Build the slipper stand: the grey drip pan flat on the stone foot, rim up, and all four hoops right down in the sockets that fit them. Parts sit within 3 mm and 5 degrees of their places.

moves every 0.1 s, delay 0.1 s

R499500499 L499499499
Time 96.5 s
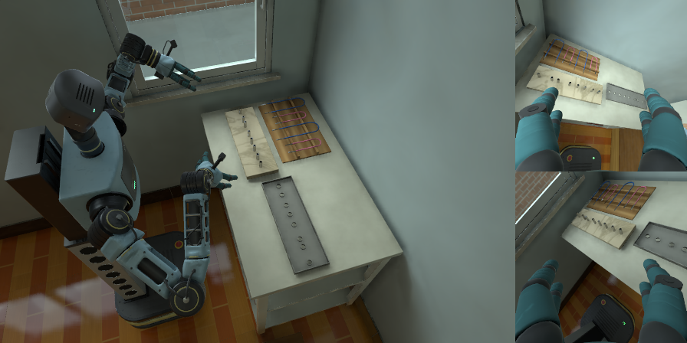C553 R469727420516568572578536448112t519434631i519566631m481566631r481434631e457725313 L444688493579561501533458416112t519566631i519434631m481434631r481566631e363710530

R499497499 L499497499
R499490499e500491501 L499490499e499490500
R499480499e500481500 L499481499e500481500
R499473499e500474500 L499473499e500474500
R499472499e500472500 L499471499e500472500
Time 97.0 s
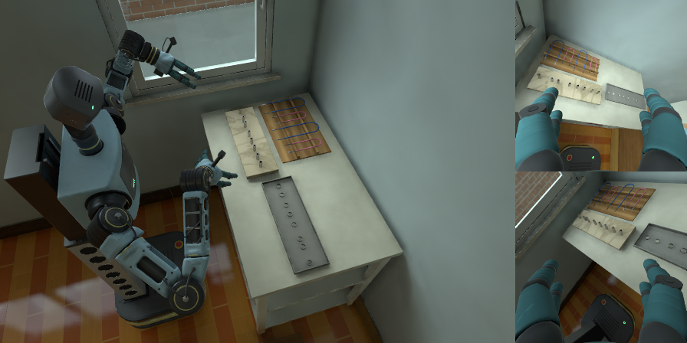C553 R469723420516568572578536448112t519434631i519566631m481566631r481434631e457723313 L444685493579561501533458416112t519566631i519434631m481434631r481566631e363707530

R499476499e499475500 L499475499e501477500
R499484499e499483500 L499484499
hold
hold
hold
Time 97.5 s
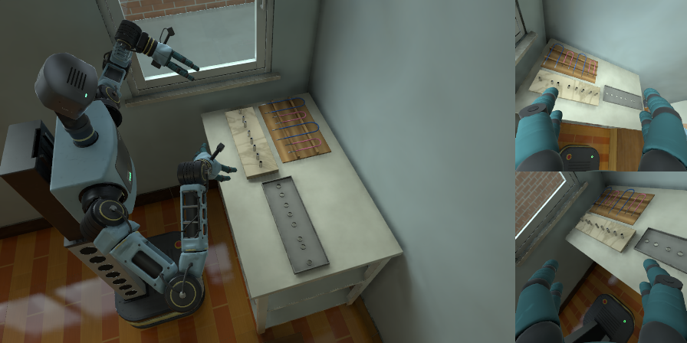C553 R468715420516568572578536448112t519434631i519566631m481566631r481434631e456714313 L444677493579561501533458416112t519566631i519434631m481434631r481566631e363699530

hold
B500499503
B499498508
B499496515
B499495522
B499493530
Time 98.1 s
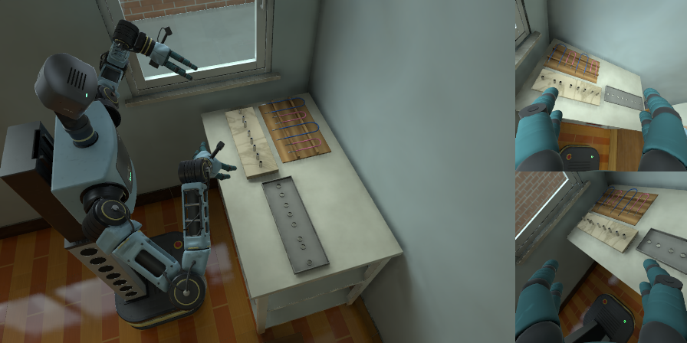C553 R468715422514568572579536451112t519434631i519566631m481566631r481434631e458714314 L441677494579561503536458417112t519566631i519434631m481434631r481566631e360699529

R500500499 B498491536
B497489543
B497488549
B497486555
B497485559
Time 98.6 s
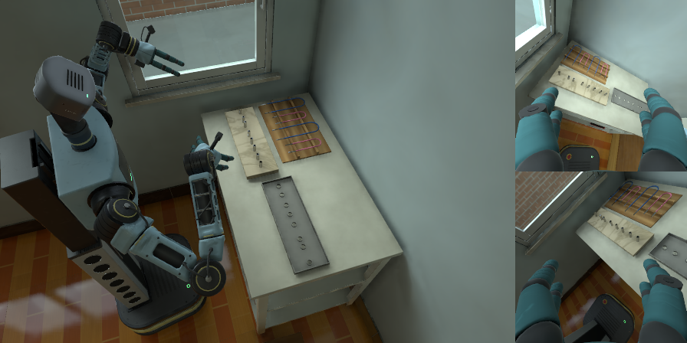C553 R464715431503568573586536463112t519434631i519566631m481566631r481434631e470714322 L427677498578561515548458423112t519566631i519434631m481434631r481566631e343699521

B497483564
B497482569
B496481574
B496481577
B496480580
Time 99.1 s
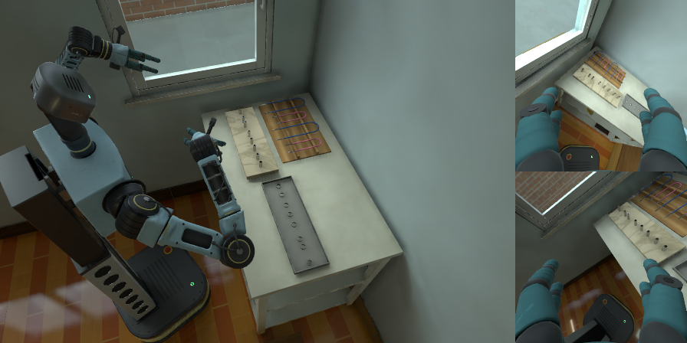C553 R455715444485568572592536486112t519434631i519566631m481566631r481434631e488714339 L402677500572561534566458438112t519566631i519434631m481434631r481566631e316699502

B496479583
B496479585
B496479586
B496478586
B496478587
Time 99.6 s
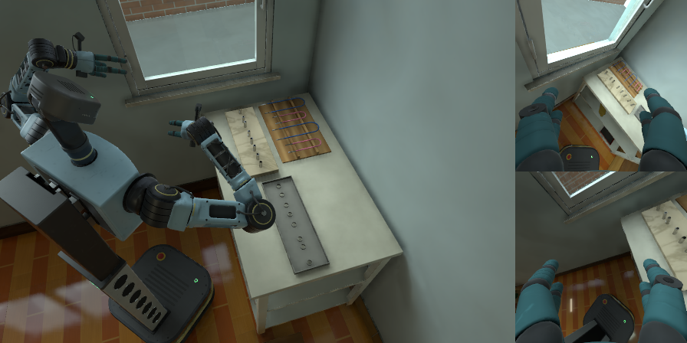C553 R440715457463568564592536515112t519434631i519566631m481566631r481434631e503714367 L372677494558561554582458461112t519566631i519434631m481434631r481566631e290699470

B496478587
B496478586
B496479584
B496479581
B496480578
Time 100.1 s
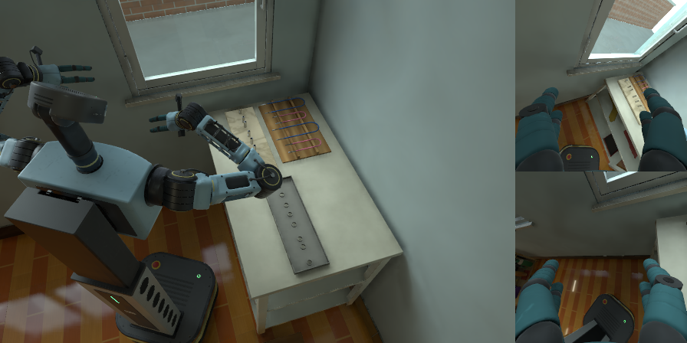C553 R422715464445568549583536543112t519434631i519566631m481566631r481434631e509714398 L346677478538561570590458488112t519566631i519434631m481434631r481566631e275699430

B497481575
B497482572
B497483568
B497484563
B497486558
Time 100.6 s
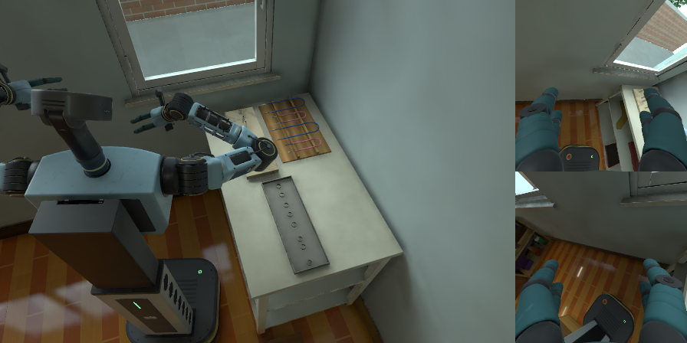C553 R405715466434568533569536563112t519434631i519566631m481566631r481434631e506714426 L328677460518561577590458512112t519566631i519434631m481434631r481566631e272699393

B497487552
B497489546
B498490540
B498492533
B498493526
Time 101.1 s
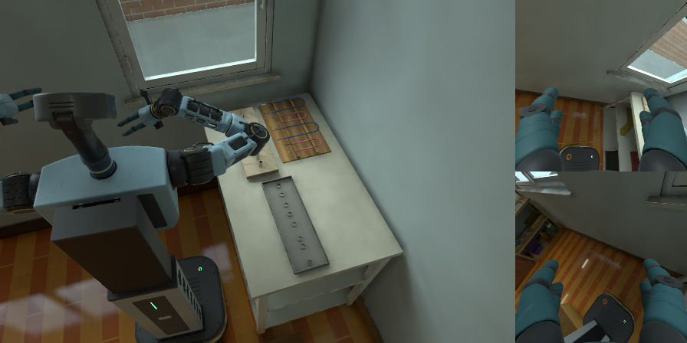C553 R394715464430568521557536574112t519434631i519566631m481566631r481434631e500714444 L319677445505561579586458527112t519566631i519434631m481434631r481566631e276699368

B499495519
B499497513
hold
hold
hold
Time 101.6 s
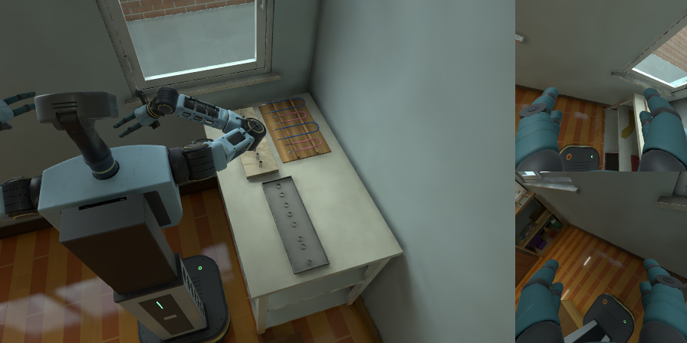C553 R390715463429568517553536577112t519434631i519566631m481566631r481434631e497714450 L317677440500561579585458532112t519566631i519434631m481434631r481566631e279699360

hold
hold
Rt500498499i500502499m500502499r500498499
Rt500492496i500509496m500509496r500491496
Rt500482490i500519490m500519490r500481490
Rt500476485i500524485m500524485r500476485
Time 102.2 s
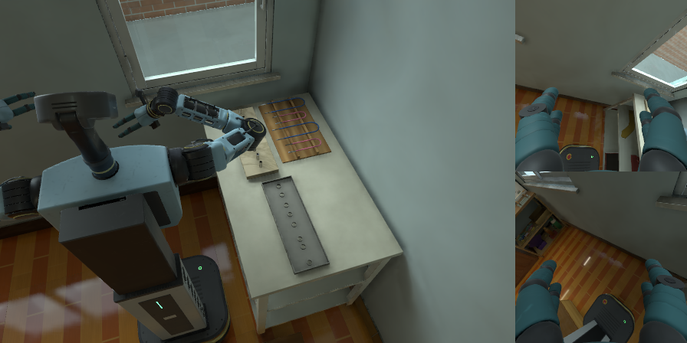C553 R390715463429568518553536577112t519429629i519570629m481570629r481430629e497714449 L317677440501561579585458532112t519566631i519434631m481434631r481566631e279699360

Rt500479486i500521485m500521485r500479485
hold
hold
hold
hold
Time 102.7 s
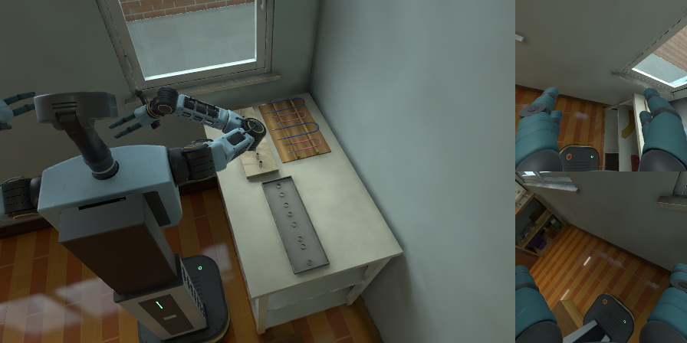C553 R390715463429568518553536577112t519406613i519594614m481594614r481406614e497714449 L317677440501561579585458532112t519566631i519434631m481434631r481566631e279699360

R502498506498501502500
R504495514494502505500
R508491530488505510500
R514488544482507515500
R521485558477509521500
R529483566475511526500
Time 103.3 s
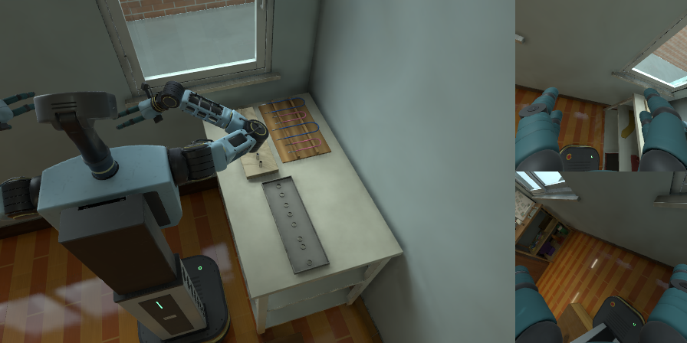C553 R392713471423563513552549570112t519406613i519594613m481594613r481406613e500714447 L317677440501561579585458532112t519566631i519434631m481434631r481566631e279699360

R538482568476513530500
R545482566478514533500
R553483561481515535500
R558483556484516537500
R563482551487516537500
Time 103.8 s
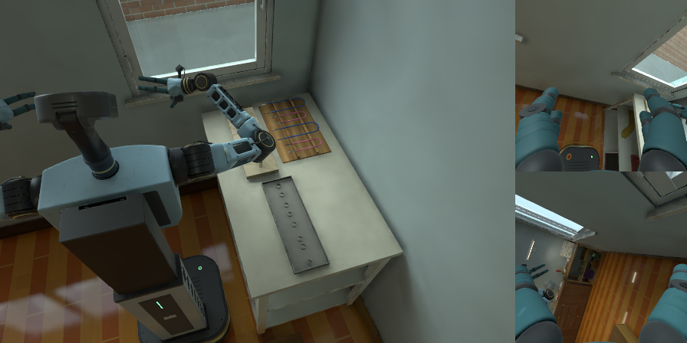C553 R407705498405529511531586540112t519405613i519594613m481594613r481406613e506719438 L317677440501561579585458532112t519566631i519434631m481434631r481566631e279699360

R567482546490517537500
R570482540492518537500
R573482534494519538500
R576482529496520538500
R577483524497520537500
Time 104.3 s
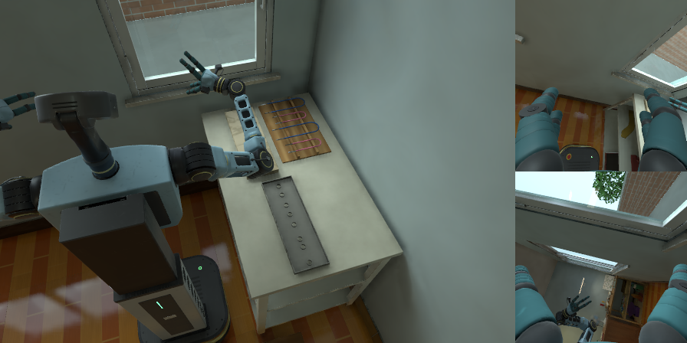C553 R435696517408481533489596524112t519405613i519594613m481594613r481406613e503732428 L317677440501561579585458532112t519566631i519434631m481434631r481566631e279699360

R579483518499520537500
R579484513500520537500e459531490
R580487507501520537500e454528493
R580489503501520537500e447525499
R581492497502519537500e447519501
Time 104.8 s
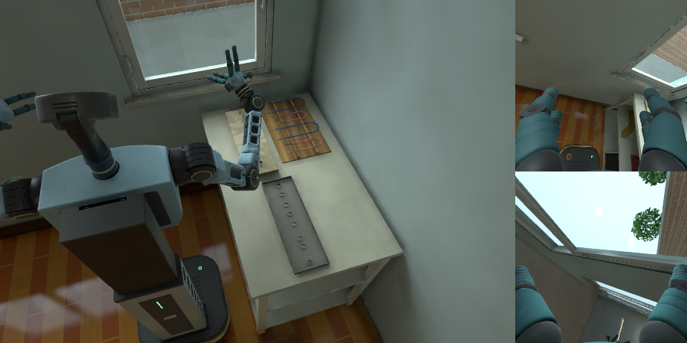C553 R469688525441441555449580532112t519405613i519594613m481594613r481406613e490745423 L317677440501561579585458532112t519566631i519434631m481434631r481566631e279699360

R581495493502519538500e444514507
R580499487503519538500e446509508
R579503483503519539500e445504512
R577507478504519539500e446499514
R575512474504518539500e446493518
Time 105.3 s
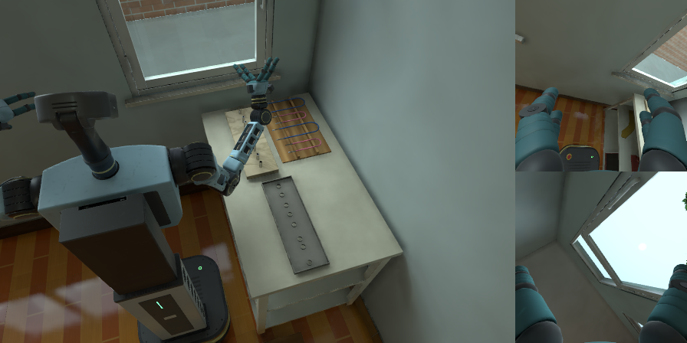C553 R504687522495422562427545551112t519406613i519594613m481594613r481406613e469750425 L317677440501561579585458532112t519566631i519434631m481434631r481566631e279699360

R571517470505517540500e447488520
R568522466505517540500
R564528462505517541500
R560533459505516541500
R555538456506516541500e460474525
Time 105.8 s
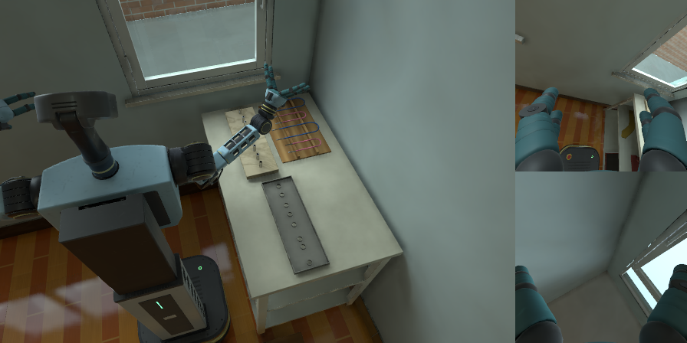C553 R535695509551431551429500571112t519405613i519594613m481594613r481406613e451747432 L317677440500561579585458532112t519566631i519434631m481434631r481566631e279699360

R550541453507516541500e463470527
R543545450507516541500e466465529
R538548447506515540500e473464528
R532551444507515540500e479464527
R527552441507516539500e486466526
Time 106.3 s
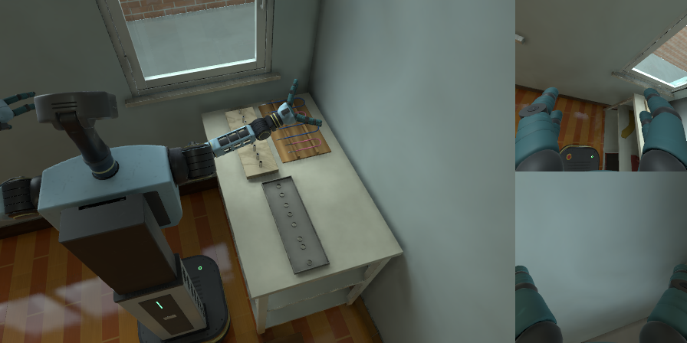C553 R556713489590468531458460581112t519405613i519594613m481594613r481406613e438737441 L317677440501561579585458532112t519566631i519434631m481434631r481566631e279699360

R521553439507516538500e492466526
R516552438507516537500e498467526
R510552437507516537500
R504551435507516536500
R498550433508516535500
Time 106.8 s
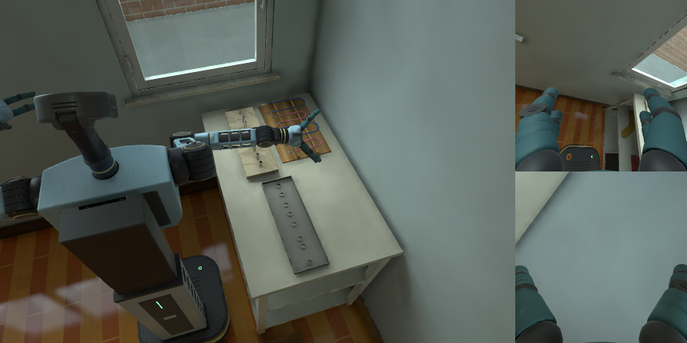C553 R565737465598517510502440580112t519406613i519594613m481594613r481406613e436726449 L317677440501561579585458532112t519566631i519434631m481434631r481566631e279699360

R494548431508517535500
R488546430510517535500
R482544430511518535500
R475541432513518534500
R470538435514518533500t500502502i500499501m500499501r500501501
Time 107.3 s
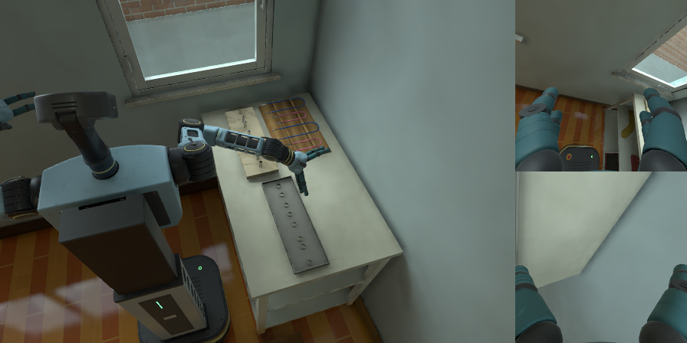C553 R561758437579561496547442567112t519406613i519594613m481594613r481406613e444718457 L317677440501561579585458532112t519566631i519434631m481434631r481566631e279699360

R466533440516518532500t500504503i500494505m500494505r500506505
R463528446517518530500i500497503m500497503r500503503
R465523456516516527500t500504503i500492506m500492506r500508506
R469520466514514523500t500501500i500500499m500500499r500500499
R477516477510510518500t500504503i500494504m500494504r500506504
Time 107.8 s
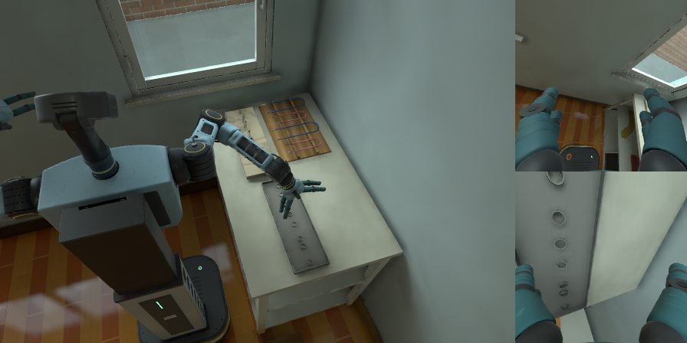C553 R547773414546589498582458539112t519410616i519590617m481590617r481410617e462713462 L317677440501561579585458532112t519566631i519434631m481434631r481566631e279699360

R485511485506506512500t500499499i500503498m500503498r500497498
R492506492503503507500
hold
hold
Ri500500499m500500499
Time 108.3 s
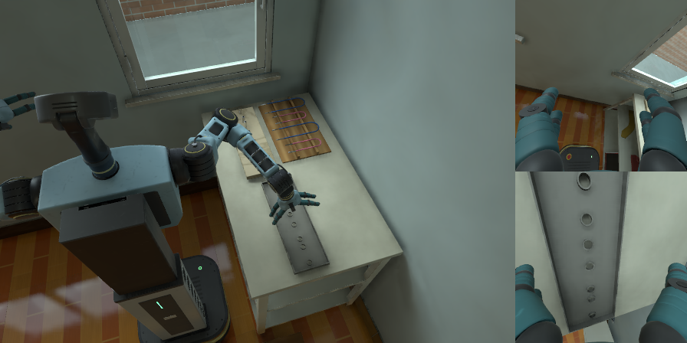C553 R540778408531595504591469528112t519410616i519591617m481591616r481409616e472712461 L317677440501561579585458532112t519566631i519434631m481434631r481566631e279699360

hold
hold
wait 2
R500500498
hold
hold
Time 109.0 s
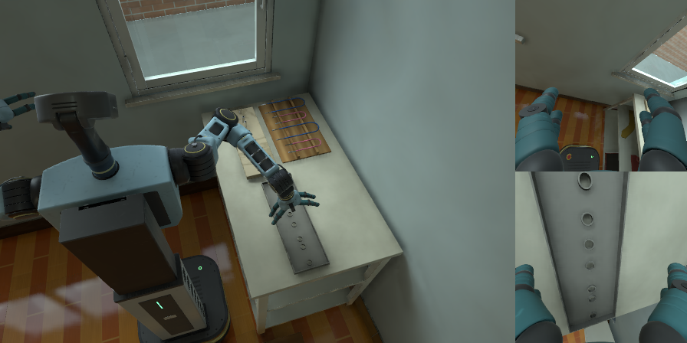C553 R540778408531595504591469528112t519410616i519589617m481589617r481409616e472712461 L317677440501561579585458532112t519566631i519434631m481434631r481566631e279699360

hold
R501504499500500503500
R501508499499500507500
R502516499499500513500e517506494
R502522498498500518500e524508491
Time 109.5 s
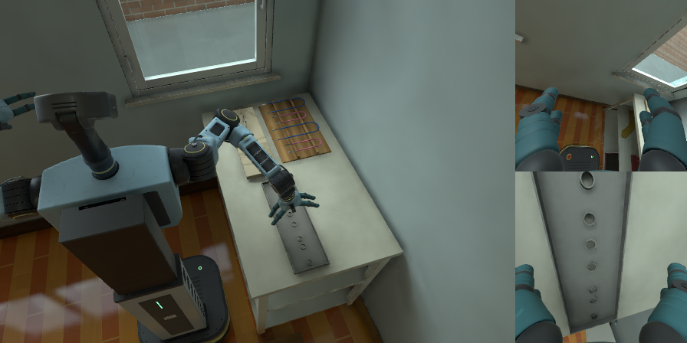C553 R540779408526596504592474528112t519410616i519589617m481589617r481409616e473712461 L317677440501561579585458532112t519566631i519434631m481434631r481566631e279699360

R502526498497501520500e526510489
R502528498497501519500
R501529499498500514500
R500528499499500509500
R500523499
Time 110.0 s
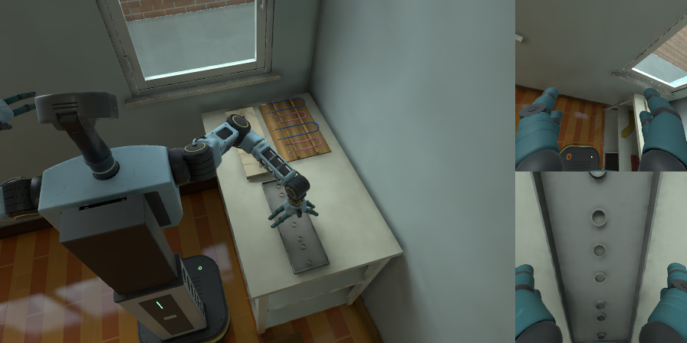C553 R540791408502600501596498528112t519410616i519589617m481589617r481409616e483716456 L317677440501561579585458532112t519566631i519434631m481434631r481566631e279699360

R500517499t500507504i500493504m500493504r500503502
R500510499t500513508i500487508m500487508r500510505
R500506499t500513508i500487508m500487508
Rt500512507i500488507m500488507r500510505
Rt500498499i500502499m500502499r500511507
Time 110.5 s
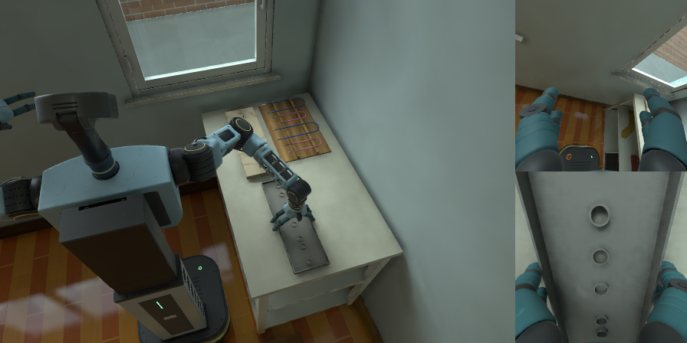C553 R540796408500600500596500528112t519419622i519580622m481580622r481417621e485718455 L317677440501561579585458532112t519566631i519434631m481434631r481566631e279699360

Ri500503498
Rt500511505i500484507m500484507r500511505
Rt500522509i500467512m500467512r500528510
Rt500529510i500454512m500454512r500542511
R500500500
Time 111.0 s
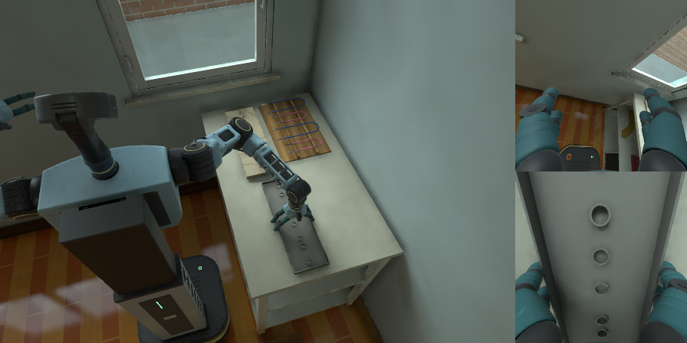C553 R540796408500600500596500528112t519422623i519579623m481579623r481422623e485718454 L317677440501561579585458532112t519566631i519434631m481434631r481566631e279699360

R501496500t500527509r500541510
R501488500m500457511
R501476499r500541510
R499465499e495491506
R499457500500499500500
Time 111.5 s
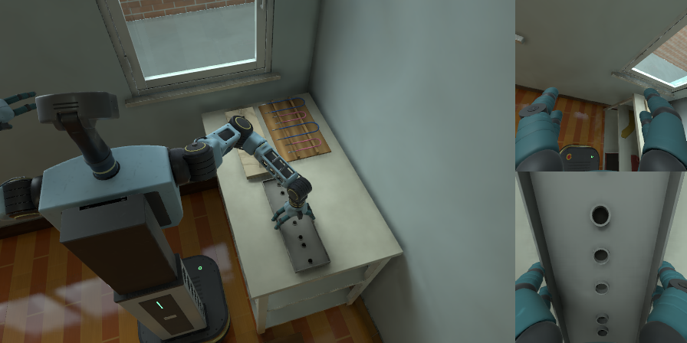C553 R540792408500600500596500528112t519423623i519578623m481579623r481423624e485716455 L317677440500561579585458532112t519566631i519434631m481434631r481566631e279699360

R497457504500495500500
R495463511500490500500
R491473520500482500500
R487483529501475500500e470498509
R484490536501469500500
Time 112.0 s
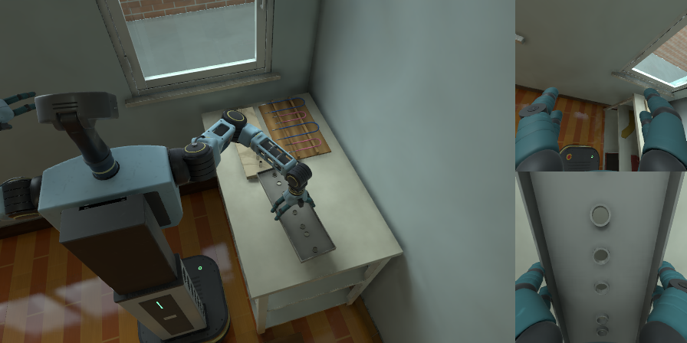C553 R538777412500600500592500540112t519423623i519578623m481579623r481423624e480712459 L317677440500561579585458532112t519566631i519434631m481434631r481566631e279699360

R482494540501466500500
R481496542500465500500
R481497542500465500500
R481498542500465500500e462502500
R482498542501464500500i500458511r500542510
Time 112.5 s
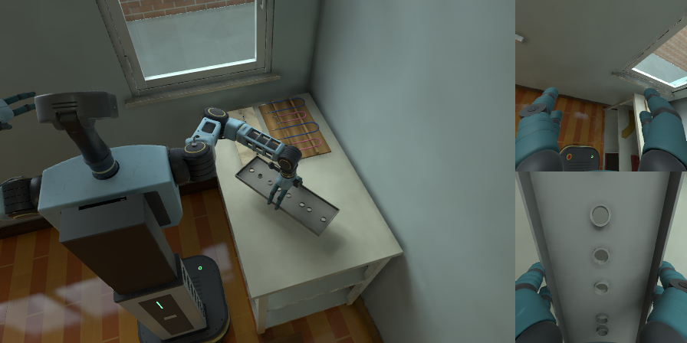C553 R531775429500600500562500579112t519423623i519578623m481579623r481423624e464712462 L317677440500561579585458532112t519566631i519434631m481434631r481566631e279699360

R481498542501464500500
R481497542501464500500
R481497542500464500500
R481497542500464501500
R482497542500465500500
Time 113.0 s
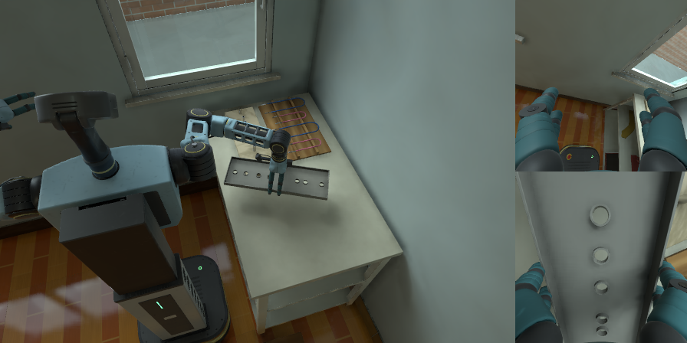C553 R524774447500600500514500599112t519423623i519578623m481579623r481423624e450712461 L317677440500561579585458532112t519566631i519434631m481434631r481566631e279699360

R482497543501465500500
R482498542501465500500e481502494
R481499542501465500500e484503494
R481499542501464500500
R481500542500464500500
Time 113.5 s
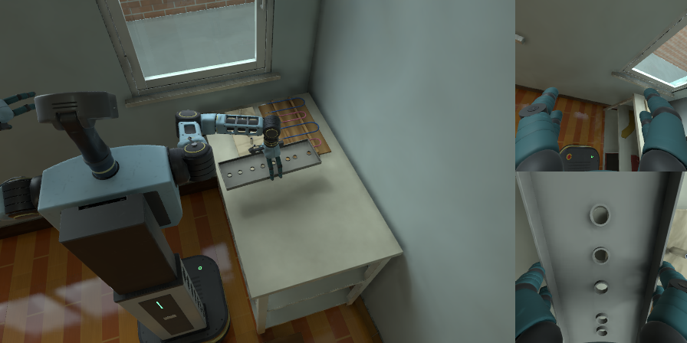C553 R516773466500600500463500593112t519423623i519578623m481579623r481423624e441712459 L317677440501561579585458532112t519566631i519434631m481434631r481566631e279699360

R481500542500464500500t500526509m500458511r500543510
R481500542500465500500
R482500542501465500500
R482500542501465500500
R482500542501464500500
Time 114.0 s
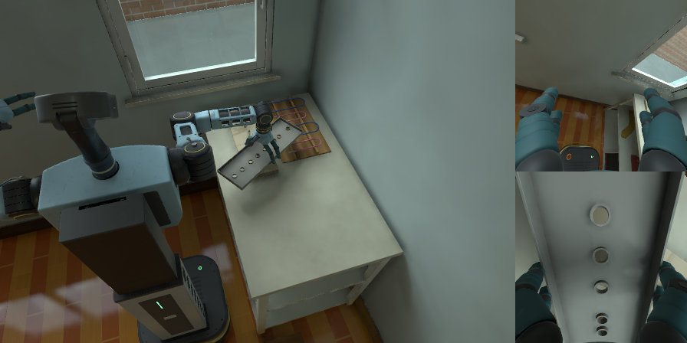C553 R509774484500600499422501562112t519423623i519579623m481579623r481423624e437713458 L317677440501561579585458532112t519566631i519434631m481434631r481566631e279699360

R481500542501464500500
R482500542501464500500
R482500542500465500500
R482500542500465500500
R482501541501466500500
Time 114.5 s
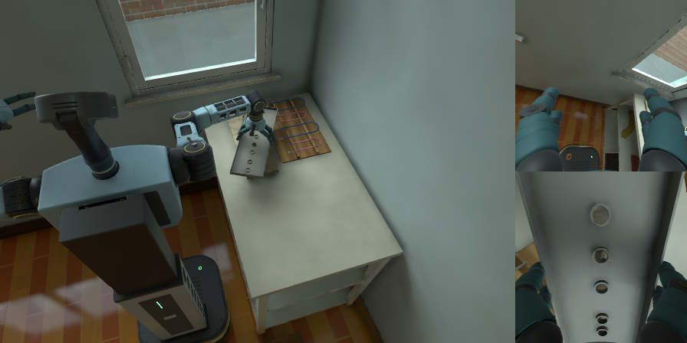C553 R501774502501600499401501514112t519423623i519579623m481579623r481423624e438712458 L317677440501561579585458532112t519566631i519434631m481434631r481566631e279699360

R484503537501469500500
R487507531501474500500r500544510
R491509522501481501500
R495509513501489501500
R498507505
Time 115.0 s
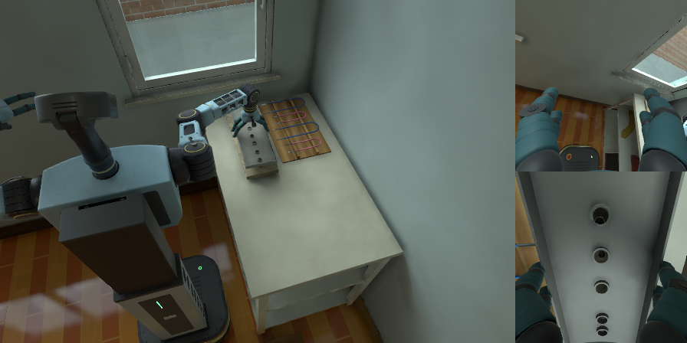C553 R496777516500600499403500475112t519423624i519579623m481579623r481423624e443712460 L317677440501561579585458532112t519566631i519434631m481434631r481566631e279699360

hold
R500501499
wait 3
R501500499
R500501498500499500500
R500503498
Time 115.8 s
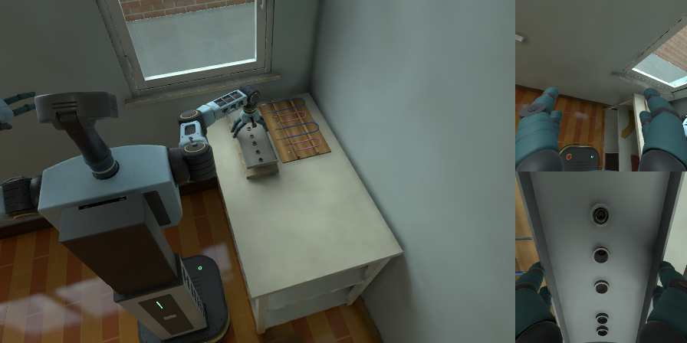C553 R495779517500600500404500473112t519423624i519579623m481579623r481423624e445713460 L317677440501561579585458532112t519566631i519434631m481434631r481566631e279699360

R500505497
R500506498
R500506498t500525509i500459511r500545510
R500505499
R500505499
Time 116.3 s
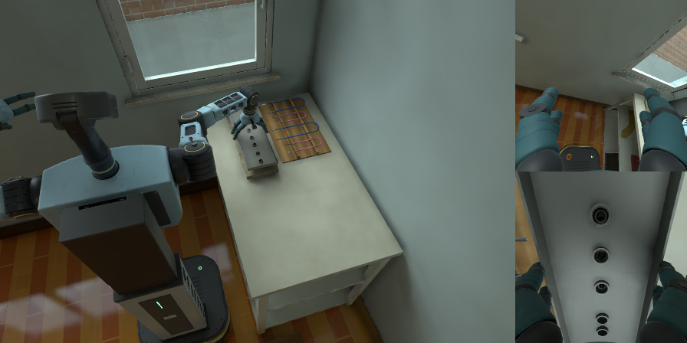C553 R495781516500600500404500472112t519423624i519579623m481579623r481423624e445714460 L317677440501561579585458532112t519566631i519434631m481434631r481566631e279699360

R500506499
R500506499
R501506499
R501506499
R501506499
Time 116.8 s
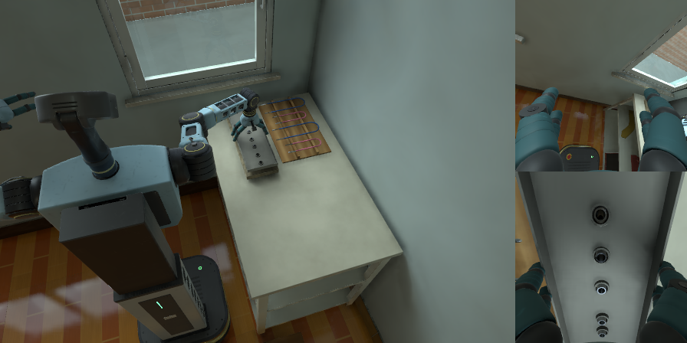C553 R495784516500600500404500472112t519423624i519579623m481579623r481423624e445715459 L317677440501561579585458532112t519566631i519434631m481434631r481566631e279699360

R500506499
R500506499m500459511r500546510
R500506499
R500506499
R501506499
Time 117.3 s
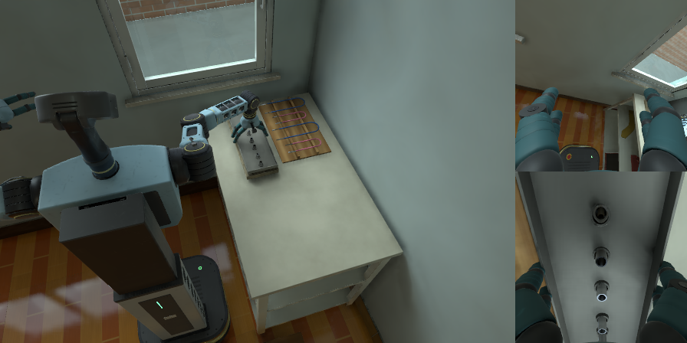C553 R495787516500600500404500472112t519423624i519579623m481579623r481423624e446716459 L317677440501561579585458532112t519566631i519434631m481434631r481566631e279699360

R501506499
R501506499
R500505499
R500504499
R500503499500500500500
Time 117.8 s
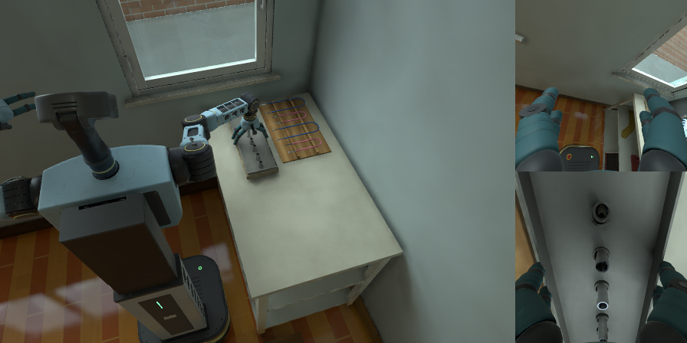C553 R495790516500600500404500472112t519423623i519579623m481579623r481423624e447717459 L317677440501561579585458532112t519566631i519434631m481434631r481566631e279699360

R500499499
Rr500547510
hold
hold
hold
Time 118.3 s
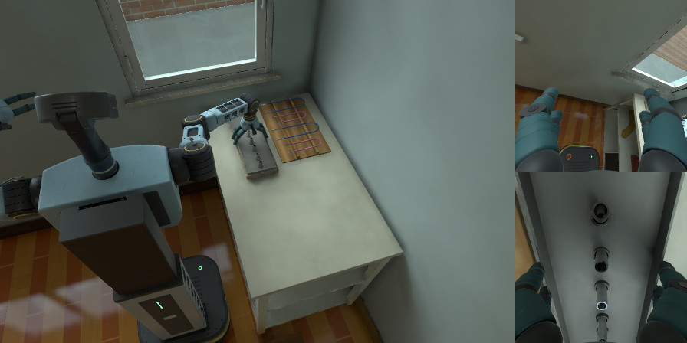C553 R495790516501600500404501472112t519423624i519579623m481579623r481423624e447717459 L317677440501561579585458532112t519566631i519434631m481434631r481566631e279699360

R501499499
Rt500513506i500478509m500478509r500526509
Rt500501501i500498501m500498501r500502501
R500499499t500498499i500502499m500502499r500498499
Rt500496498i500504498m500504498r500496498
Rt500493496i500507496m500507496r500492496
R500499499t500492495i500507496r500491495
Ri500505497r500494496
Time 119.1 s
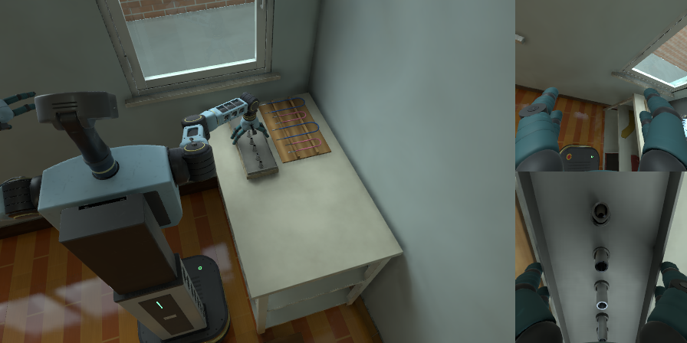C553 R495789516500600500404500472112t519418621i519583621m481584620r481418621e447717459 L317677440501561579585458532112t519566631i519434631m481434631r481566631e279699360

Ri500502499
R501499499
R501495499t500499500
R501490499
R500479499
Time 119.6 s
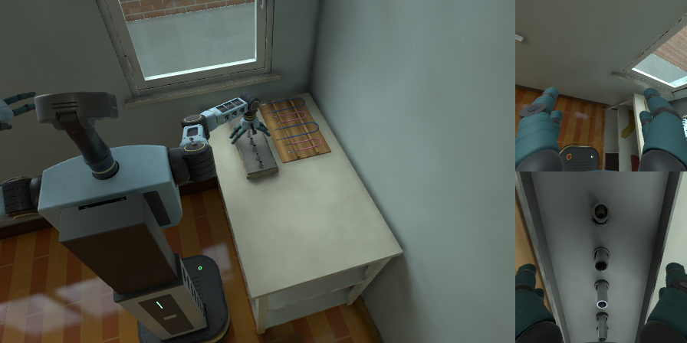C553 R495789516500600500404500472112t519412618i519588618m481588618r481413618e447717459 L317677440501561579585458532112t519566631i519434631m481434631r481566631e279699360

R501469499500499499500t500504502i500496502m500495503r500505503
R506462498500496498500t500510506i500489507m500488508r500513508
R513461497500492496500t500511506i500489507m500488508
R525468495499486492500t500510506i500489506m500490506r500511507
R536477493498480488500t500511507i500490506m500489507r500513508
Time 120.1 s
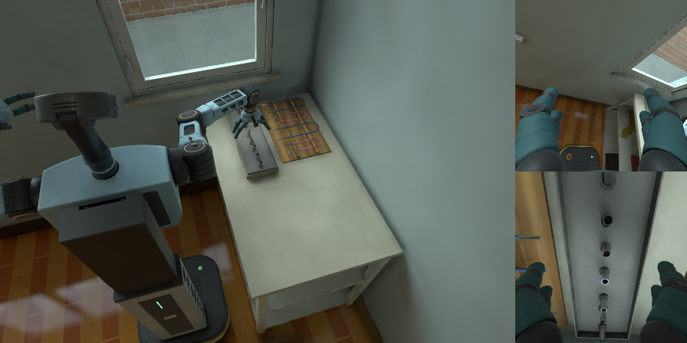C553 R498776516503600500406503467112t519422624i519579624m481578625r481423625e444713460 L317677440501561579585458532112t519566631i519434631m481434631r481566631e279699360

R545486491498475485500t500512507i500486507m500486506r500512506
R551492490498472484500t500512505m500487505r500512504
R553494489499470483500t500513502i500489503m500487502r500512501
R554495489499469482500t500513500i500489501m500487500r500513500
R552496488498469483500t500512500i500487500m500488500r500512500
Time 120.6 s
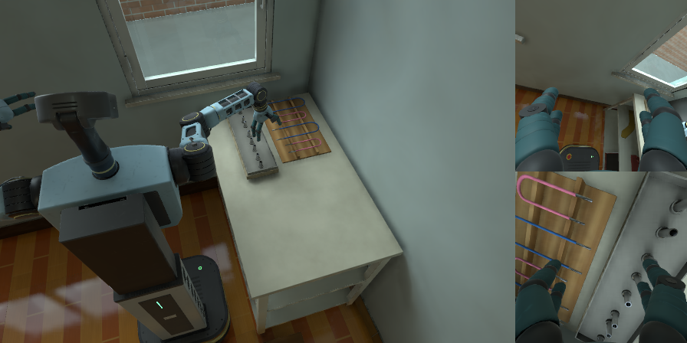C553 R517770512524597503427520435107t519440631i519563631m481560631r481440631e447715460 L317677440501561579585458532112t519566631i519434631m481434631r481566631e279699360

R550498487497469485500t500507500i500488500m500490500r500505500
R543501484495469488500t500505500i500495500m500495500r500505500
R537504481493468492500t500503500i500495500m500497500
R529508478491468495500t500505501i500494501m500493501r500508501
R524511476489467498500t500501500i500497500m500499500r500502500
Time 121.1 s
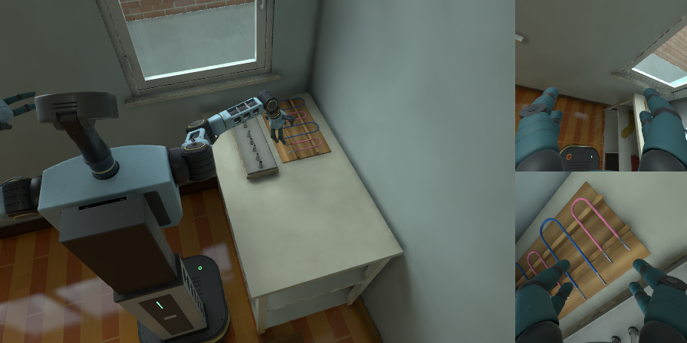C553 R536771506537592511467524409084t519451631i519551631m481549631r481450631e451722457 L317677440501561579585458532112t519566631i519434631m481434631r481566631e279699360

R520513476488467500500
R518513475487467501500e519515492
R517512476487470501500
R515511479489473501500
R511508484491479501500
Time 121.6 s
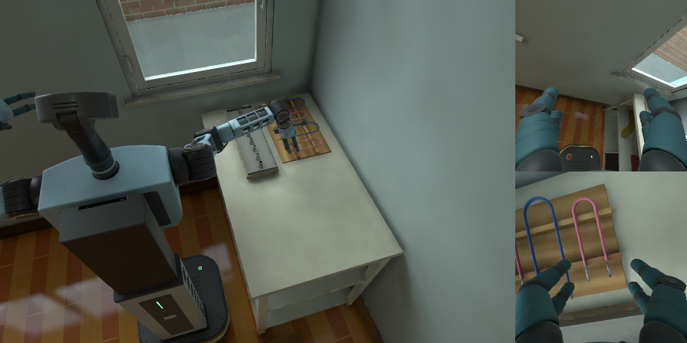C553 R543776496532594510511507401081t519451631i519548631m481548631r481452631e458728454 L317677440501561579585458532112t519566631i519434631m481434631r481566631e279699360

R508506488494486501500
R504503493497492500500
hold
hold
hold
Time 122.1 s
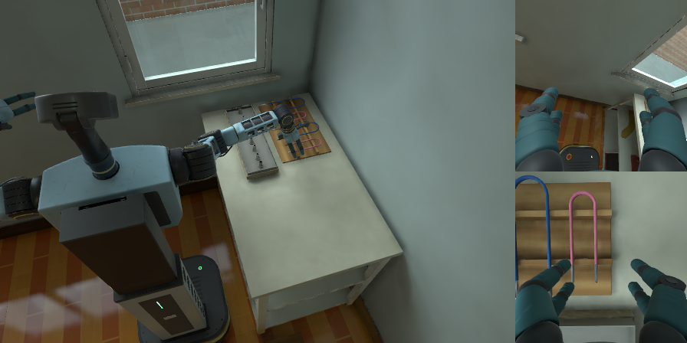C553 R546778492530595509528500404081t519451631i519548631m481549631r481452631e462730452 L317677440501561579585458532112t519566631i519434631m481434631r481566631e279699360

hold
B502500500
B507499500
B516498500
B525497500
B534495499
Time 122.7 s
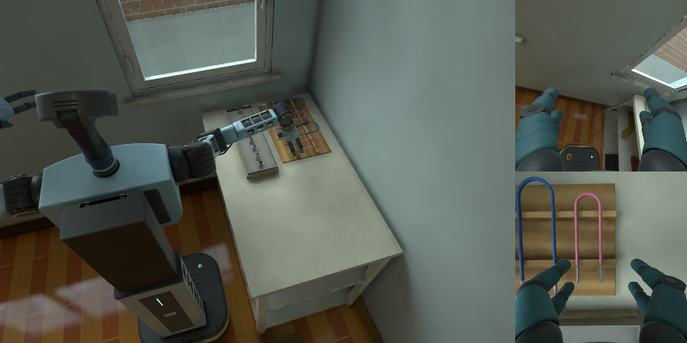C553 R545778496530595509528501404081t519451631i519548631m481549631r481452631e461730455 L316677443501561580585458532112t519566631i519434631m481434631r481566631e278699363

B541494499
B548494499
B553494499
B557493499
B559492500
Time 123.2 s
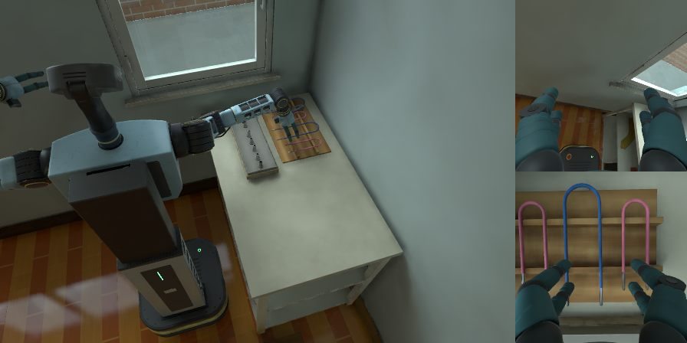C553 R542778520530595509528500404081t519451631i519548631m481549631r481452631e458730478 L313677469501561579585458532112t519566631i519434631m481434631r481566631e275699386

B560492500
B560492499
B558492499
B555493499
B550494499
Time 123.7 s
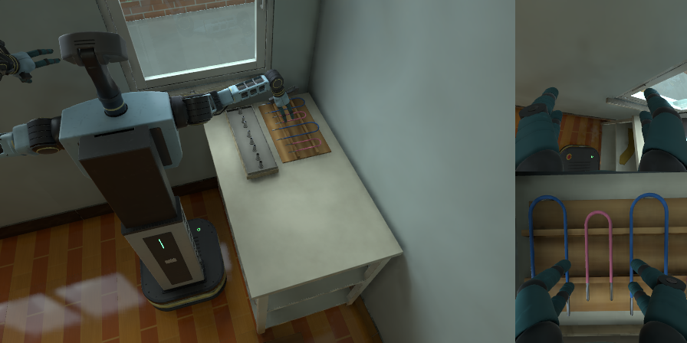C553 R538778552530595509527500404081t519451631i519548631m481549631r481452631e454730509 L309677501501561579585458531112t519566631i519434631m481434631r481566631e271699417

B545494499
R500498498500500500500 B538495499
B530496500
B521497500
B512498500
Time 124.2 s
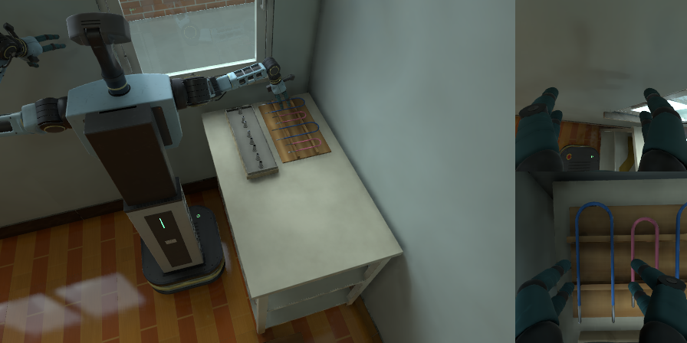C553 R536778572530595508527500404081t519451631i519548631m481549631r481452631e451730531 L306677522501561579585458531112t519566631i519434631m481434631r481566631e267699440

hold
hold
hold
hold
hold
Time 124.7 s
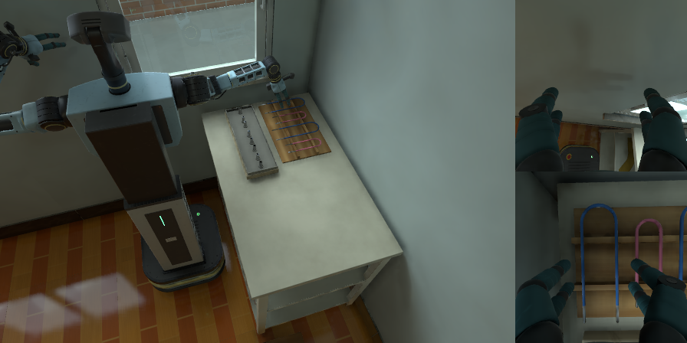C553 R536778573530595509527500404081t519451631i519548631m481549631r481452631e451730534 L306677522501561579585458531112t519566631i519434631m481434631r481566631e267699443

hold
R500500499
hold
hold
hold
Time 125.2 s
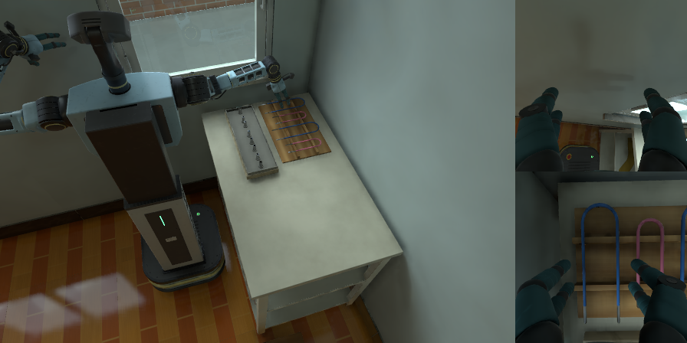C553 R535778573530595509527500404081t519451631i519548631m481549631r481452631e451730534 L306677523501561579585458531112t519566631i519434631m481434631r481566631e267699443

hold
R501502500499500504500
R502505500497500508500
R504509501495500515500
R506514501494499521500
R506518502494499521500
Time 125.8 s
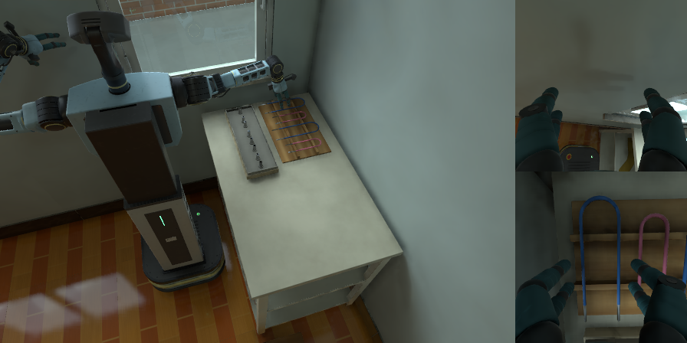C553 R536780574520598505527499404081t519451631i519548631m481549631r481452631e456728535 L306677523501561579585458531112t519566631i519434631m481434631r481566631e267699443

R505521501495499518500
R502519500497500511500
R500516499
hold
R499504499
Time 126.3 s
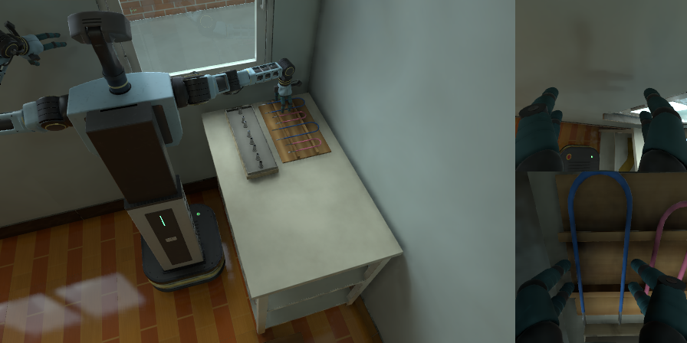C553 R537788574500600499528499404081t519451631i519548631m481549631r481452631e472722534 L306677523501561579585458531112t519566631i519434631m481434631r481566631e267699443

R500501499
hold
hold
hold
Rt500512500i500489500m500488500r500512500
hold
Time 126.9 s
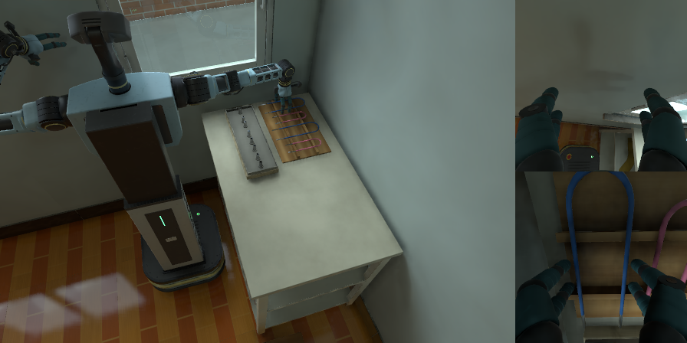C553 R537789574500600500528500404081t519451631i519548631m481549631r481452631e473722534 L306677523501561579585458531112t519566631i519434631m481434631r481566631e267699443

Rt500506500i500495500m500495500r500505500
Ri500496500m500496500r500503500
Rt500505500i500490500m500490500r500509500
Rt500508499i500485499m500485499r500513499
Ri500486499m500486499
Ri500487499
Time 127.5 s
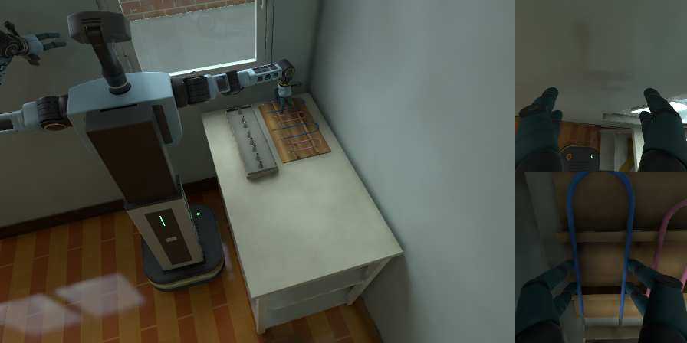C553 R537789574500600500528500404067t519459631i519542631m481542631r481459631e473722534 L306677523501561579585458531112t519566631i519434631m481434631r481566631e267699443

Rt500508500
R500498499i500488499
hold
R499497499
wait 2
R500499499
hold
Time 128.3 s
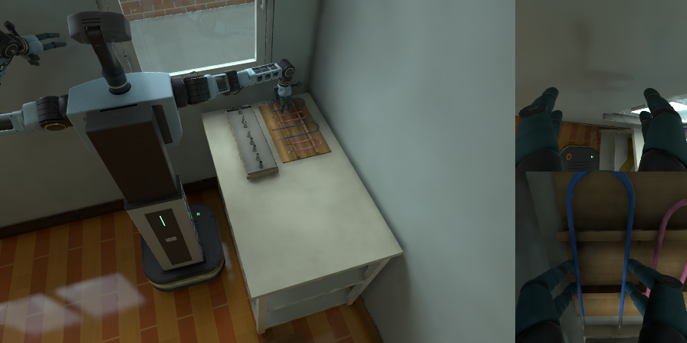C553 R537789574500600500528500404067t519459631i519541631m481542631r481459631e473722534 L306677523501561579585458531112t519566631i519434631m481434631r481566631e267699443

hold
Re501505496
Re503511491
Re506516486
Re509517483
R500498498e510515483
R500496498e507509488
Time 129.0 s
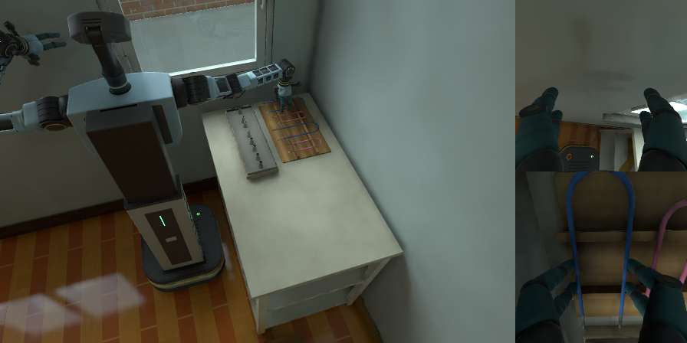C553 R537789574500600500528500404067t519459631i519541631m481542631r481459631e474727530 L306677523501561579585458531112t519566631i519434631m481434631r481566631e267699443

R499492499501500499500e501506494
R496485499501500498500
R492478499502500495500
R484470498503500491500
R475466497505500486500
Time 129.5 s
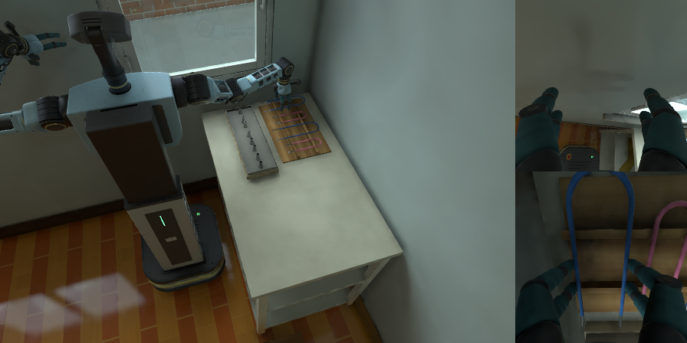C553 R536785574503600500528500404067t519459631i519542631m481542631r481459631e473730528 L306677523501561579585458531112t519566631i519434631m481434631r481566631e267699443

R464464495506500479500
R455464494508500475500
R450464494508500472500
R450465494509500472500e439526462
R455469495508500474500
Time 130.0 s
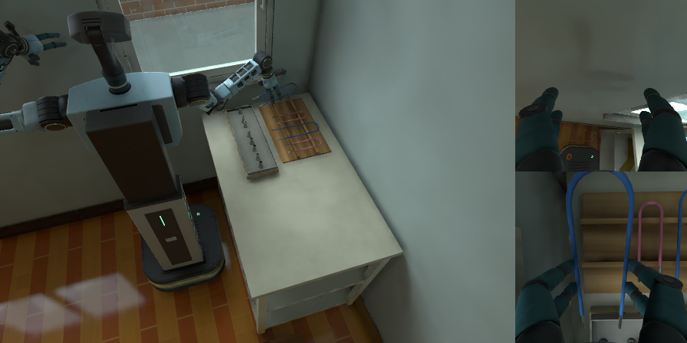C553 R523770573531595509528500404067t519459631i519542631m481542631r481459631e449742522 L306677523501561579585458531112t519566631i519434631m481434631r481566631e267698443

R462475496507500478500
R473482497505500484500
R483488498503500490500
hold
R497497499501500498500
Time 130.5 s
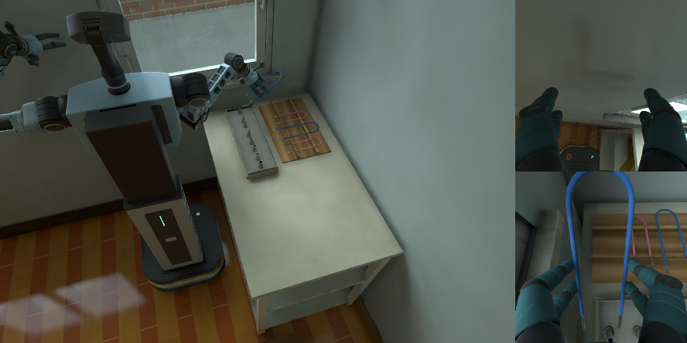C553 R508760572557580517528500404067t519459631i519541631m481542631r481459631e433748509 L306677523501561579585458531112t519566631i519434631m481434631r481566631e267698443

R500499499500500499500
hold
R501500499
hold
hold
hold
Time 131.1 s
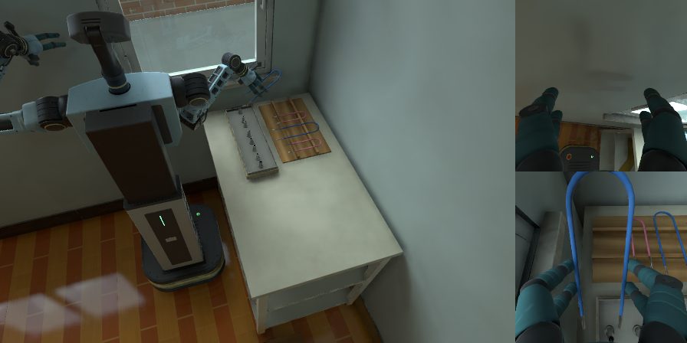C553 R507759572559579517528500404067t519459631i519541631m481542631r481459631e432748508 L306677523501561579585458531112t519566631i519434631m481434631r481566631e267699443

R502501499
hold
hold
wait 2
B494500500
B481500500
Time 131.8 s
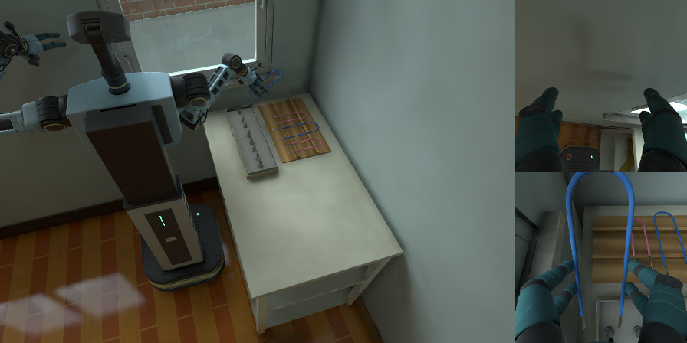C553 R508760572559579517528500404067t519459631i519541631m481542631r481459631e432748508 L306677523501561579585458531112t519566631i519434631m481434631r481566631e267699443

B465500500
B452500501
B446499501
B447499501
B456500500
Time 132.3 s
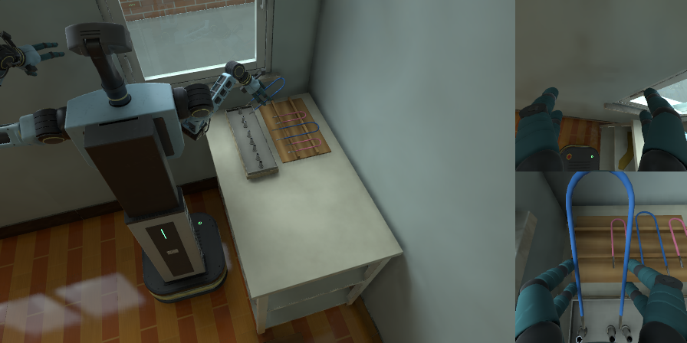C553 R513760554559579517528500404067t519459631i519541631m481542631r481459631e437749490 L311677504501561580585458531112t519566631i519434631m481434631r481566631e272699425

R499502505 B469500500
B486500500
hold
hold
hold
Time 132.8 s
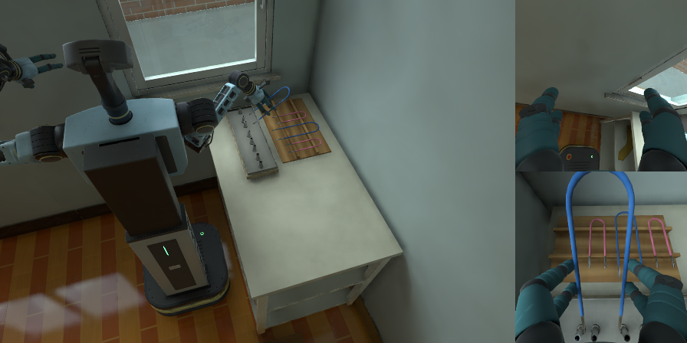C553 R516760541559579518528500404067t519459631i519541631m481542631r481459631e441748477 L315677490501561580585458531112t519566631i519434631m481434631r481566631e276699411

hold
hold
hold
hold
hold
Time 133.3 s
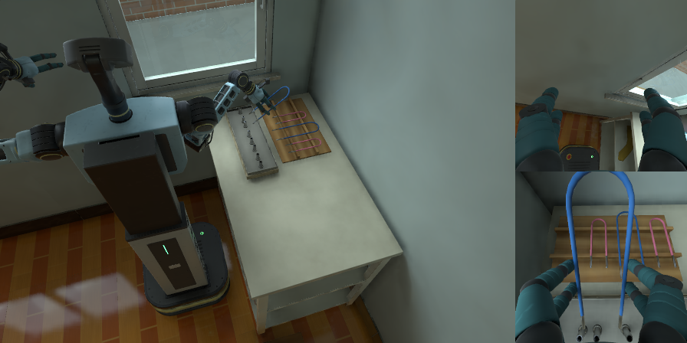C553 R516760541559579517528500404067t519459631i519541631m481542631r481459631e441748477 L314677491501561579585458531112t519566631i519434631m481434631r481566631e276699412

Re504502498
Re512505495
Re519508491
R498499499501500498500
R495498498502500496500e507507487
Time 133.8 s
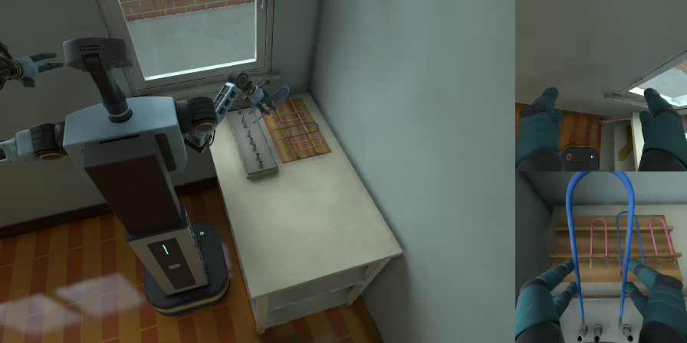C553 R516760541559579517528500404067t519459631i519541631m481542631r481459631e444750476 L314677492501561579585458531112t519566631i519434631m481434631r481566631e276699412

R487496498504500490500
R480493497505500483500e494509469
R472492497507500476500e498511459
R466490496509500471500e505512454
R462490497510500468500e515511456
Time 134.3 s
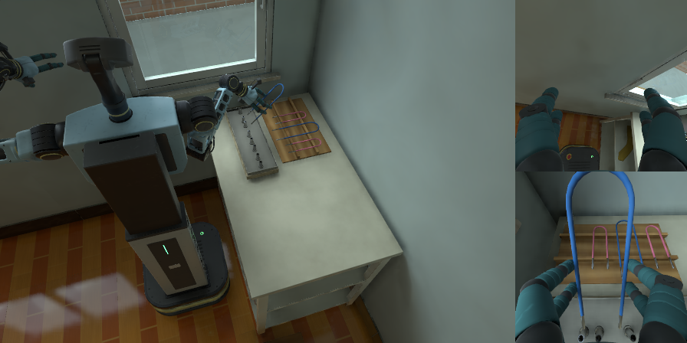C553 R511758541572567520528500404067t519459631i519541631m481542631r481459631e444753466 L314677492501561579585458531112t519566631i519434631m481434631r481566631e276699412

R460490497511500467500e516507463
R460490498511500467500e513504473
R461491499511499468500e509502484
R464493505509499471500
R469496513507499476500
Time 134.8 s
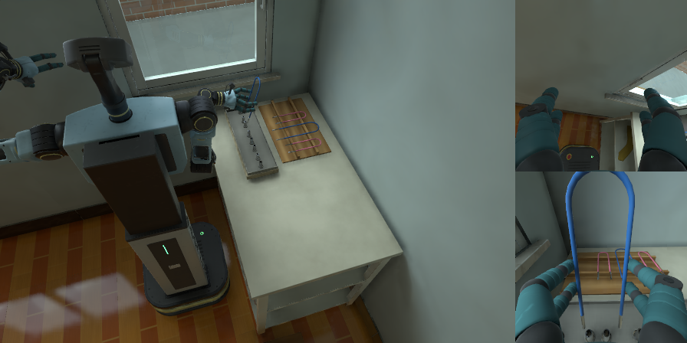C553 R495753541593524527527500404067t519459631i519541631m481542631r481459631e448756451 L314677492501561579585458531112t519566631i519434631m481434631r481566631e276699412

R476500521505500484500
R482503527503500491500
R488504525
R493504519
R497503511
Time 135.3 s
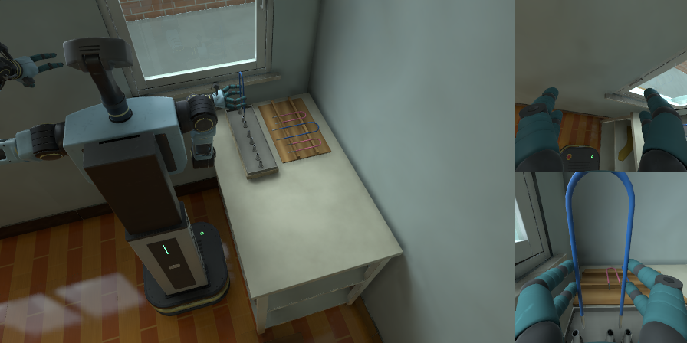C553 R484752549596500528528500404067t519459631i519541631m481542631r481459631e448755459 L314677492501561579585458531112t519566631i519434631m481434631r481566631e276699412

hold
hold
hold
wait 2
R502501499
R502503499
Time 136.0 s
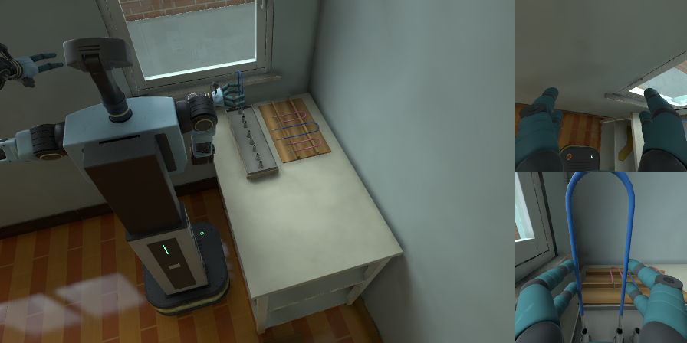C553 R483753552596500528528500404067t519459631i519541631m481542631r481459631e447755462 L314677492501561579585458531112t519566631i519434631m481434631r481566631e276699412

R502505499
R501506499
R501507499
R501507499
R501507499
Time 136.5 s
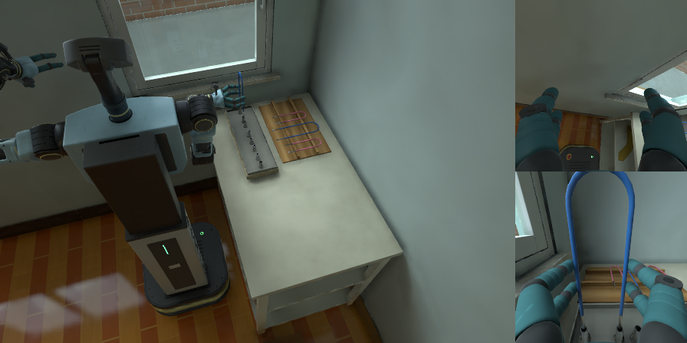C553 R484755552596500528528500404067t519459631i519541631m481542631r481459631e448755462 L314677492501561579585458531112t519566631i519434631m481434631r481566631e276699412

R501507499
R501507499
R501507499
R501506499
R501506499500499501500
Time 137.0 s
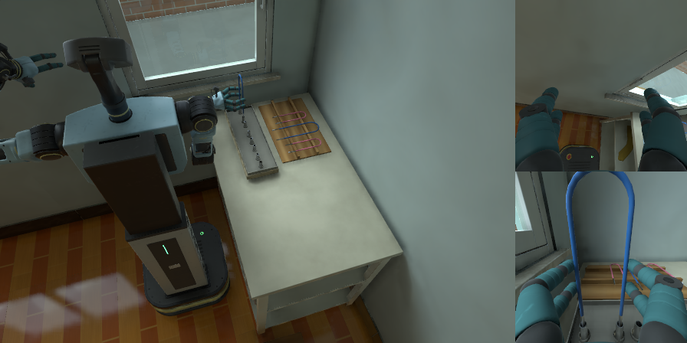C553 R484758552596500528528500404067t519459631i519541631m481541631r481459631e448755462 L314677492501561579585458531112t519566631i519434631m481434631r481566631e276699412

R501507499
R501507499
R501507499500499500500
R500507500
R500507500500499500500
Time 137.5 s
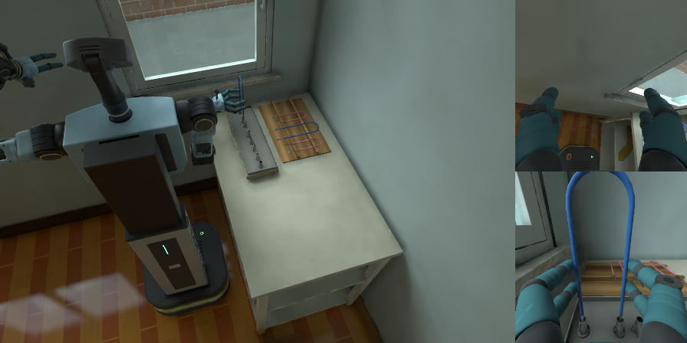C553 R484761552596501529529500404067t519459631i519541631m481541631r481459631e448755461 L314677492501561579585458531112t519566631i519434631m481434631r481566631e276699412

R501506499
R501506499
R501506499
R501505499
R501503499
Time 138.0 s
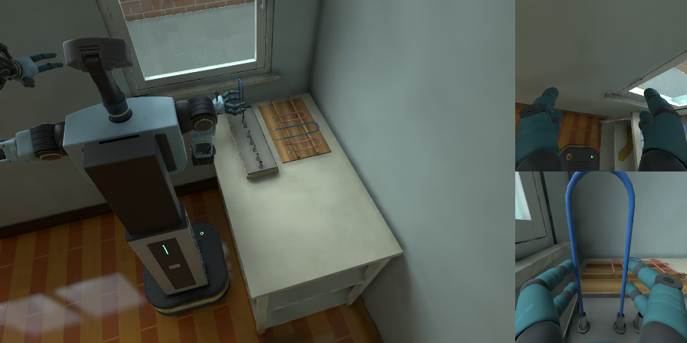C553 R483764552595501530530500405067t519459631i519541631m481541631r481459631e448755461 L314677492501561579585458531112t519566631i519434631m481434631r481566631e276699412

R501500499
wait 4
R501500500
Rt500507500m500488499
R501500500500499500500t500503500i500495500m500494500r500506500
Rt500499500i500501500m500501500r500499500
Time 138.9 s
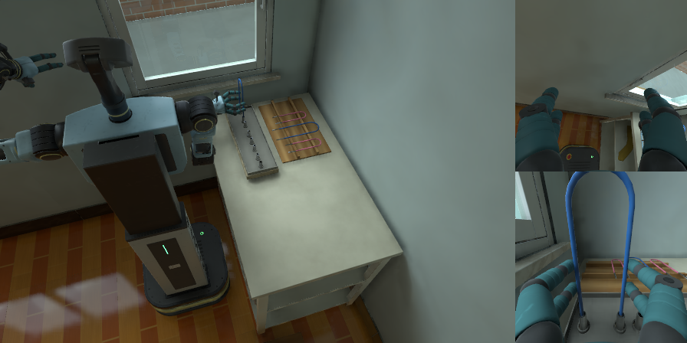C553 R483764552595501530530500405067t519459631i519541631m481541631r481459631e448755461 L314677491501561579585458531112t519566631i519434631m481434631r481566631e276699412

R501500499500498500500t500498500i500502500m500502500r500498500
R501500499500497500500t500499500i500500501m500501500r500499500
R501500499500497500500t500498500i500502500m500502500r500498500
R501500499500497500500i500501500m500501500
Rt500494500i500506500m500506500r500494500
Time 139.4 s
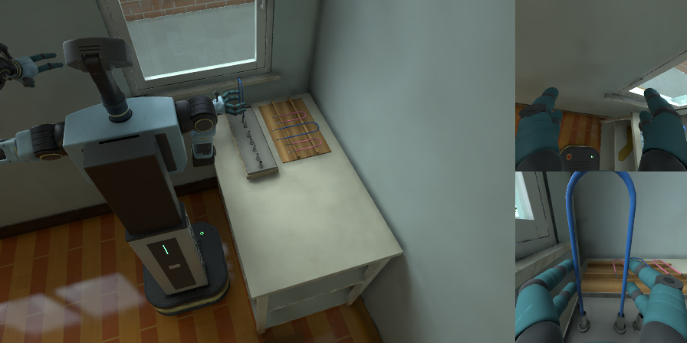C553 R483764552595501533533500405071t519457631i519544632m481544631r481457631e449755460 L314677492501561579585458531112t519566631i519434631m481434631r481566631e276699412

hold
hold
hold
hold
hold
R499500498
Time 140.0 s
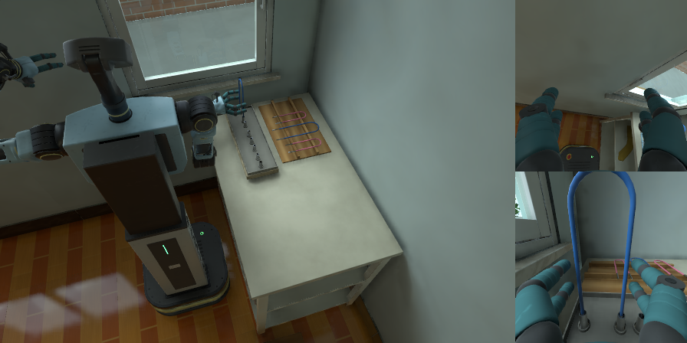C553 R483764552594501534534500406082t519451631i519549632m481549631r481451631e449756459 L314677492501561579585458531112t519566631i519434631m481434631r481566631e276699412

R496499497
R491499496
R486498494
R483498490500500501500
R483497483499501502500t500501500m500499500r500501500
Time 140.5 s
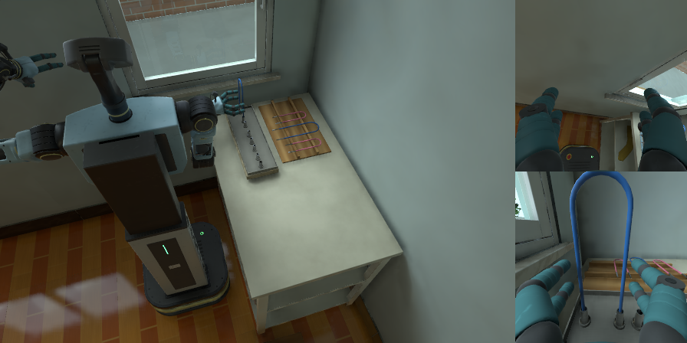C553 R481764551594501534534500406082t519451631i519549632m481549631r481451631e448756458 L314677492501561579585458531112t519566631i519434631m481434631r481566631e276699412

R490495471498502506500i500499499
R499494459497503509500e502502465
R511493445496503513500e512502453
R522493438495504516500e514499446
R535494443494504519500e512496449
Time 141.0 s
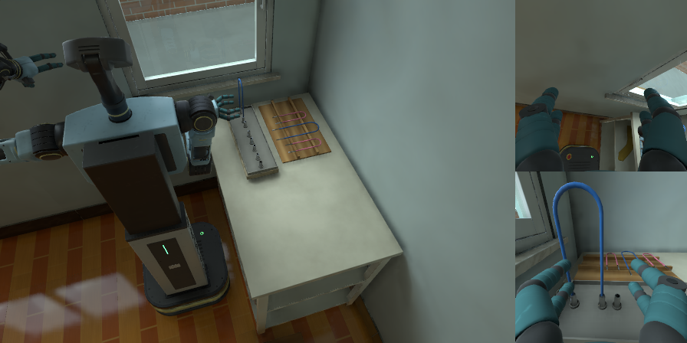C553 R477762539594510532532500405080t519452631i519548631m481549631r481452631e446756447 L314677492501561579585458531112t519566631i519434631m481434631r481566631e276699412

R546495456493504520500
R559498476493503520500
R570500493493502520500
R578502506494501520500e520505519
R582502513494500521500e522507535
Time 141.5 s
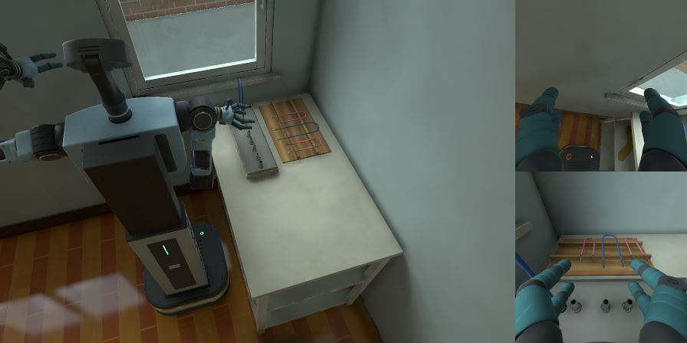C553 R496762522588539526528500404080t519452631i519548631m481549631r481452631e451755433 L314677491501561579585457531112t519566631i519434631m481434631r481566631e276699412

R584502516494500521500e527506545
R583503516494500522500e533502552
R577505513494500523500e532498557
R570509511493500525500e523493563
R557517506493500527500e514488566
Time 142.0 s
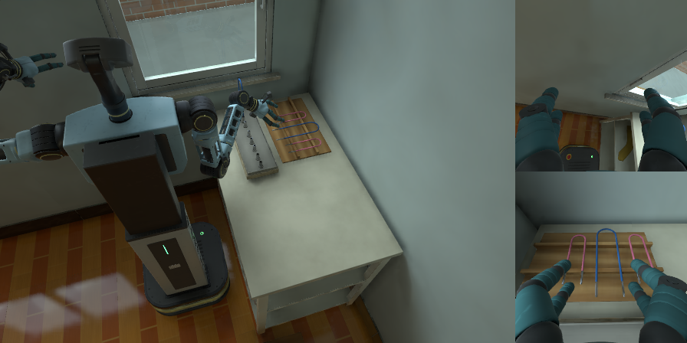C553 R529764527573566520528499404080t519452631i519548631m481549631r481452631e462757450 L314677492501561579585458531112t519566631i519434631m481434631r481566631e276699412

R544523503492500529500e511483565
R530527500493500528500e510480559
R520527498493500526500e510479551
R512522498495500521500e508482539
R507515498496500515500e507486527
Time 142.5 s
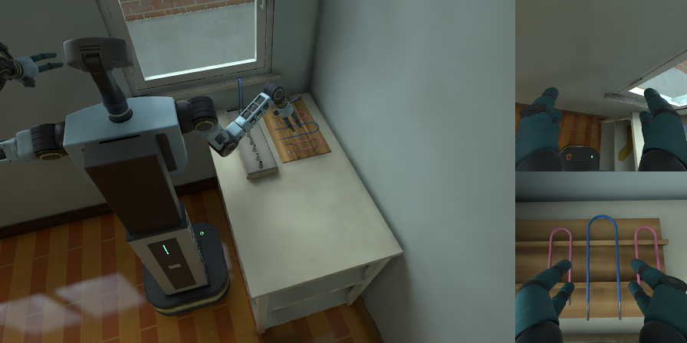C553 R546774528542590512528500404080t519452631i519548631m481549631r481452631e468750475 L315677492501561579585458531112t519566631i519434631m481434631r481566631e276699412

R503508499e504491515
hold
hold
hold
R502502500499500504500
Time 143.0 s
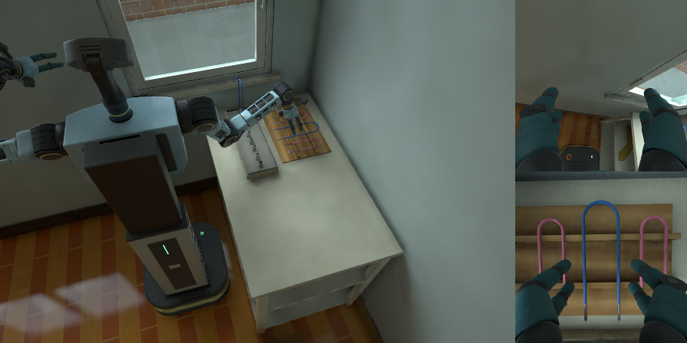C553 R548778528530595509528500404080t519452631i519548631m481549631r481452631e470747482 L315677492501561579585458531112t519566631i519434631m481434631r481566631e276699412

R504505500497500508500e509490513
R507510501495500515500e518479525
R508514502493500520500e525469532
R508518502493499521500e528467529
R506521502495499517500e526471521
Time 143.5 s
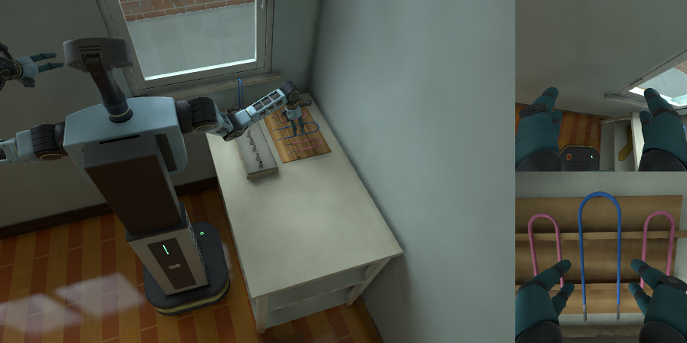C553 R549781528516599504527500404080t519452631i519548631m481549631r481452631e475741488 L314677492501561579585458531112t519566631i519434631m481434631r481566631e276699412

R503519501497499511500e516481512
R501515500499500505500e507489507
R500509499
hold
hold
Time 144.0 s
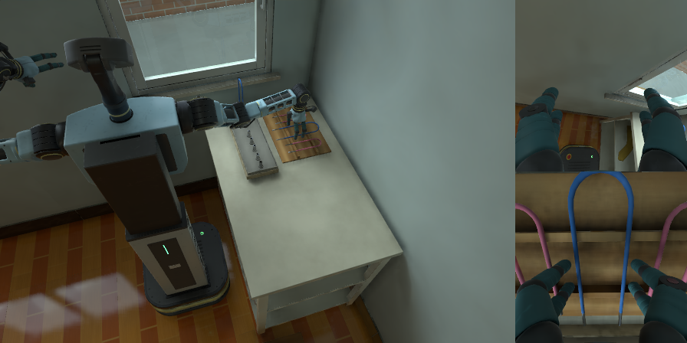C553 R550788529500600500528500404080t519452631i519548631m481549631r481452631e482733494 L315677492501561579585458531112t519566631i519434631m481434631r481566631e276699412

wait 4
R499499499
hold
hold
R499499499
hold
hold
hold
Rt500512500i500488500m500488500r500511500
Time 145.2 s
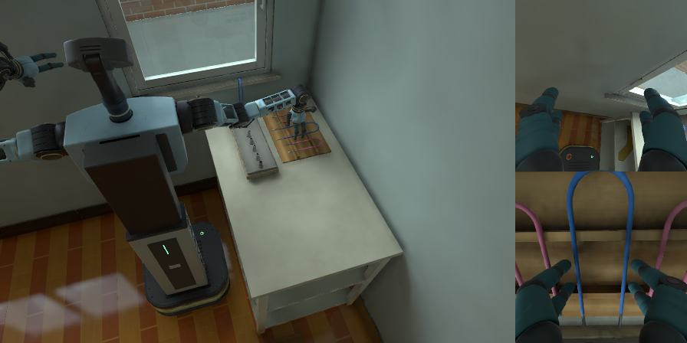C553 R550789528500600500528500404080t519452631i519548631m481549631r481452631e482733494 L315677492501561579585458531112t519566631i519434631m481434631r481566631e276699412

Re498497503
Rt500505500i500495500m500495500r500505500
Rt500502500i500495500m500496500r500503500
Rt500505500i500489500m500491500r500508500
Rt500509499i500485499m500486499r500513499
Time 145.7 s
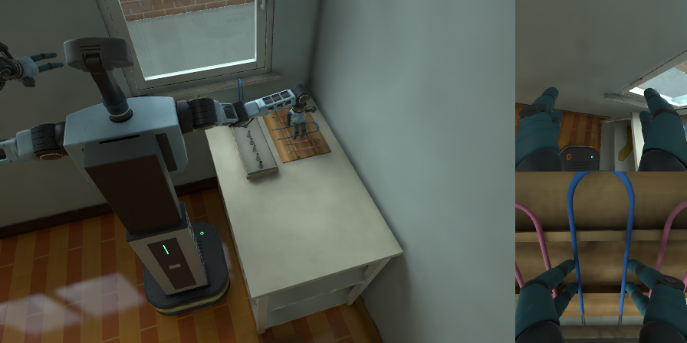C553 R550789528500600500528500404068t519458631i519542631m481542631r481458631e482733495 L315677492501561579585458531112t519566631i519434631m481434631r481566631e276699412

hold
Rm500488499
R500498499t500508500
R500495499
R500487499500500499500e493495508
R499478499500501496500e488494511
R496466498498501492500
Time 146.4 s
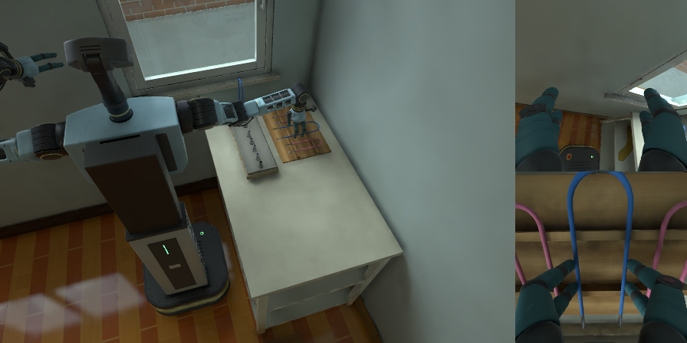C553 R550787528501600500528500404067t519458631i519542631m481542631r481458631e481732495 L315677492501561579585458531112t519566631i519434631m481434631r481566631e276699412

R494455496496502486500
R491446495494502480500
R489440493493502474500
R487436493492503470500
R486435492491503468500
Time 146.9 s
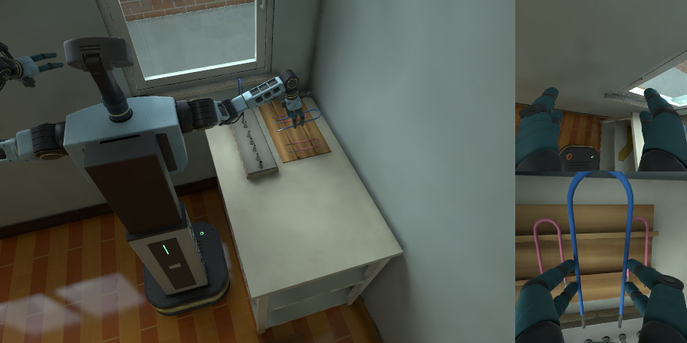C553 R548767527525596493524486404067t519458631i519542631m481542631r481458631e469733499 L315677492501561579585458531112t519566631i519434631m481434631r481566631e276699412

R486436493491504467500e474516487
R486438492491503467500
R482446492494502468500
R475457491498500469500
R465474490503497470500
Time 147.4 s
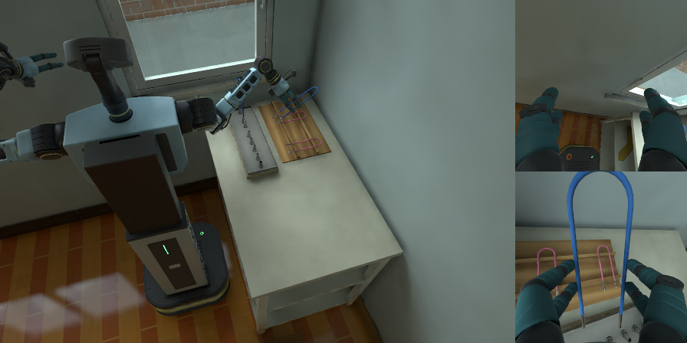C553 R542741524565574481509468406067t519458631i519542631m481542631r481458631e458740494 L315677492501561579585458531112t519566631i519434631m481434631r481566631e276699412

R455491489509493472500e466535435
R447506487513490473500e467536415
R442516486516488474500e480532397
R439522486518486475500e500523389
R438525487518485476500e522512391
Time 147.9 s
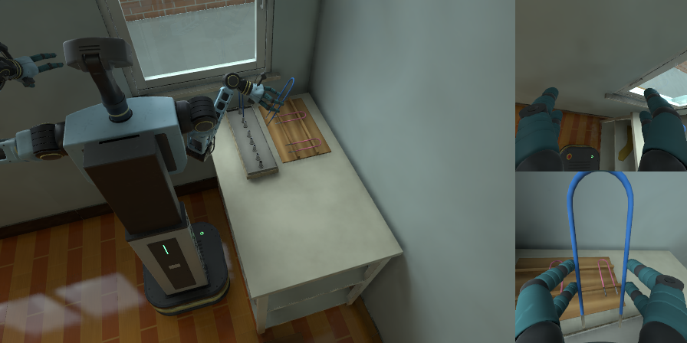C553 R523739520590543498508478403067t519458631i519542631m481542631r481458631e444753467 L314677492501561579585458532112t519566631i519434631m481434631r481566631e276698412

R439527488518485477500e532501406
R441528490517486478500e529493427
R447526497515487480500
R454523506512489484500
R465519516508492488500
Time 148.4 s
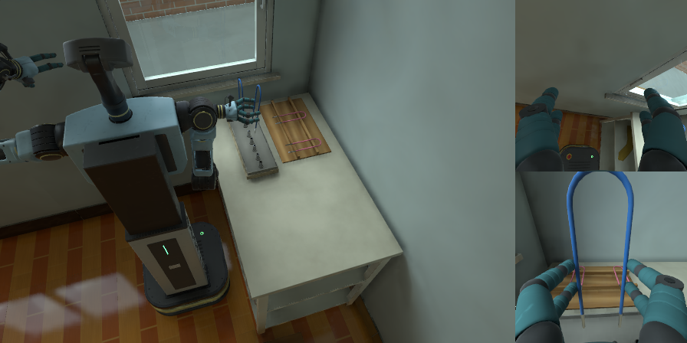C553 R499748518597509523523497403067t519458631i519542631m481542631r481458631e452754431 L314677491501561579585458531112t519566631i519434631m481434631r481566631e276698412

R475515523
R485510524502498497500
R492507519
R496504512
hold
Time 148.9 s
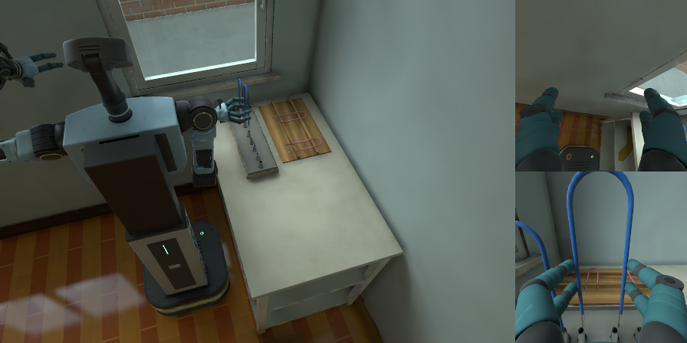C553 R490752527596500528528500404067t519458631i519542631m481542631r481458631e452755436 L314677492501561579585458531112t519566631i519434631m481434631r481566631e276699412

hold
R501500500
hold
hold
hold
hold
R502500499
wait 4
R501501500
R502503500
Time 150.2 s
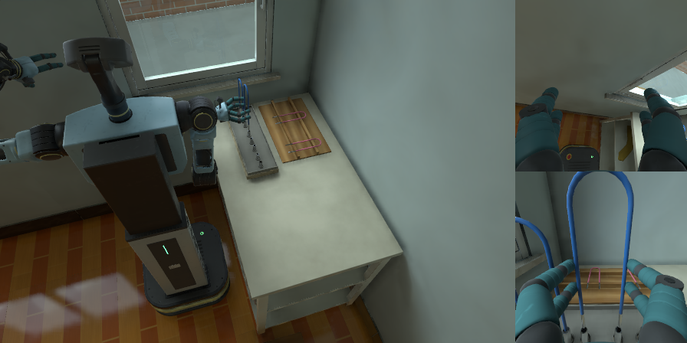C553 R490753528596500528528500404067t519458631i519542631m481542631r481458631e452756437 L314677492501561579585458531112t519566631i519434631m481434631r481566631e276699412

R502505500
R502506500
R501507500
R501507499
R501507499
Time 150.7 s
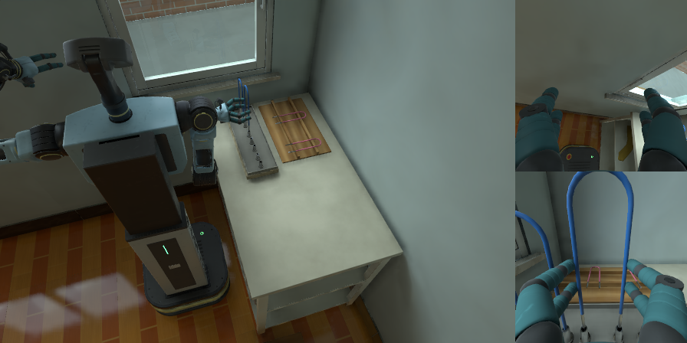C553 R490755528596500528528500404067t519458631i519542631m481542631r481458631e452756437 L314677492501561579585458531112t519566631i519434631m481434631r481566631e276699412

R501507499
R501507499
R501507499
R501507499
R501507499500499501500
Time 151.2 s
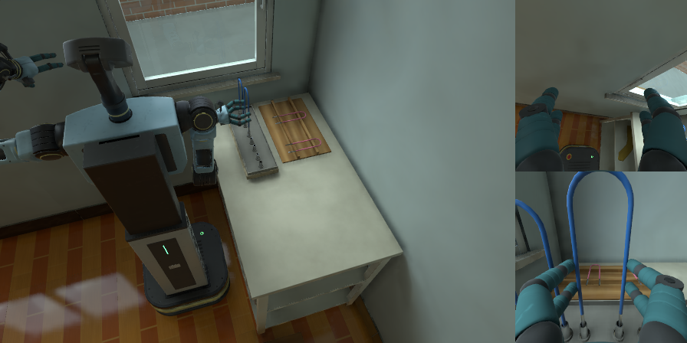C553 R490758528596500528528500404067t519458631i519542631m481542631r481458631e452756437 L314677492501561579585458531112t519566631i519434631m481434631r481566631e276699412

R500507499
R500507499500498500500
R500507499
R501507500
R501507500
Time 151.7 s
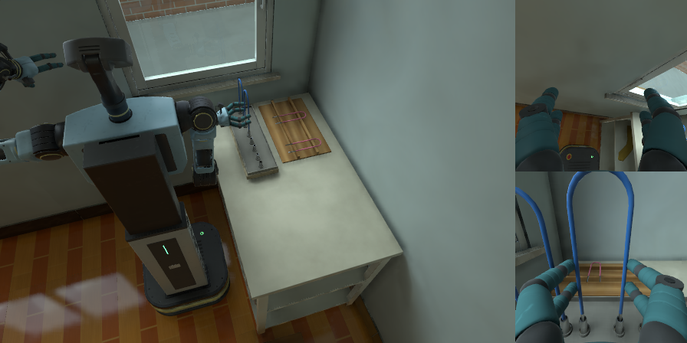C553 R490761528596500530530500404067t519458631i519542631m481542631r481458631e452756436 L314677492501561579585458531112t519566631i519434631m481434631r481566631e276699412

R501507500
R501507499
R501506499
R501506499
R501505499
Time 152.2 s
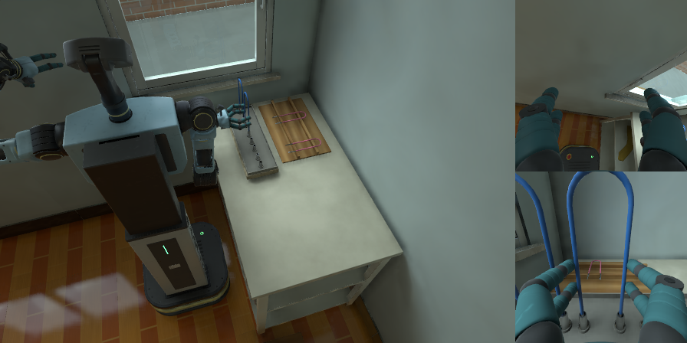C553 R490764528595500530530500405067t519458631i519542631m481542631r481458631e453756437 L314677492501561579585458531112t519566631i519434631m481434631r481566631e276699412

hold
R501500500
hold
hold
hold
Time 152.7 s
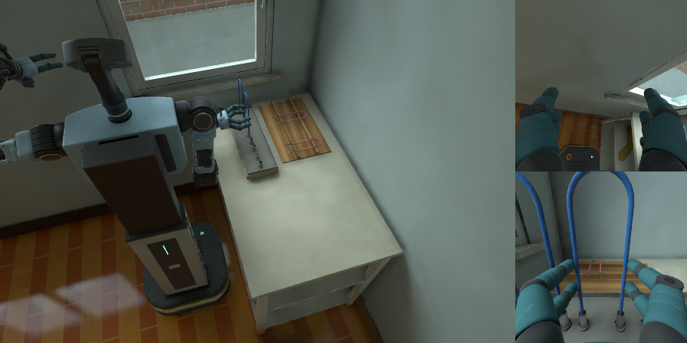C553 R490764528595500530530500405067t519458631i519542631m481542631r481458631e453756437 L314677491501561579585458531112t519566631i519434631m481434631r481566631e276699412

R501500499
hold
Rt500506500i500491500m500492500r500508500
R501500499500498500500t500502500i500497500m500498500r500502500
R500500499t500499500i500501500m500501500r500499500
R500500499500497500500t500498500i500502500m500502500r500498500
R501500499500497501500i500501500m500501500r500499500
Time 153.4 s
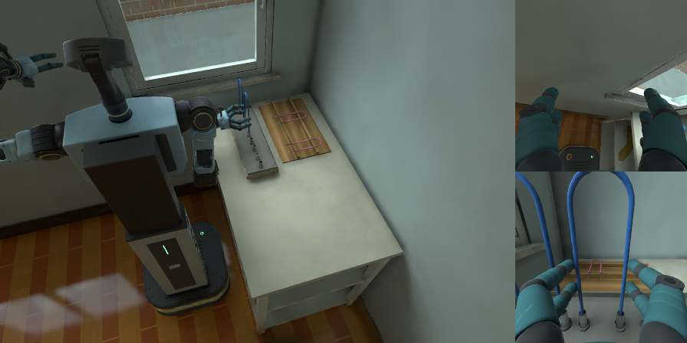C553 R490764528595500531531500405069t519458631i519543631m481543631r481457631e453756436 L314677492501561579585458531112t519566631i519434631m481434631r481566631e276699412

R501500499t500498500i500502500m500502500r500498500
R501500499500498500500t500493500i500506500m500506500r500494500
R501500499t500494500
Rm500504500
Ri500502500
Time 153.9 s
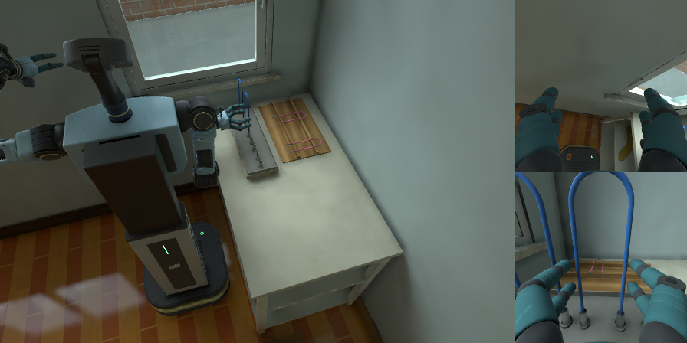C553 R490764528594500534534500406080t519452631i519548631m481548631r481453631e454755435 L314677492501561579585458531112t519566631i519434631m481434631r481566631e276699412

hold
hold
hold
R499500498
R496499498
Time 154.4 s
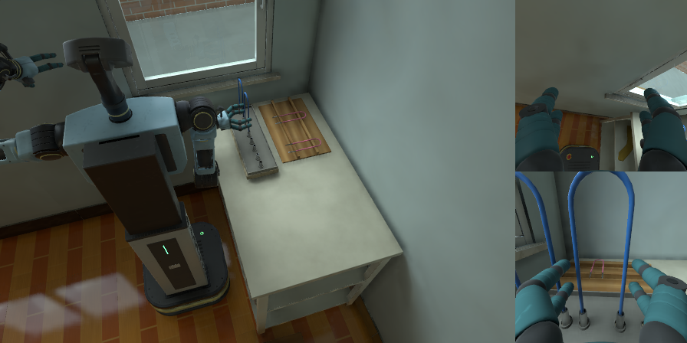C553 R490764528594500534534500406083t519451631i519550631m481549631r481451631e454755434 L314677492501561579585458531112t519566631i519434631m481434631r481566631e276699412

R491499496
R487498494
R484498490500500501500
R483497485500500503500t500507500i500494500m500494500r500505500
R489495473499501506500t500502500i500497500m500498500r500502500e497494479
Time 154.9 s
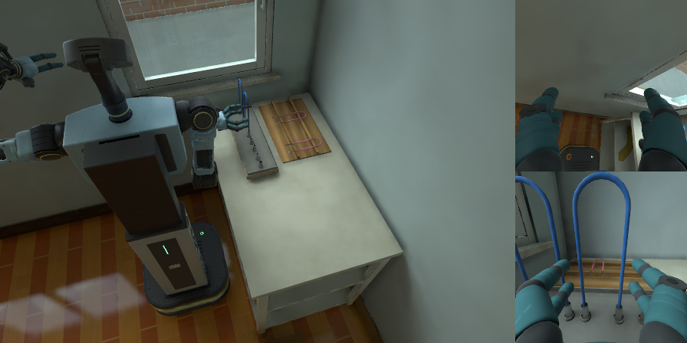C553 R486764526594500534534500406083t519451631i519550631m481549631r481451631e452755433 L314677492501561579585458531112t519566631i519434631m481434631r481566631e276699412

R497494462497502509500t500506500i500492500m500492500r500508500e508491469
R510493449495504514500t500505500i500495500m500495500r500504500e515486458
R522493444494505518500i500495500r500504500e525481454
R535495450492505521500t500505500i500495500m500496500r500505500e525480458
R547496464492504523500t500502500r500503500e522482467
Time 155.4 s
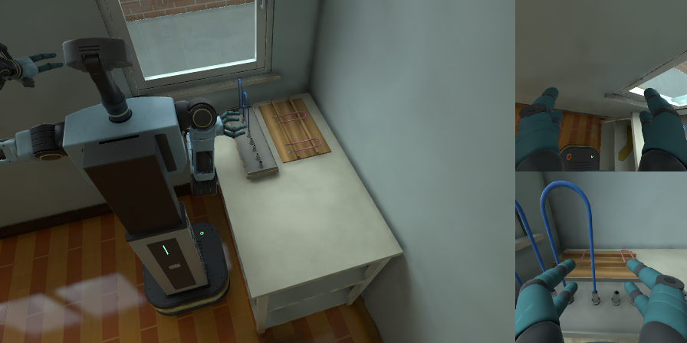C553 R485762510594516531532501405068t519458631i519542631m481542631r481457631e455751420 L314677491501561579585458531112t519566631i519434631m481434631r481566631e276699412

R559499484491503525500t500506500i500491500m500491500r500509500e516491486
R568500502491502526500t500502500i500497500m500497500r500502500e512503506
R574502515491501527500t499500500i500501500m500500499e512514528
R577503520492500527500t500498500i500503500m500502500e518520544
R576505517493500527500m500502500e513522555
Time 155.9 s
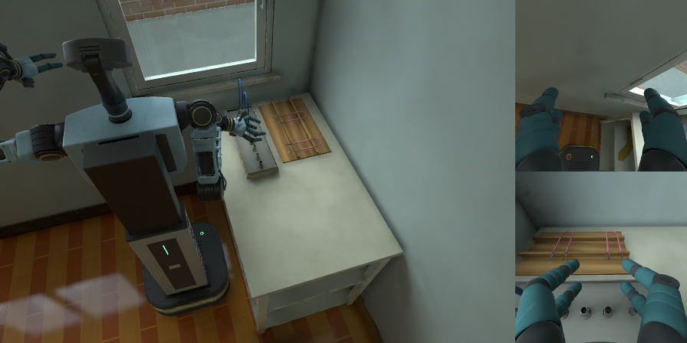C553 R508763503583551523528499404057t519463631i519536631m481537631r481463631e462748415 L314677491501561579585457531112t519566631i519434631m481434631r481566631e276699412

R574507512493500526500e494524573
R571512503493500527500e470521602
R568521494492500529500e471509620
R561529487493500529500e493495612
R554531485493499527500e520484588
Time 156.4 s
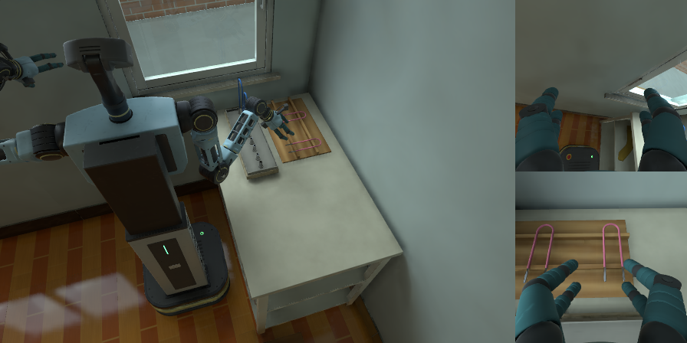C553 R539767506558580515527499404061t519461631i519538631m481539631r481462631e460757448 L314677491501561579585458531112t519566631i519434631m481434631r481566631e276699412

R544526485495500522500e531481561
R533518488496500516500e528482542
R519511492498500510500e518487527
R509505496
hold
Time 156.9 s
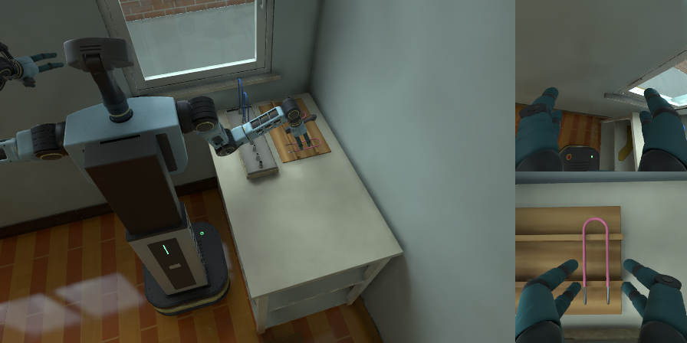C553 R555777501531595510528501404061t519461631i519538631m481539631r481462631e469751474 L315677491501561579585458531112t519566631i519434631m481434631r481566631e276699412

hold
R500500499
hold
hold
hold
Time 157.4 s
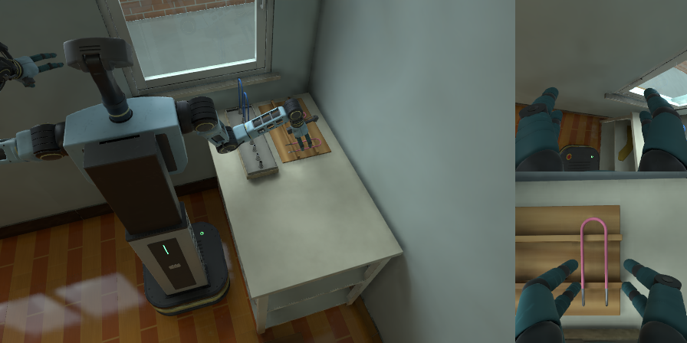C553 R556778500530595509528501404061t519461631i519538631m481539631r481462631e470750476 L315677492501561579585458531112t519566631i519434631m481434631r481566631e276699412

hold
R499500499
hold
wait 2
Re499498504
R501499499e493492520
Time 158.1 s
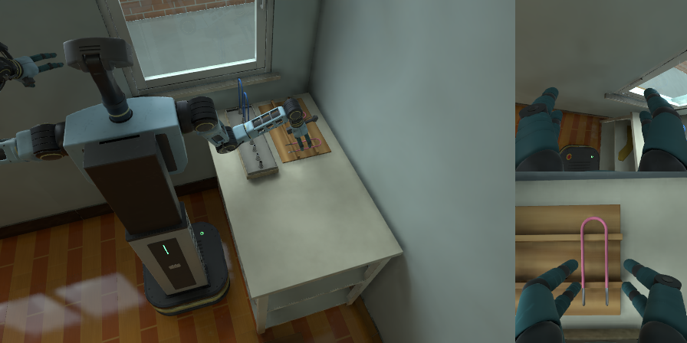C553 R556778501530595509528501404061t519461631i519538631m481539631r481462631e470750476 L314677492501561579585458531112t519566631i519434631m481434631r481566631e276699412

Re487482537
Re484473548
Re484466551
Re487460551
Re491454549
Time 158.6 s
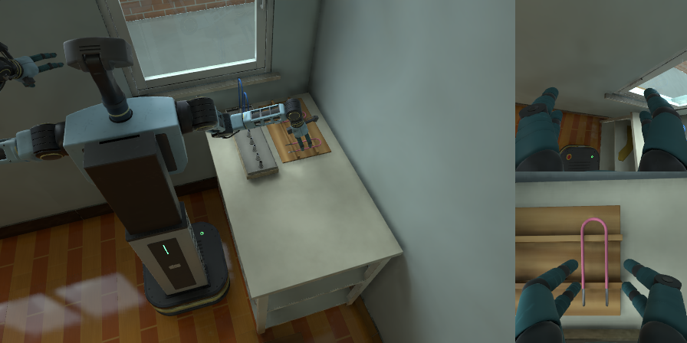C553 R556778501530595510528501404061t519461631i519538631m481539631r481462631e466743489 L314677492501561579585458531112t519566631i519434631m481434631r481566631e276699412

Re495449546
Re499445541
Re504442536
Re508439531
Re509447523
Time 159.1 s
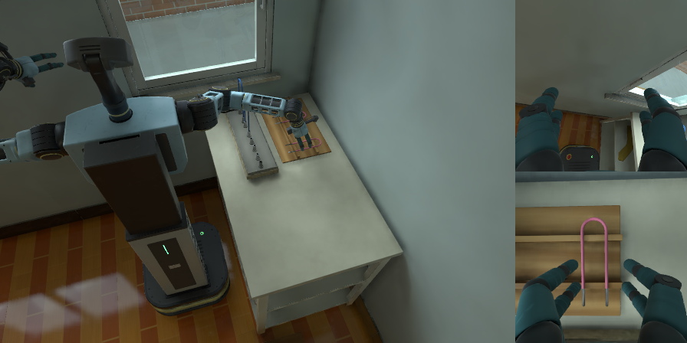C553 R556778500530595510528501404061t519461631i519538631m481539631r481462631e465722508 L315677492501561579585458531112t519566631i519434631m481434631r481566631e276699412

hold
hold
R500499500
hold
hold
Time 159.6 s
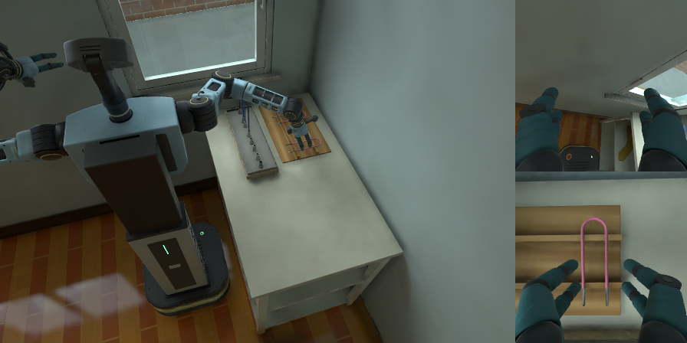C553 R556778500529595509528501404061t519461631i519538631m481539631r481462631e467709513 L315677492501561579585458531112t519566631i519434631m481434631r481566631e276699412

hold
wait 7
Re500493502
Re504484504
Re507477505
hold
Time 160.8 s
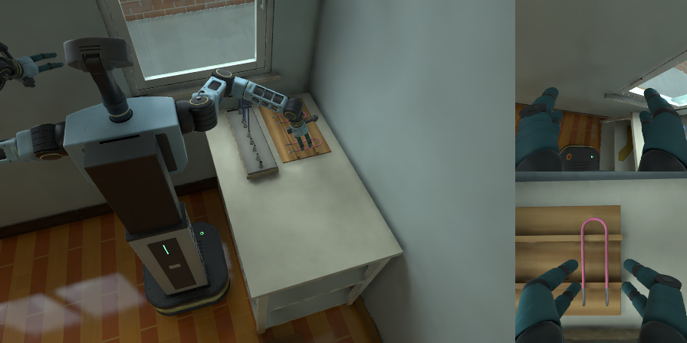C553 R556778501529595509528501404061t519461631i519538631m481539631r481462631e468707514 L315677492501561579585458531112t519566631i519434631m481434631r481566631e276699412

Re504489502
hold
hold
hold
R499500502
R498500506
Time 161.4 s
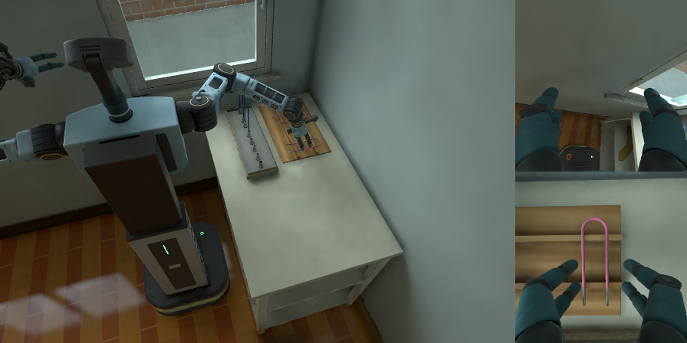C553 R556778501529595509528501404061t519461631i519538631m481539631r481462631e469702515 L315677492501561579585458531112t519566631i519434631m481434631r481566631e276699412

R495499515
R493499523
R490499531
R487500537
R486499541
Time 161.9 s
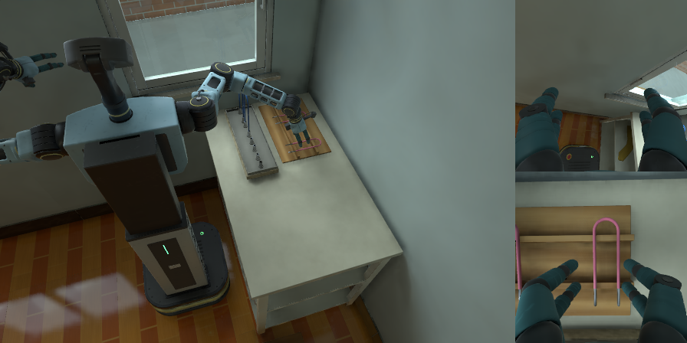C553 R554778507529595509528501404061t519461631i519538631m481539631r481462631e466702515 L315677492501561579585458531112t519566631i519434631m481434631r481566631e276699412

R486499543
R486499544e486496501
R486499544e488496501
R485500544e491496501
R485500543500500500500e492500500
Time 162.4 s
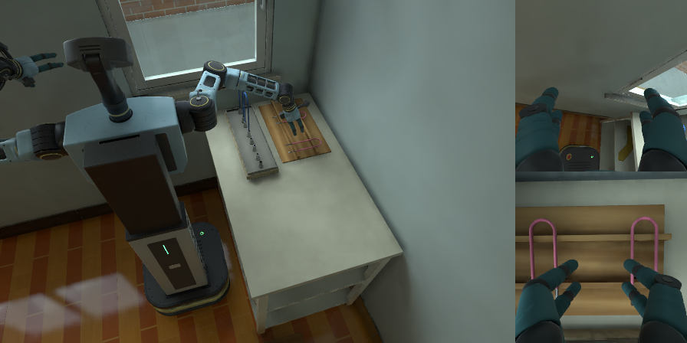C553 R548778525529595509528500404061t519461631i519538631m481539631r481462631e460701516 L314677492501561579585458531112t519566631i519434631m481434631r481566631e276699412

R486499543
R486499542
R488499539
R489500533
R492499524
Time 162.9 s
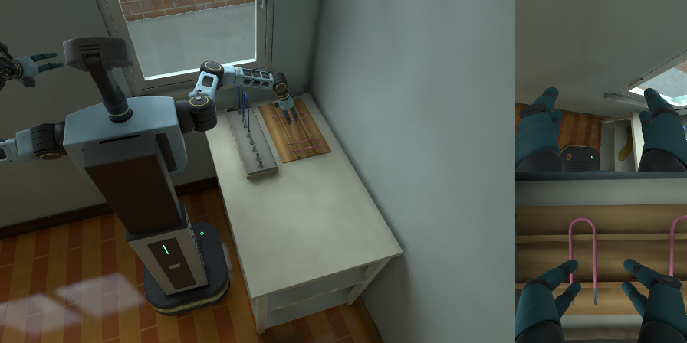C553 R543778543529595508528500404061t519461631i519538631m481539631r481462631e458701516 L314677492501561579585458531112t519566631i519434631m481434631r481566631e276699412

R495499516
R497499508
hold
hold
hold
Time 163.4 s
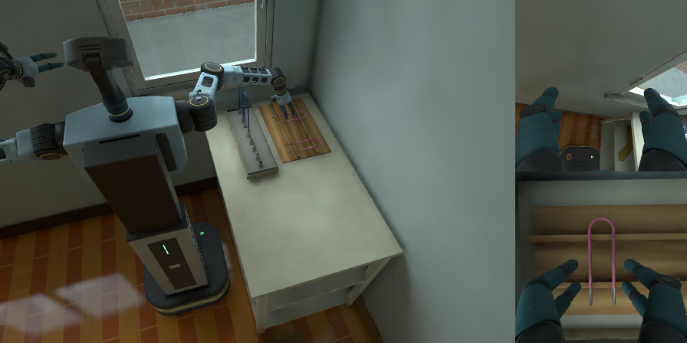C553 R541777551530595509528500404061t519461631i519538631m481539631r481462631e458702516 L315677492501561579585458531112t519566631i519434631m481434631r481566631e276699412

hold
R502502500499500503500
R504505500498500508500
R507511501495500515500
R509516501494500521500
R509520500494500521500
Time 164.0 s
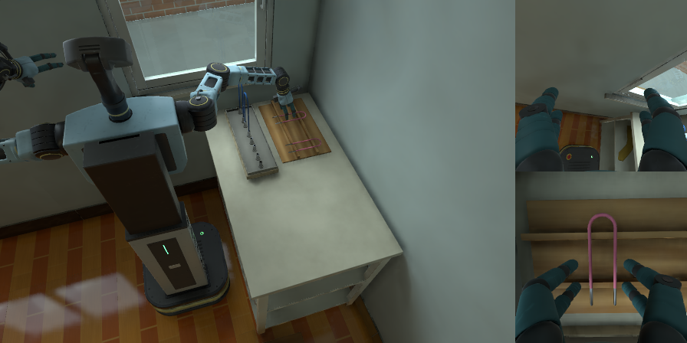C553 R542780551520598505528500404061t519461631i519538631m481539631r481462631e464702515 L314677492501561579585458531112t519566631i519434631m481434631r481566631e276699412

R508522499495500517500
R505519499497500511500
R502515498
R500509499
hold
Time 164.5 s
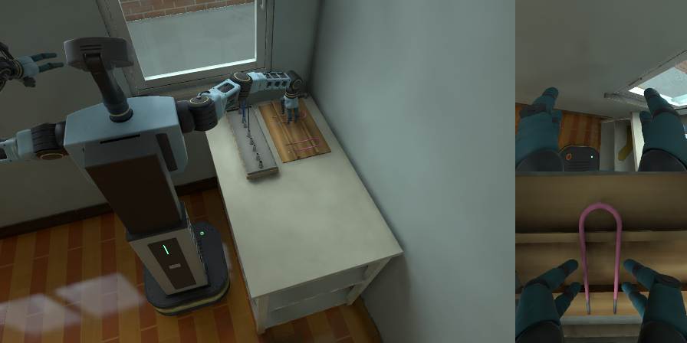C553 R544788551500600500528499404061t519461631i519538631m481539631r481462631e485707508 L315677492501561579585458531112t519566631i519434631m481434631r481566631e276699412

hold
hold
hold
Rt500512500i500488500m500488500r500512500
R500499498
Rt500505500i500496500m500496500r500504500
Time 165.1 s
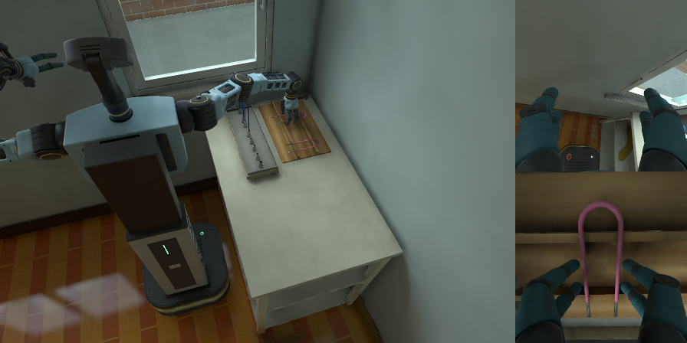C553 R544789551500600500528500404051t519467631i519534631m481534631r481466631e487708507 L315677492501561579585458531112t519566631i519434631m481434631r481566631e276699412

Rt500502499i500495499m500495499r500504499
Rt500505499i500489498m500489498r500510498
Rt500508498i500485497m500486497r500513497
Ri500487497
hold
hold
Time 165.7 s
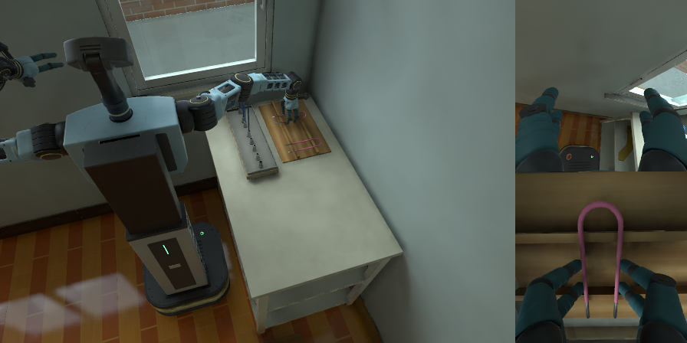C553 R544789551500600500528500404047t519469631i519531631m481531631r481469631e486708507 L315677492501561579585458531112t519566631i519434631m481434631r481566631e276699412

hold
R499497499i500488498
hold
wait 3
R500496499
R500491498
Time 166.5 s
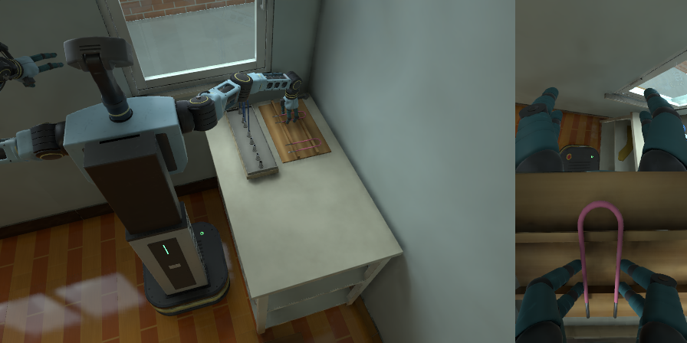C553 R544789551500600500528500404047t519469630i519531631m481531631r481469631e486708508 L315677492501561579585458531112t519566631i519434631m481434631r481566631e276699412

R502485492
R504480484
R509479469
R513479455
R517484445
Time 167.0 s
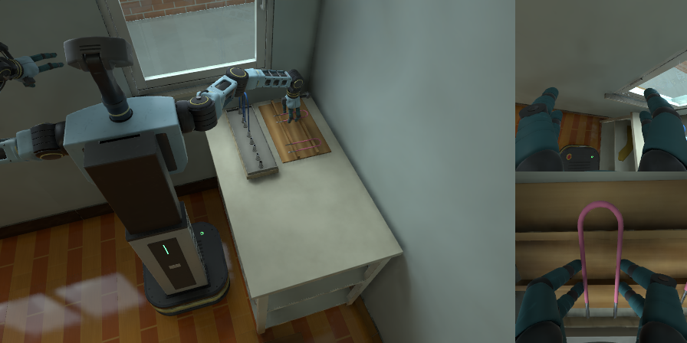C553 R546783545500600501528500404047t519469630i519531631m481531631r481469631e482704511 L315677492501561579585458531112t519566631i519434631m481434631r481566631e276699412

R517488442
R514493451
R510496464
R506498480
hold
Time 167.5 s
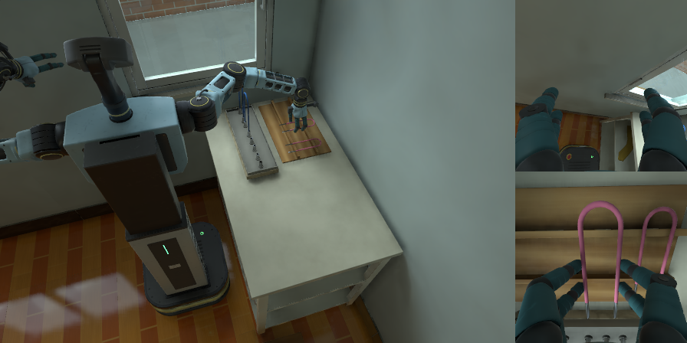C553 R551779526500600501528501404047t519469630i519531631m481531631r481469631e479700512 L315677492501561579585458531112t519566631i519434631m481434631r481566631e276699412

hold
hold
hold
B496500500
B485500500
B469500500
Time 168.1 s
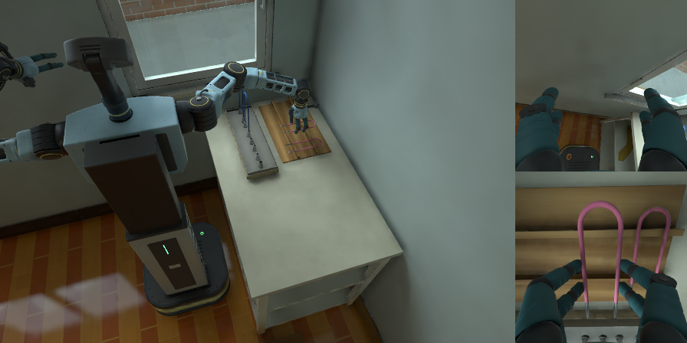C553 R551779524500600500528500404047t519469630i519531631m481531631r481469631e480700512 L315677492501561579585458531112t519566631i519434631m481434631r481566631e276699411

B455500499
B446500499
B444500499
B448500500
B458500500
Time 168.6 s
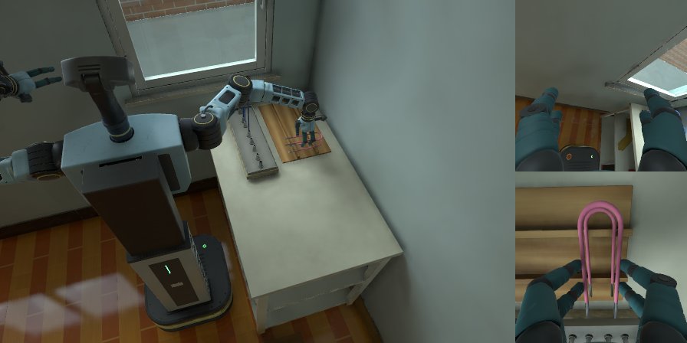C553 R558778501500600500527500404047t519469630i519531631m481531631r481469631e486699490 L321676468501560580585458531112t519566631i519434631m481434631r481566631e282699390

B472500500
B488500500
hold
hold
hold
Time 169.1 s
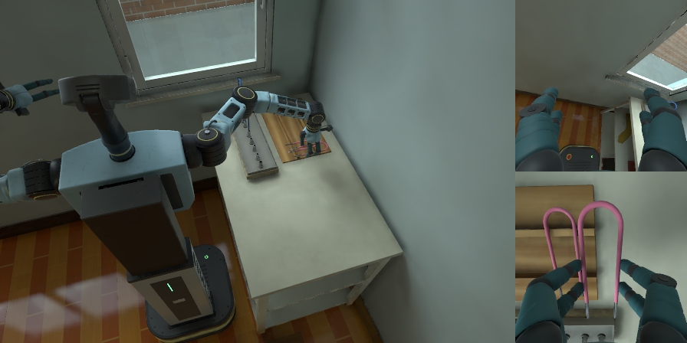C553 R561779489500600500527500404047t519469630i519531631m481531631r481469631e490700477 L325677456501561580585458531112t519566631i519434631m481434631r481566631e285699377

hold
hold
hold
hold
hold
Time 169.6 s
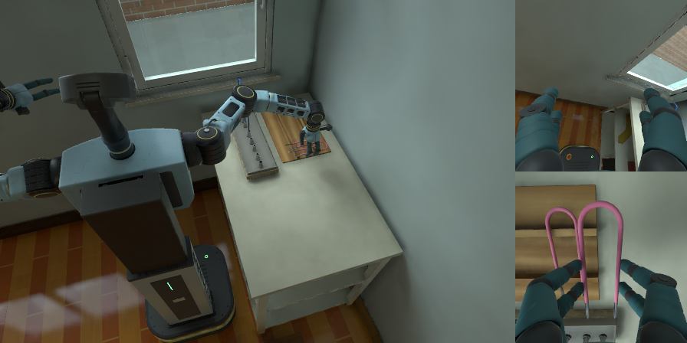C553 R561779489500600500527500404047t519469630i519531631m481531631r481469631e490700477 L324677457501561579585458531112t519566631i519434631m481434631r481566631e285699377

R500499499e498508499
Re495522497
Re492537493
Re493545488
Re495547484
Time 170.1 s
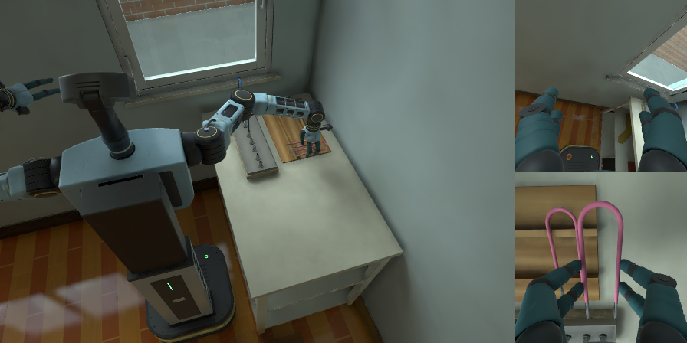C553 R561778489500600500527500404047t519469630i519531631m481531631r481469631e488705477 L324677457501561579585458531112t519566631i519434631m481434631r481566631e285699377

Re499546479
Re503544476
R499500499e506537476
Re505523483
hold
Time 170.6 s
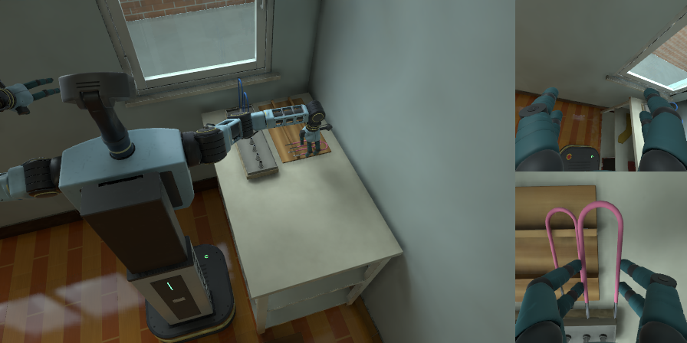C553 R561778490500600500527499404047t519469630i519531631m481531631r481469631e488724469 L324677457501561579585458531112t519566631i519434631m481434631r481566631e285699377

hold
hold
hold
hold
Re502506495
Re504511491
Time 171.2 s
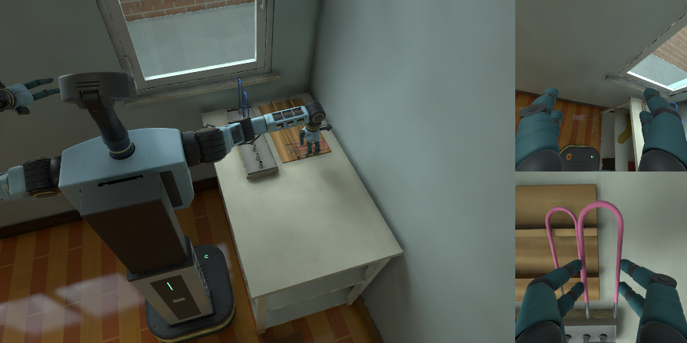C553 R561779490500600500528500404047t519469630i519531631m481531631r481469631e488726466 L324677457501561579585458531112t519566631i519434631m481434631r481566631e285699377

R500498499500500499500
R498495500499500497500
R496489501498500493500
R493480503495500487500
R490471505493501480500
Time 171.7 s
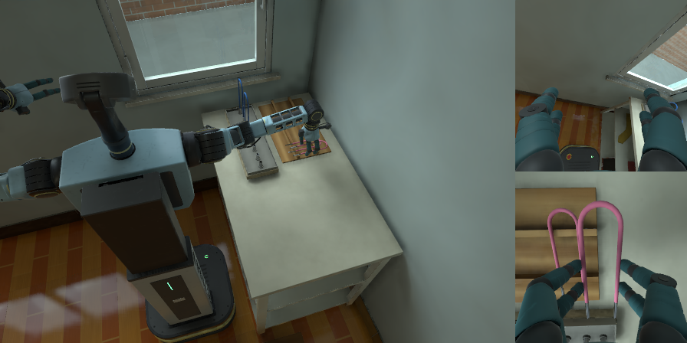C553 R561777490505600498527497404047t519469630i519531631m481531631r481469631e488730464 L324677457501561579585458531112t519566631i519434631m481434631r481566631e285699377

R488462507491501474500
R486457508490501471500
R485454509490501469500
R484454509489501468500
R485455509489501468500
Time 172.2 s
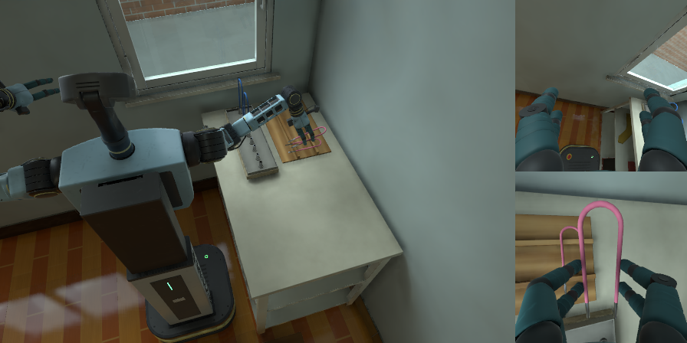C553 R556760493541590485521475405047t519469630i519531631m481531631r481469631e473734464 L324677457501561579585458531112t519566631i519434631m481434631r481566631e285699377

R485455509489501468500
R485456509489501468500
R482461507492500469500e489515482
R476470504496498470500
R467484500502495473500
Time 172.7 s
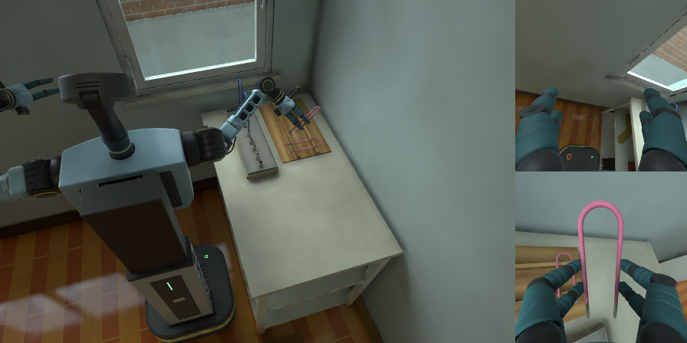C553 R551742497575560473504455411047t519469630i519531631m481531631r481469631e465739459 L324677457501561579585458531112t519566631i519434631m481434631r481566631e285699377

R457499495509491475500e475531446
R448512491515488478500e473533431
R443522488519485480500e479531417
R440527486521484481500e496525410
R439530485522483482500e509517410
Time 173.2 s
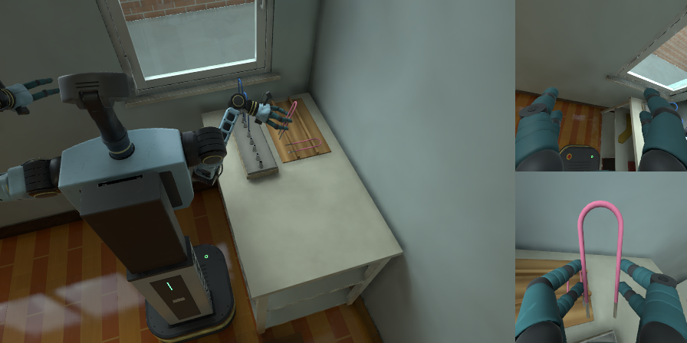C553 R531743496594534493504469405047t519469630i519531631m481531631r481469631e455752437 L324677457501561579585458531112t519566631i519434631m481434631r481566631e285699377

R439532486522483483500e513508420
R442532489521483484500e511502435
R447530496518485486500e508499457
R454526505515488488500
R465521515510492492500
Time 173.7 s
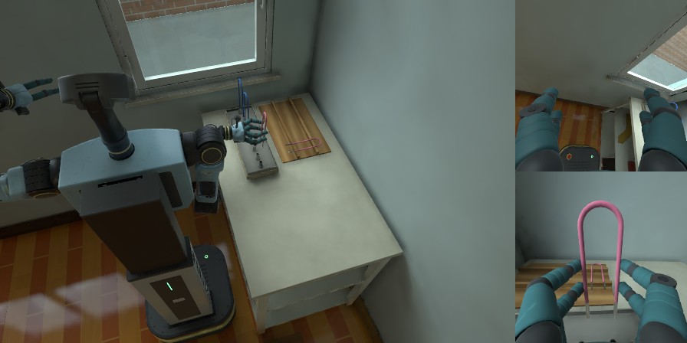C553 R507754493597508522522495403047t519469630i519531631m481531631r481469631e457756406 L324677457501561579585458531112t519566631i519434631m481434631r481566631e285699377

R476516522506495495500
R485511524
R492507519
R496503512
R499502506
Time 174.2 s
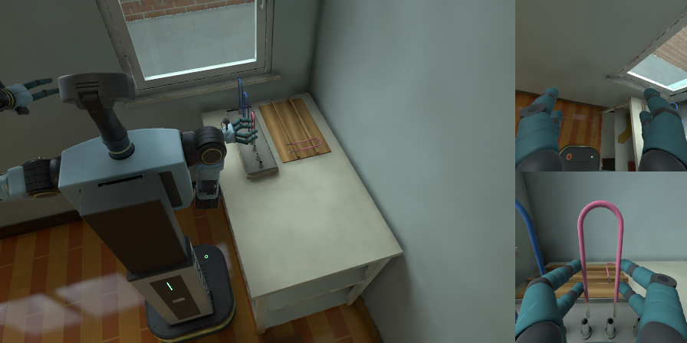C553 R498760502596500527527500404047t519469630i519531631m481531631r481469631e457756410 L324677457501561579585458531112t519566631i519434631m481434631r481566631e285699377

hold
R501500500
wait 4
R502501500
hold
hold
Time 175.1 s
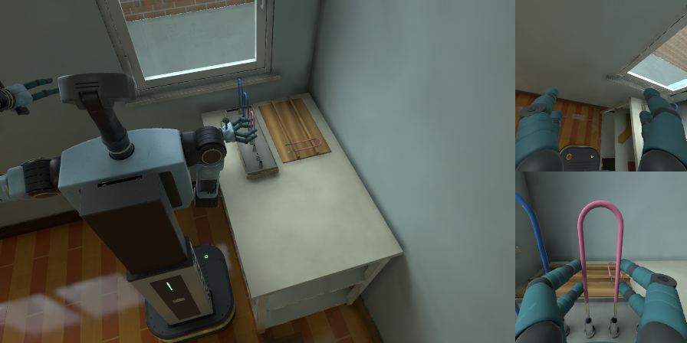C553 R498760503596500528528500404047t519469630i519531631m481531631r481469631e457756412 L324677457501561579585458531112t519566631i519434631m481434631r481566631e285699377

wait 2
R502501499
R502503499
R502505499
R502506499
R501506499
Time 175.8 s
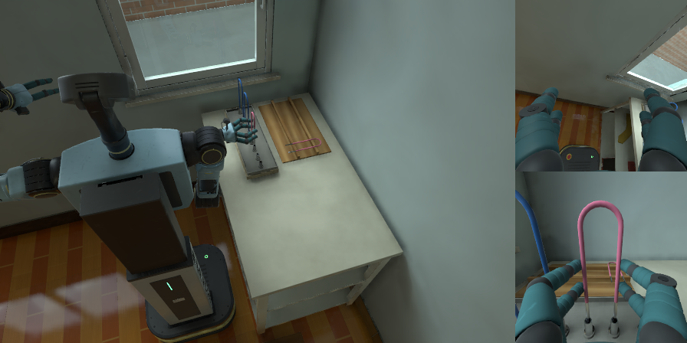C553 R498761503596500528528500404047t519469630i519531631m481531631r481469631e457756412 L324677457501561579585458531112t519566631i519434631m481434631r481566631e285699377

R501506500
R501506500
R501507500
R501507499
R501507499
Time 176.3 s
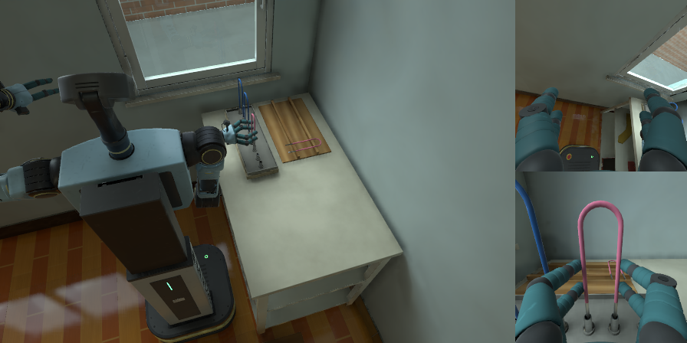C553 R498764503596500528528500404047t519469630i519531631m481531631r481469631e457756412 L324677457501561579585458531112t519566631i519434631m481434631r481566631e285699377

R501507499
R501507499500499500500
R501507499500498500500
R501507499
R501507499500498500500
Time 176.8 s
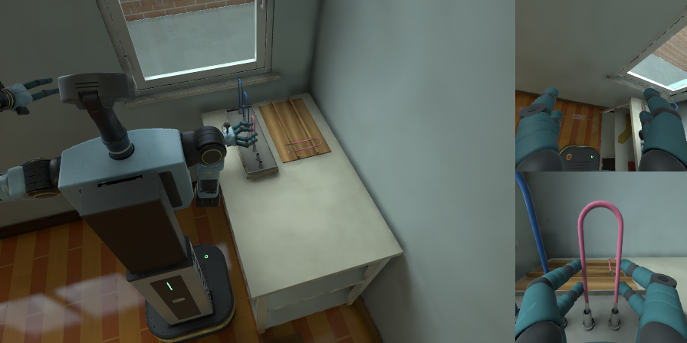C553 R498767503596500529529500404047t519469630i519531631m481531631r481469631e457756412 L324677457501561579585458531112t519566631i519434631m481434631r481566631e285699377

R501507499
R501507499
R501507499500499500500
R501506499
R501506499
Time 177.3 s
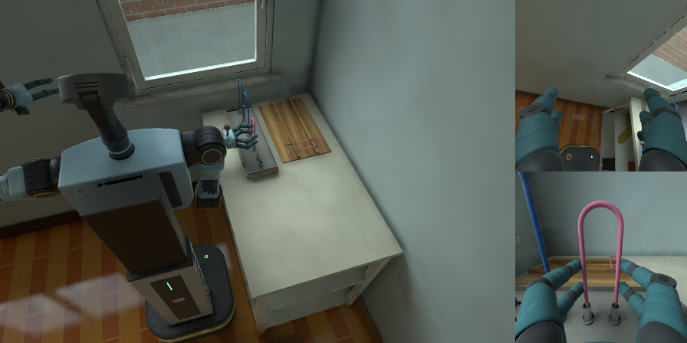C553 R498770503595500530530500405047t519469630i519531631m481531631r481469631e458756412 L324677457501561579585458531112t519566631i519434631m481434631r481566631e285699377

R501506500
R501505500
hold
R501500499
hold
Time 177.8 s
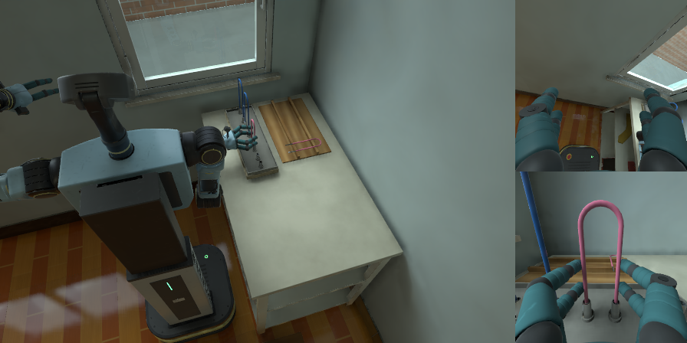C553 R498771503595499531531500405047t519469630i519531631m481531631r481469631e458756412 L324677457501561579585458531112t519566631i519434631m481434631r481566631e285699377

hold
hold
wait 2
R501500500500499501500t500506500i500489498m500489498r500511498
R501500499500497500500t500503500i500495499m500495499r500505499
R501500499500496500500t500499500i500501500m500501500r500499500
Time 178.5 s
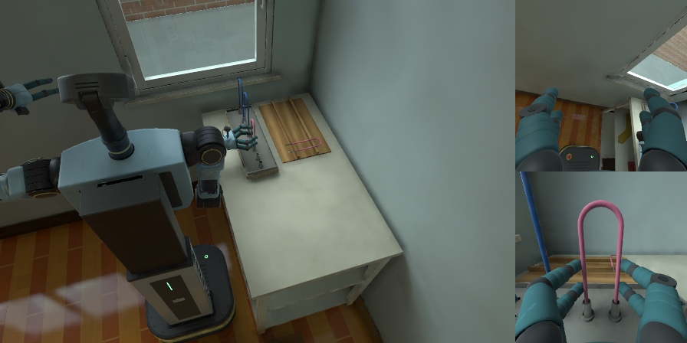C553 R498771503595500531531500405047t519468631i519531631m481531631r481469631e458756412 L324677457501561579585458531112t519566631i519434631m481434631r481566631e285699377

R501500499500496500500
R501500499500496500500t500498500i500503500m500503500r500498500
Rt500499500i500501500m500501500r500499500
R501500499501498500500t500495500i500505500m500505500r500495500
Rt500494500i500506500m500506500r500494500
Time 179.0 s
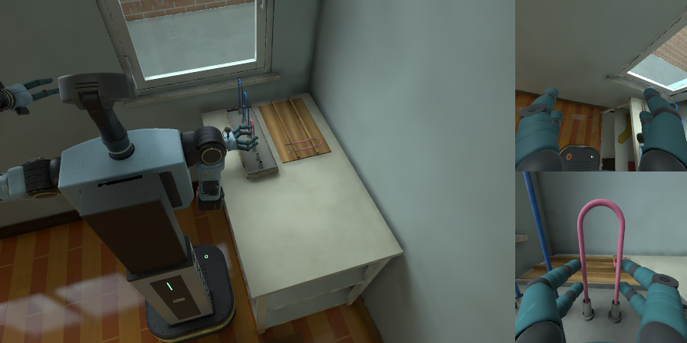C553 R498771503593500536536500407051t519466631i519534631m481534631r481466631e460756409 L324677457501561579585458531112t519566631i519434631m481434631r481566631e285699377

hold
hold
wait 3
R499500499
R496500498
R491499496
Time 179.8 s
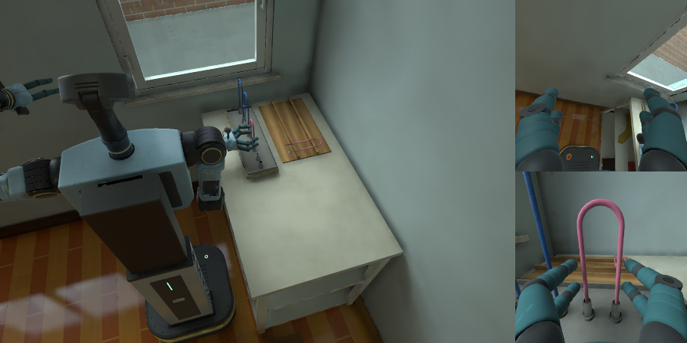C553 R498771503593500537537500407063t519461631i519539631m481539631r481461631e460756409 L324677457501561579585458531112t519566631i519434631m481434631r481566631e285699377

R487498494
R484497490499500501500
R483497484499501503500t500501500i500499500m500499500r500501500e496498489
R489495473498502506500e501497479
R497494462497504510500e509496470
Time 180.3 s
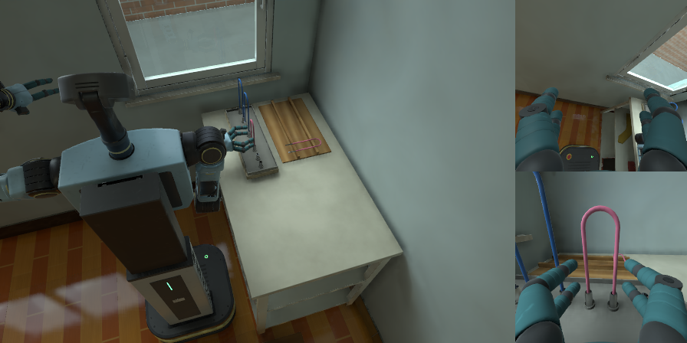C553 R492771500593501537537500407062t519461631i519539631m481539631r481461631e457756406 L324677457501561579585458531112t519566631i519434631m481434631r481566631e285699377

R511492452494506516500e516494462
R524492448492508520500e519491459
R539493456490509524500e514492468
R551494469489511525500e507495484
R564494487488512526500e503504511
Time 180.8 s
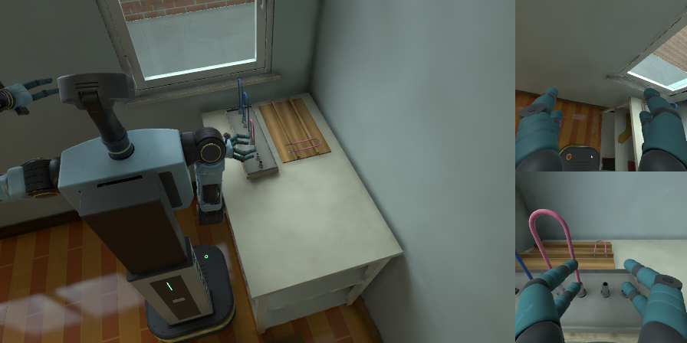C553 R497769482593525528529500404061t519461631i519539631m481539631r481461631e463753392 L324677457501561579585458531112t519566631i519434631m481434631r481566631e285699377

R573495502487513527500e505511537
R579496512487513528500e507514562
R582496517487513528500
R583496518487513529500e521503593
R582496518488512529500e521491603
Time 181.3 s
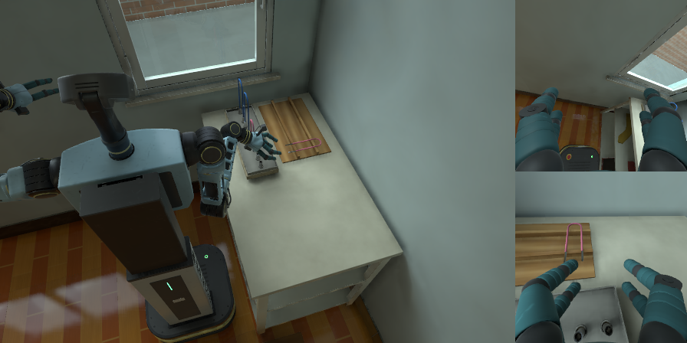C553 R525768480579561505513490401061t519461631i519539631m481539631r481461631e466756406 L324677457501561579585458531112t519566631i519434631m481434631r481566631e285699377

R575499519490509528500e519478603
R563504523493505527500e519467595
R544511530499498525500e515464577
R526516536505492522500e510466559
R510519538511488519500e503473540
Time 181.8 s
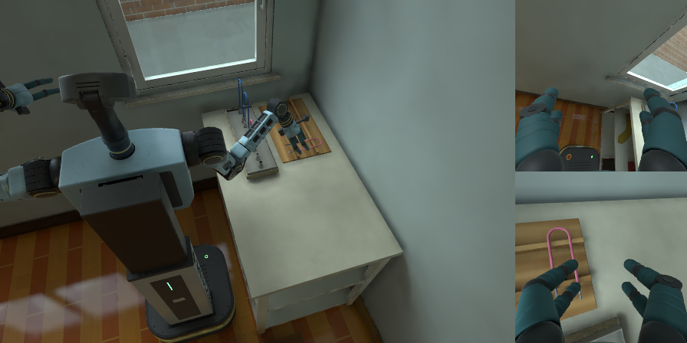C553 R554769488549586487508481402061t519461631i519539631m481539631r481461631e475748446 L324677457501561579585458531112t519566631i519434631m481434631r481566631e285699377

R500519537513486515500e497479529
R496515530512488510500e495486518
R495511521509491507500
R497506512506495504500
hold
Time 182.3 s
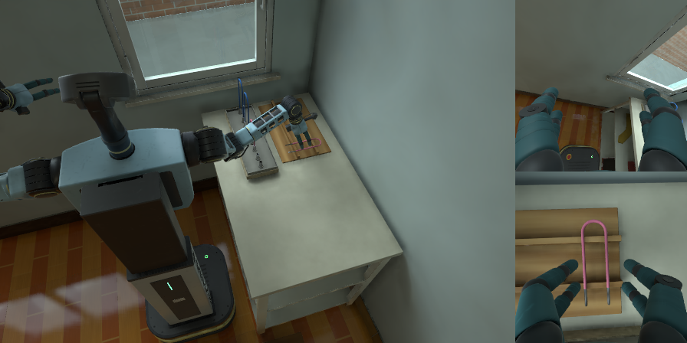C553 R555777502531595506526497403061t519461631i519539631m481538631r481461631e476740458 L324677457501561579585458531112t519566631i519434631m481434631r481566631e285699377

R500500501
hold
hold
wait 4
R501502499499500503500
R503505499497500508500e510489511
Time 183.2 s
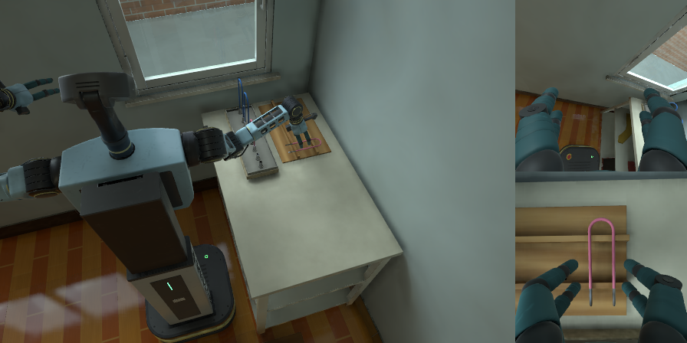C553 R555777504529595509528501404061t519461631i519539631m481538631r481461631e476739458 L324677457501561579585458531112t519566631i519434631m481434631r481566631e285699377

R506510500495500515500e522476520
R508514502493500520500e533465524
R507518502493500521500e539466517
R505521502494499517500e538473508
R503519500497499511500
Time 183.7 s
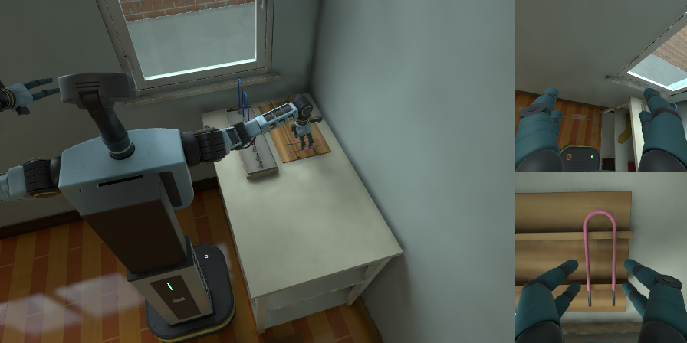C553 R557782504510599502528500404061t519461631i519539631m481538631r481461631e486730464 L324677457501561579585458531112t519566631i519434631m481434631r481566631e285699377

R501515499
R500509499
hold
hold
hold
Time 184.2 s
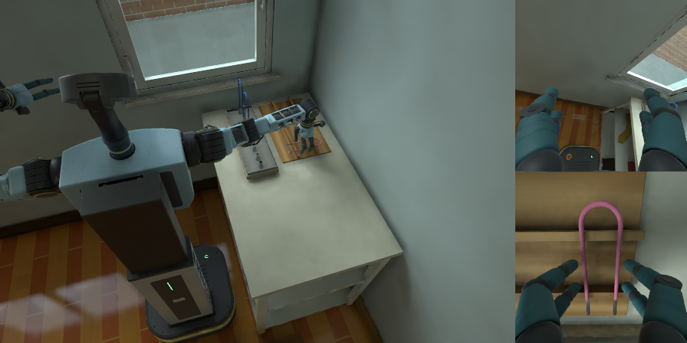C553 R557788504500600500528500404061t519461631i519539631m481538631r481461631e493726464 L324677457501561579585458531112t519566631i519434631m481434631r481566631e285699377

Rt500506500i500494500m500494500r500506500
R500500499500501499500t500512500i500488500m500488500r500512500
Rt500505500i500495500m500495500r500505500
Rt500503499i500494499m500494499r500506499
Rt500506499i500489498m500489498r500510498
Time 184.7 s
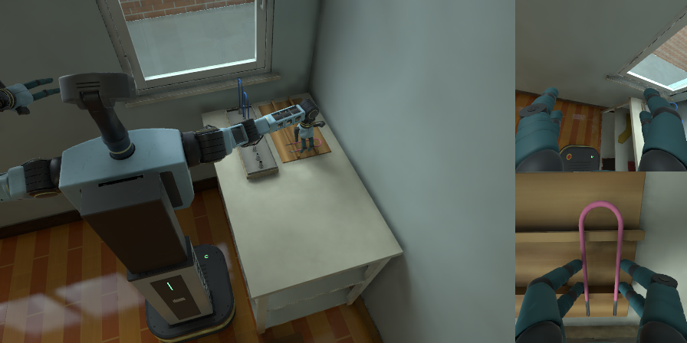C553 R557789504501600500528499404049t519468631i519533631m481533631r481467631e492727464 L324677457501561579585458531112t519566631i519434631m481434631r481566631e285699377

Rt500509499i500486498m500486498r500513498
Rt500508499m500487498
hold
R500497499
R500494499
R499487498500499499500
R497479497499499497500
R494471495497497492500
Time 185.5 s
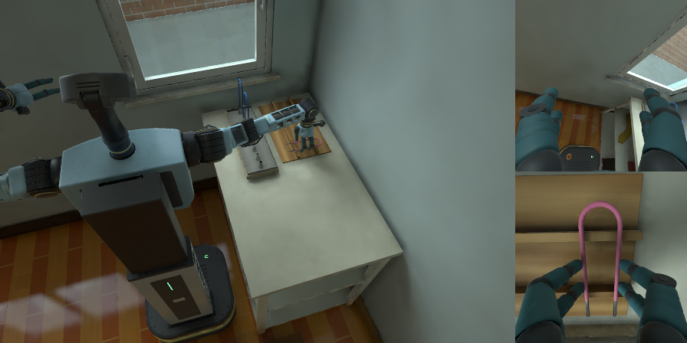C553 R558787504501600500528499404047t519468631i519532631m481532631r481468631e492727465 L324677457501561579585458531112t519566631i519434631m481434631r481566631e285699377

R491464492495495485500
R488460489492492478500
R485458486490490473500
R482458485489489470500e456529480
R481459484488488469500e460531473
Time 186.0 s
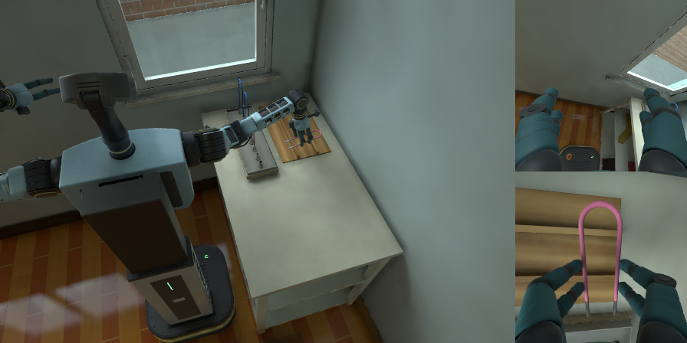C553 R555773501523597493534485407047t519468631i519532631m481532631r481468631e478732465 L324677457501561579585458531112t519566631i519434631m481434631r481566631e285699377

R481460483488488468500
R482460483488488468500
R483460483488489468500
R483461483488489468500
R483462482488489468500
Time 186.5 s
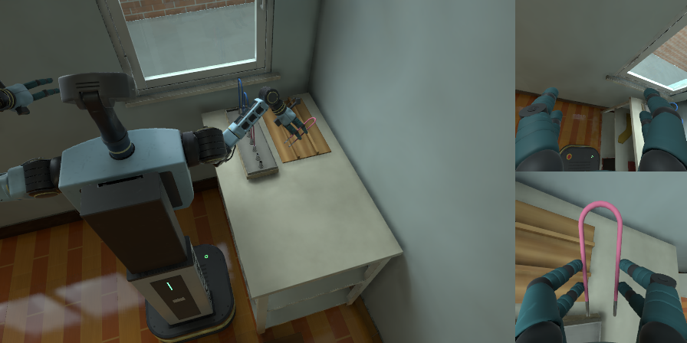C553 R548756495565575485535454418047t519468631i519532631m481532631r481468631e463745453 L324677457501561579585458531112t519566631i519434631m481434631r481566631e285699377

R483462482488489468500
R482466481491489469500
R479474481496490472500
R475487478505491477500e492514438
R470500476515492482500e497511428
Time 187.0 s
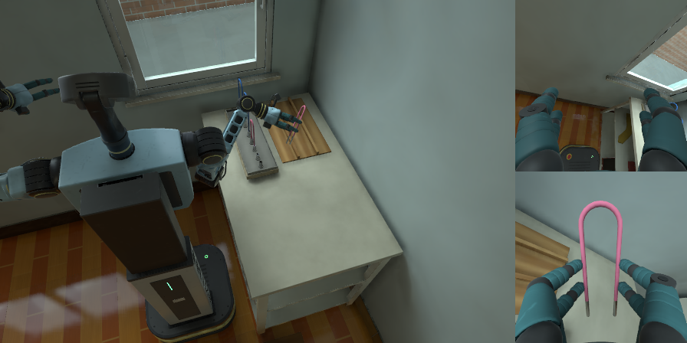C553 R541740488592538489521431431047t519468631i519532631m481532631r481468631e457753433 L324677457501561579585458531112t519566631i519434631m481434631r481566631e285699377

R466513473523492487500e506506419
R463522472529492491500e514499415
R462528471532492494500e524492416
R461530471534491495500e532485422
R461531472534491495500e528480433
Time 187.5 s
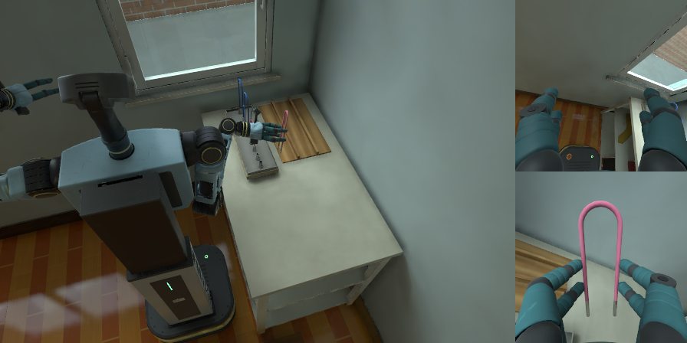C553 R526744478598519509517451414047t519468631i519532631m481532631r481468631e459755401 L324677457501561579585458531112t519566631i519434631m481434631r481566631e285699377

R461531474533491495500e519479446
R464529481530493496500e509483465
R468526493525494497500
R474522507518496498500
R480518519510497499500
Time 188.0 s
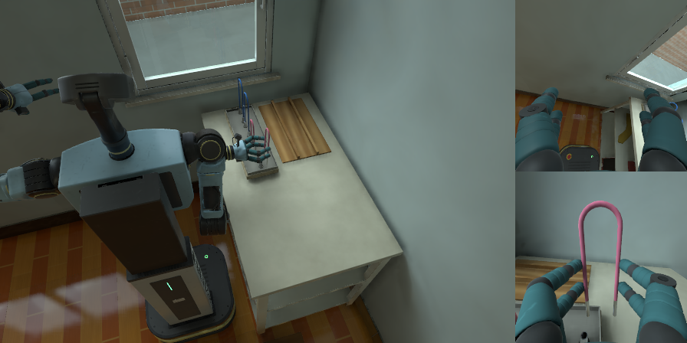C553 R510755470597503525525491404047t519468631i519532631m481532631r481468631e466748381 L324677457501561579585458531112t519566631i519434631m481434631r481566631e285699377

R486512523505498499500
R492508520
R496504513
hold
R500501502500500501500
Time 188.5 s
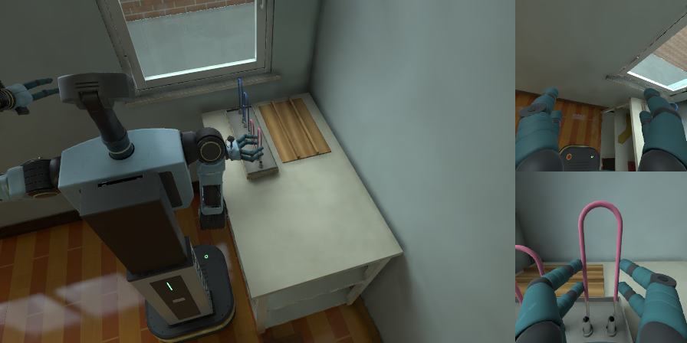C553 R504760478596499528528500404047t519468631i519532631m481532631r481468631e464751388 L324677457501561579585458531112t519566631i519434631m481434631r481566631e285699377

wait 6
R502500499
hold
hold
hold
R502501500500501499500
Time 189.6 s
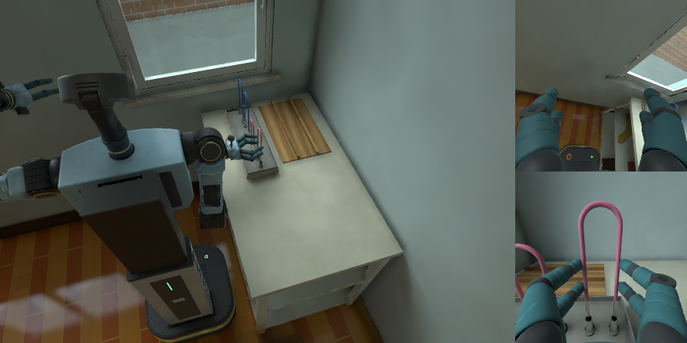C553 R504760478596500528528500404047t519468631i519532631m481532631r481468631e464752388 L324677457501561579585458531112t519566631i519434631m481434631r481566631e285699377

R502503500
R503505500500501499500
R502506500
R502507500
R501507500
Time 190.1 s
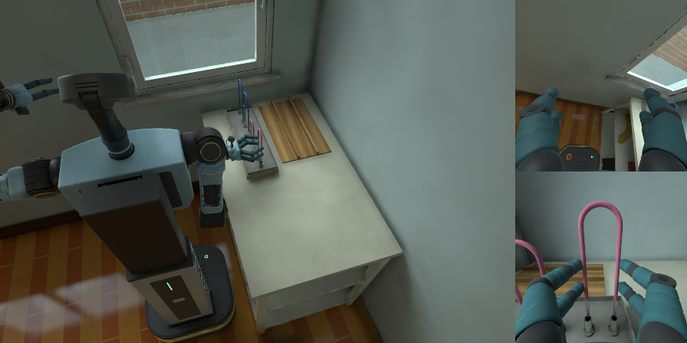C553 R505762479596498527527500404047t519468631i519532631m481532631r481468631e464752389 L324677457501561579585458531112t519566631i519434631m481434631r481566631e285699377

R501507499
R501507499
R501507499
R501507499
R501507499500499500500
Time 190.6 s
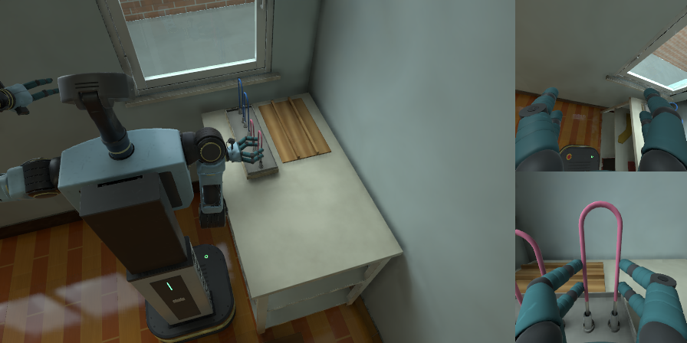C553 R505765479596498527527500404047t519468631i519532631m481532631r481468631e464752389 L324677457501561579585458531112t519566631i519434631m481434631r481566631e285699377

R501507499
R501507499500498500500
R501507499
R501508499500498500500
R501508499
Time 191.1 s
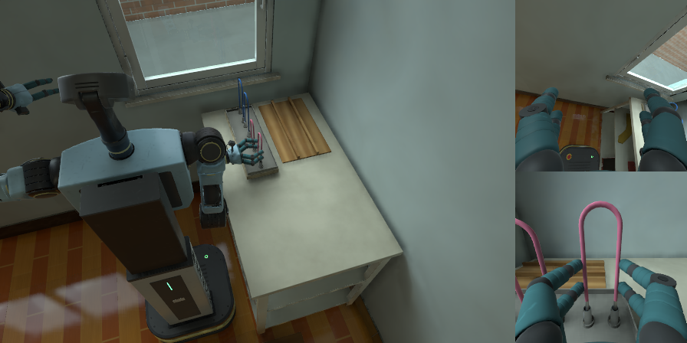C553 R505768479596498529529500404047t519468631i519532631m481532631r481468631e465752389 L324677457501561579585458531112t519566631i519434631m481434631r481566631e285699377

R501507500
R501507500
R501507500
R501507499
R501505499
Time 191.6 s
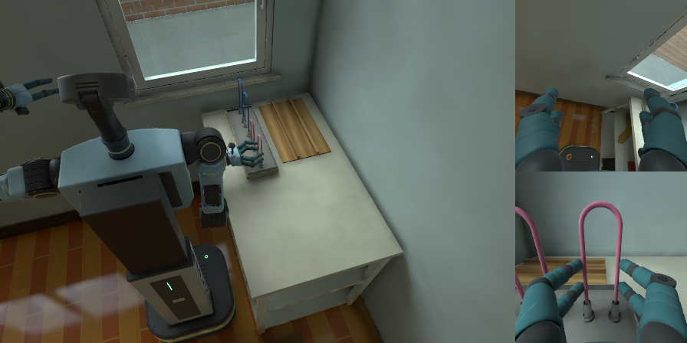C553 R505771479595498530530499405047t519468631i519532631m481532631r481468631e465752390 L324677457501561579585458531112t519566631i519434631m481434631r481566631e285699377

R501504499
hold
hold
R501500500
hold
hold
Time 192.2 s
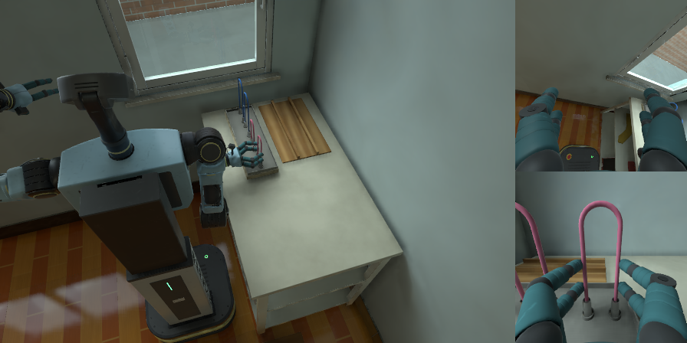C553 R504772479595498530530500405047t519468631i519532631m481532631r481468631e465752390 L324677457501561579585458531112t519566631i519434631m481434631r481566631e285699377

hold
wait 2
R501500499500498500500t500504500i500492499m500493499r500508499
R500501499500497500500t500501500i500499500m500499500r500501500
R500501498500496500500t500499500i500502500m500502500r500498500
R500500499500496500500i500501500m500501500r500499500
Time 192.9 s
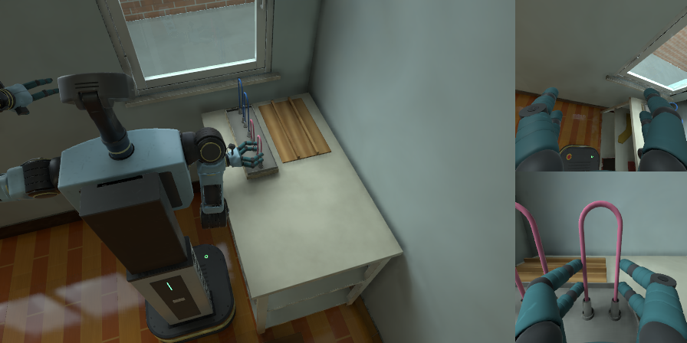C553 R504772478595498531531499405048t519468631i519532631m481532631r481468631e465752389 L324677457501561579585458531112t519566631i519434631m481434631r481566631e285699377

R501500499500496500500t500498500i500502500m500502500r500498500
Rt500499500i500501500m500501500r500499500
R501500499500498500500t500494500i500506500m500506500r500494500
hold
hold
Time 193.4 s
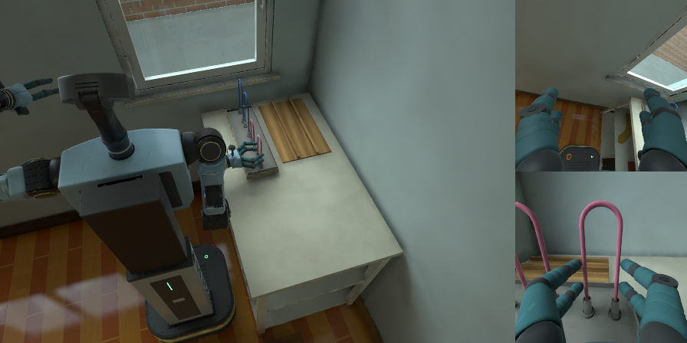C553 R504772478593498536536499407054t519465631i519535631m481535631r481465631e467751387 L324677457501561579585458531112t519566631i519434631m481434631r481566631e285699377

hold
hold
hold
hold
hold
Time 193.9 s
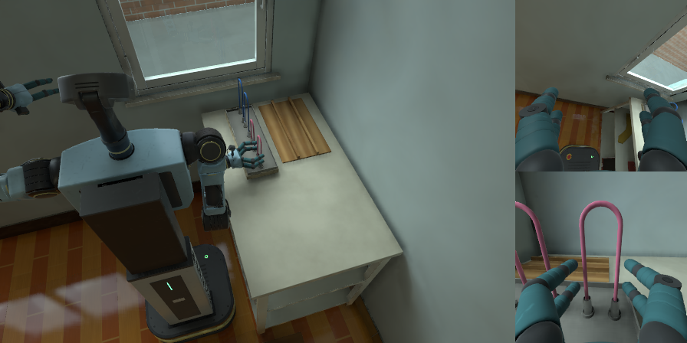C553 R504772478593498536536499407062t519461631i519539631m481539631r481461631e467751387 L324677457501561579585458531112t519566631i519434631m481434631r481566631e285699377

R499500499t500488500i500512500m500512500r500488500
R496499498t500484500i500516500m500516500r500485500
R490499496i500514500
R484498494500500501500
R479497494500500502500
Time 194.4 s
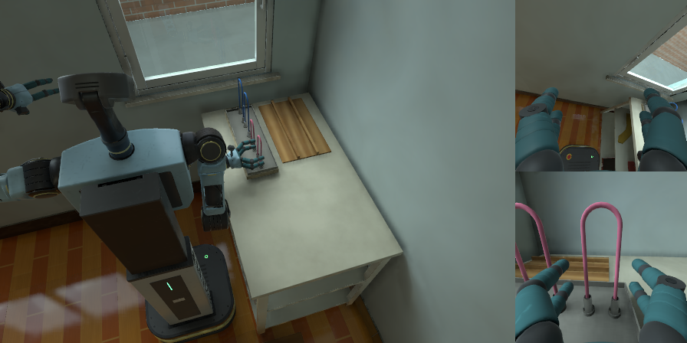C553 R503772478593498536536499407089t519447631i519552632m481552631r481449631e466751386 L324677457501561579585458531112t519566631i519434631m481434631r481566631e285699377

R475495495499500504500r500498500e494499499
R473492498498501508500e496501502
R471490502496502512500e498503507
R470487507494502517500e493504511
R469486510493503521500e490506517
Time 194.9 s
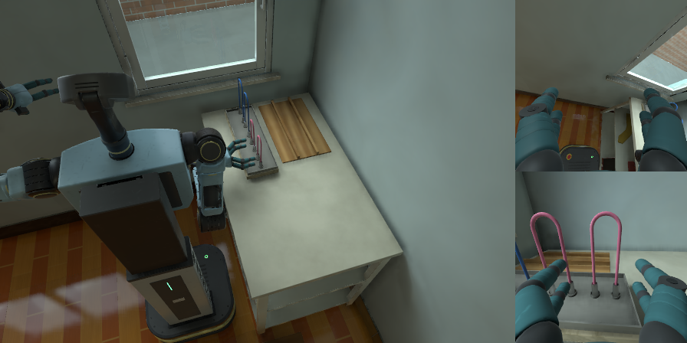C553 R492769477593506535535500406093t519445631i519555631m481555631r481445631e464751386 L324677457501561579585458531112t519566631i519434631m481434631r481566631e285699377

R469484512492503523500e489508523
R469484512491503524500e490509529
R470484513491502524500e486508532
R470484513492502524500e486507536
R472485512493502522500e487506537
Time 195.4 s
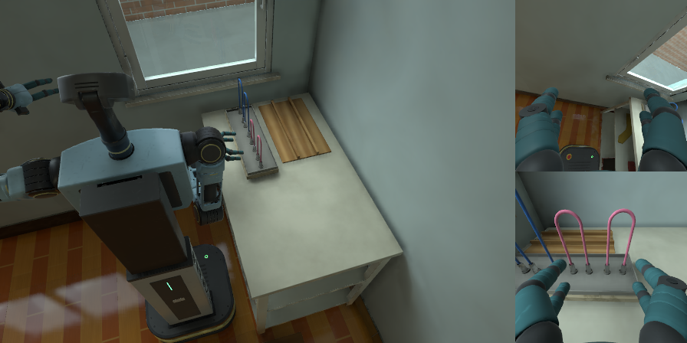C553 R479764481588539529531500405093t519445631i519555631m481555631r481445631e460754396 L324677457501561579585458531112t519566631i519434631m481434631r481566631e285699377

R475486510493502520500e489504536
R482489507494502515500e493503530
R488493505496501510500e496502522
R495496502498501506500e499501513
R498498501
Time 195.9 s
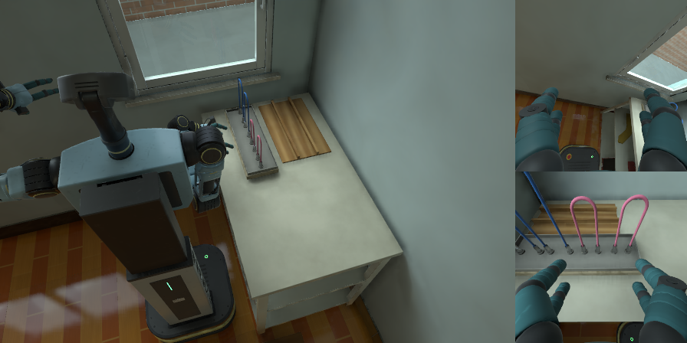C553 R469759486575562522528500404093t519445631i519555631m481555631r481445631e456756409 L324677457501561579585458531112t519566631i519434631m481434631r481566631e285699377

hold
hold
hold
hold
hold
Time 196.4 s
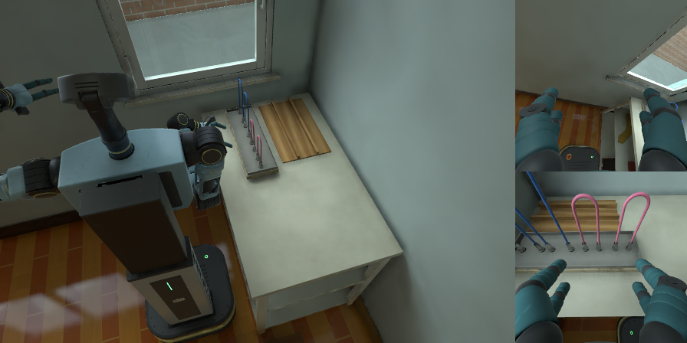C553 R468759486573564521528500404093t519445631i519555631m481555631r481445631e456756411 L324677457501561579585458531112t519566631i519434631m481434631r481566631e285699377

hold
hold
hold
hold
hold
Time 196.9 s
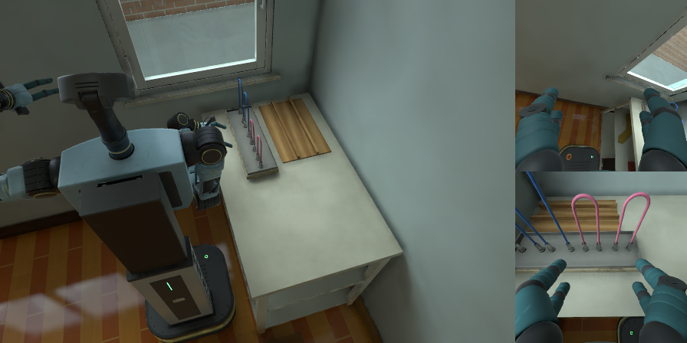C553 R468759486573564521528500404093t519445631i519555631m481555631r481445631e456756411 L324677457501561579585458531112t519566631i519434631m481434631r481566631e285699377

done
